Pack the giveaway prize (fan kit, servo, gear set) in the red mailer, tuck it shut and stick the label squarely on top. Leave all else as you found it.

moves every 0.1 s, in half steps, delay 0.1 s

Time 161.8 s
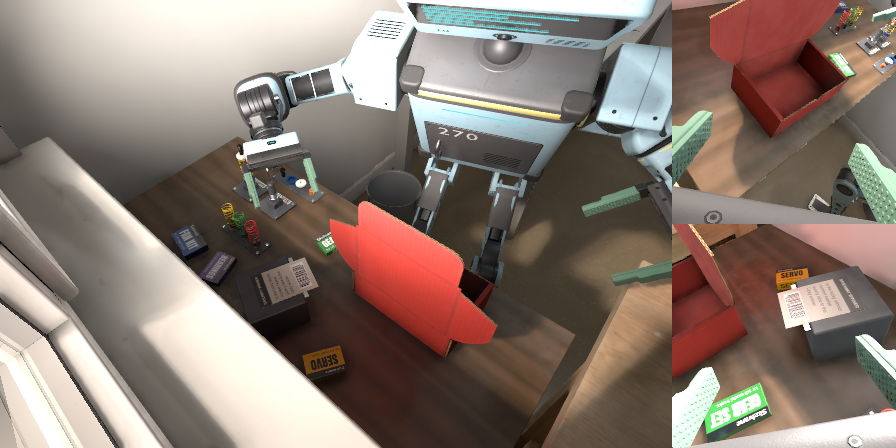C547 R469638395528552419406497465110e452643509 L592620345418557509503487599110e680648363

hold
R500494500 L500494500e506490502
R500482500e500484500 L500482500e518468505
R500466500e500470500 L502466502e522446507
R500452502e498458500 L500452502e520436507
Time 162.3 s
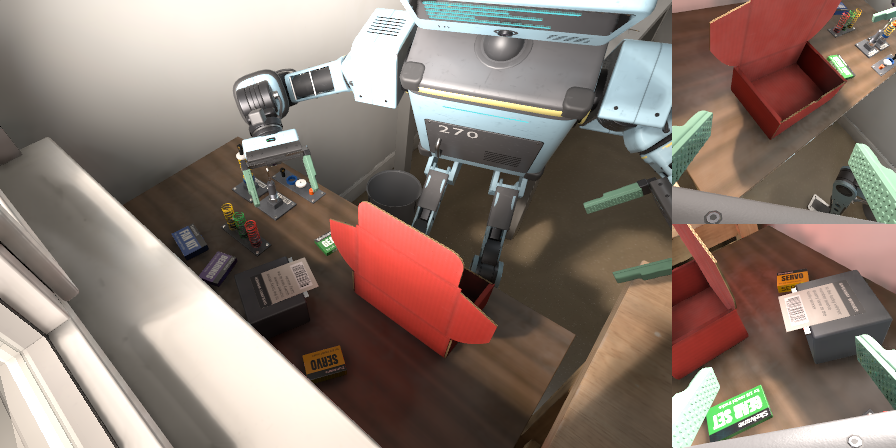C547 R469634395528551419406496465110e452640509 L592616345418557509503488599110e683642363

R500442500498500500500e496450498 L500444500498500500500e516432503
R500448500e496452500 L500448500e512440501
R500460500500500500500e498458500 L500460500e508452504
R500466500e500462500 L500464500e506456506
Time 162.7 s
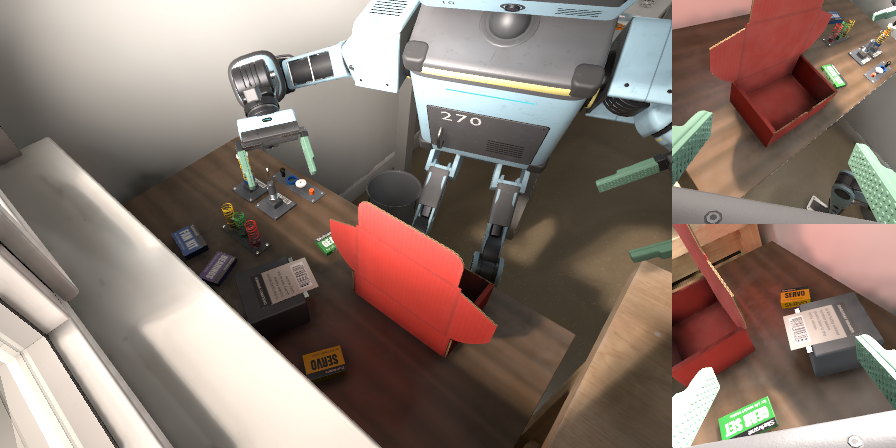C547 R469623395528551419406496465110e451630509 L592605345418557509503488599110e685628364

R500462500e500458500 L500460500e508452506
R500460500e500458500 L500460500e508450506
R500466500e502460502 L500468498e511454509
R500482500502500500500e504470504 L500482498502500500500e513462513
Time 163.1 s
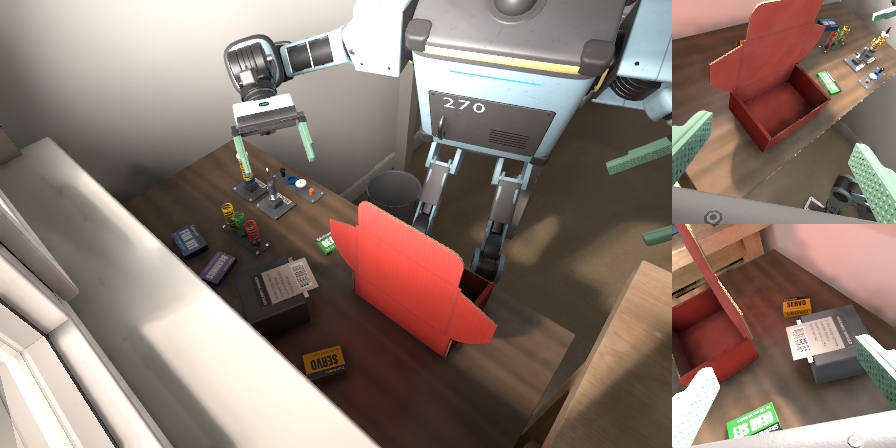C547 R469614395528551419406496465110e451621509 L592597345418557509503488599110e687618365

R500498500 L500496498e508480508
hold
hold
hold
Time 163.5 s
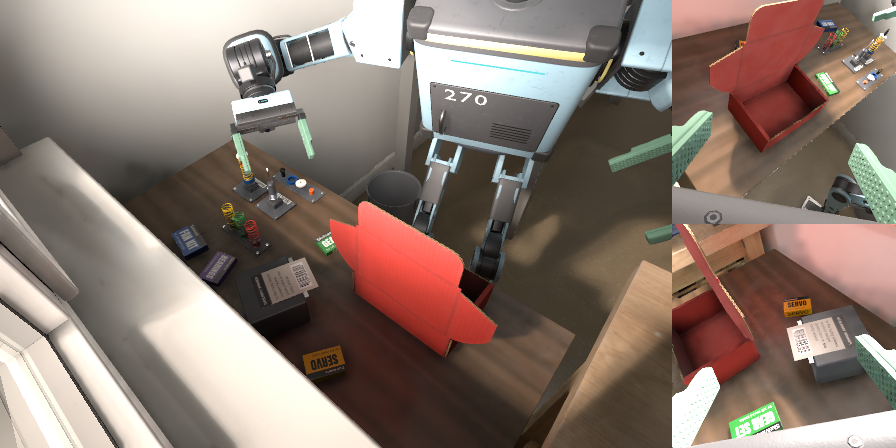C547 R469614395528552419406497465110e452619509 L592596345418557509502487599110e688616366

hold
R484508501 L482502509500498500500
R464522502502498500495 L461508520498496498496
R438540505504498500500 L436516534498492494500
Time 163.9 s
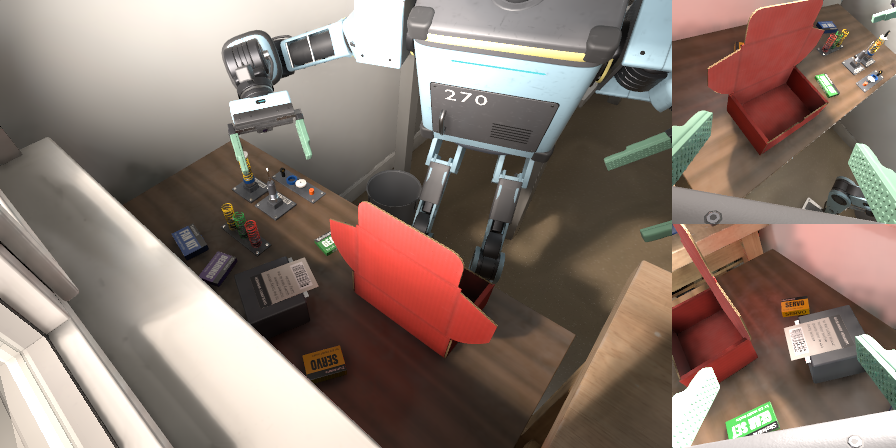C547 R465616396528552420406497465105e452621510 L588597347419558508501488599106e686616365

R418552509506498502497 L416522543498488492500
R404562509508496502500 L405528549496488492500
R398566510508496502496 L405530551496488492495
R402564509506496500500 L409532549498488492500
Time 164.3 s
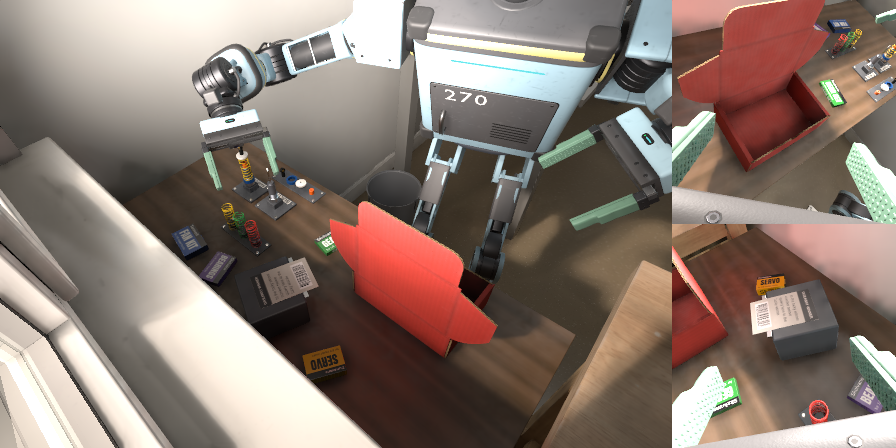C547 R446629397530557423407498462098e453623509 L569603357422563499492491599101e671617356

R406560509506496502500 L410534547498488494500
R406560509506498502500 L410542547498488494500
R404560509506498502495 L409546549498488492493
R404562509508498502500 L407550549498488492500
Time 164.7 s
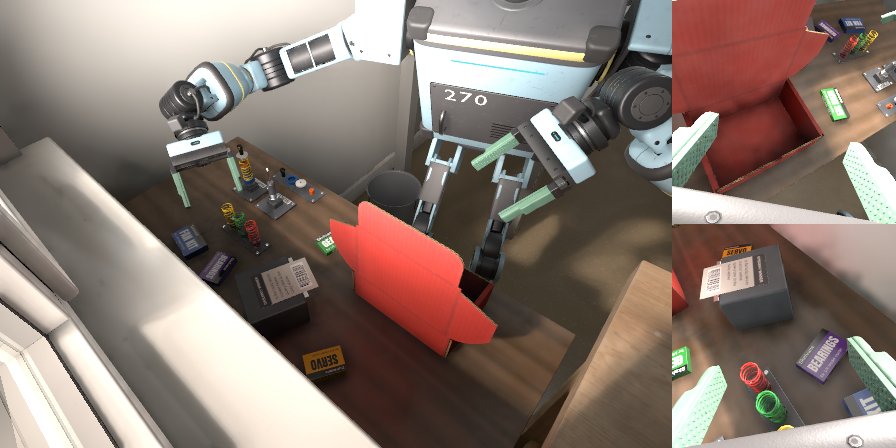C547 R425642399532560426409499460093e451623502 L549612368426567491482493598094e648620351

R404560507508498504500 L405556549500488492500
R416552507506498504500 L406558547500488492500
R434542508504498502496 L410558547498488492494
R458528504 L414558547498488492500
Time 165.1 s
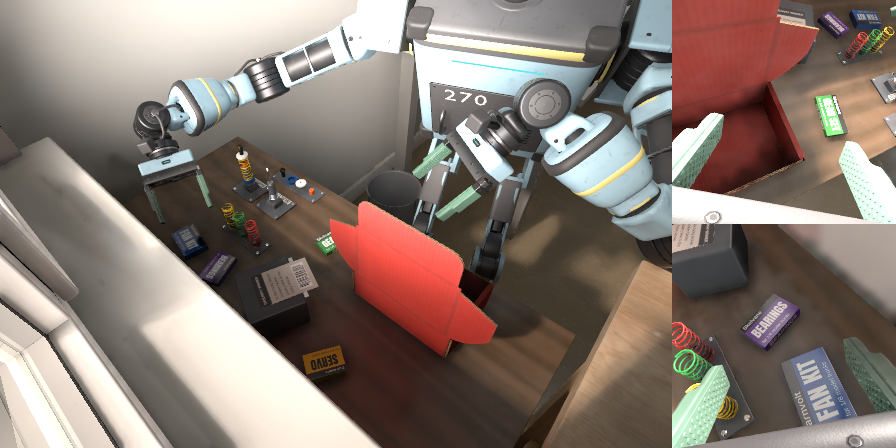C547 R407653401533563430410500457089e449624489 L529624378432571484473496596088e623624354

R480514501502500502500 L416558545500490492500
R492504500 L420558543500490494500
L422560542500490494500
L422564542502490494500
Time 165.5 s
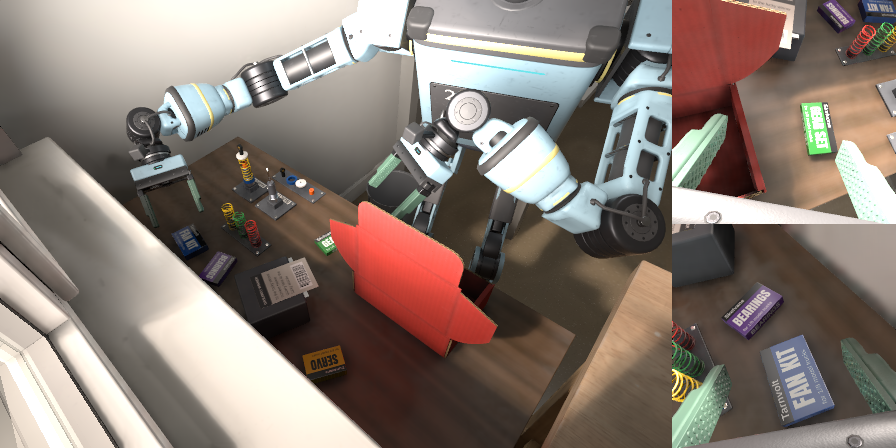C547 R405655401533564430410500457089e448624486 L511637388437575478465498594088e605628362

L420568543502490494496
L426568540502492494500e436498544
L436562536502494494500e443472525
L453546523500494496500e457464514
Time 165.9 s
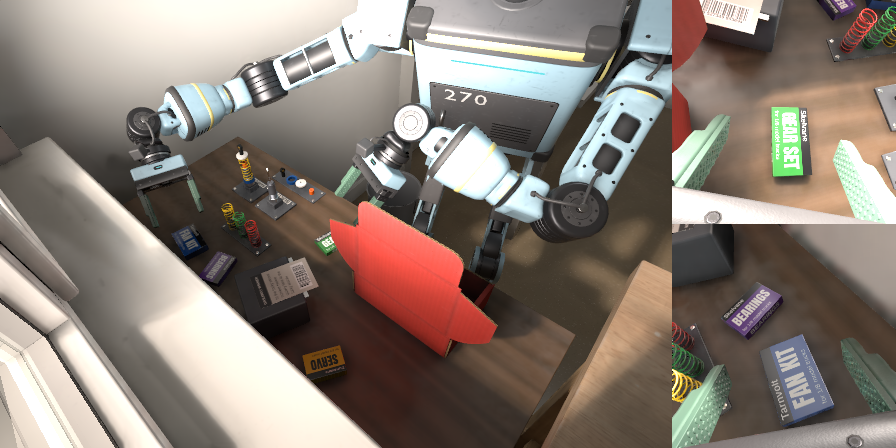C547 R405655401532564430410499457089e448624486 L495651397442578475460500591084e590627372

L469532514500496496500e471480514
L484516507502498498500e486494509
hold
hold
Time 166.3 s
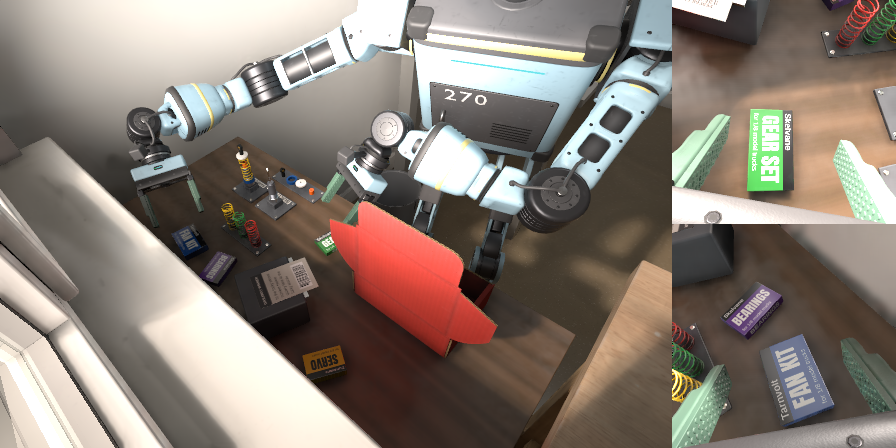C547 R405655401532564430410500457089e448624486 L491656399444579474457500590084e586624374

hold
hold
Re496492504
Re493480510
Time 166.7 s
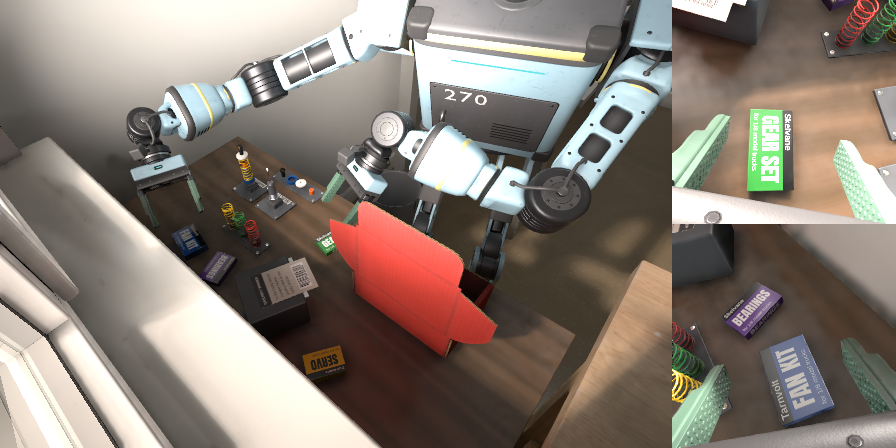C547 R405655401532564430410500457089e448623487 L491656399444579474458500591084e586624374

Re489472513
Re489470513
Re491470513
Re490472509
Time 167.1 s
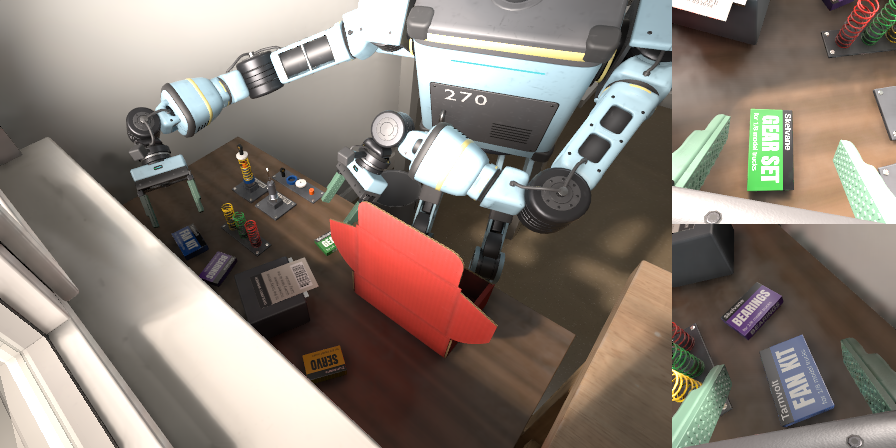C547 R405655401532564430409500457089e446617489 L491656399444579474458500591084e586624374

Re492472506
R500498500e492474504
Re492474502
Re494476502
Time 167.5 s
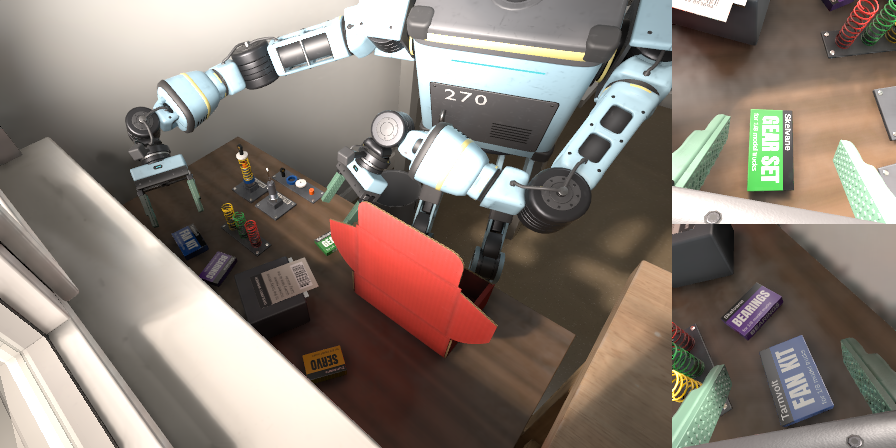C547 R405655401533564431410500457089e444611490 L491656399444579474458500591084e586624374

Re494478502
Re494480500
Re496480500
Re496480498
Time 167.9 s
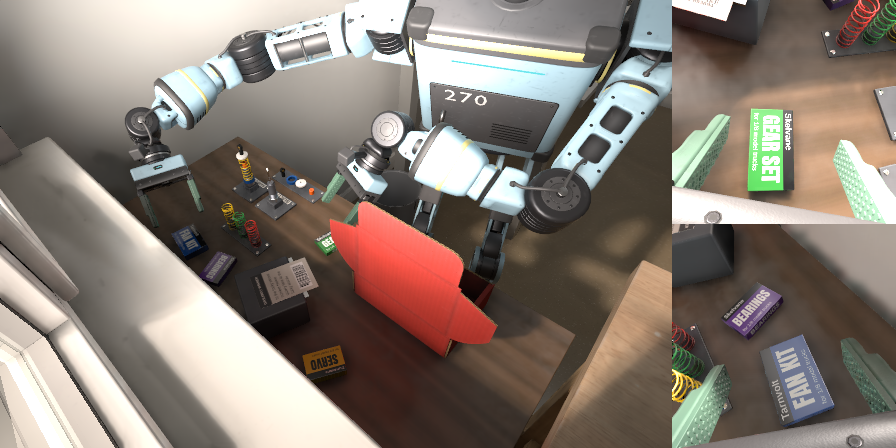C547 R405655401533564430410500457089e443606491 L491656399444579474458500591084e586624374

Re496480498
hold
Re496484496
R500500500
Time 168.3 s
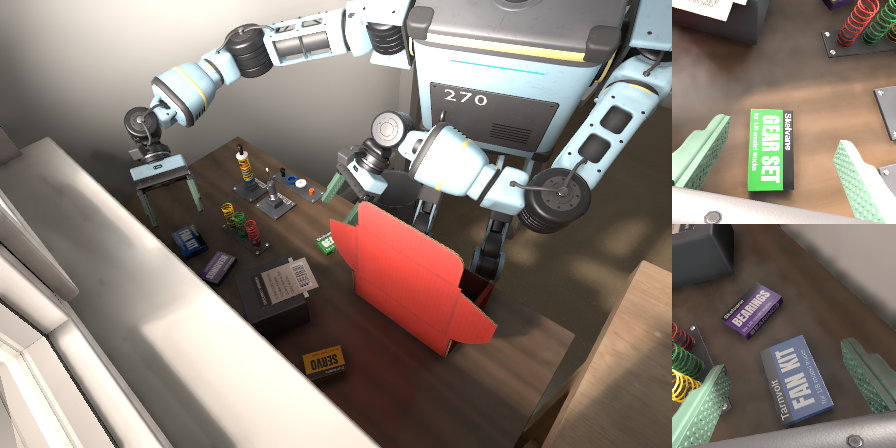C547 R405655401533564431410500457089e443603490 L491656399444579474458500591084e586624374

Re498480498
hold
Re498482496
Re498480494
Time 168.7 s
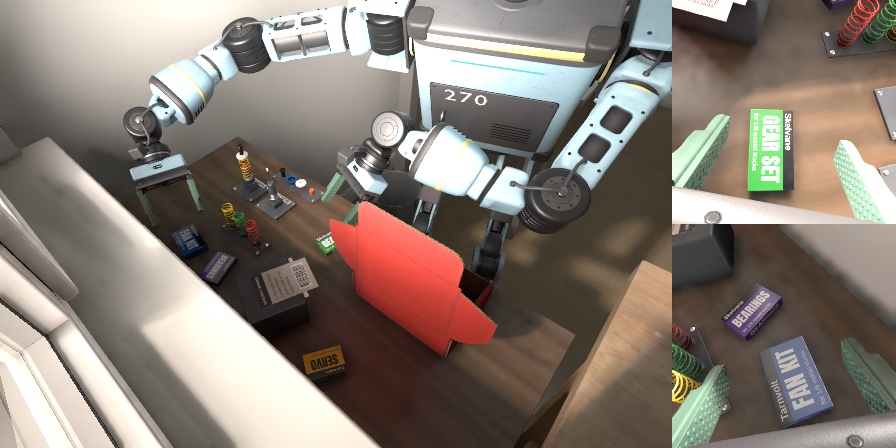C547 R405655401533564431409500457089e442599489 L491656399444579474458500591084e586624374

R498498500
Re500484496
hold
Re498482492
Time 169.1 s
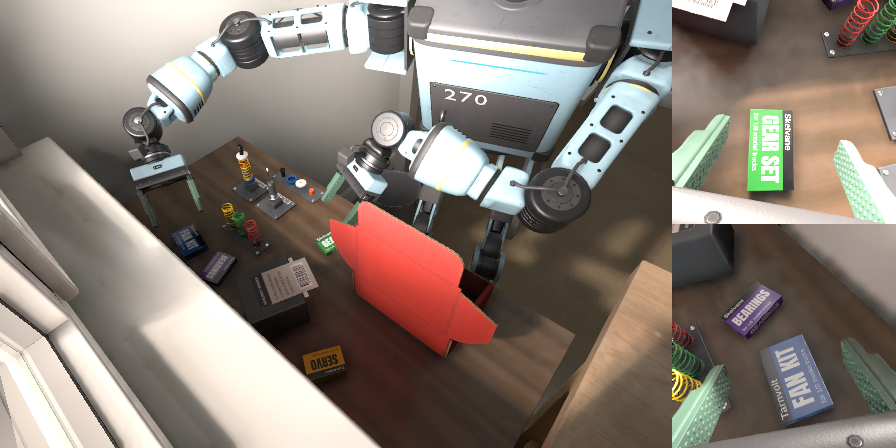C547 R405655401532564430409500458089e442596488 L491656399444579474458500591084e586624374

Re497480490
hold
Re500488494
R500500500
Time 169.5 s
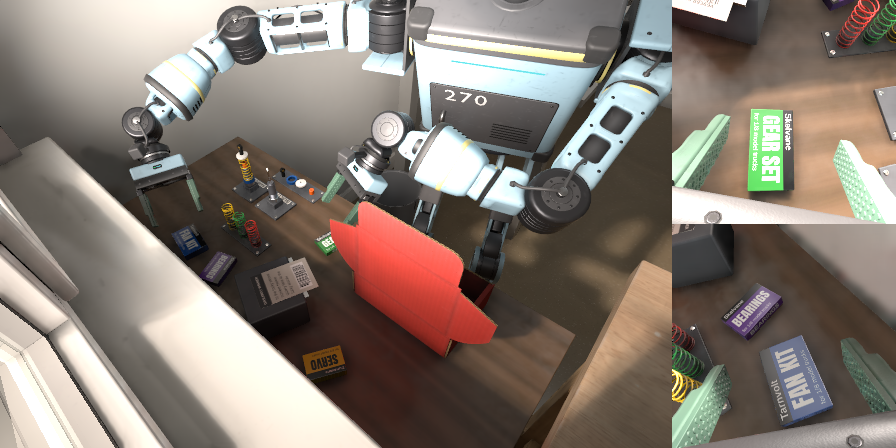C547 R405655401533564431409500458089e441593487 L491655399444579474458500591084e586624374

hold
hold
hold
R502510498 L498510498
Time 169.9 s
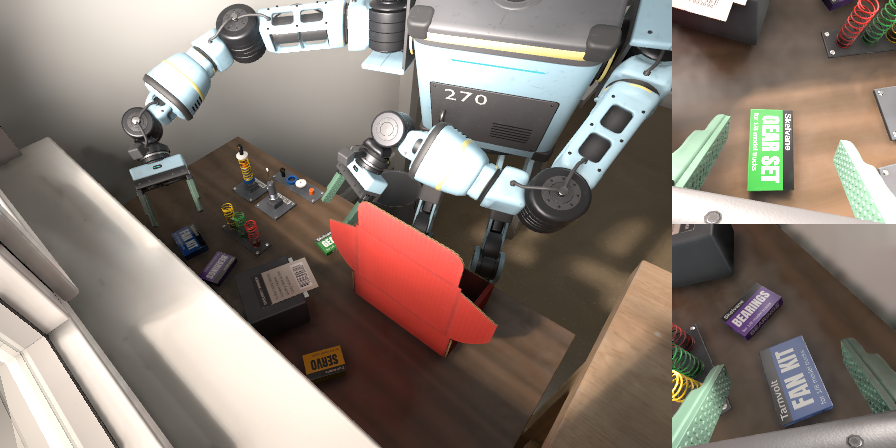C547 R405655401533564431409500458089e441592487 L491656399444579474458500591084e586624374

R504522496 L498524496
R503538490 L496542496
R503548488 L494554494
R505552488 L494558494500498500500
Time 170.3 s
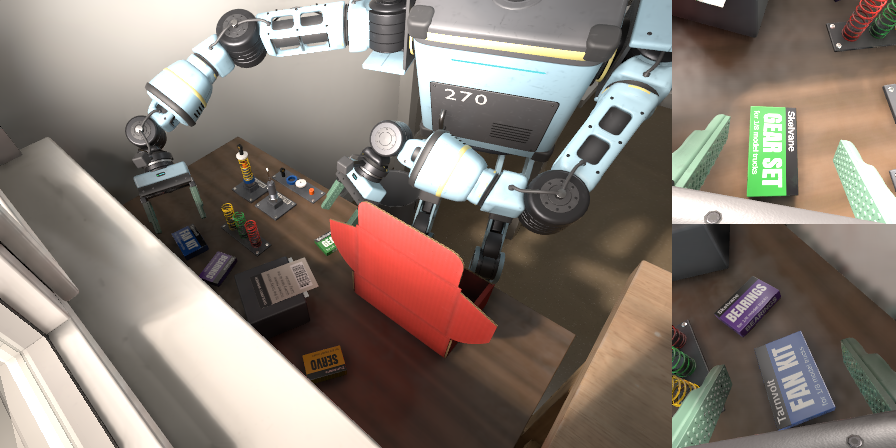C547 R405662399533564431410500457089e441596483 L490664398444579474458500591084e587628375

R505550490 L494554494
R505540490 L496542496
R504526492 L498528498
R500512498 L500514498
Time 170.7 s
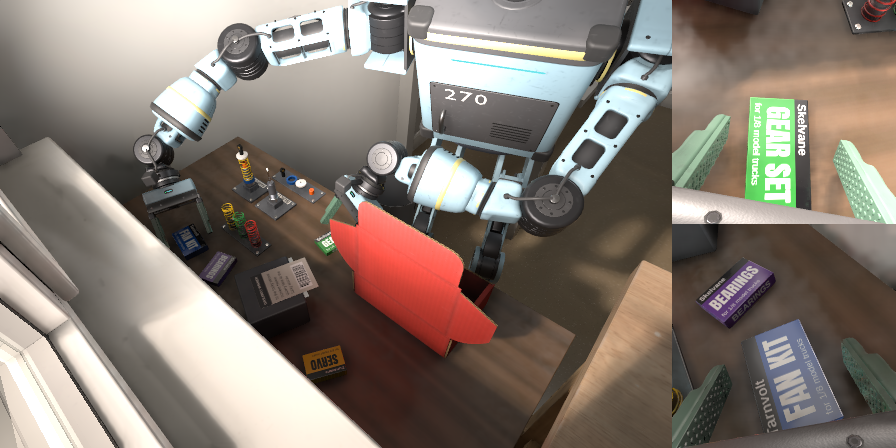C547 R406671397533564430409500458089e442600478 L489673397445579473457500590084e588631377

R500504500
hold
R500500500500500500462 L500500500500500500462
R500500500
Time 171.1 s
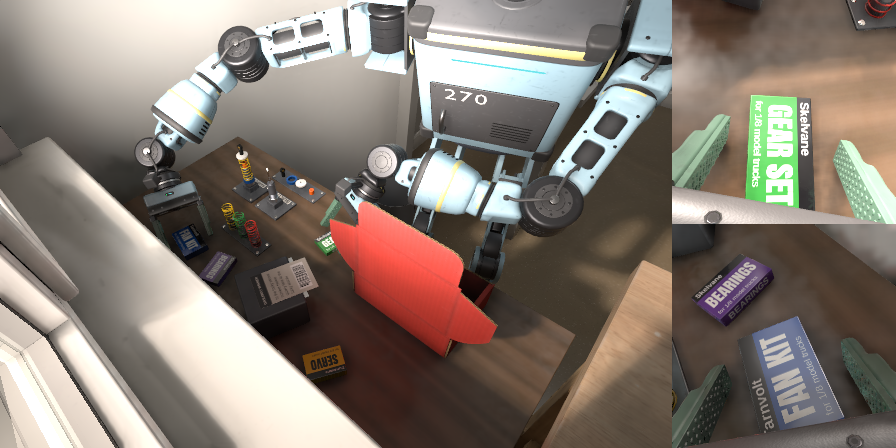C547 R406672397533564431409500458081e442601478 L489674397444579473457500590079e588632377

hold
hold
hold
hold
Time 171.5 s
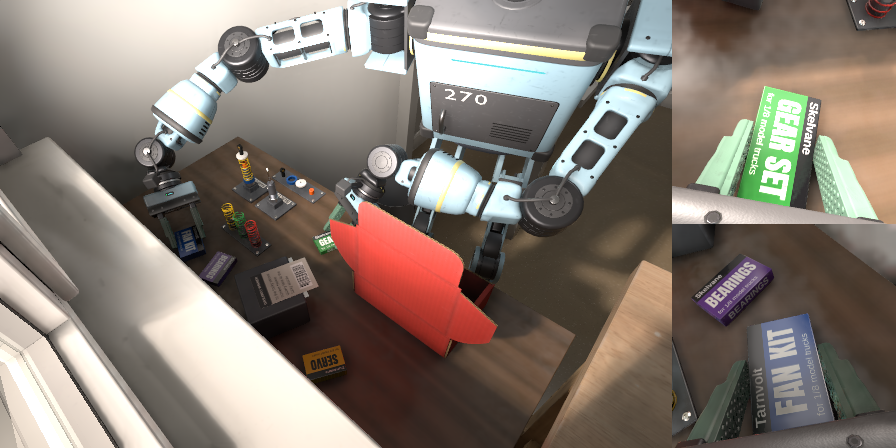C547 R406672397533564430409500458054e442601478 L489674397444579473457500590049e588632377

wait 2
R500484500 L500484500e495482488
R500468500 L500468500e489462481
R500454500 L500454500e489460483
R502446502 L502446500
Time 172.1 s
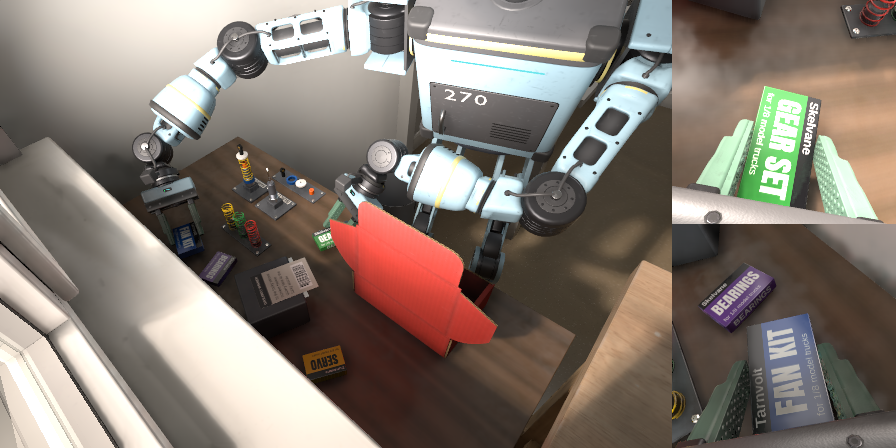C547 R406666397533564430409500458054e441597481 L489668397444579473457500590049e587626374

R514444505500498500500 L514442491500506500500
R531446510 L529442476500512500500
R555444515500496500500 L548440459500520500500
R577444520500494500500 L567440446500528500500
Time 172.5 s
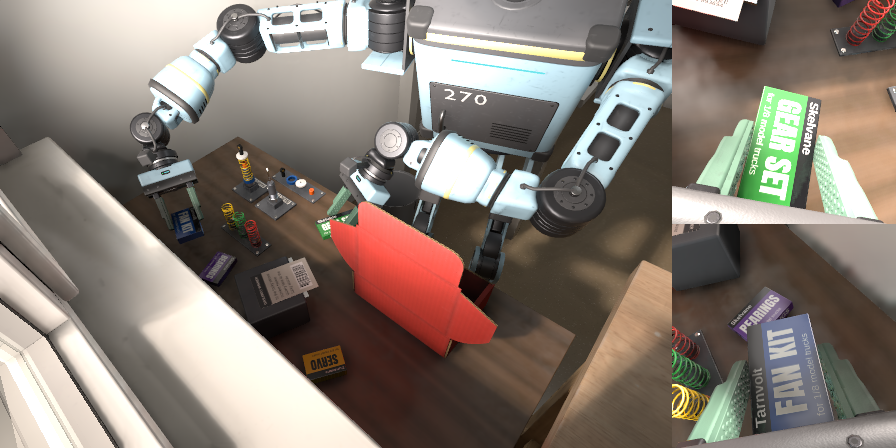C547 R413654399534564431410500456054e442591492 L495655393442579478465500594049e593620366

R598442525500492500500 L582440433500534500500
R614442528500492500500 L594442425500540500500
R628444529500490498500 L600448420500542500500
R636446526500490498500 L602456420500542500500e634474458
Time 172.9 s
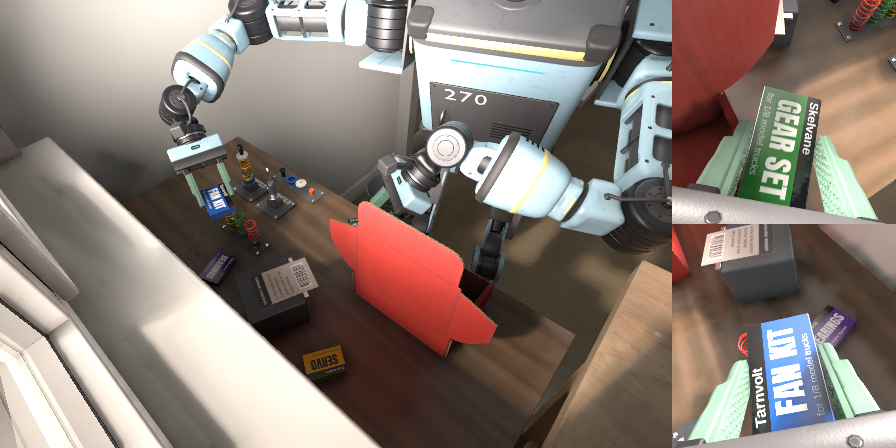C547 R437642405537564433413500451054e446591511 L514643377438579495492500600049e618613351

R639450522500490498500e527518559 L596470425500540500500
R641456518500490498500e522520543 L590482427500538500500
R637464508500488498500 L588492429500536500500
R626472499500488500500 L588500429500534500500
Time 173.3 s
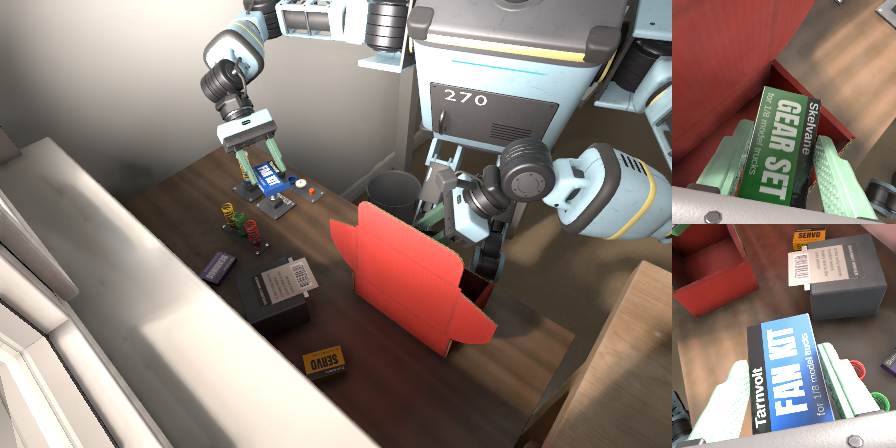C547 R466632409542564435416499445054e451594521 L534638361439578513520500598049e643609347

R613484488500490500500 L592510427500536498500
R603490474500492498500 L596510425500538498500
R596500459500492498500 L596512425500540500500
R595510445500490500500 L594512427500540500500
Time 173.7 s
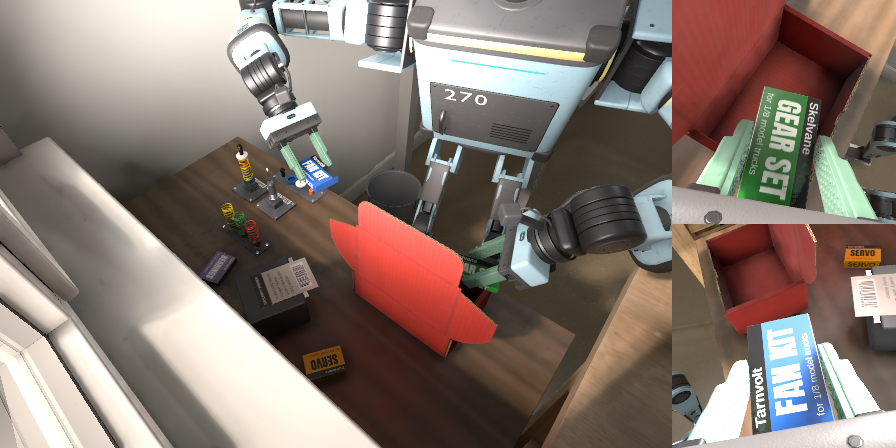C547 R489630403546564438420499440054e447591512 L555640345445579529546500589049e658609350

R594518431500490500500e463466376 L584512433498536500500
R594522423500490498500e474462357 L573510444498530500500
R593526415500492500500 L556508457500524500500
R595530411500492500500 L540506470500516500500
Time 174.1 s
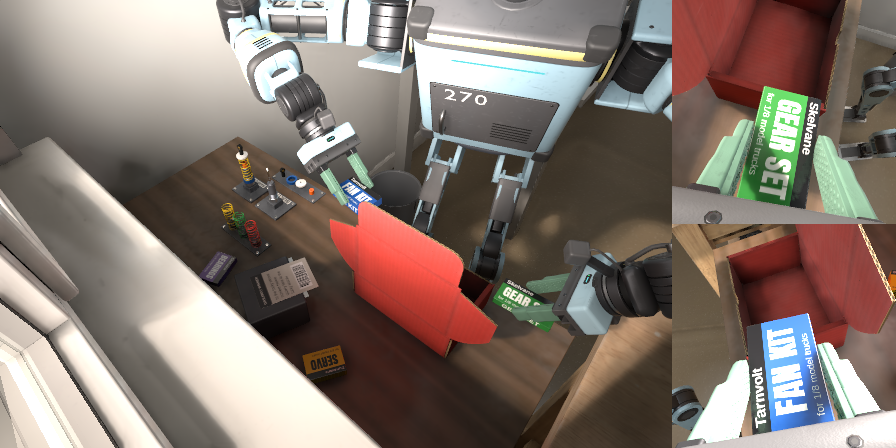C547 R510634387550564442425500434054e441583482 L571642333453578541565500576049e662609350

R591532409500492500500 L519504483498508498500
R585534409500492500500e530504356 L508502494
R577532416498492500500e541508372 L500500500
R570532420498494500500e546516389
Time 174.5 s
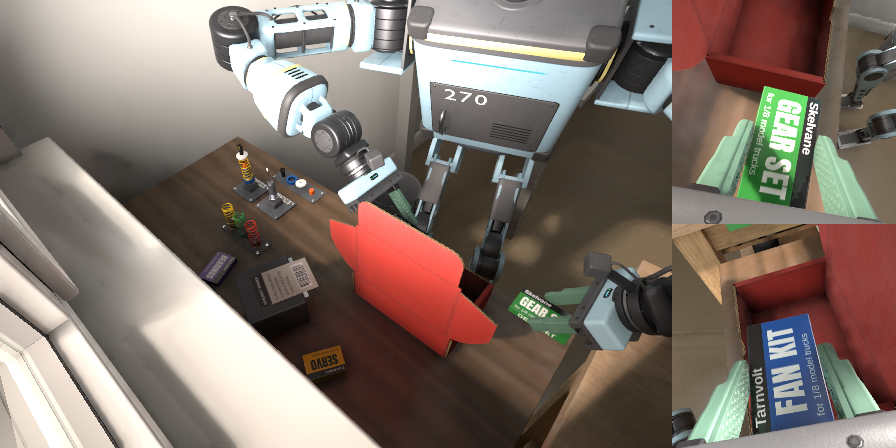C547 R529641368554564446429500429054e447583451 L573643331455579542568500573049e662609350

R560528429500496500500e545516407
R547522439500496500500
R530518458
R517506473
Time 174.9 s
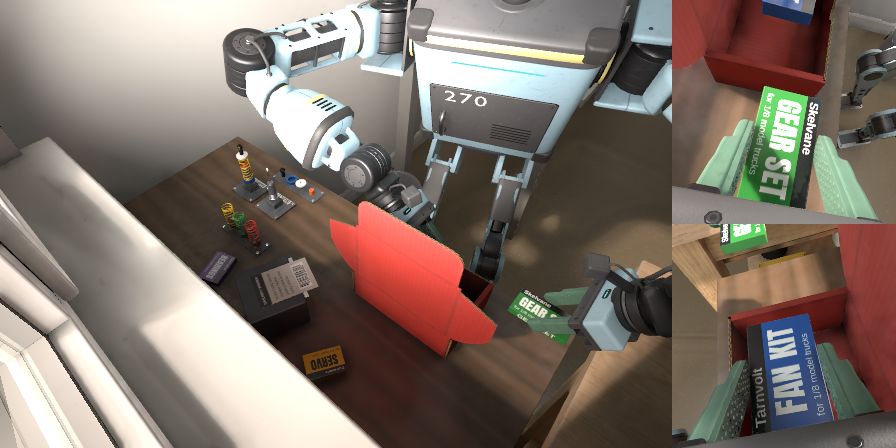C547 R540646355556564448432500427054e456586434 L573643331455579542568500573049e662609350

R507506488
hold
hold
hold
hold
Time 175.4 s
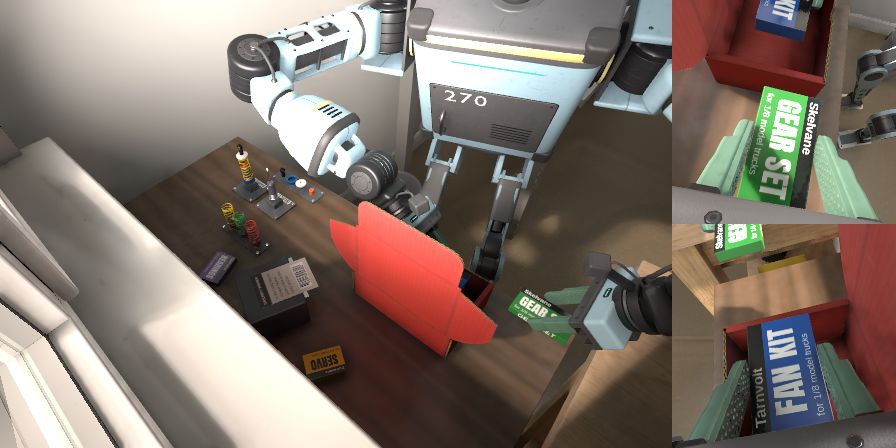C547 R541647354556564448431500427054e457587433 L573643331455579542568500573049e662609350

R502514496500498500500
R508530492
R511548489
R511556487e517534481
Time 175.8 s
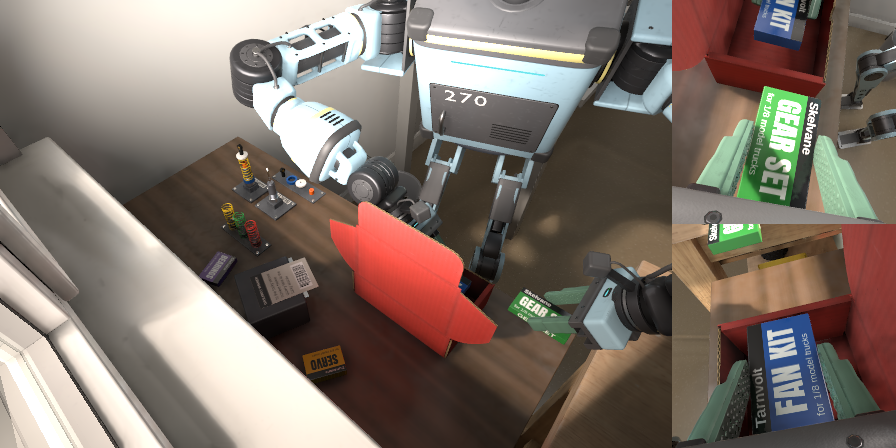C547 R542653352556564448432500427054e458592431 L573643331455579542568500573049e662609350

R507556490
R504552492
R502554496
R500548496
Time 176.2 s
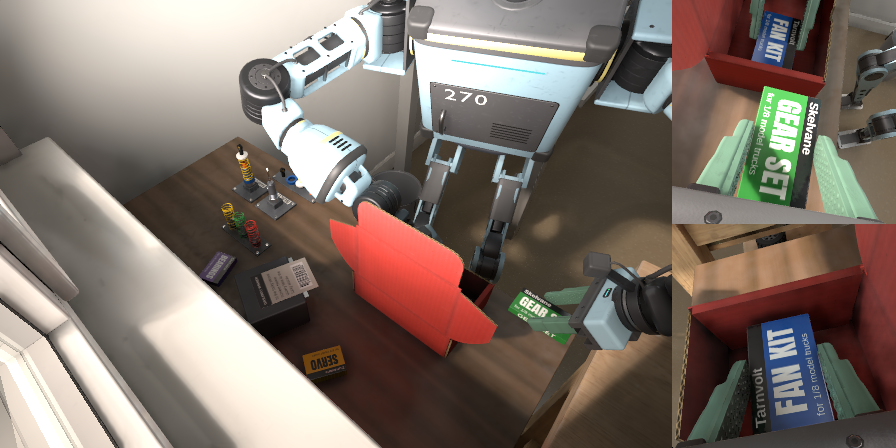C547 R543665350557564448432500427054e461599428 L573643331455579542568500573049e662609350

R500540498
R500530498500498500515
R500514498
R500504500
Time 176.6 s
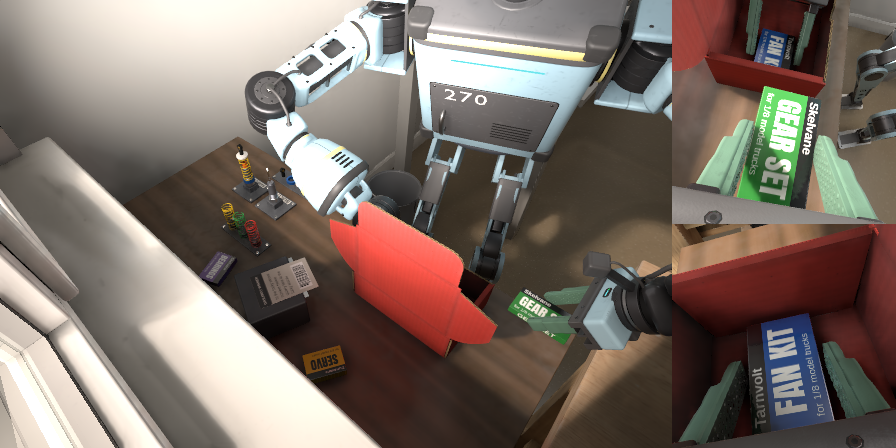C547 R543671350557564449433500426069e463603427 L573643331455579542568500573049e662609350

hold
hold
hold
R500486500e498490500
R500472500e496480500
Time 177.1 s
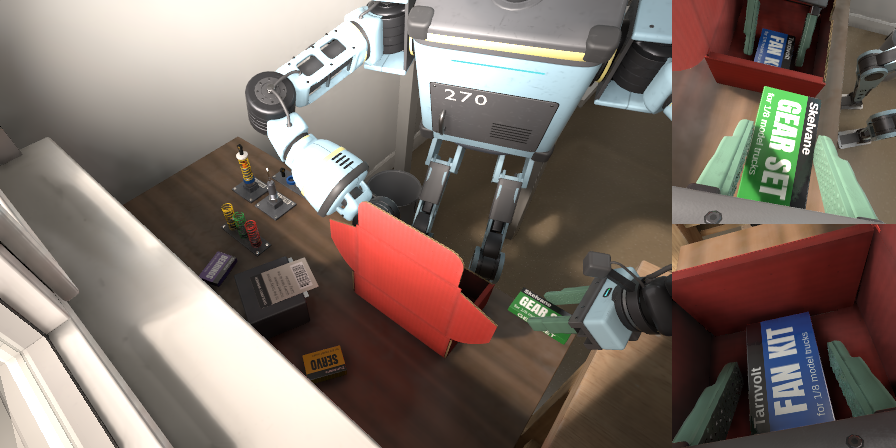C547 R543671350557564449433500426069e463602427 L573643331455579542568500573049e662609350

R500456498e494468500 L494500504
R498442502e490460505 L485502513
R491426515e481450517 L462504530
R482414529e472442532 L439506548
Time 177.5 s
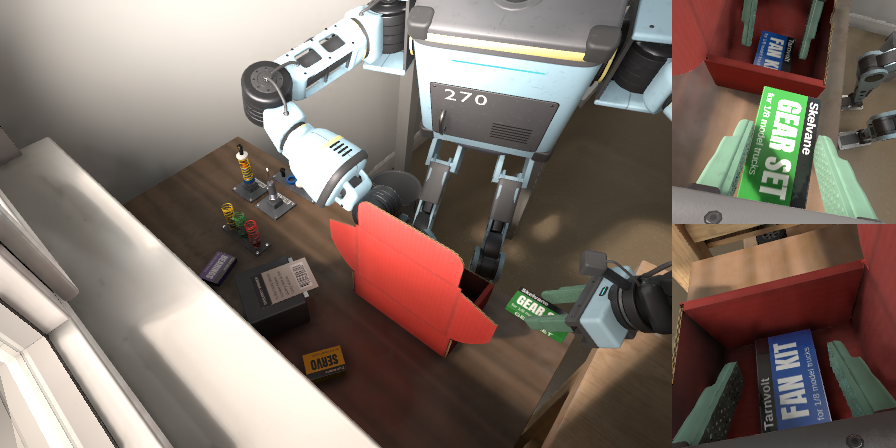C547 R543661350557564449433500426069e460594429 L571643332455579542568500574049e660609350

R472404542e463434548 L419508563
R469402554e463432558 L412508569
R468402564e462434570 L412506571
R464402566502500502500 L412506571500500502500
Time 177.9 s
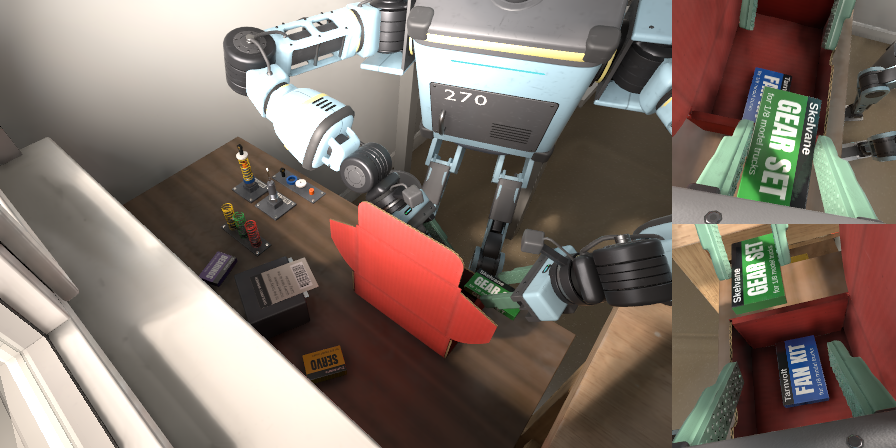C547 R537640360557564448433500426069e452580442 L554645346455579542568500573049e648612348

R447414561 L408510575
R431422550502500502506 L406506573
R408436545504500504500 L419512559e432502504
R392446542 L436522542
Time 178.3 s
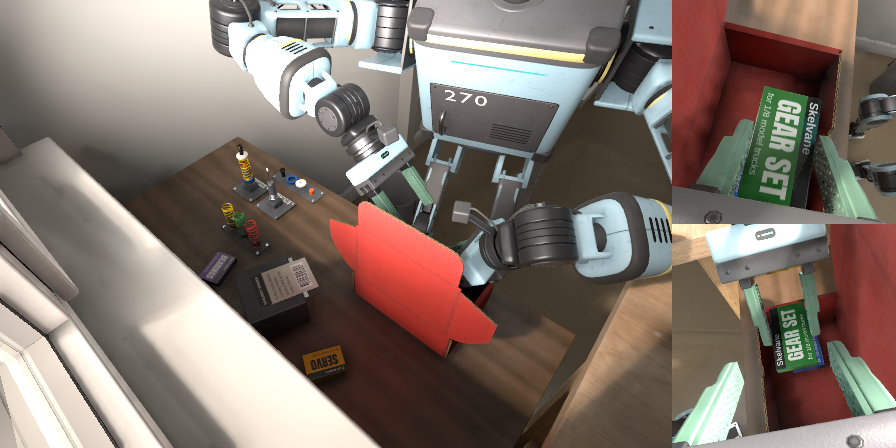C547 R524622373555566449432500427075e445575462 L534647362455579542568500573049e633614349

R394462534502498502500 L450540529
R403488523504498502505 L459560520
R412516503504500504500 L475564511
R417538485 L486562505
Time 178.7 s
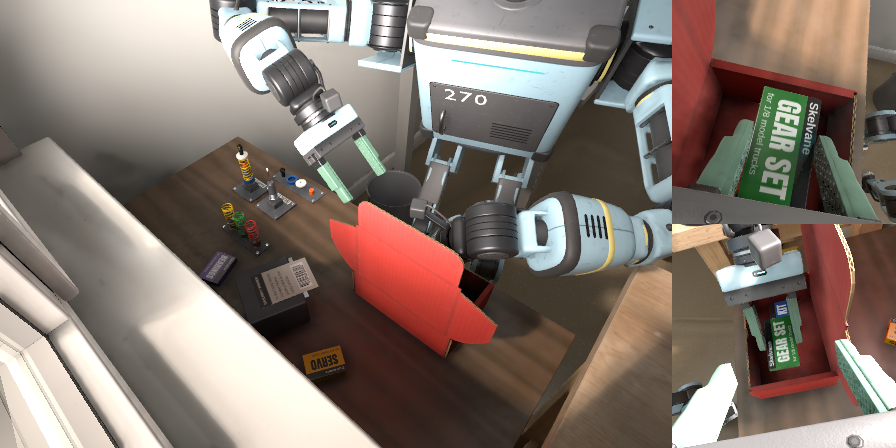C547 R503616379554568451433500426080e442580477 L524657368455579542568500573049e625619352

R435542476502500502500e500512494 L496558500
R451536479 L498552500
R475522487 L500540500
R492510496 L502528500
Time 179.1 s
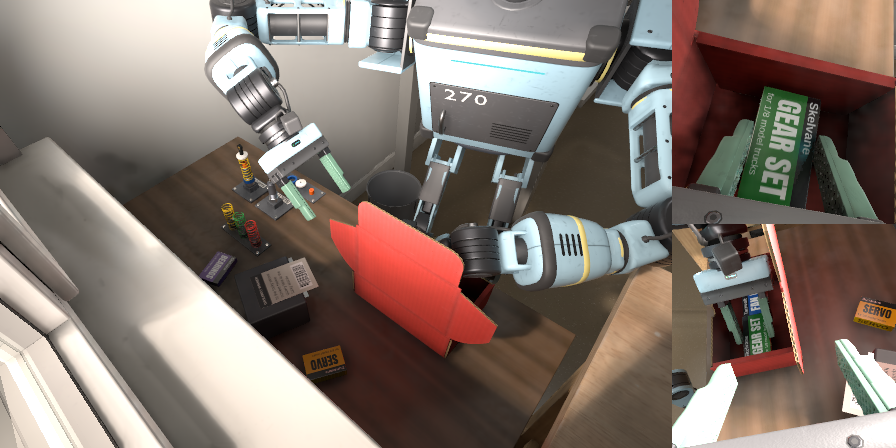C547 R490624375554569451433500426080e442582476 L522669368455579542568500573049e624624354

L506514496
L508508494500500500515
L506504494
hold
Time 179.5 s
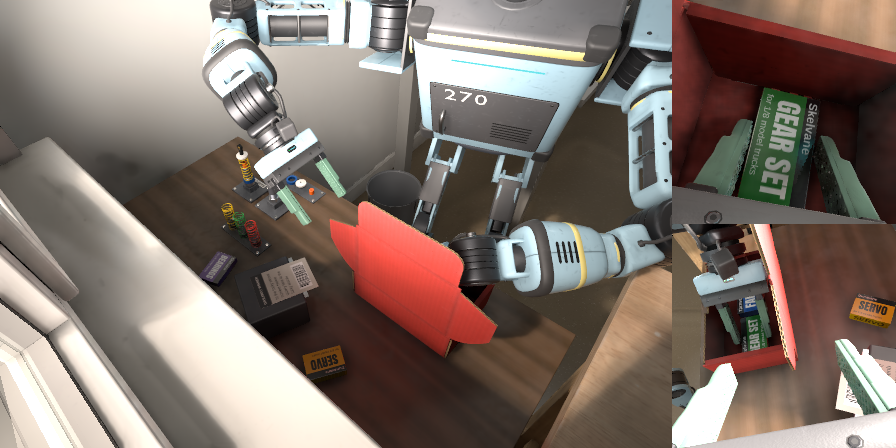C547 R489624375553569451433500426080e442582476 L524672367455579542568500573064e625625354

hold
hold
hold
R487488519 L500488500
R472478542 L500474500
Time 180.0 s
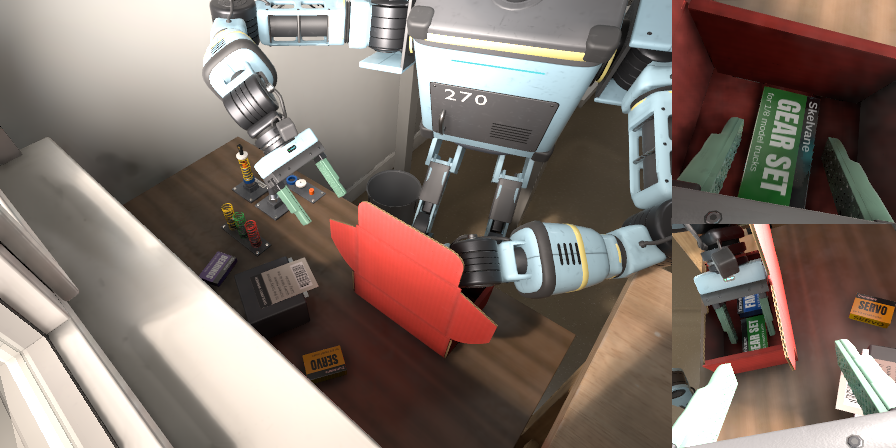C547 R488623376553569451432500426080e441582478 L524671367455579542568500573064e625625354

R463470556 L500456502
R459470562 L502442502
R459468562 L512420493
R463472556 L527410484
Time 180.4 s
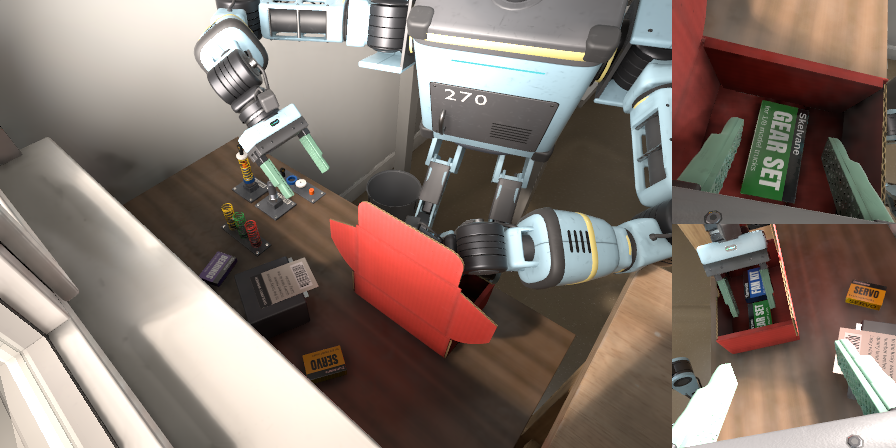C547 R480617389553569451432500426080e442584492 L525658367455579542568500573064e626619351

R476480537 L551424475
R489492519 L568454468
L580478461
R498498500 L582494461
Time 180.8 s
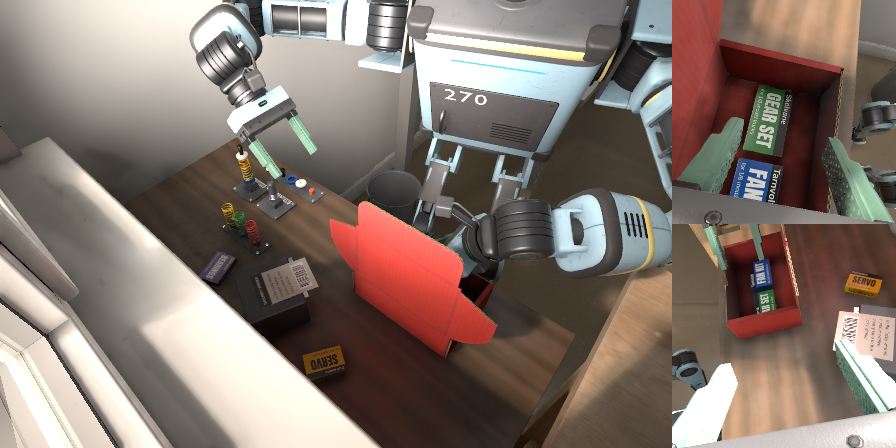C547 R477614395553569451432500426080e443585498 L538647360454579541568501573064e638614349

L566500470
R500500500 L545500479
L523500489
hold
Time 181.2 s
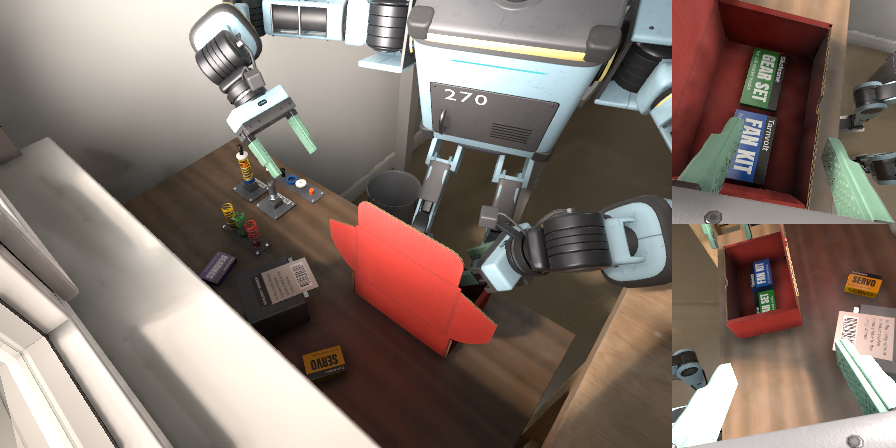C547 R477614395553569451432500426080e443585498 L549646355454579542568500573064e648614349

hold
hold
B503500505
B512498518
L500502498 B524497536
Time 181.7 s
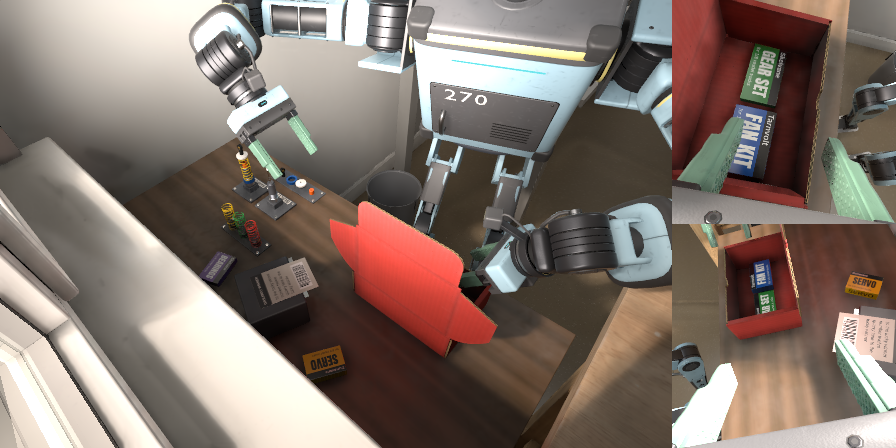C547 R478614391554569452434500425080e441585493 L551646353454579541566501575064e650614349

B534496551
B540496560
B542496562
B537497556
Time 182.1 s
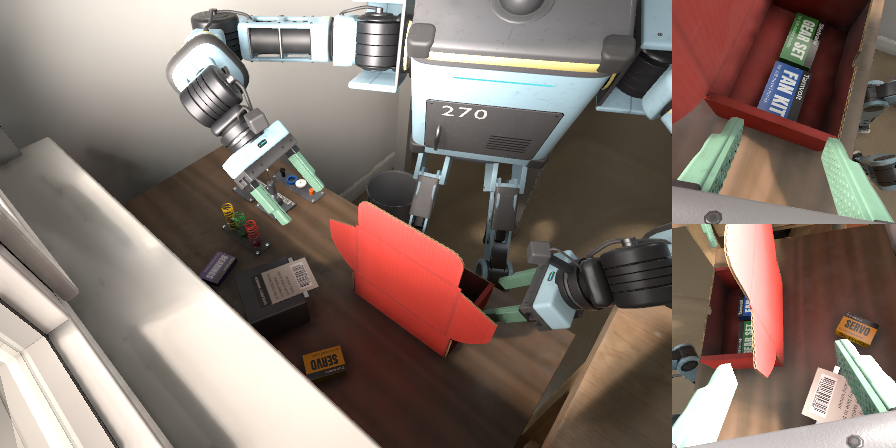C547 R484614358562569462448500415080e432585454 L563647334448579532553500585064e661614346

B529498543
B517498526
hold
hold
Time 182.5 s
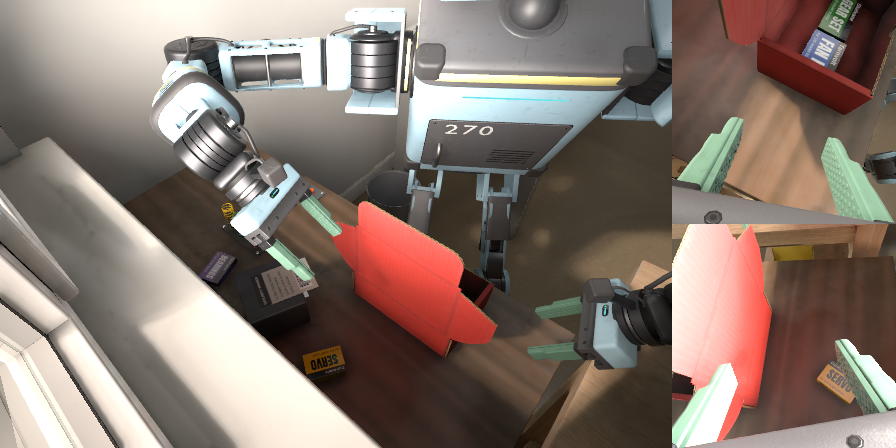C547 R491614341565569468456500410080e430585432 L571647324445579528545500589064e668614346

hold
hold
hold
hold
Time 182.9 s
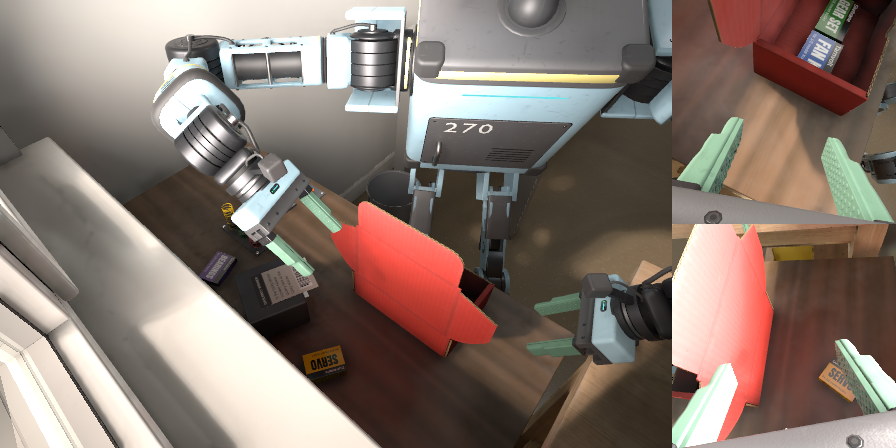C547 R490614343564569468455500411080e430585433 L571647325445579528545500589064e668614346

hold
R500502496502510502500
R497506490504522504500
R497512484506540506500
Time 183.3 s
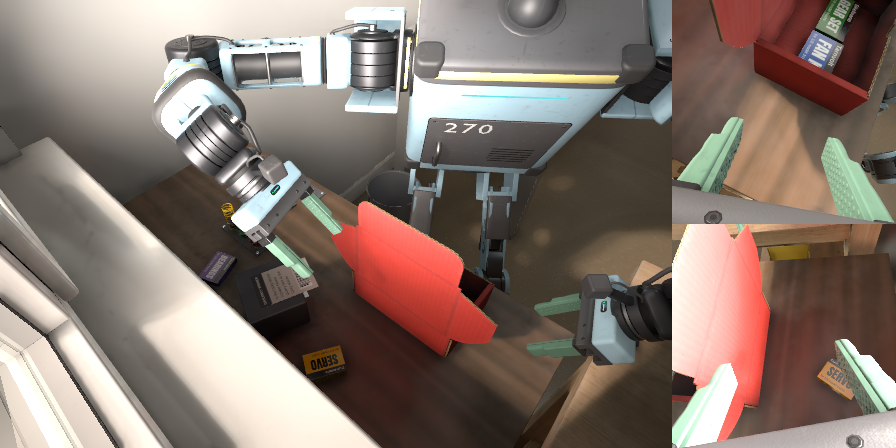C547 R490615342561571464448501414080e430585433 L571647325445579528545500589064e668614346

R495516480508554506500
R493520476508562508500
R491520476508566508500
R493522476508568508500
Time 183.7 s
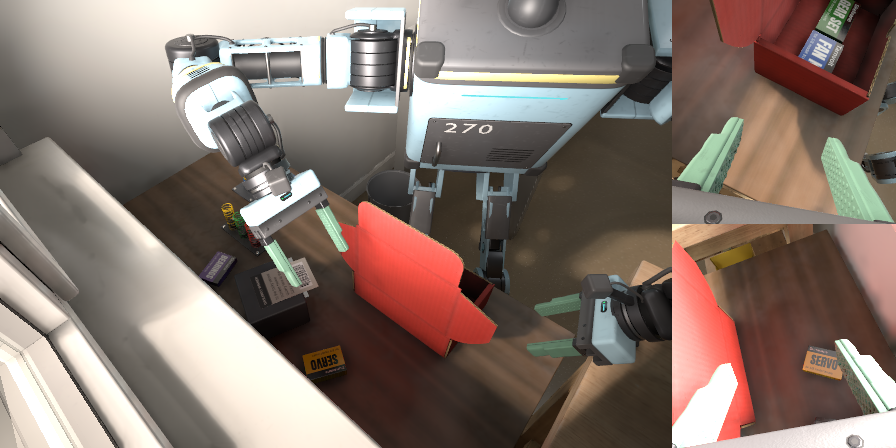C547 R489619337537576447417502444080e430585433 L571647325445579528545500589064e668614346

R491524476508568506500
R491524476508568506500e511478445
R491524476506570504500
R491526478504570504500
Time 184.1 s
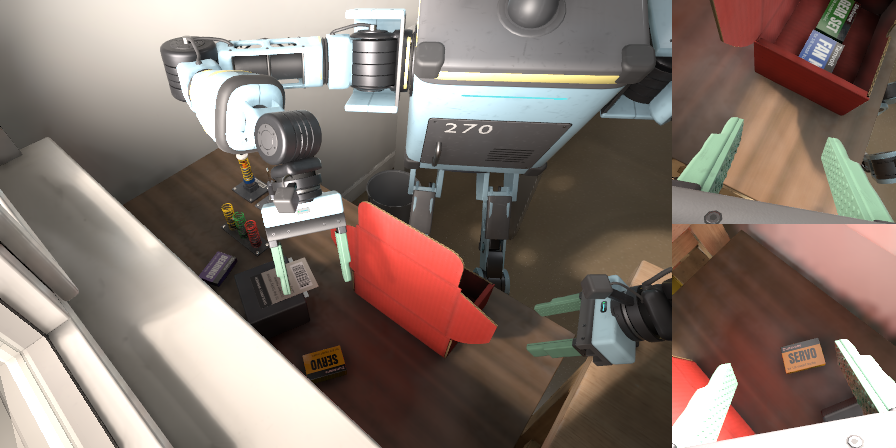C547 R487624332505580441400500491080e432581422 L571647325445579528545500589064e668614346

R491532480504570500500
R493532480506572498500e531486416
R493534484508576496500e543484409
R495538484510578495500
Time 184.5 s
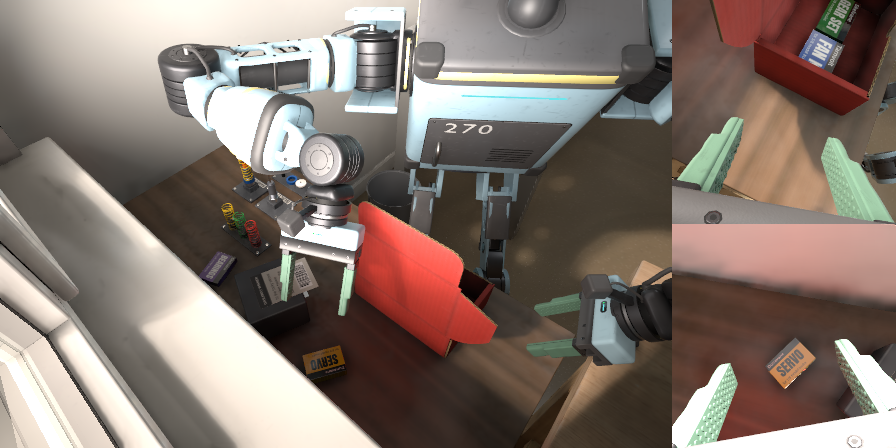C547 R485631328476583450410501543080e438578404 L570647325445579528545500589064e668614346

R495542486510578493500
R497544490510574491500
R500546492510566491500
R501552490508560492503e533520454
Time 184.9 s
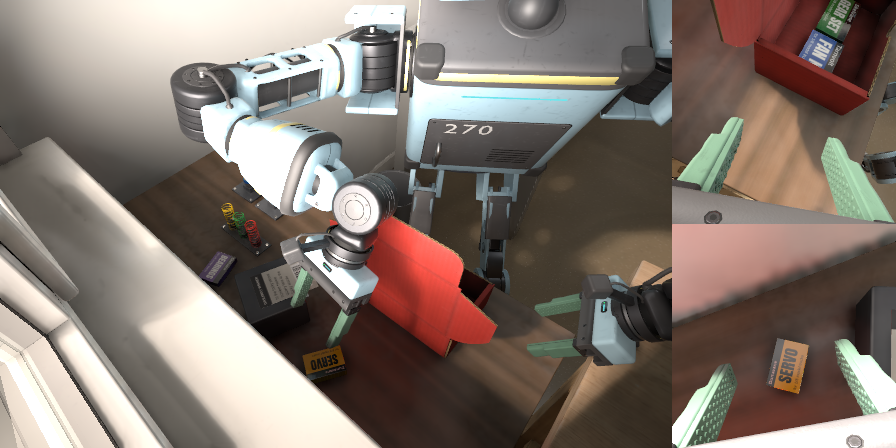C547 R484640326460588474445500584080e447581388 L571647325445579528545500589064e668614346

R501562490503558490500e532526460
R502564492502554492500e526532468
R502558494502546494500e525532473
R502542494500532496500
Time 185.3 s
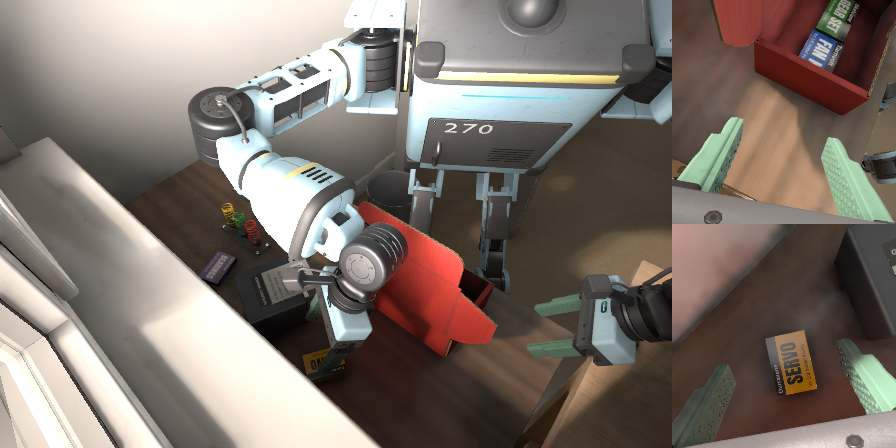C547 R485654324459591493483500599083e454587381 L571647325445579528545500589064e668614346

R502520498500516498500
R500504500
hold
hold
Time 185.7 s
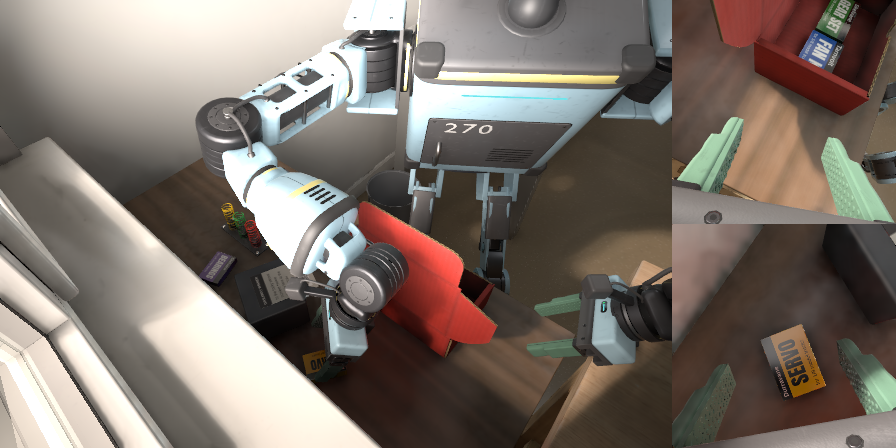C547 R485656323459591496490500600083e455589379 L571647325445579528545500589064e668614346

R500512500
R498524500
R496540502500498500500
R496550502
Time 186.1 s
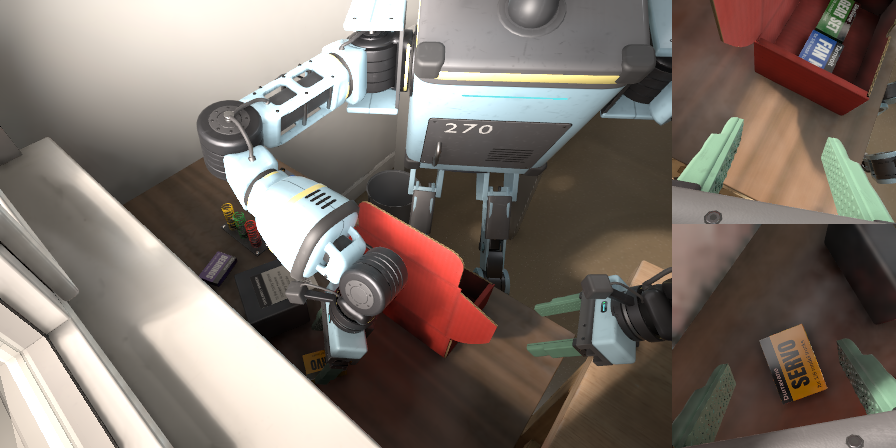C547 R484661324459591496489500599083e455591379 L571647325445579528545500589064e668614346

R496556502
R498554502
R498542502
R498526502500498500500
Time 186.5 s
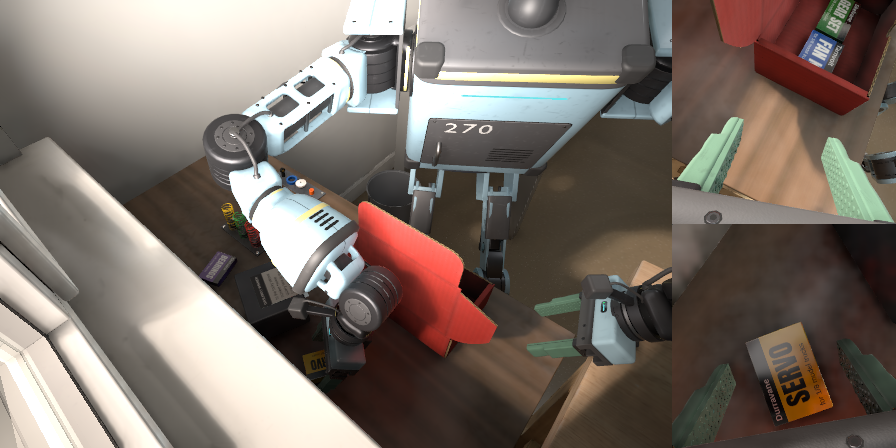C547 R484672324459591496489500599083e456597379 L571647325445579528545500589064e668614346

R498512500
R500504500
hold
R500500500500500500461
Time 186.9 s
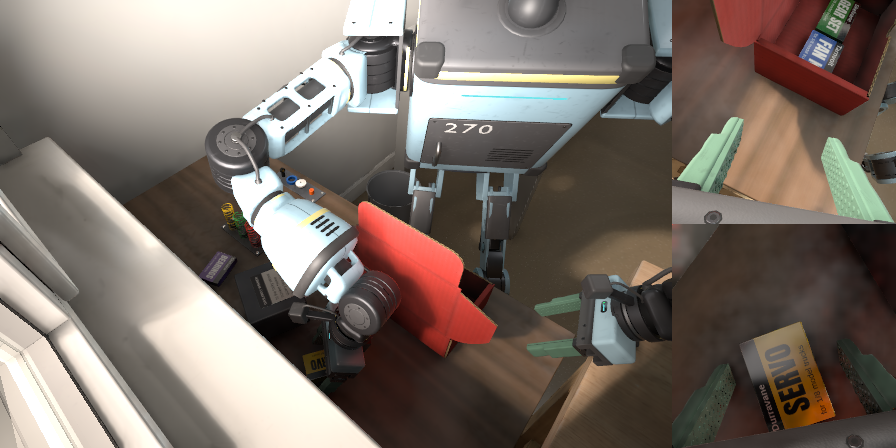C547 R484674324460591495488500599083e456598379 L571647325445579528545500589064e668614346

hold
hold
hold
hold
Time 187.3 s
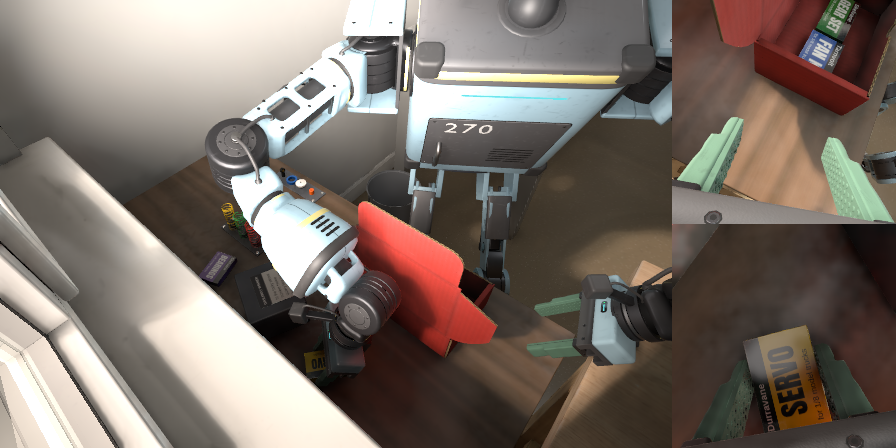C547 R484673324460591495488500599048e456598379 L571647325445579528545500589064e668614346

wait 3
R500486500 L500484500
R500470500e496480502 L500466500
R500450500e494468502 L500456500
R496438506 L500460502
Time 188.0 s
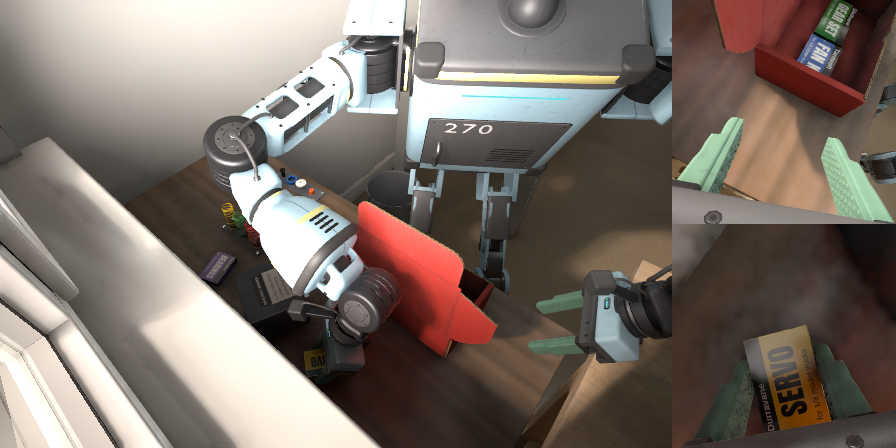C547 R484669324460591495488500599047e455594380 L571642325445579528545500589064e668611345

R482424533 L500474502
R465410560 L500482500
R456410577
R454414579
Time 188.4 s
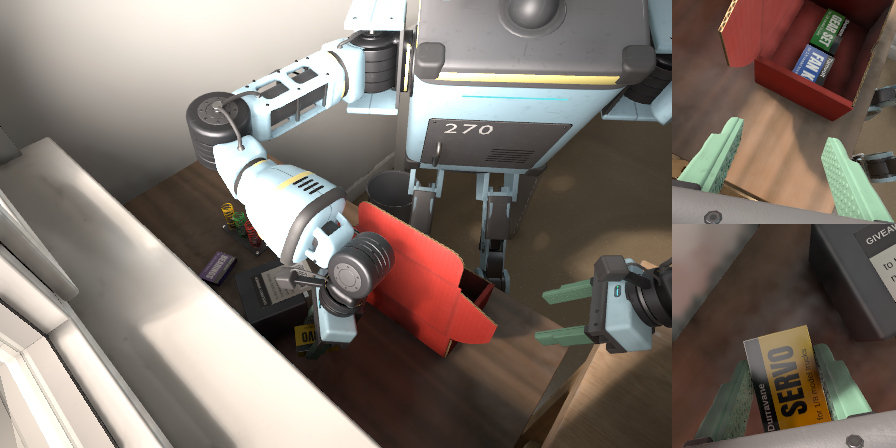C547 R479652333460591495488500599048e445586391 L571637325445579528545500589064e667610345

R456418575e452464577
R460422568
R469438554
R478456537
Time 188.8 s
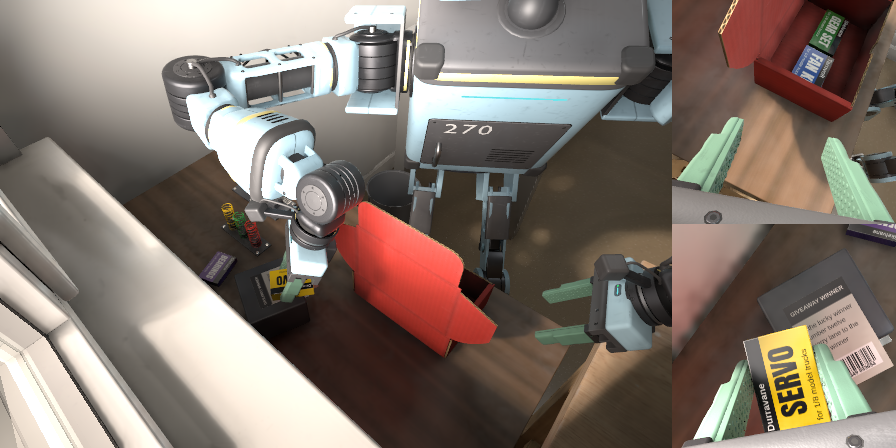C547 R470635348460591495488500599047e437580406 L571637325445579528545500589064e667610345

R489478519
hold
hold
hold
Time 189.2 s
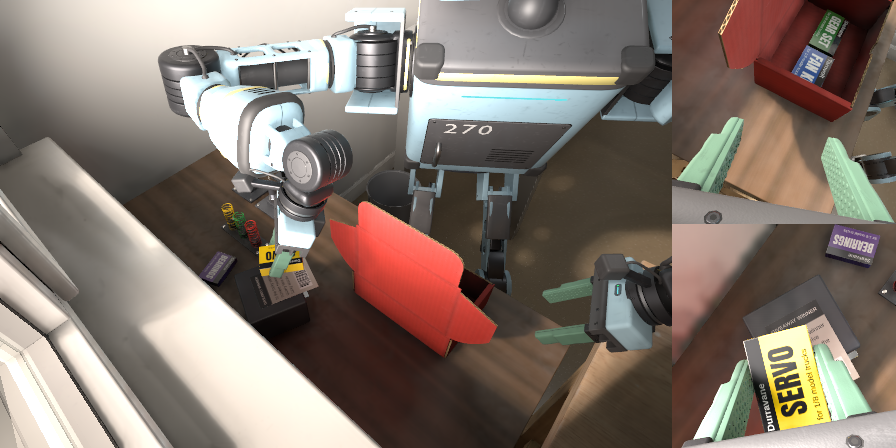C547 R468631352459591495488500599047e436580409 L571637325445579528545500589064e667610345

B499500499
B497503493
B493509481
B488516467
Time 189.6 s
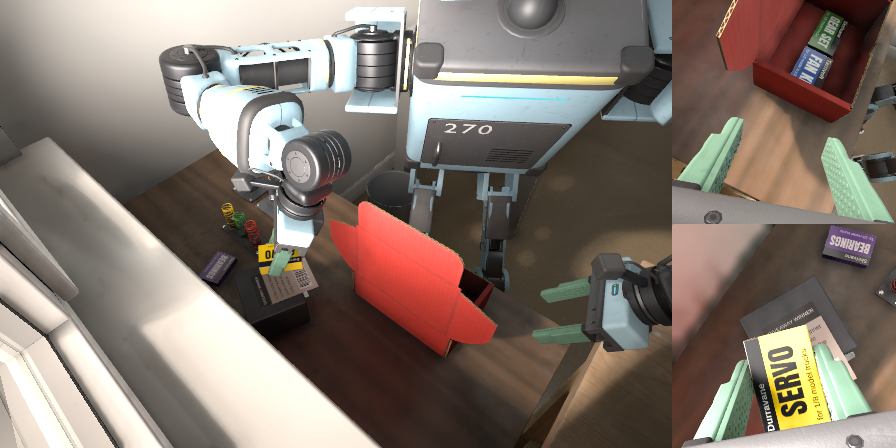C547 R467631356459591497491500600047e437580414 L569637326446579529548500588064e667610343

B483522454
B479527443
B476532434
B475535430
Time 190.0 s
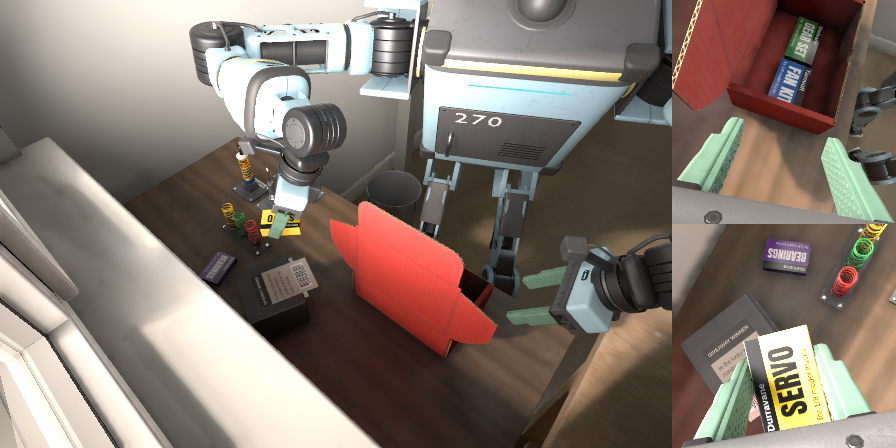C547 R466631381459591503507500600047e446580443 L562637336451579538561500579064e661610337

B474536426
B474536426
B475535427
B476533431
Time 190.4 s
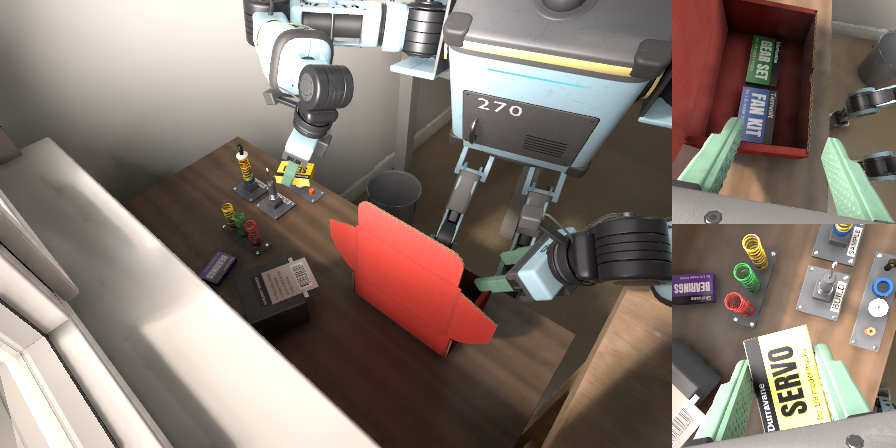C547 R472631416461591512529500596047e466580481 L555637350461579548577500563064e652610329

B479529440
B482524449
B486518462
B490512474
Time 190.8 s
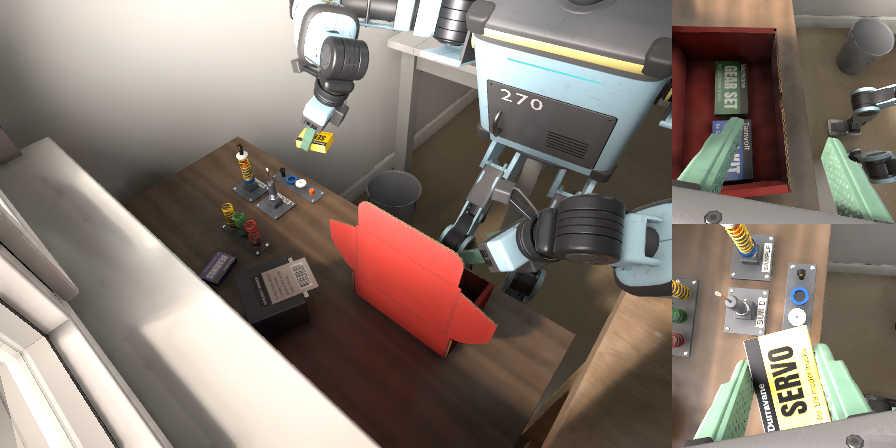C547 R481631438463591518543500590047e484580504 L553637360468579553586500551064e645610324

B496505488
hold
hold
hold
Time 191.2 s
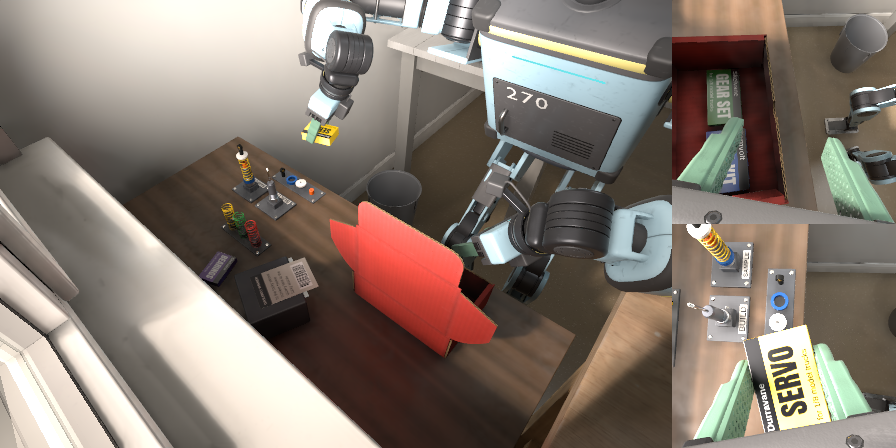C547 R481631441464591519545500589047e487580506 L552637362470579554587500549064e643610324

hold
R508500492500492500500 L519482485500498500500
R511504479500480500500 L534464468502494502504
R522506461500464500500 L547450451504490504500
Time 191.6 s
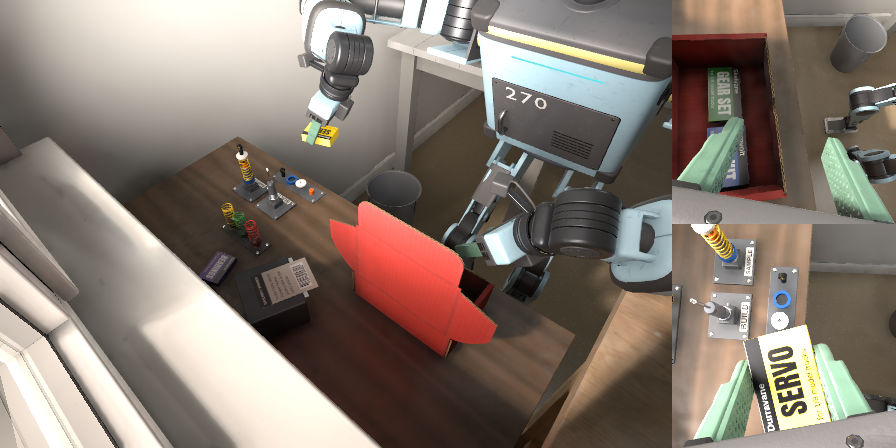C547 R483632439463591516539500592047e486580505 L556633358468578554586501551067e648608323

R533508446500450500500 L553446437506486504504
R540512432500436500500 L541446410506482504500
R548516421500426500500e496496458 L522454389508478506509
R553518411498418498500e497498454 L500470384508476506500
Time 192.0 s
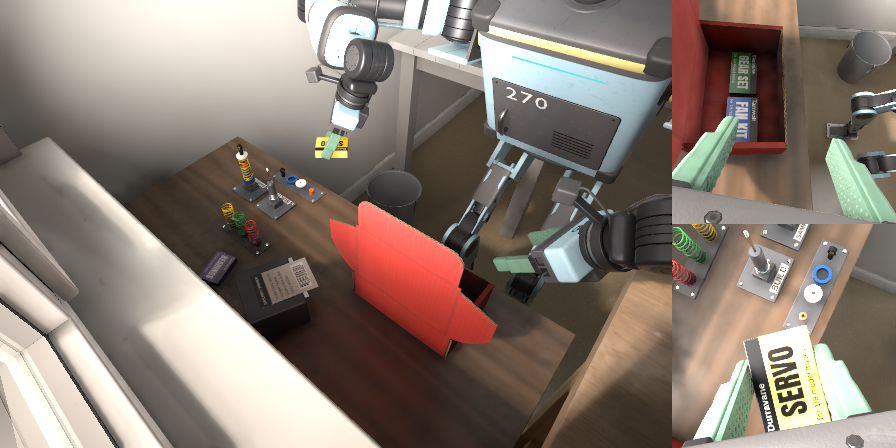C547 R491634425459591499495499600047e485580497 L564622340458574553579500562080e659604321

R557516407498416498500e497500454 L480486391506478506500
R559516409500416500500e497502452 L459504408506484506500
R559516411500418500500e499502448 L448516427504486504500
R557518415498426498500e501504452 L457520452502490502500
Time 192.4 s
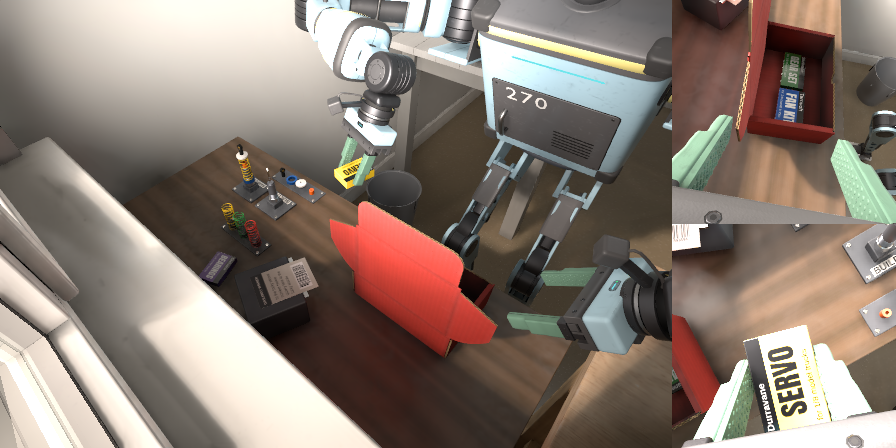C547 R504638405468591475437499578047e485580486 L557622320449570550570500572080e653604321

R556516421498432498500 L472514473500494502500
R556512425500432498500 L487508489
R556512423500430498500
R558516419500426500500
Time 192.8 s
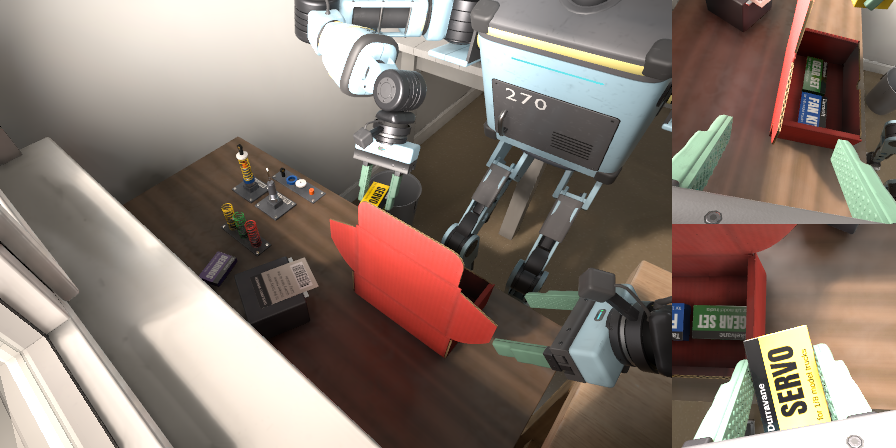C547 R516641388485592463407500537047e486582475 L553624316447569549568500573080e650604322

R561518416498422500500e514512435 L498502502
R564516418498418498500e518512433
R562516422500418498500
R560516427500420500500
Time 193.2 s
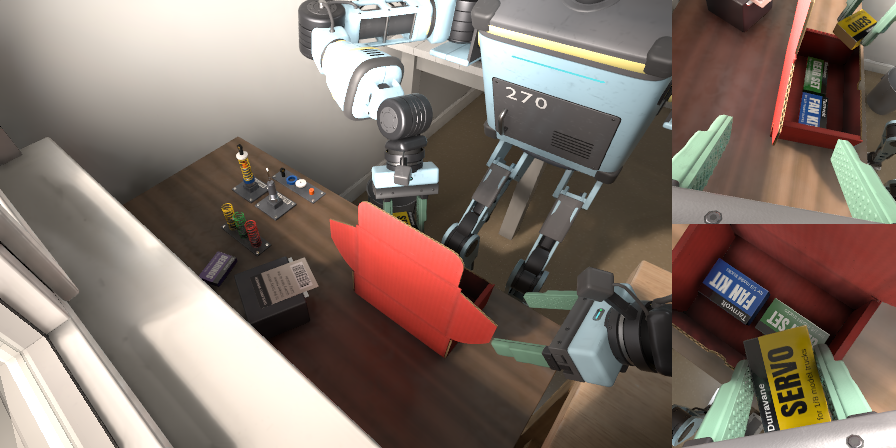C547 R529645371509592461403500478047e490585461 L553624316447569549568500573080e650604322

R556514433500426500500
R549512441498434498500
R539510452498446498500
R526506466500462500500
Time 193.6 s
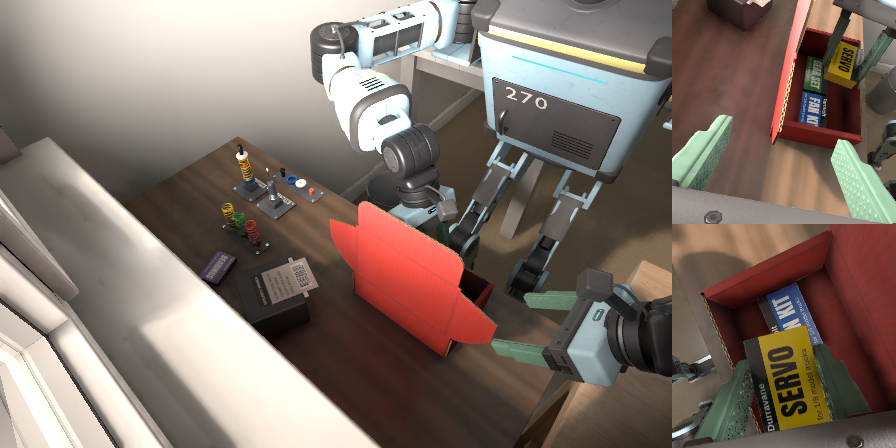C547 R539647358527591469424501435047e496591446 L553624316447569549568500573080e650604322

R517504479500476502500
R508502492498488500500
R502500498498496500500
hold
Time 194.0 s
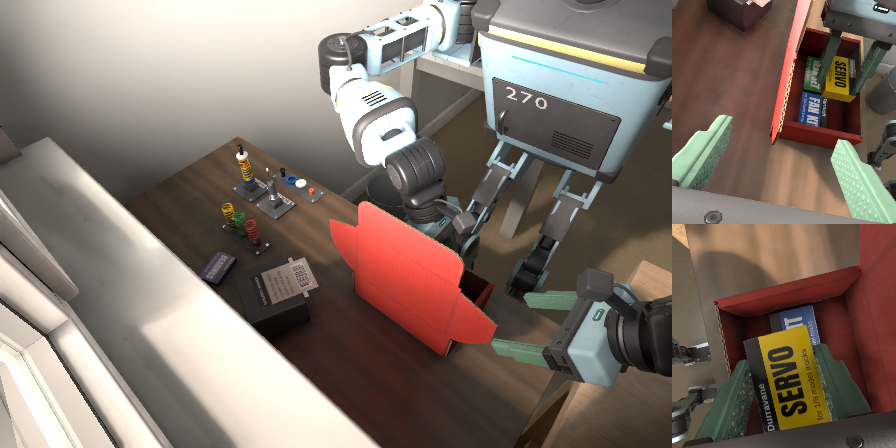C547 R542648355530591472432500426047e499592442 L553624316447569549568500573080e650604322

hold
R504508494
R507520486
R511532479
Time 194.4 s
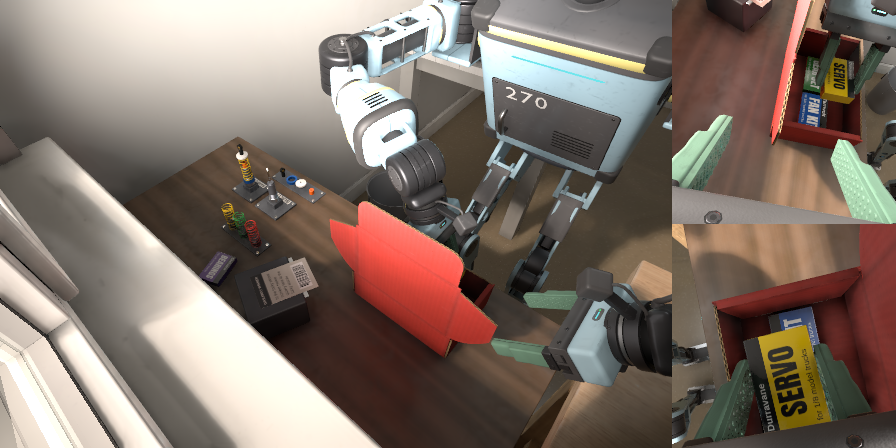C547 R543650353530591472432500426047e500594441 L553624316447569549568500573080e650604322

R513538477
R511542483
R505542490500500500500
R502544494
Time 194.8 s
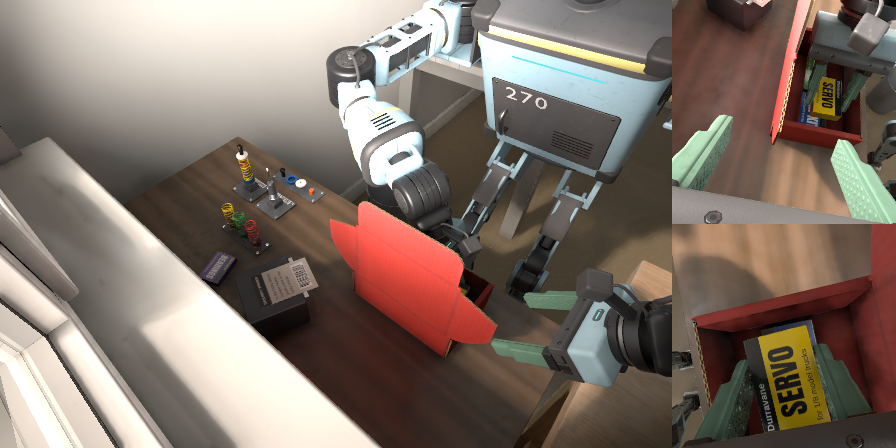C547 R545659350530591472432500426047e503599437 L553624316447569549568500573080e650604322

R500546496
R500542498
R500530498500500500515e506510494
R500516498
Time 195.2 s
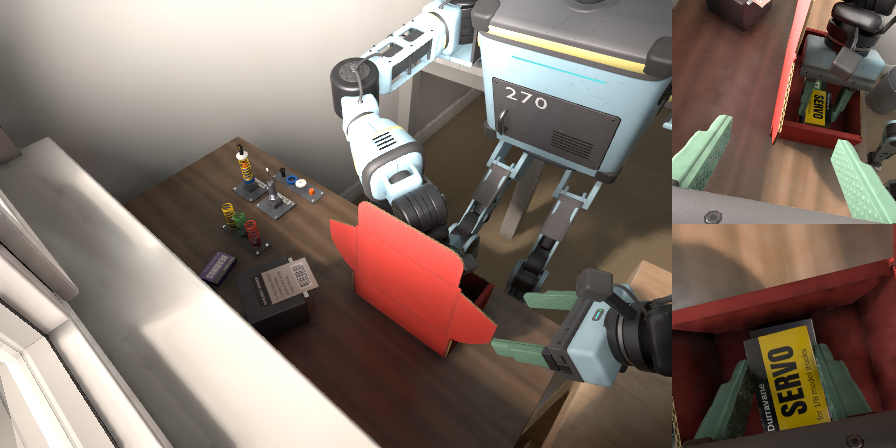C547 R545668349530591473433500426053e505603436 L553624316447569549568500573080e650604322

hold
hold
R500500502
hold
hold
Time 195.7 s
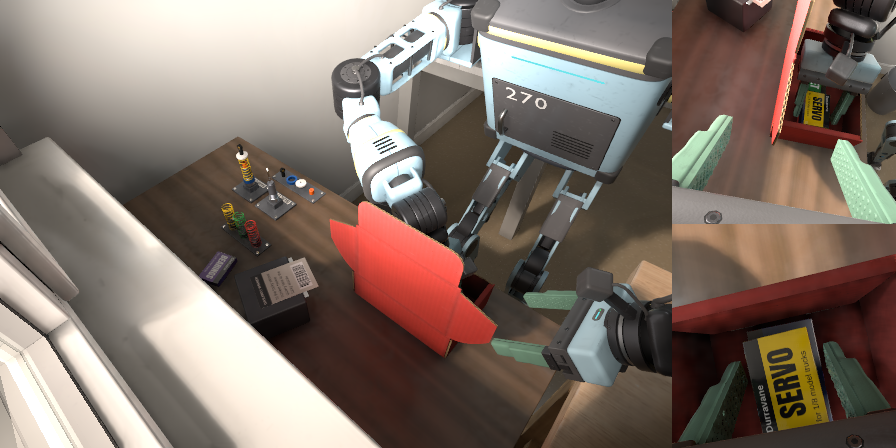C547 R545668349530591473433500426062e505603436 L553624316447569549568500573080e650604322

hold
R500486500
R500470500
R500454498
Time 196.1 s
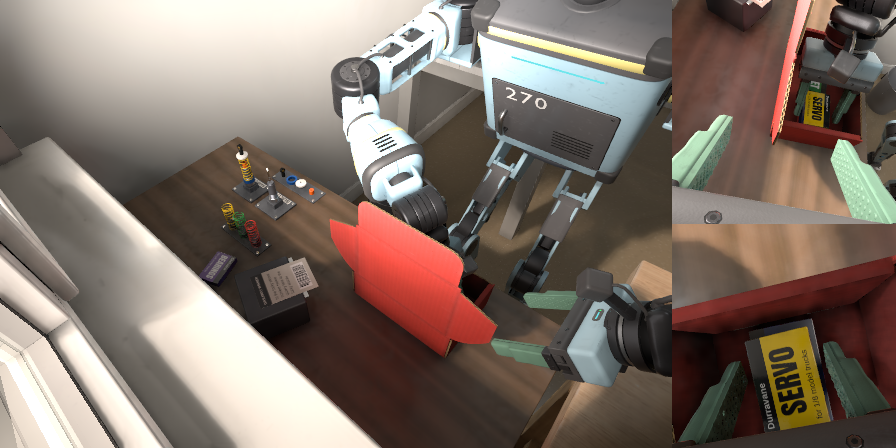C547 R545665349530591472432500426062e504601436 L553624316447569549568500573080e650604322

R498444502
R491440515
R480440531
R471430546
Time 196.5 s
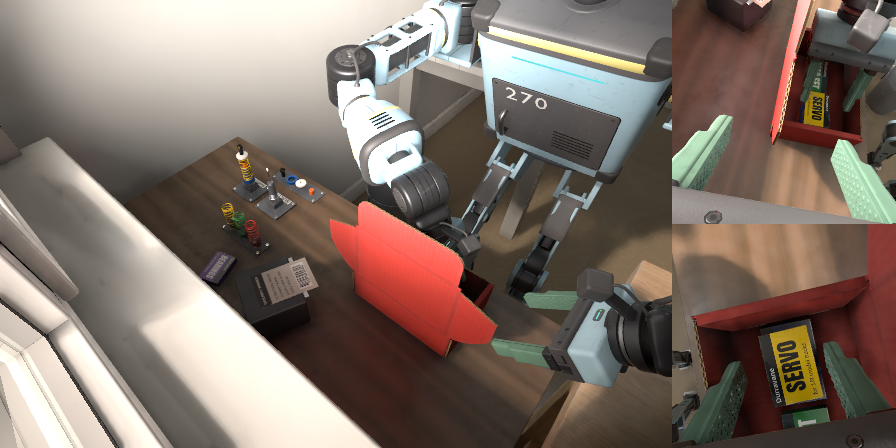C547 R543653352530591473433500426062e501595440 L553624316447569549568500573080e650604322

R469420556498500498500
R466410564496500492500
R460404566491500488505e457466585
R445410559489500487500e463470586 L500500500
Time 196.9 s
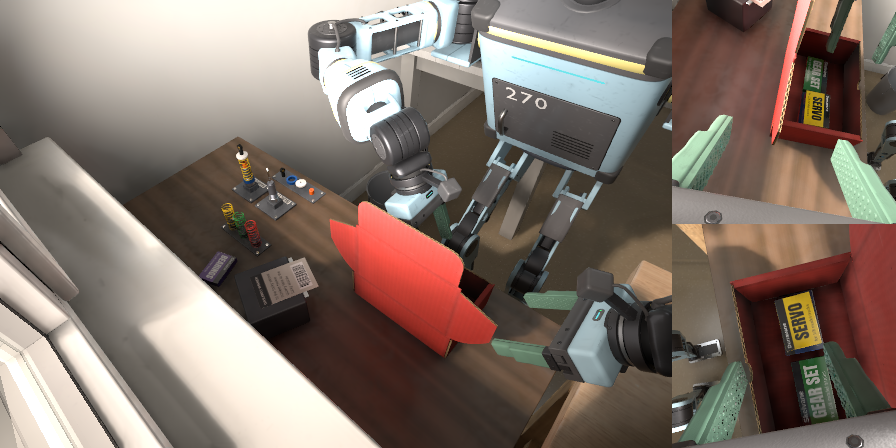C547 R535634365534589469432500426064e492587455 L553624316447569549568500573080e650604322

R427422550489498487508e469488586
R406434543487498485500e475506584
R394444540485500483507e480512577
R396462536485500483500e487516561
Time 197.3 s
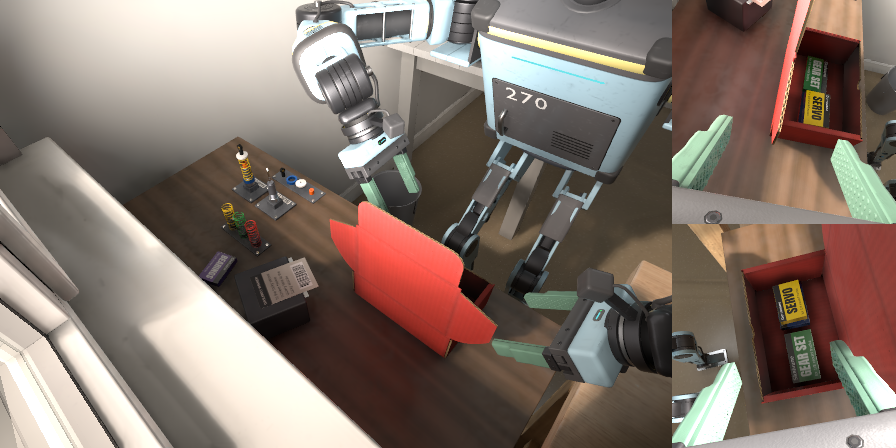C547 R516618375543581460433500426079e486586473 L553624316447569549568500573080e650604322

R405484527487500485500e492520542
R412512505489500487500
R417536487491500488500
R435540478493500490500
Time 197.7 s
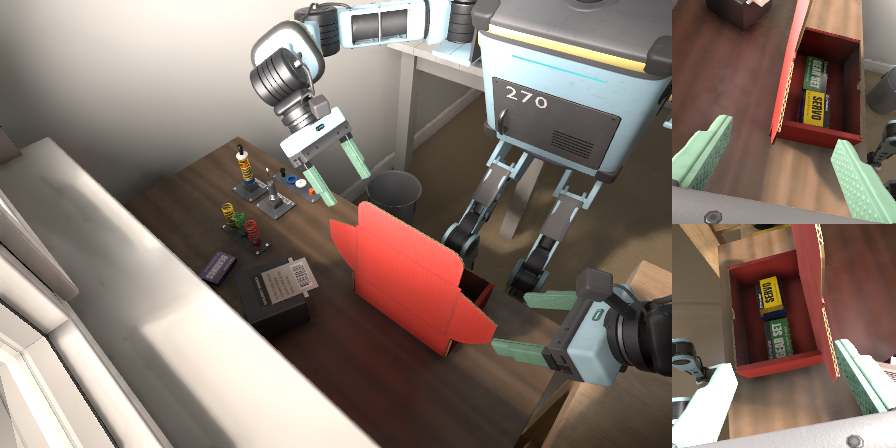C547 R496619378552572453433500426079e485592477 L553624316447569549568500573080e650604322

R451536479496500494500
R475522487
R492506494
hold
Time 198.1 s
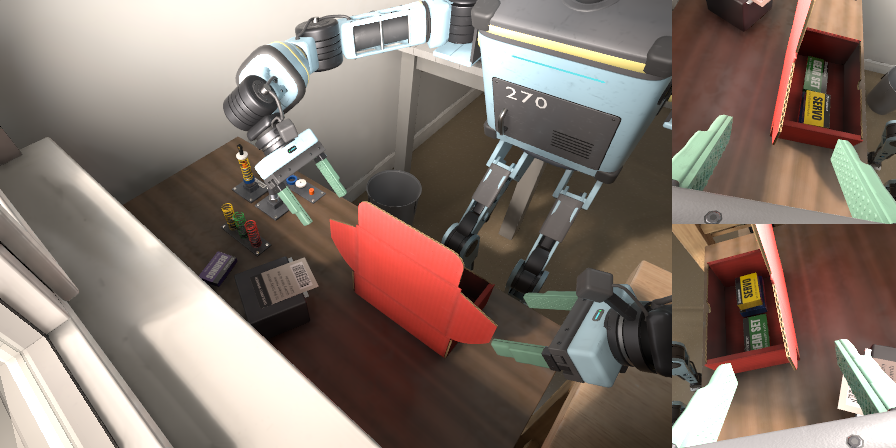C547 R490624375554570452433501426079e486595473 L553624316447569549568500573080e650604322

hold
R506506496 L494508504
R510514491498502500484 L489514511500500500483
R517522485 L481524517
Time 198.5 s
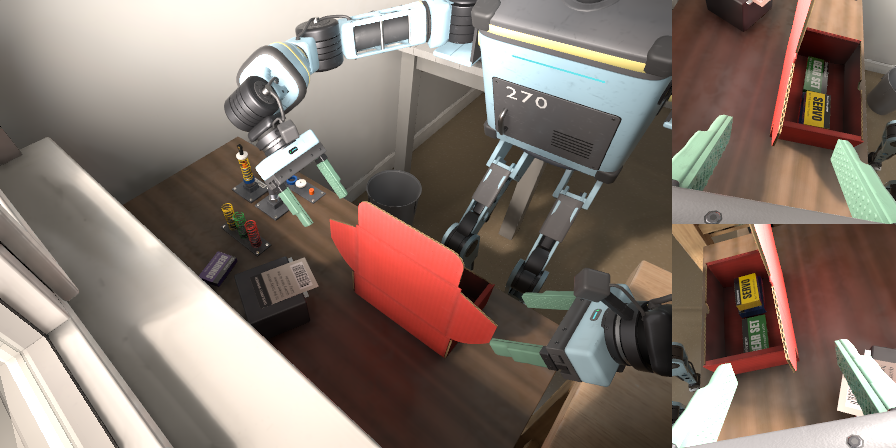C547 R491626374553569452433500426070e486596473 L552625317447569549568500573080e649605322

R521526481500500500480 L475532521500500500470
R523528479 L473536524
R523530481500500500476 L475534521500498500474
R519524485 L479528519
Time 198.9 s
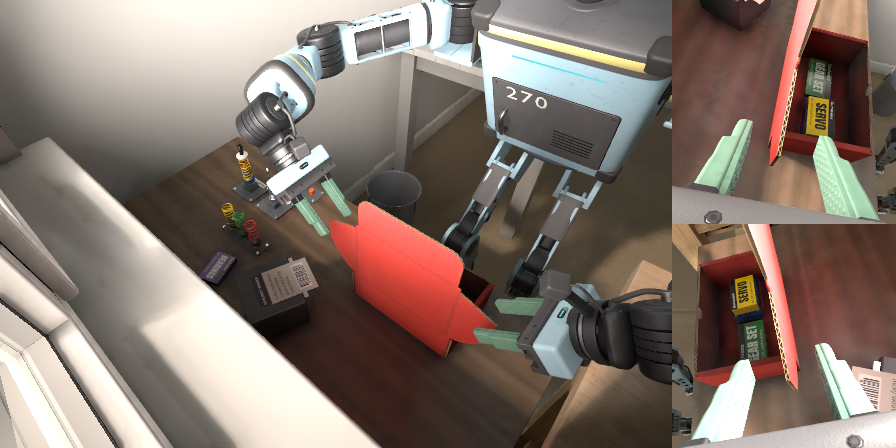C547 R495632369553569452433500426036e487599470 L547632322447569549568500574036e646608323

R513516489500502500471 L487518513500500500471
L492510506500500500500
R502502498500502500500 L496502500500498500500
L500500500500496500500
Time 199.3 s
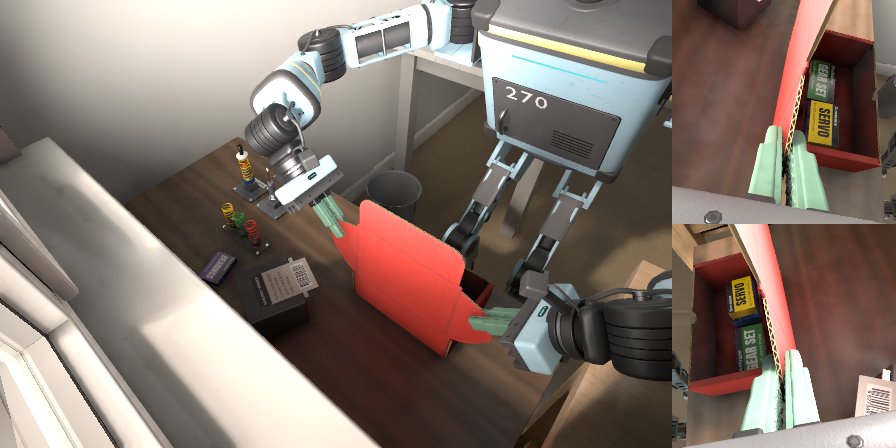C547 R497634368553569451432500427004e487600469 L545635324447569548567500574005e645609324

R500500500500504500500 L500500500500496500500
R500500502502512502500 L502500502500488500500
R502500502502522502500 L504500504498478498500
R504500504502534504500e488480541 L506500506496468496500
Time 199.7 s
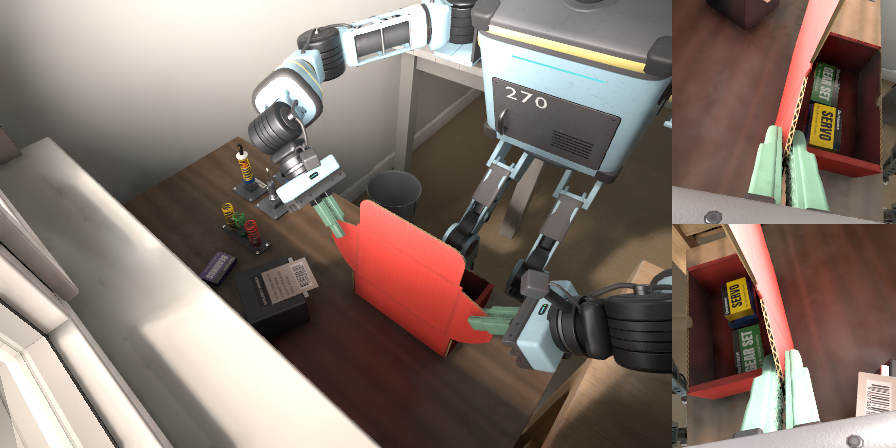C547 R497634368548570447425500433005e487599473 L545635324443570543560500580005e649610323

R504502508504544504500 L506502508498458494500e546490491
R507500510506550504500 L507502510498450494500e546484493
R509500510508554504500 L507500510498446494497
R510500507506556504500 L507500512500444494500
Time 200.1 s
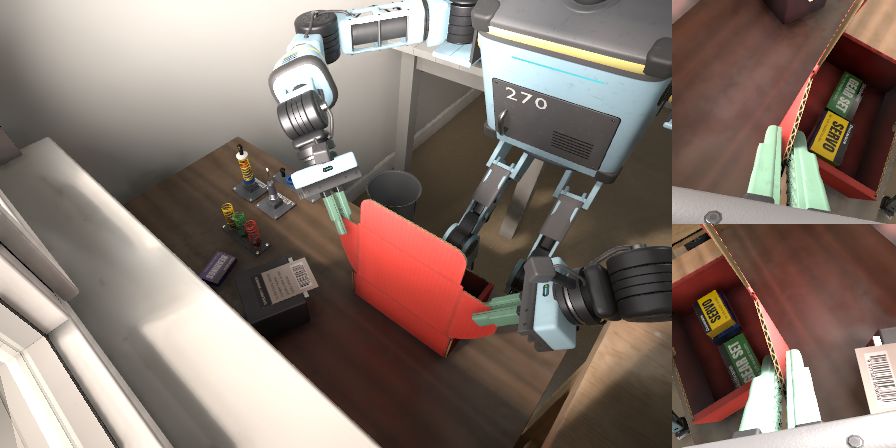C547 R499634370525574437407500463006e485592481 L546635326435574519529500596003e657607322

R510502507506554502500 L509500512500446494504
R510502505506548500500 L507502510500454494500
R504502504504528500500 L502502504502474494500
L500502500502490496500
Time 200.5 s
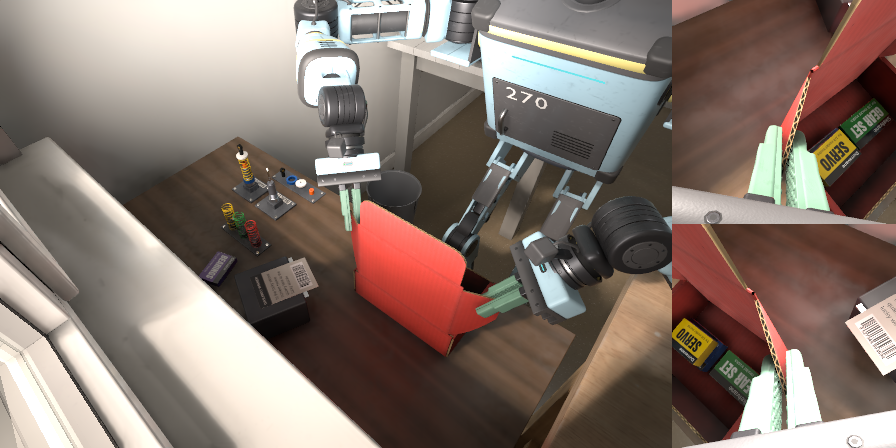C547 R502634371504576435400500493006e485587482 L547635328435576499498500600005e659606321

hold
hold
R500500500500500500500 L500500500500500500500
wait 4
R502502500504526500500e501500488 L498502506500474496500
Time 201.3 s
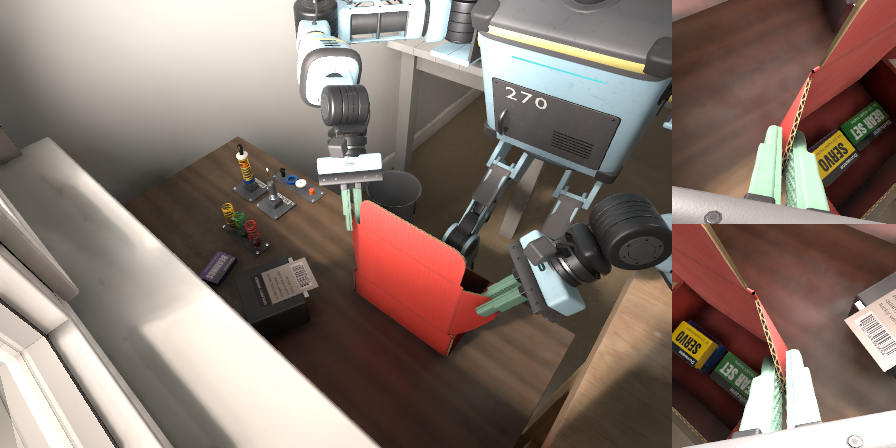C547 R502634371505576435400500493006e485587482 L547635328435576499498500600005e658606321

R506502500508552502500 L497504512500450492500
R512504499508562502500 L497504516502440494500
R512504497504562500500 L495504514502440496500
R512504495502560500500 L495502514500440498500
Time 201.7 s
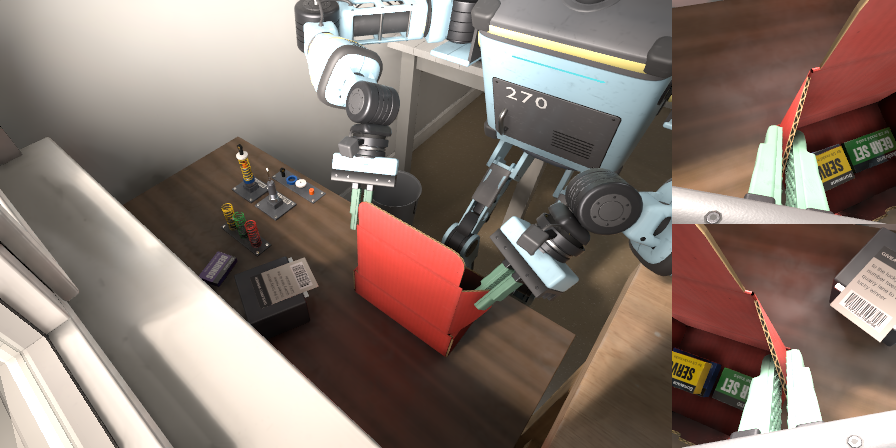C547 R505634371480579442406500533007e486586474 L547636331444579475459500591005e650606322

R512504495500558500500 L493502514500442500500
R512504495500556500500 L493504512500446500500
R512504497502550500500 L493504512500452500500
R512508501502538500500e517496453 L501508514500464500500
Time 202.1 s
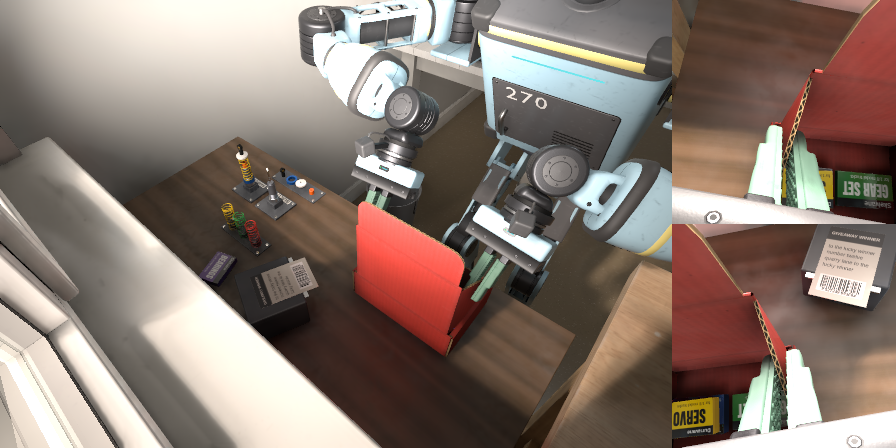C547 R508634369459578453425500566007e489587460 L545636334458578455427500568006e636608325

R515512509502526500500 L509512516500476500500
R517520517502514502500 L515520521500486498500
R521528525502506502500 L521528525500494498500
R524538529500504500500 L526536527500498500500e508516502
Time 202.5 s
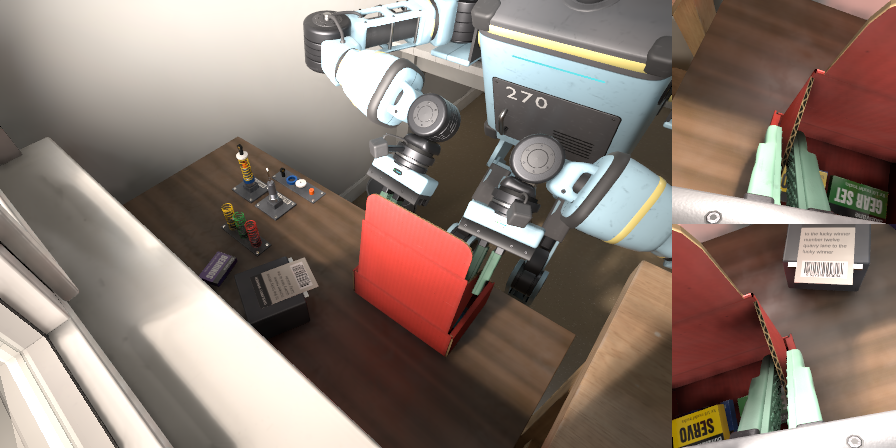C547 R512637372453577458434500575007e491588456 L548639339462578450420500559006e633610327

R522542531500502500500 L528542527498498500500e510504497
R520544527 L525544523e508496496
R515542523502502502500 L519542519e508502498
R513538517 L515536513500500498500
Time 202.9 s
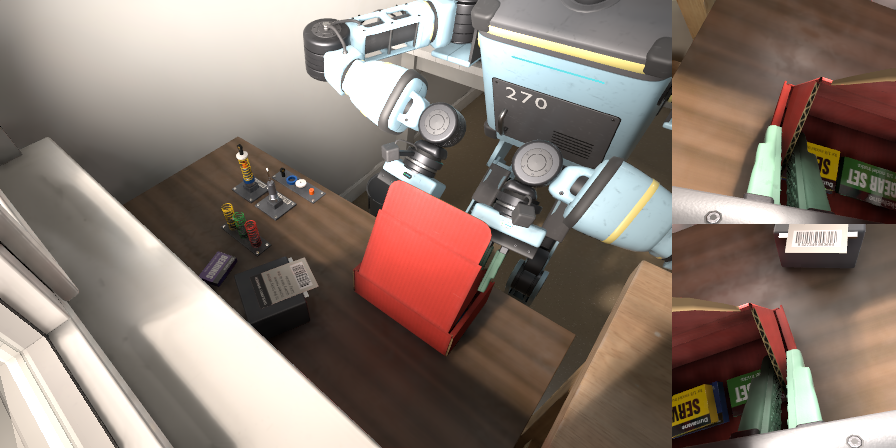C547 R516645377452576457434501575007e491592457 L553647344461576448419500559006e635611326

R509532514 L511528509
R504520508 L506516504
L502508502502500498500
hold
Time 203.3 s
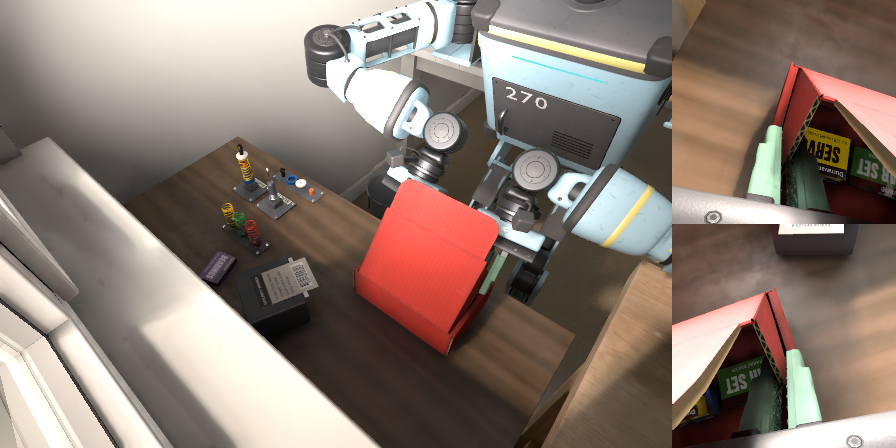C547 R517649379451576457434500575007e491594457 L554650345461576448420500560006e636613327

L502502500500502498500
L502502500500504498500
R500502502502500500512 L500500500500506498500
R500500502 L500500500500508500500
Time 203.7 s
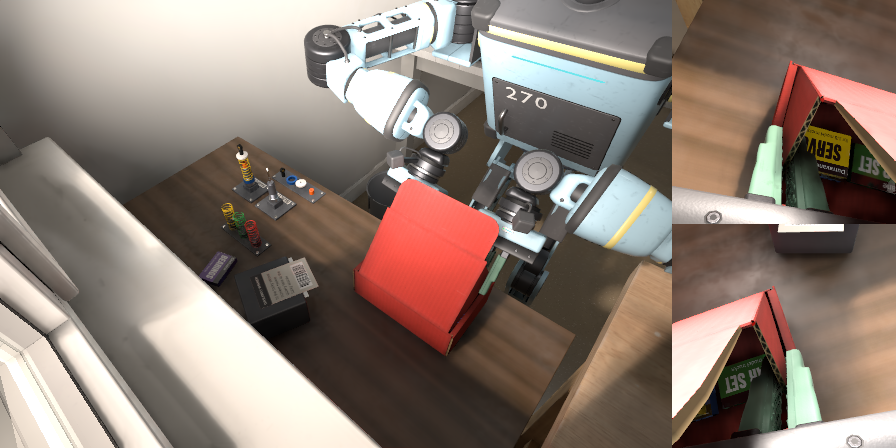C547 R517649379451576457434500575010e491594457 L554650345460577450422500563005e637612326

R504494504502500500514 L500500500500510500495
R515476511 L500500500500508500500
R523462521e500474498
R523460523 L500500500500502500500
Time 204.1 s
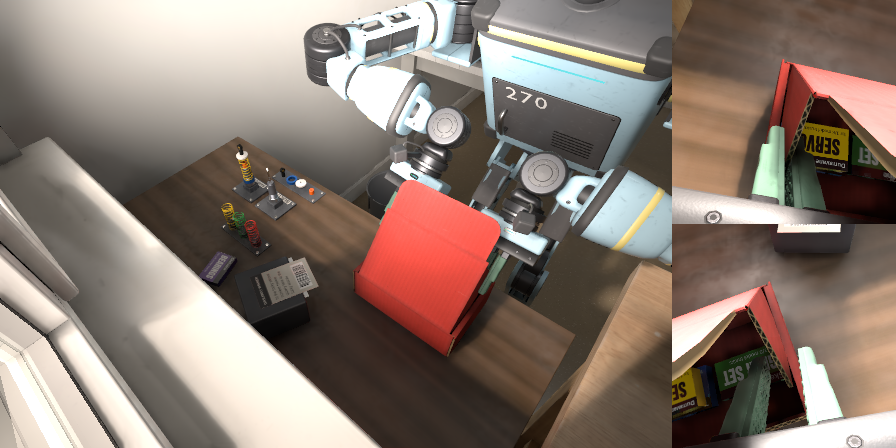C547 R520644382451577458434500575024e491592457 L554650345457577452426501567002e639612326

R517466523500498500500
R501478518498482500500
R483490517496462500507
R469496518494438500500
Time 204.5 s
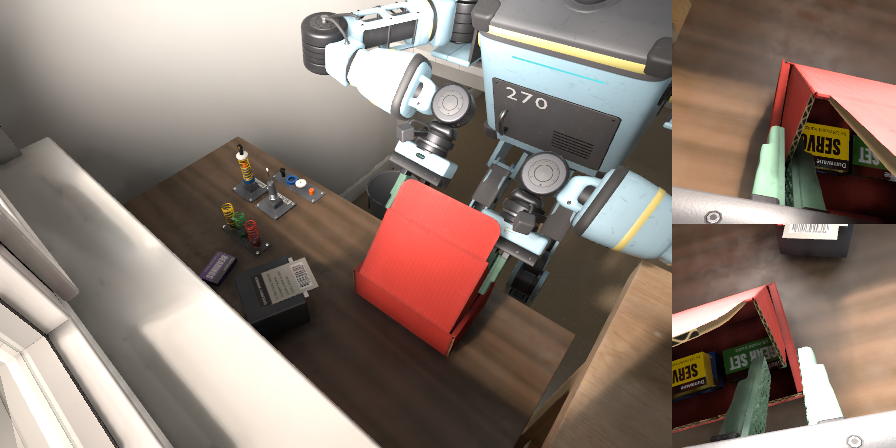C547 R521639386458576451424500565031e488589465 L554650345457577452426501567002e639612326

R465496520492422502506e471492658
R469496518492422504500e486490645
R477496513492430506500e500488608
R481498511494436508507e505482582
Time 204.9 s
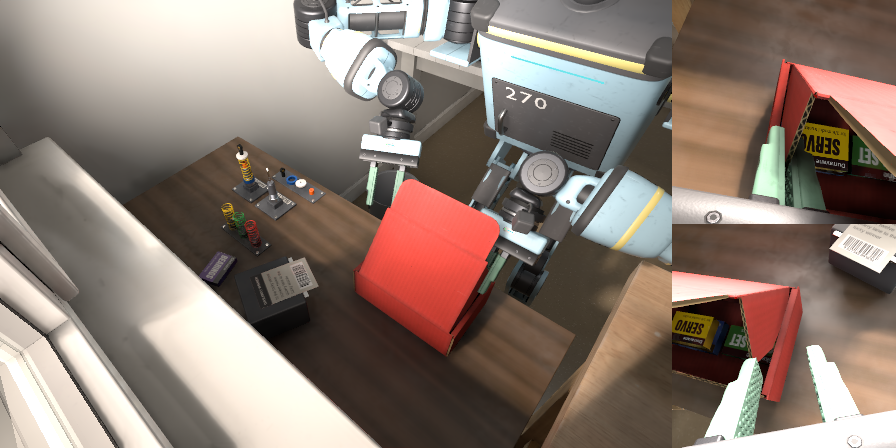C547 R515639390488572432401499516037e485587494 L554650346457577452426501567002e639612326

R488498507493438516500e505478556
R498498500489438525511
R504500492486438537500
R505498482481438547513
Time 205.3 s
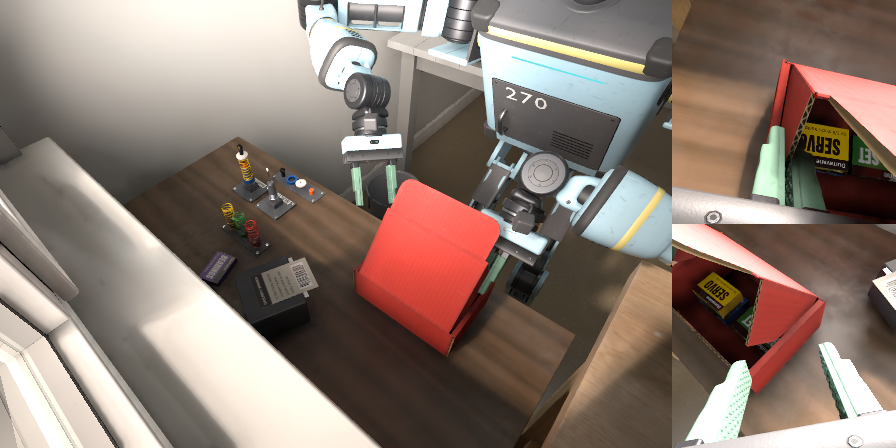C547 R513638390508567426406481472055e486584502 L554650345457577452426501567002e639612326

R507498478479440551500
R507498476477442551523e497484482
R507500480478454543500e501482480
R505500484484468533500e499488486
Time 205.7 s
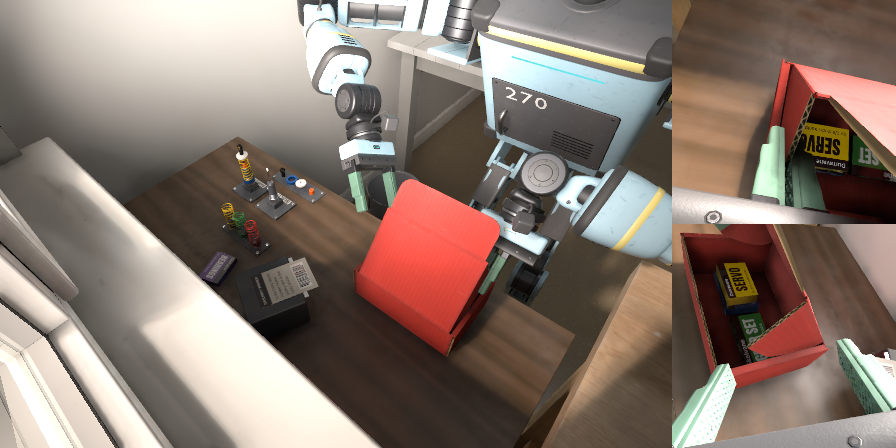C547 R515638385517559421437445446092e485581499 L554650345457577452426501567002e639612326

R503500490491482521500
R500500496496492508500
hold
hold
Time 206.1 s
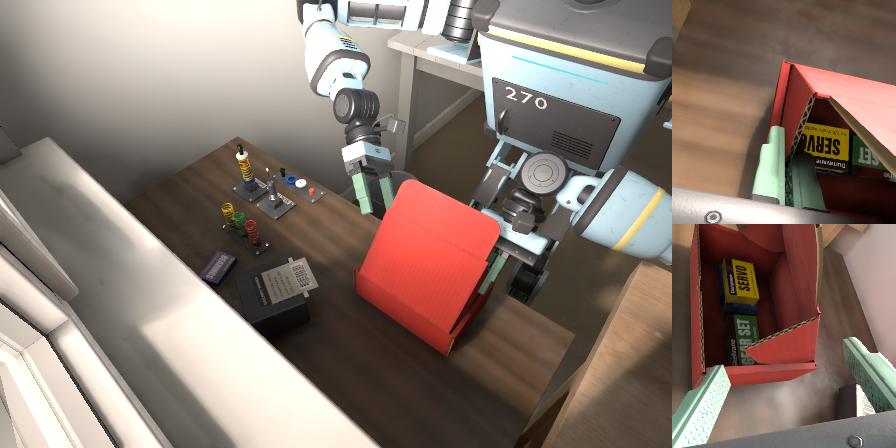C547 R515638384519557420447437443092e485580498 L554650345457577452426501567002e639612326

R502500498
R504504492
R505510482502498498500
R507516474502496498500
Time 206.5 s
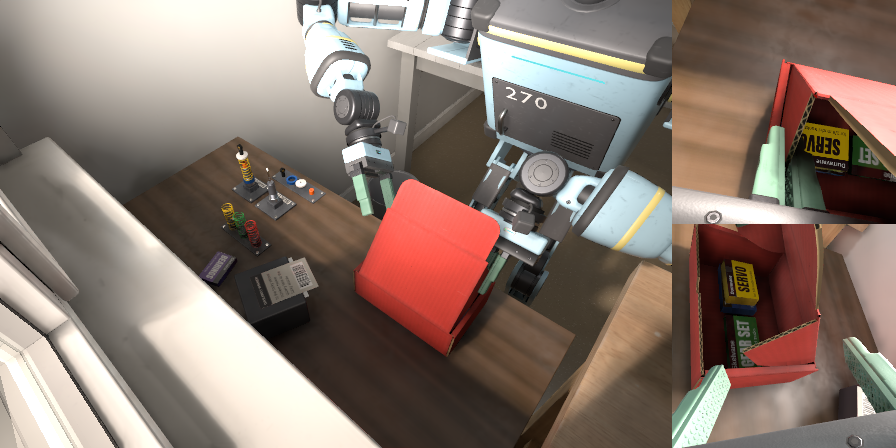C547 R516639382519557420447438442092e485580495 L554650345457577452426501567002e639612326

R508518467502496498500
R510524465
R512526465500500500495
R508524469
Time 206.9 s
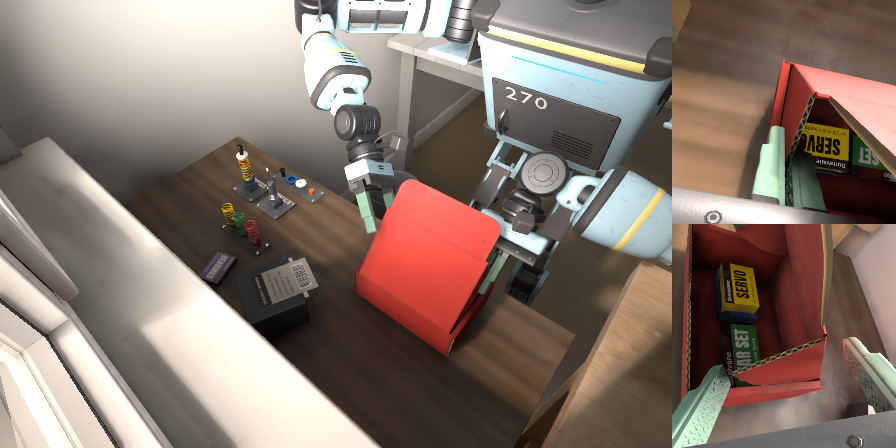C547 R518644375521558421448439441090e485583486 L554650345457577452426501567002e639612326

R507516478500500500470
R503508488
hold
hold
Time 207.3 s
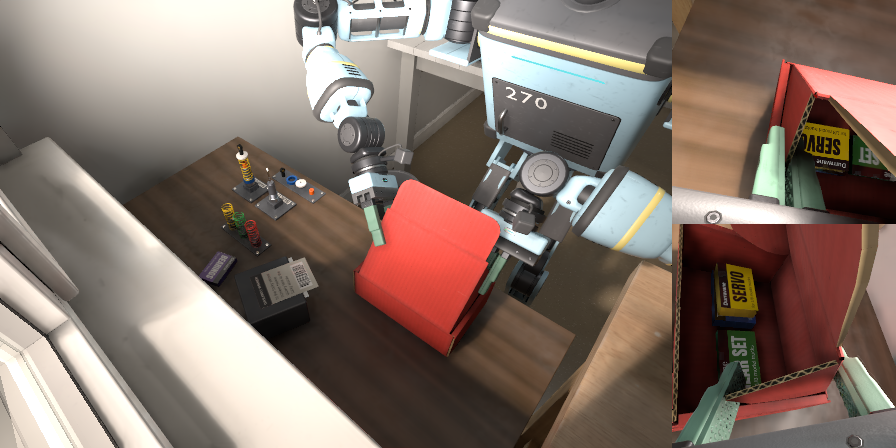C547 R519646371522558421448439441065e485586483 L554650345458577452426501567002e639612326

L500502500502500502510
L500502500502500502506
R500500500 L500500500
hold
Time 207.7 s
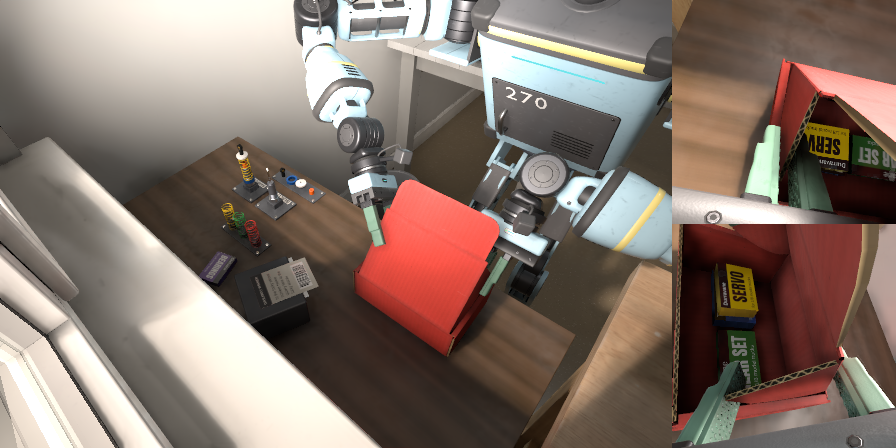C547 R518646372522558421447439441065e485585483 L554650345457577452426500567006e639612326

L500498502500500500518
L506492508
L513482515
L523464523
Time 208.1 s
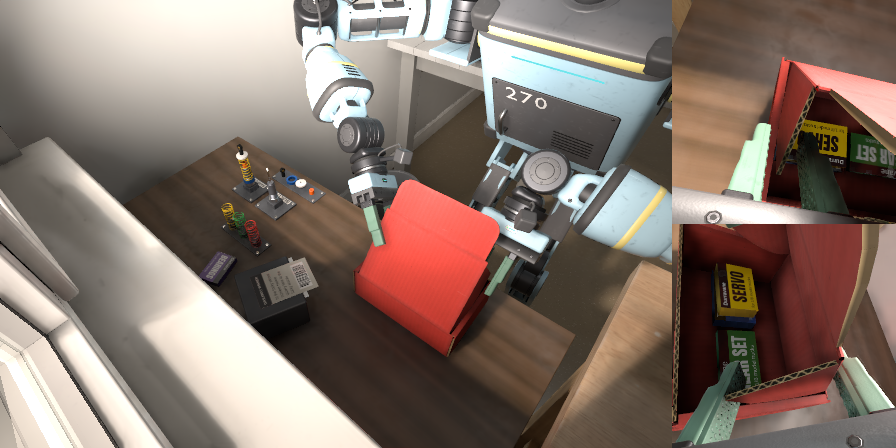C547 R518646372522558421447439441065e485586483 L556649347457577452426500567024e639611325

L531448524500502500500
L540440506498518500500
L545440483498536502509e593454475
L548440471498556504500e639448478
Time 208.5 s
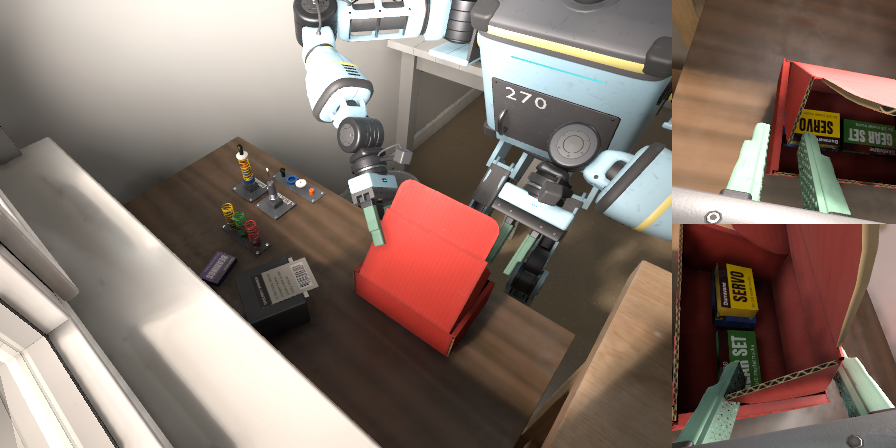C547 R518646372522558421447439441065e485586483 L563637348451576458435500576031e649605322

L546436469496572504511e666450491
L525434477496576506500e637458506
L495432486498574508500e587460509
L473434491499570510518e538466506
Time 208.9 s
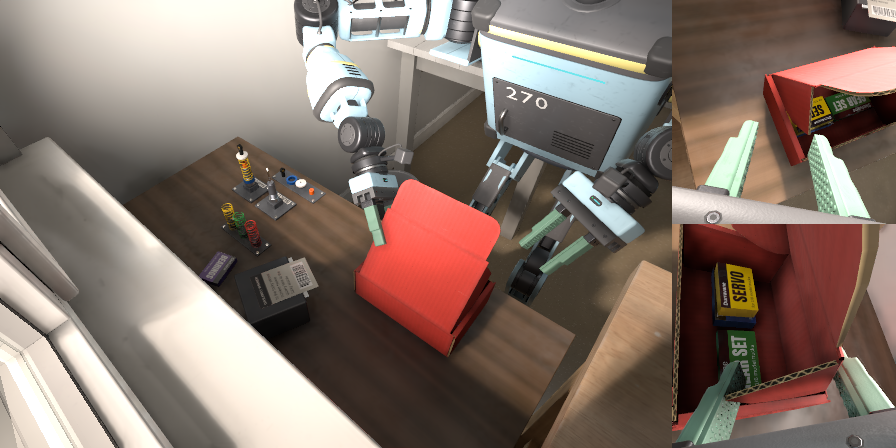C547 R519646372522558421447439441065e485586483 L569622343433573489483500599042e676595322

L462438492501566510500
L458442492500564508523
L448454499500564508500
L440472507502560508514
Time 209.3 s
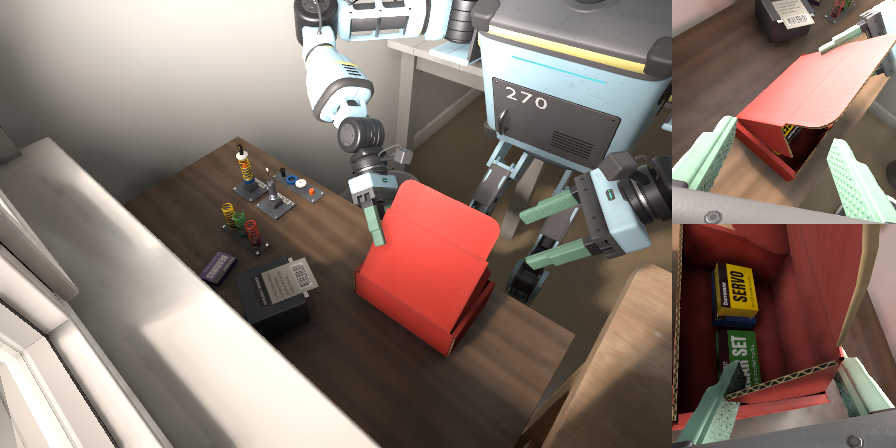C547 R519646372522558421447439441065e485586483 L559610342430568523531500595079e671592321

L423492518502554506500
L407504529502548506506
L412510531500538504500
L431510526500526502500
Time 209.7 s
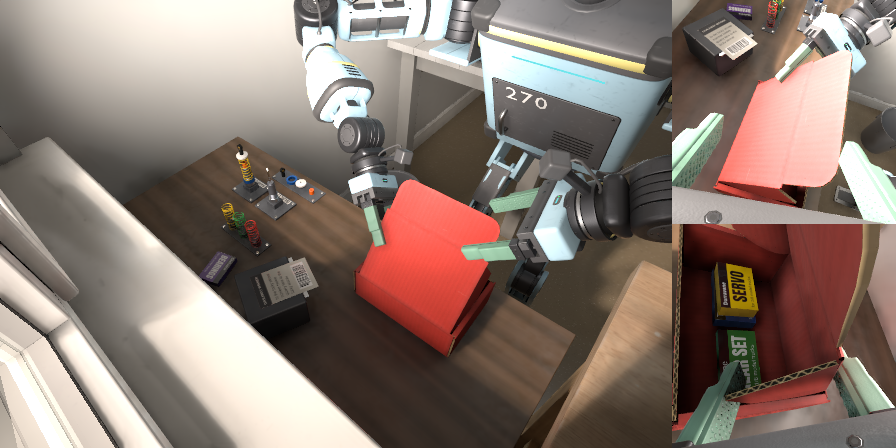C547 R519646371522558421447439441065e485586483 L541610347441565548563500578094e648596321

L463504514500514502500
hold
hold
hold
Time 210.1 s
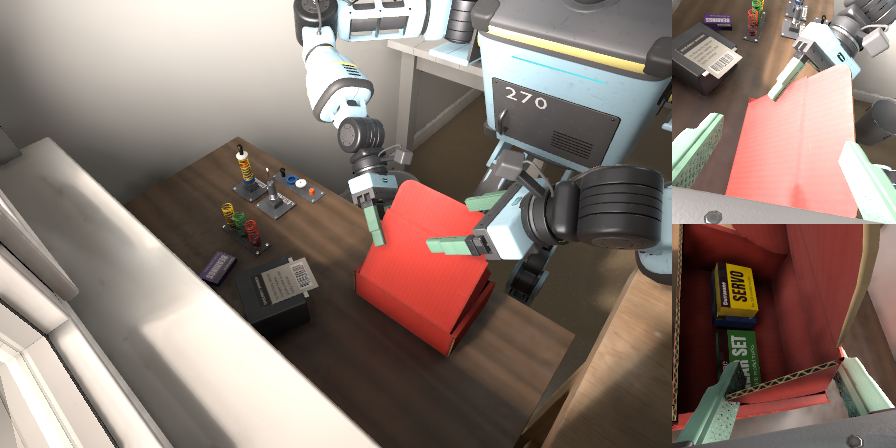C547 R519646372522558421447439441065e485586483 L537610349443564552567500574094e641597322

L504518500500498500500
L506534502500496500500
L510542503
L514542507500498500500e524514497
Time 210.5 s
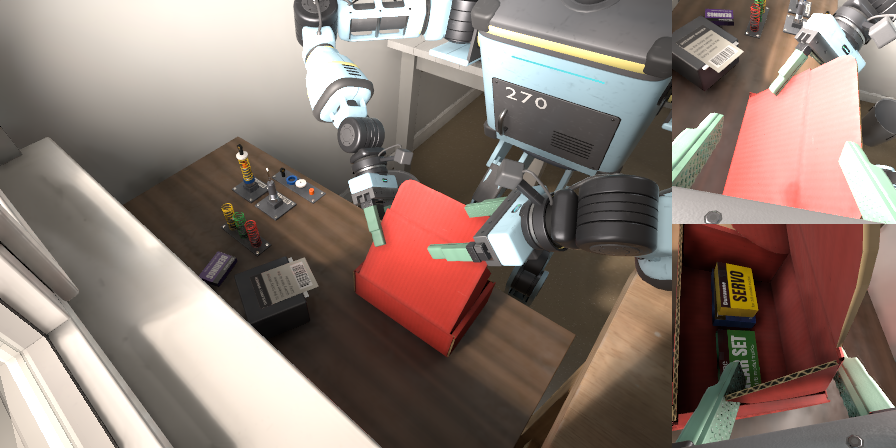C547 R519646372522558421447439441065e485586483 L538616349442564550566500575094e644600322

L517542515
L517542519
L515546517
L511550513500500498500
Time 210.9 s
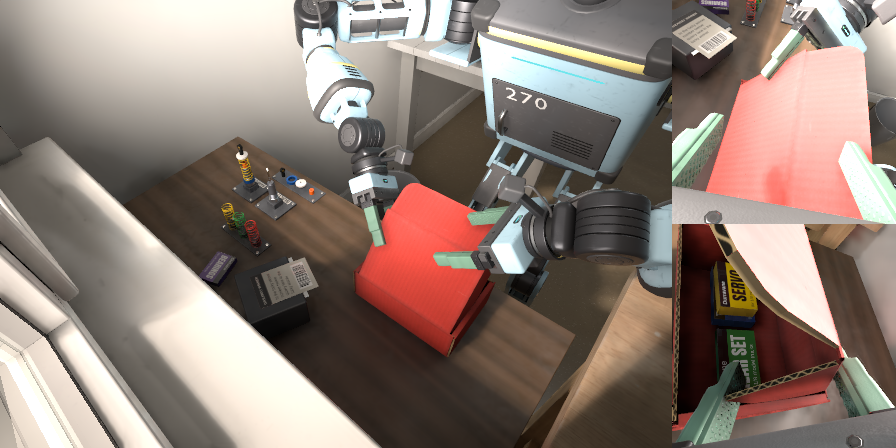C547 R519646371521557421448438441065e485587483 L541624353442564550565500576093e649603322

L506552508506500494500
L502556502511502487497
L496558496525502477500
L494552492534500468489
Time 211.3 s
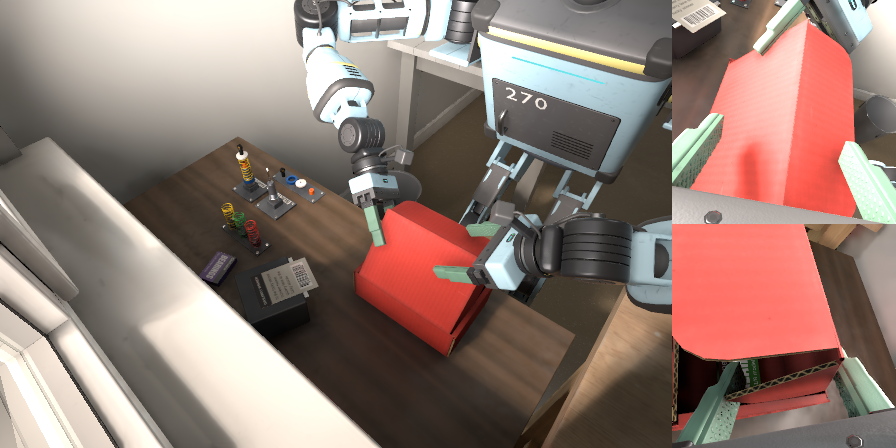C547 R518646371521558421448438441065e485586483 L542635353448563558565485575091e647609323

L494538492
R500498502500500500519 L496520494500500498491
R499490512 L498512496492500506500
R495480524e499474526 L500510498494500504496
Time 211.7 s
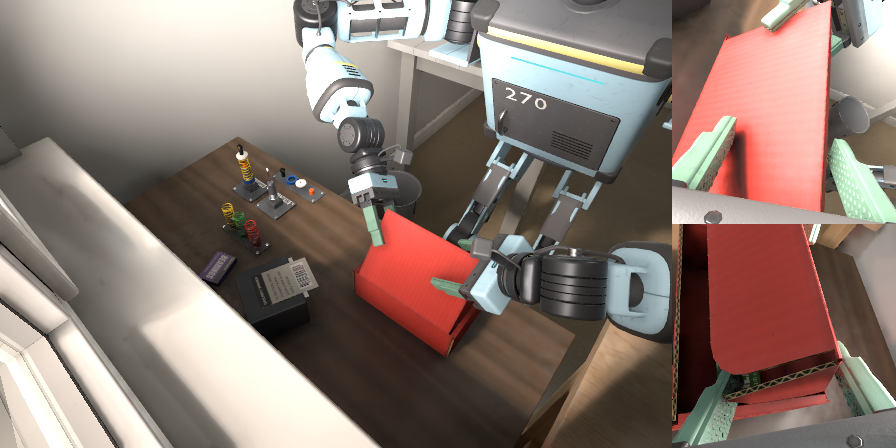C547 R518645372521557421448438441083e485586484 L541640353453562563564475573074e644611324

R490468543e500460544 L498508496494500504500
R485462553502502500500e503458556 L500510498492500504497e504502500
R472476536502512508500e503492546 L504518502483500513500e522502497
R458496502505526516486 L506526508473500522496
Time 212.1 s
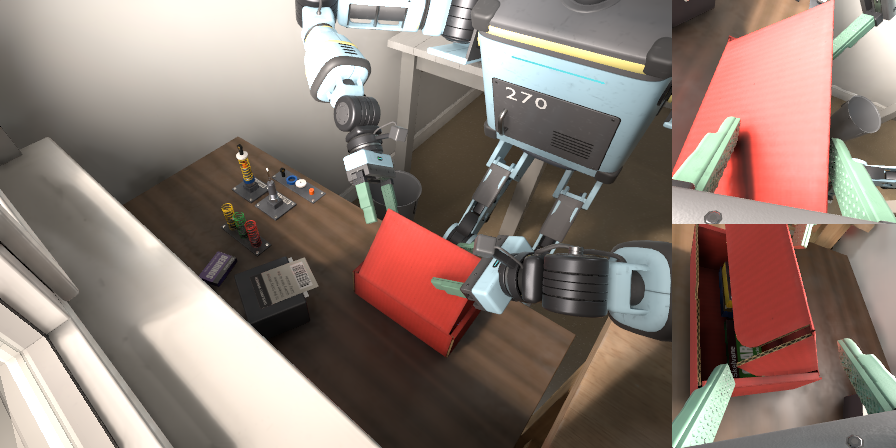C547 R515638381517558421447437443084e485580494 L541641353449563558565484574069e646612324

R445512475511544525500 L509532510471500524500
R436512458512558533500e500520422 L511532509471500524500
R433510454514564535486e506502393 L508530508473500524500
R436508458518562529500e515490383 L508528506475500521500
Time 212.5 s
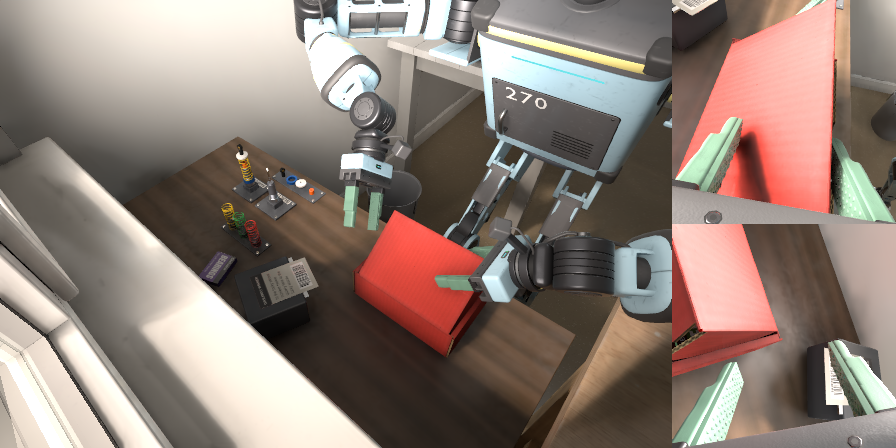C547 R502641374474565428442430458056e485585481 L543647355437563545565512575065e654614324

R438510463525560523494 L508526506479500515500
R440514469531558518500 L511524509486500509500
R450510473529550514494 L515520513496500502517
R463508480523540511500 L519518519506500494500
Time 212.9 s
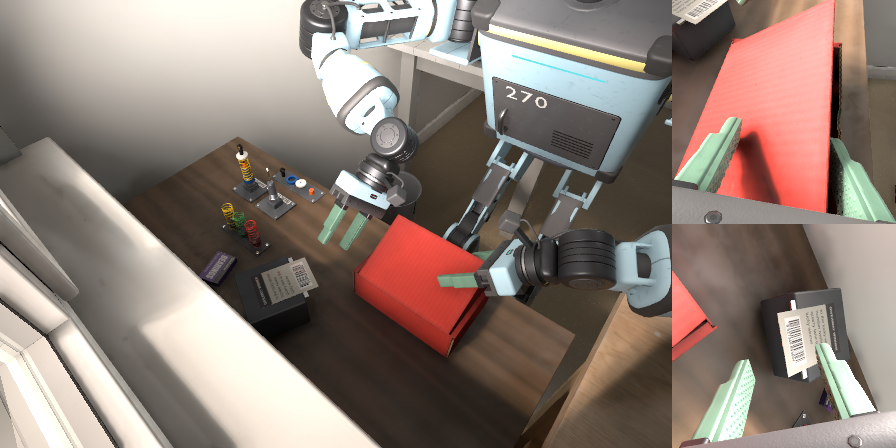C547 R489643367441570459437429469044e491582457 L545651357431561538563526573073e659615324

R477504489514526507496 L517514519513500487527
L515514517519500481500
R498502500502502500500 L509516510523500477506
L504516506521500479500
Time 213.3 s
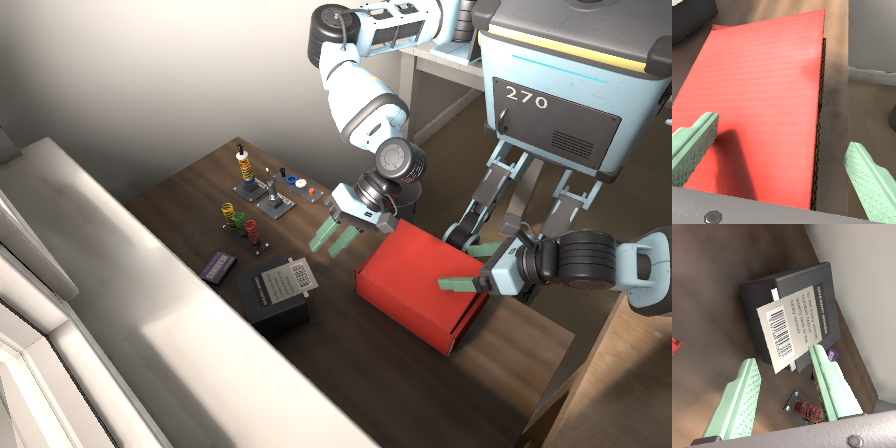C547 R486644366435570471435429472040e494583450 L548653360438564545565510575104e658616324

L502516504515500485500
L502516502
L502516502504502496500
L500514500
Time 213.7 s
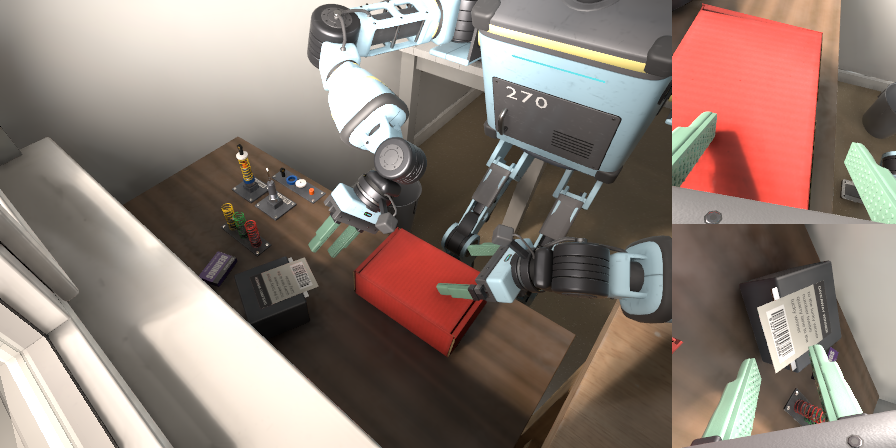C547 R486644366435570471435429472040e494583450 L548655361441564550566502575103e657617325

L500512500
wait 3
L500508500
L500510500
L502512500
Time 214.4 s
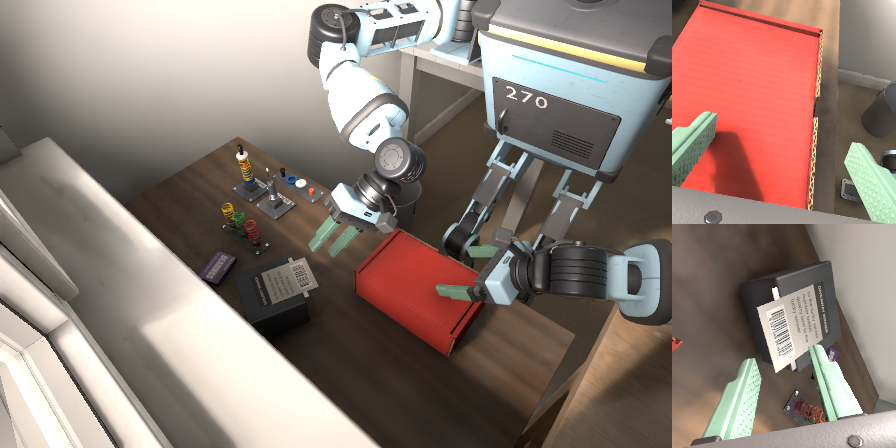C547 R486644366435570471435429472040e494583450 L548656361441564550566502575103e657618325

hold
hold
hold
R492510496 L504500498
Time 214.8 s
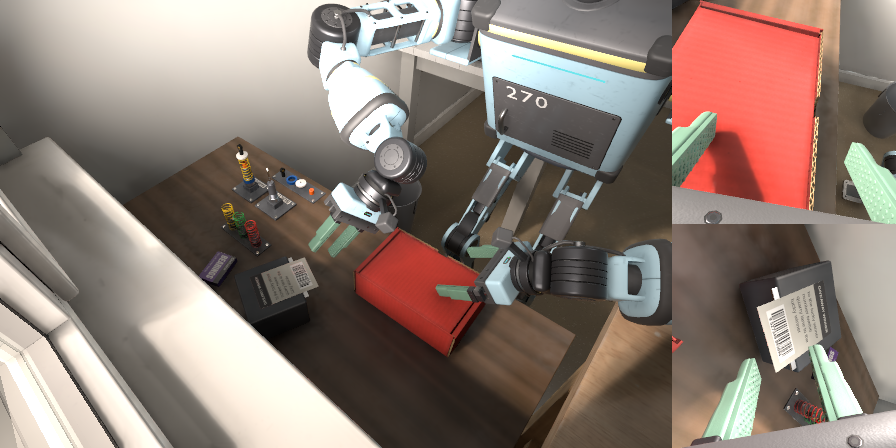C547 R486644366435570471435429472040e494583450 L548656361441563550566502575103e657618325

R484522493 L506486496
R475536489 L508470492
R469544488 L511460487502500498493
R467544488 L513462473
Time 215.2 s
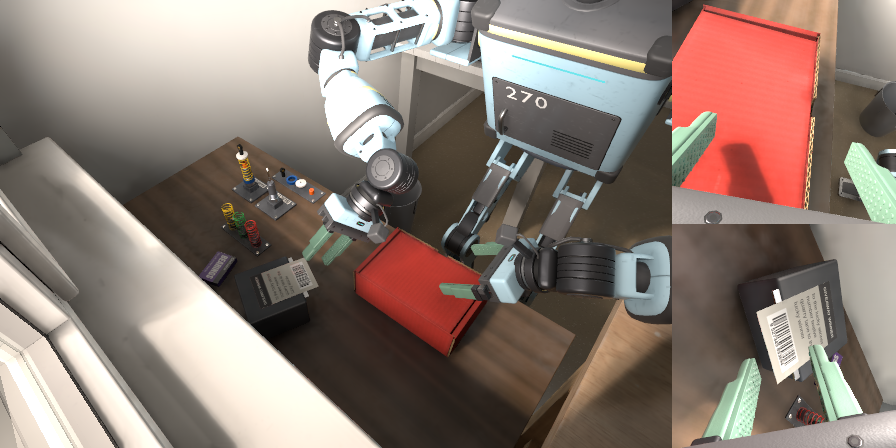C547 R481651364435571472435429472040e495587449 L550651359442564550566500575101e658615324

R469538490 L514464457500500500470
R475520491 L515468439
R484500493500500500489 L514470429500500500465
R492484494 L511476437
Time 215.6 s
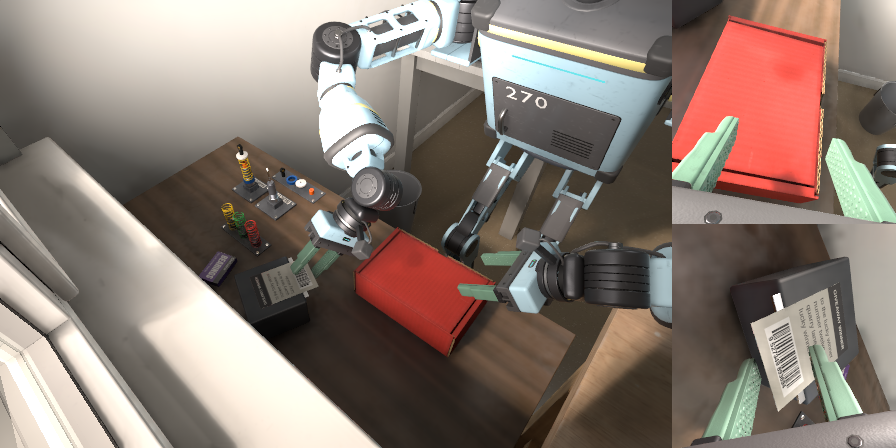C547 R476655362435571472435429472034e495590448 L553644347442564550566500575057e662612323

R494478496 L507484454
R496484498 L503492476
L502498492
hold
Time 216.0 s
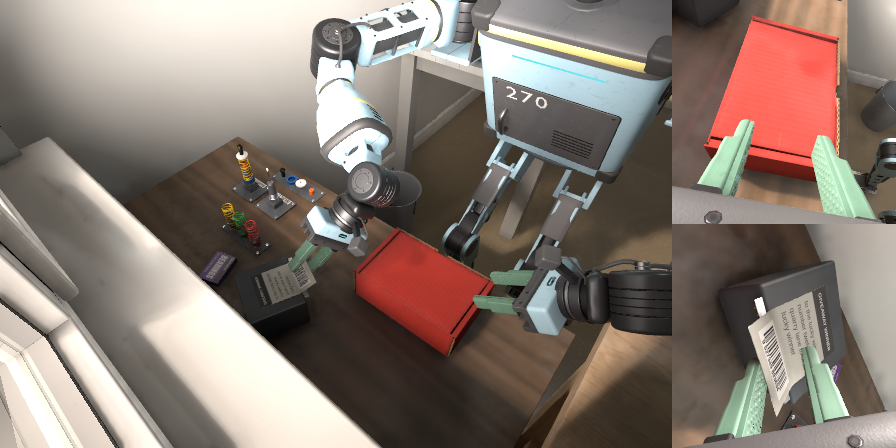C547 R475652362435571472435429472029e495589449 L554641340442564551566500575048e662611323

R500500500500500500471 L500502500500500500482
hold
hold
hold
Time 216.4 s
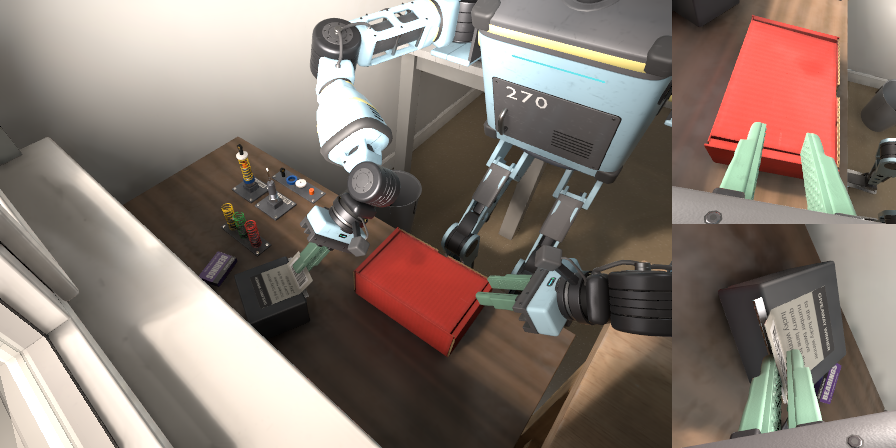C547 R475652362435571472435429472000e495589449 L554642340442564551566500575030e662611323

hold
hold
R500482500e500484500
R500462500e500472502 Le500492496
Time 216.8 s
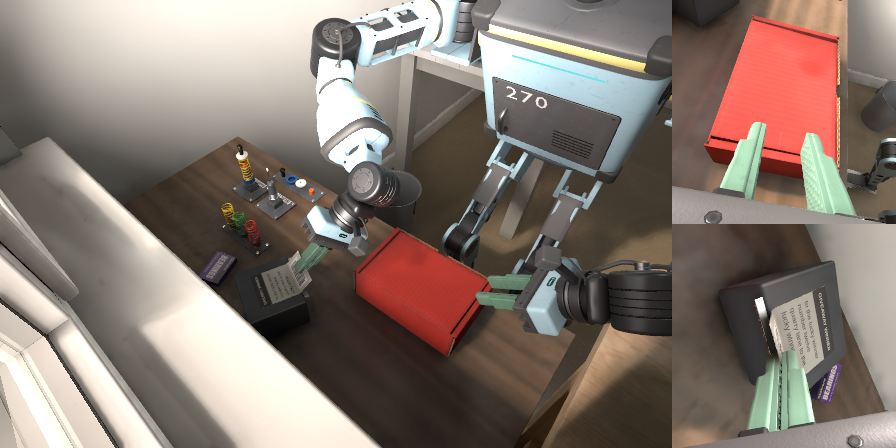C547 R475651362435571472435429472000e495587449 L554642340442564551566500575030e662611323

R500438500 L500498500
R500422502
R500416500
R500426500
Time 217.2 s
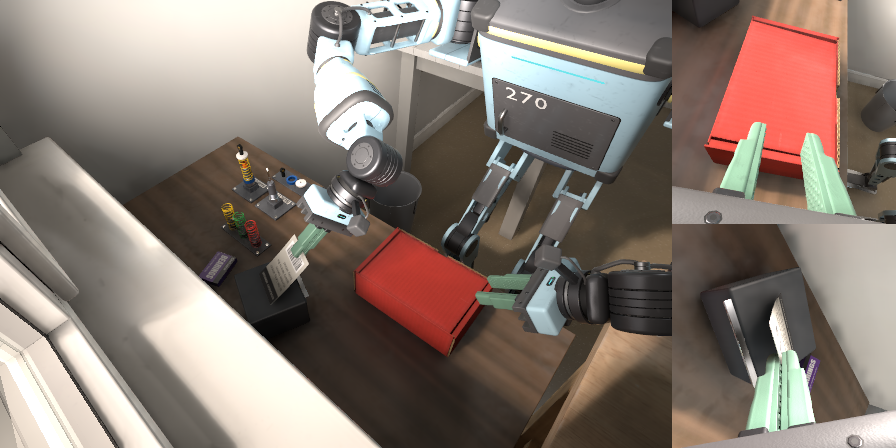C547 R475635362435571471435429472000e494579451 L554641340442564551566500575030e662610322

R500452498500498500500
R506476498500494500500
R520492495500478502500
R538498492500458502500
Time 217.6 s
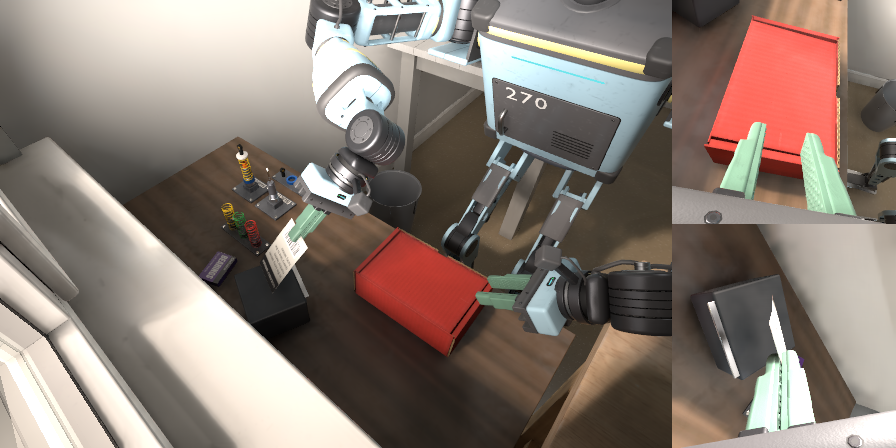C547 R477628361437570467438429467000e494576453 L554642340442564551566500575030e662610322

R554502491498440502500e479494551
R566502490496428500500
R574502490498422500500
R580502490498420502500
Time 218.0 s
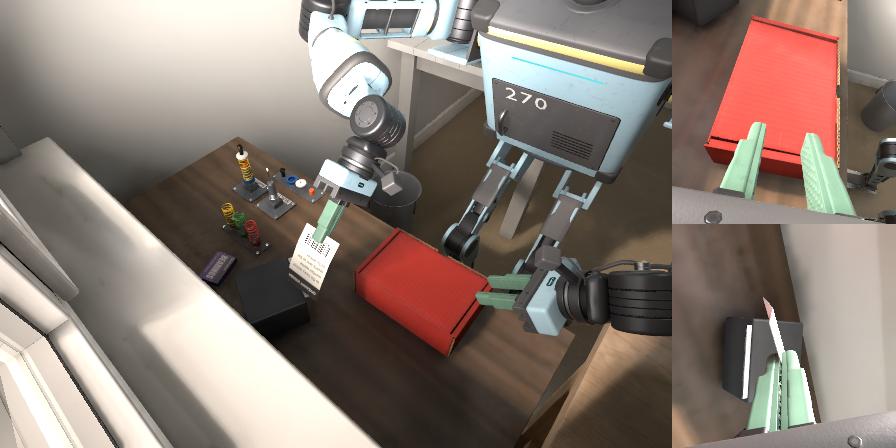C547 R490629359461569439462428442000e489576465 L554642340442564551566500575030e662610322

R576502492496426502500e490498537
R570502496496434500500
R568502496498438498500
R566506498500438498500
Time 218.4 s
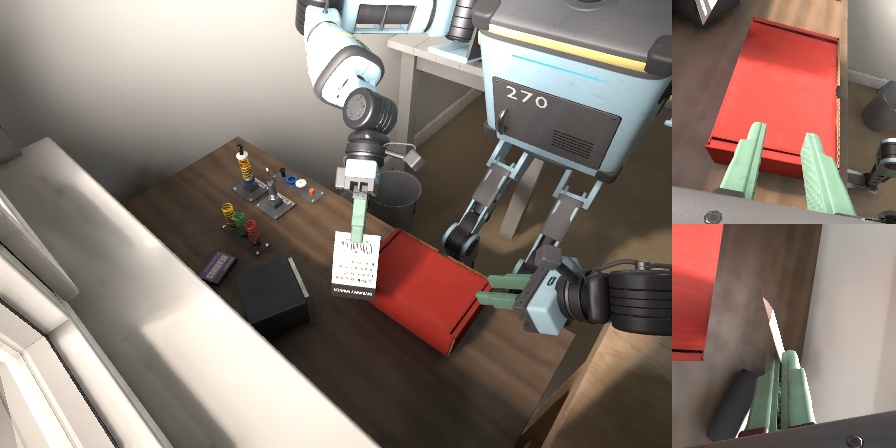C547 R506629358495567426496426433000e488575471 L554642340442564551566500575030e662610322

R558502499498444498500e504482500
R550500501496450500500e500508496
R550500501498450500500e492548500
R554502503498446498500e490586497
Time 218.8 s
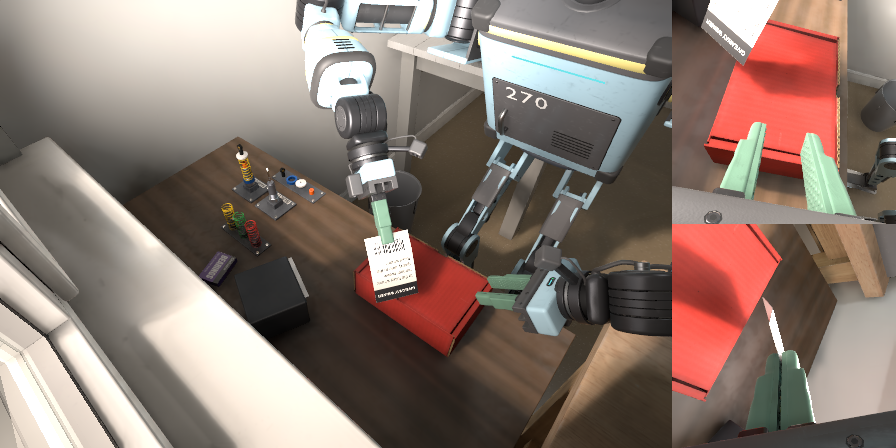C547 R518629358524566429521425438000e487578471 L554641340442564551566500575030e662610322

R558502505498442498500e495590488
R554502507498444498500 L500500500
R548498505498450498500
R538502504498462498500
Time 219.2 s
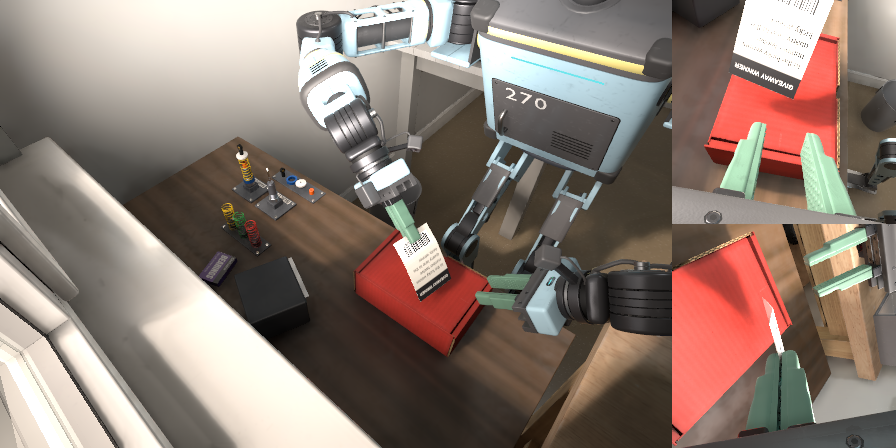C547 R529629359551564443542423452000e488593466 L554641340442564551566500575030e662610322

R524500503498474500500
R512500503
R502500502500496500500
hold
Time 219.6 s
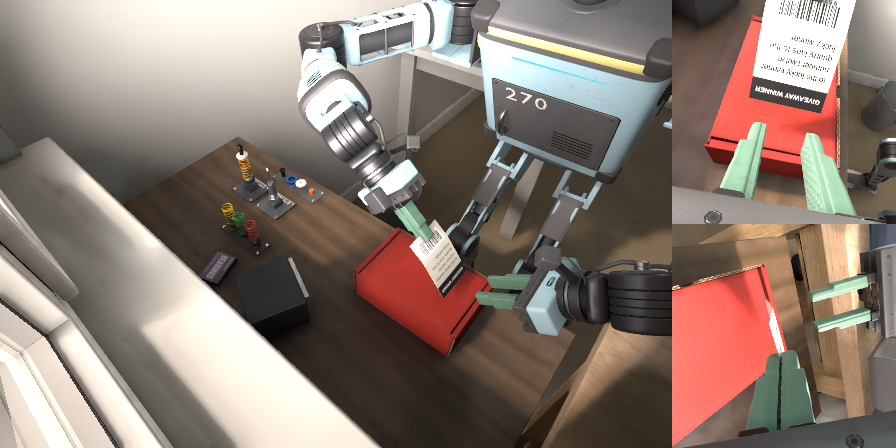C547 R533629360558564449548423458000e488595464 L554642340442564551566500575030e662610322

hold
R502510498
R502520498
R502530500
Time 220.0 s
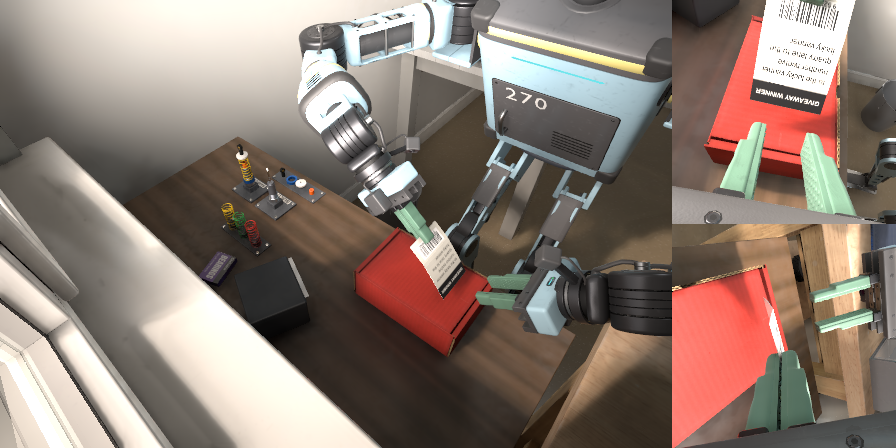C547 R533631359558564449548423458000e489596463 L554642340442564551566500575030e662610322

R500536500500498500500
R496538504
R490536509
R483534513e497508516 L498502502
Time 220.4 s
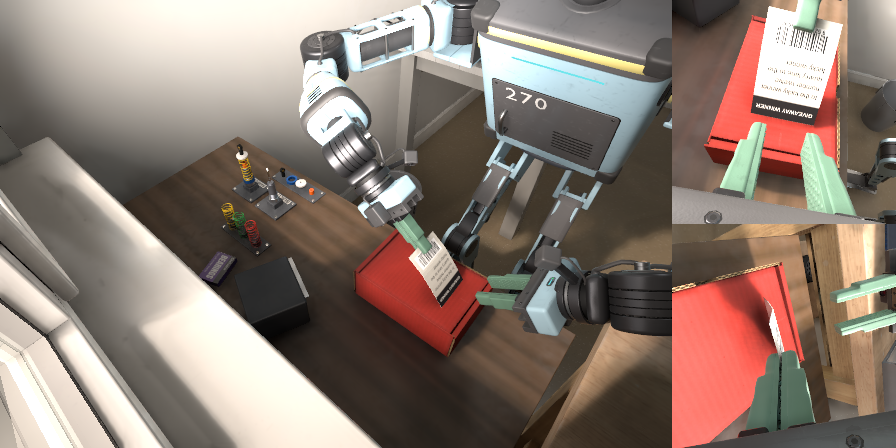C547 R532639360558564450548423458000e489600464 L554642340442564551566500575030e662610322

R481536515e497510516 L492504506
R483536515 L475516521
R487538513 L458530536
R490532509 L448538545500498500500
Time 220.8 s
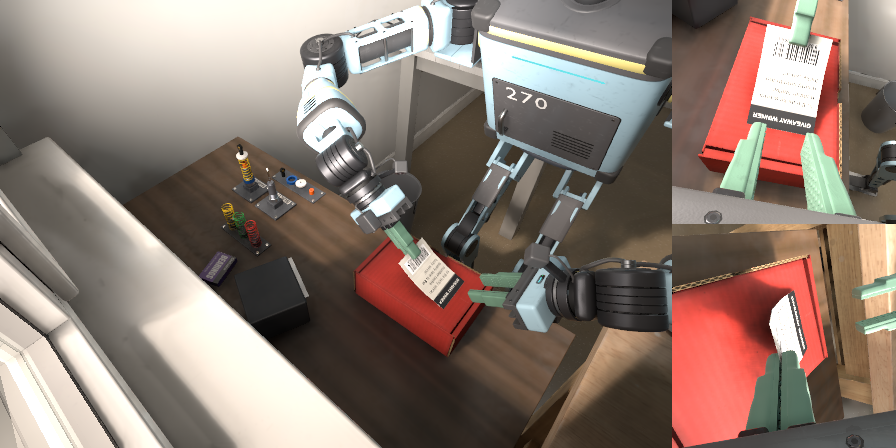C547 R528647363558564450548423458000e488604467 L549645345442564551566500575030e657612323

R492528506 L449542547
R496518504 L460540536
R498510502 L473536524
L487530511
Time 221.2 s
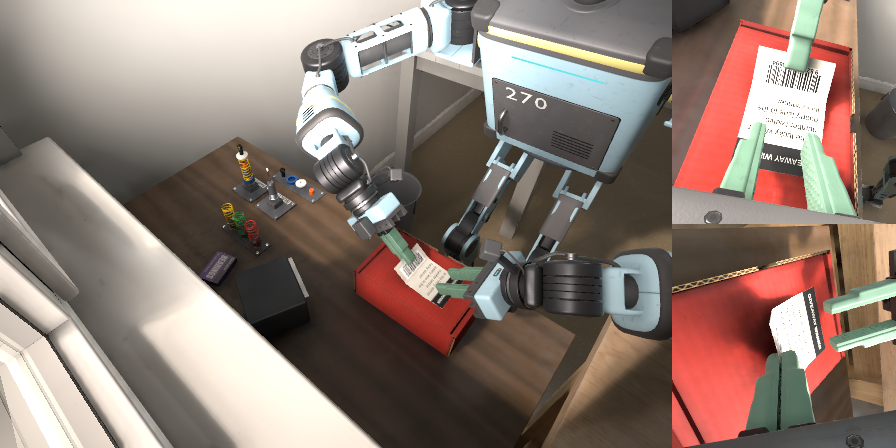C547 R528651364558564450548423458000e489606468 L540653353442564550565500576030e649617325

R500502500500500502510 L492526506
R500498500500500500508 L496514502
R498494500500500500508
R492490504
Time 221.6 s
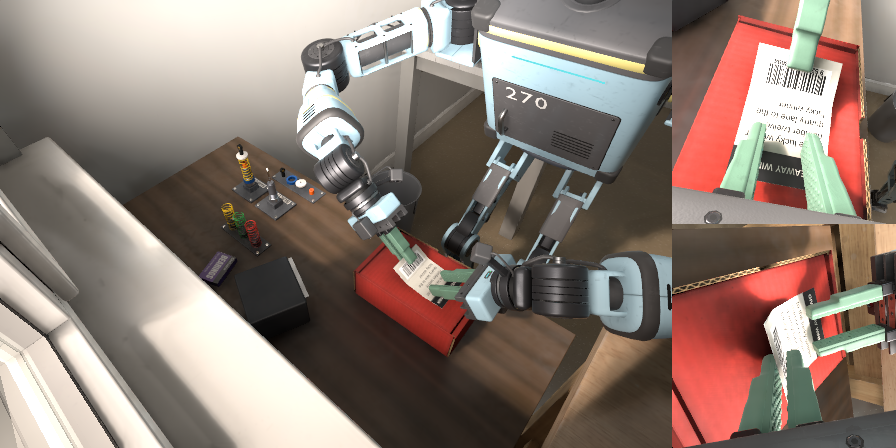C547 R527651364558564450548423458010e489606468 L539656354441563550565501576030e648618326

R485486511
R477482519
R471478524
R462472530
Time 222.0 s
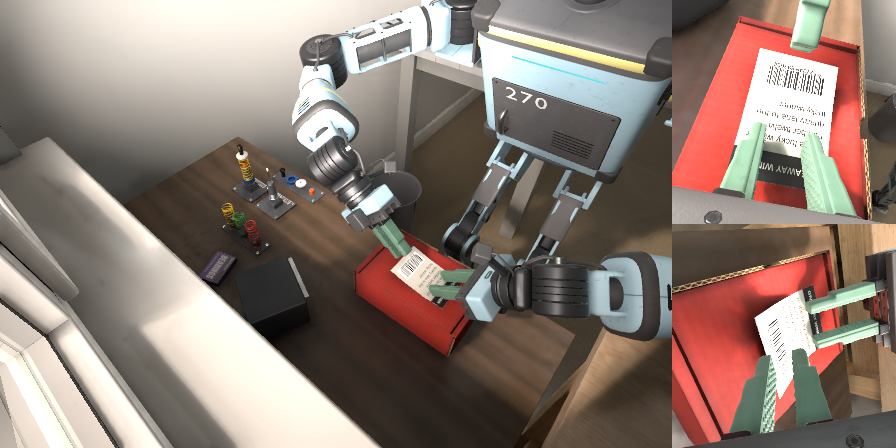C547 R523647368558564449548423458015e487604472 L539656354441563550565501576030e648618326

R452466537500500500514 L502508500
R444462541 L500500502
R444460545500500500523e492480544 L492490508
R457462547e492474544 L475488523
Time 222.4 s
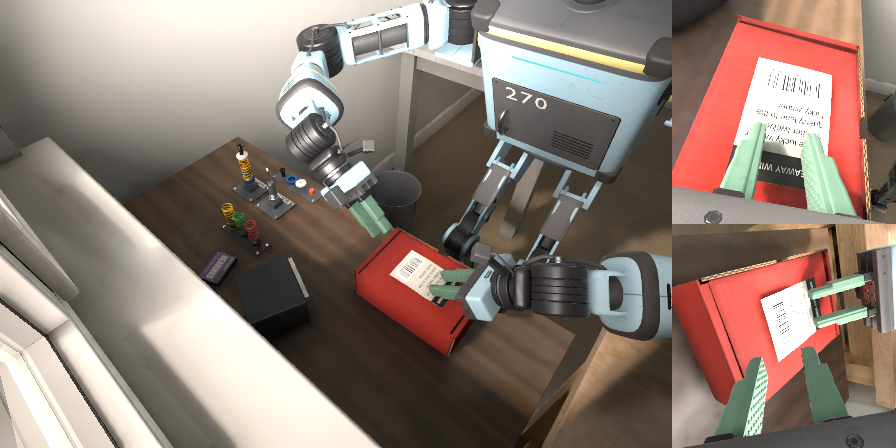C547 R512639377558564449548423458038e485601482 L538655354442564550565500576030e647618326

R473464550500500500515 L460494534
R485468555 L468512530
R491466559500500498516 L483516515
R499474552 L496514504
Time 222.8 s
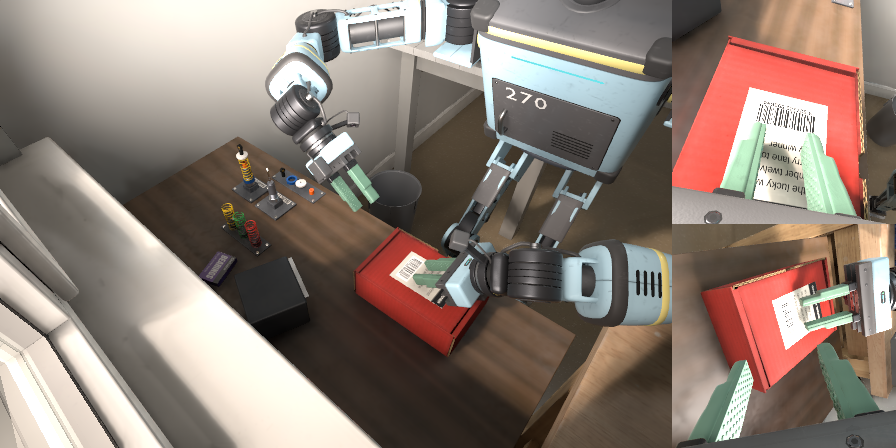C547 R508632389558564449548423458067e485597493 L532656360442564550565500576030e641618327

R502482538500498500513 L500508500
R501492520 L498500502
R500498506 L492490506
L475488521
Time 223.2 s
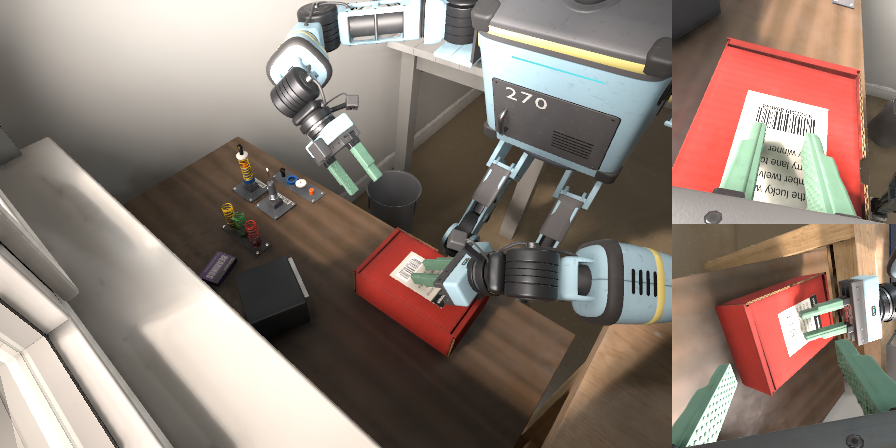C547 R508629394558564450548423458080e485596499 L531655361442564550565500576030e640618327

L462494534
L468508530
L481518513
L494516504
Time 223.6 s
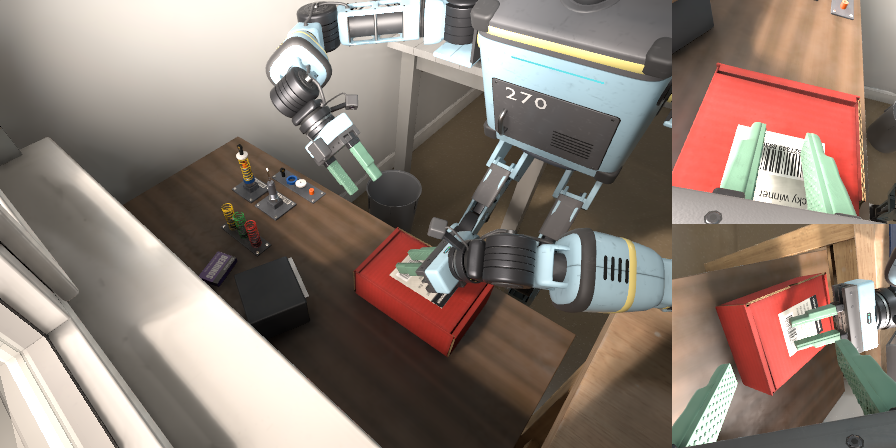C547 R508629394558564450548423458080e485596498 L524656366442564550565500576030e633619330

hold
L502510500
hold
hold
L506496496
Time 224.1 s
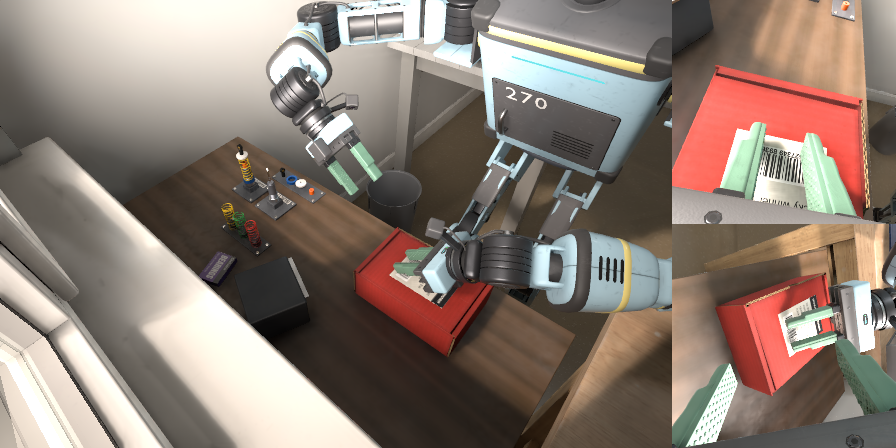C547 R508629394558564450548423458080e485596498 L524656367441563550565501576030e633619330

L512480491
L515460487
L523450483500500500506e521466483
L538446472e537466478
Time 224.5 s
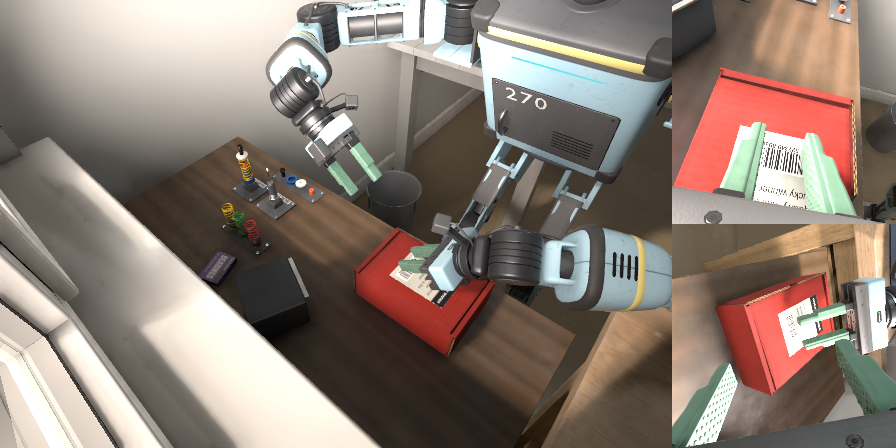C547 R508629394558564450548423458080e485596498 L528649364442564550565500576030e636615327

L556444461500500500517
L577446450
L591442441500500500512
L595448439
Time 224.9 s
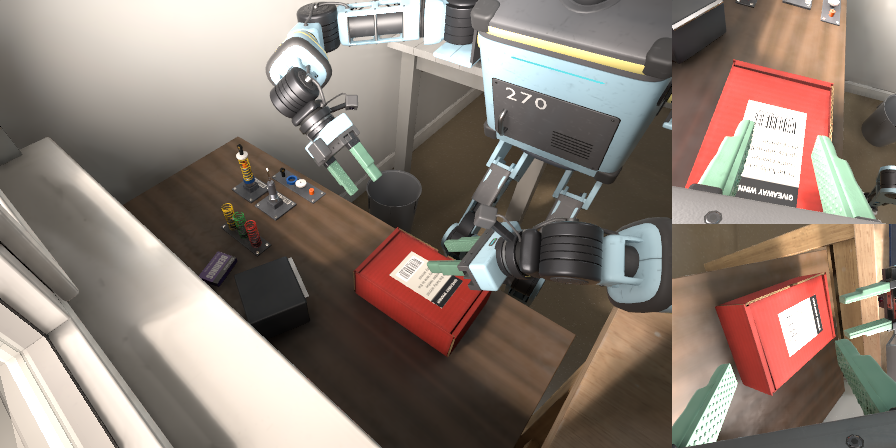C547 R508629394558564450548423458080e485596498 L543637353441564549565500576060e652609322

L589452443500502498520
L568466458
L544478471
L521490485
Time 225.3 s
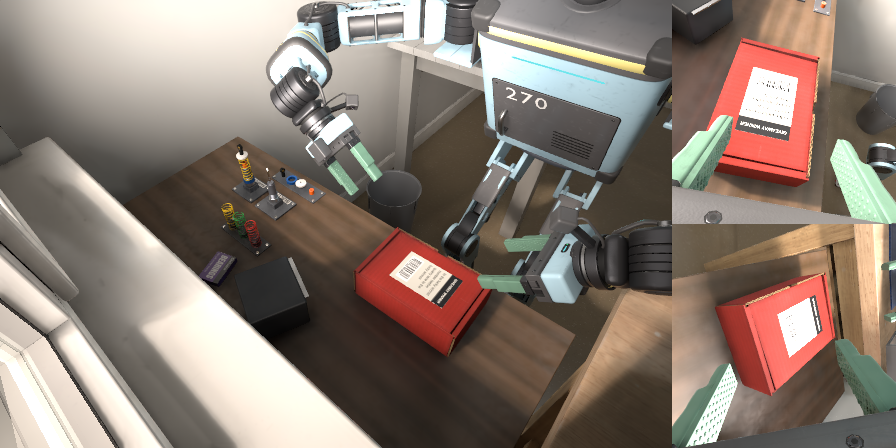C547 R508629394558564450548423458080e485596498 L558629344442565550565500576080e666605321

L508496496
L500500500
hold
hold
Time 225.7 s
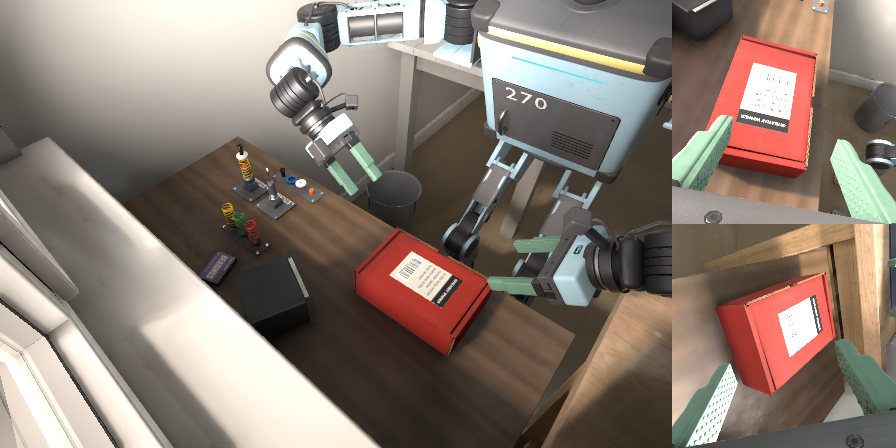C547 R508629394558564450548423458080e485596498 L559628343442565550565500576080e666605321

hold
hold
hold
hold
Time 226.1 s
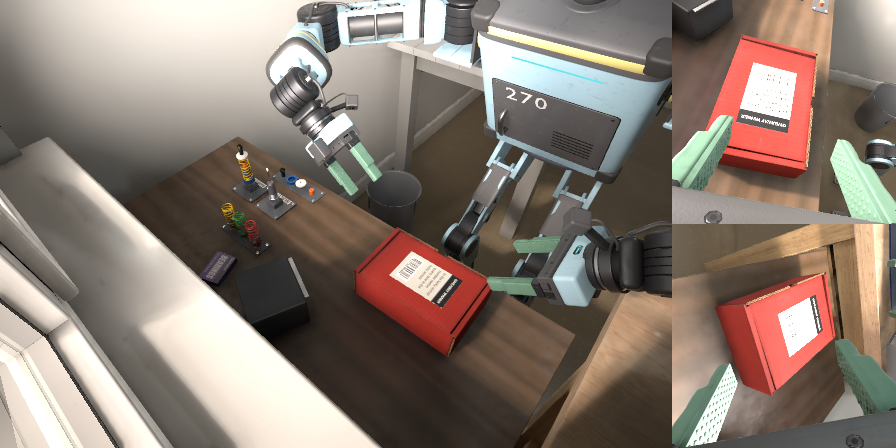C547 R508629394558564450548423458080e485596498 L559628343442565550565500576080e666605321

hold
hold
hold
hold
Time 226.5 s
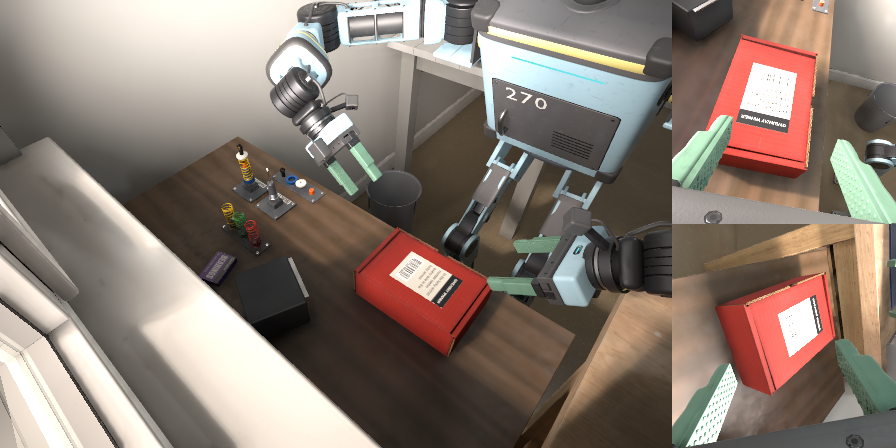C547 R508629394558564450548423458080e485596498 L559628343442565550565500576080e666605321

done
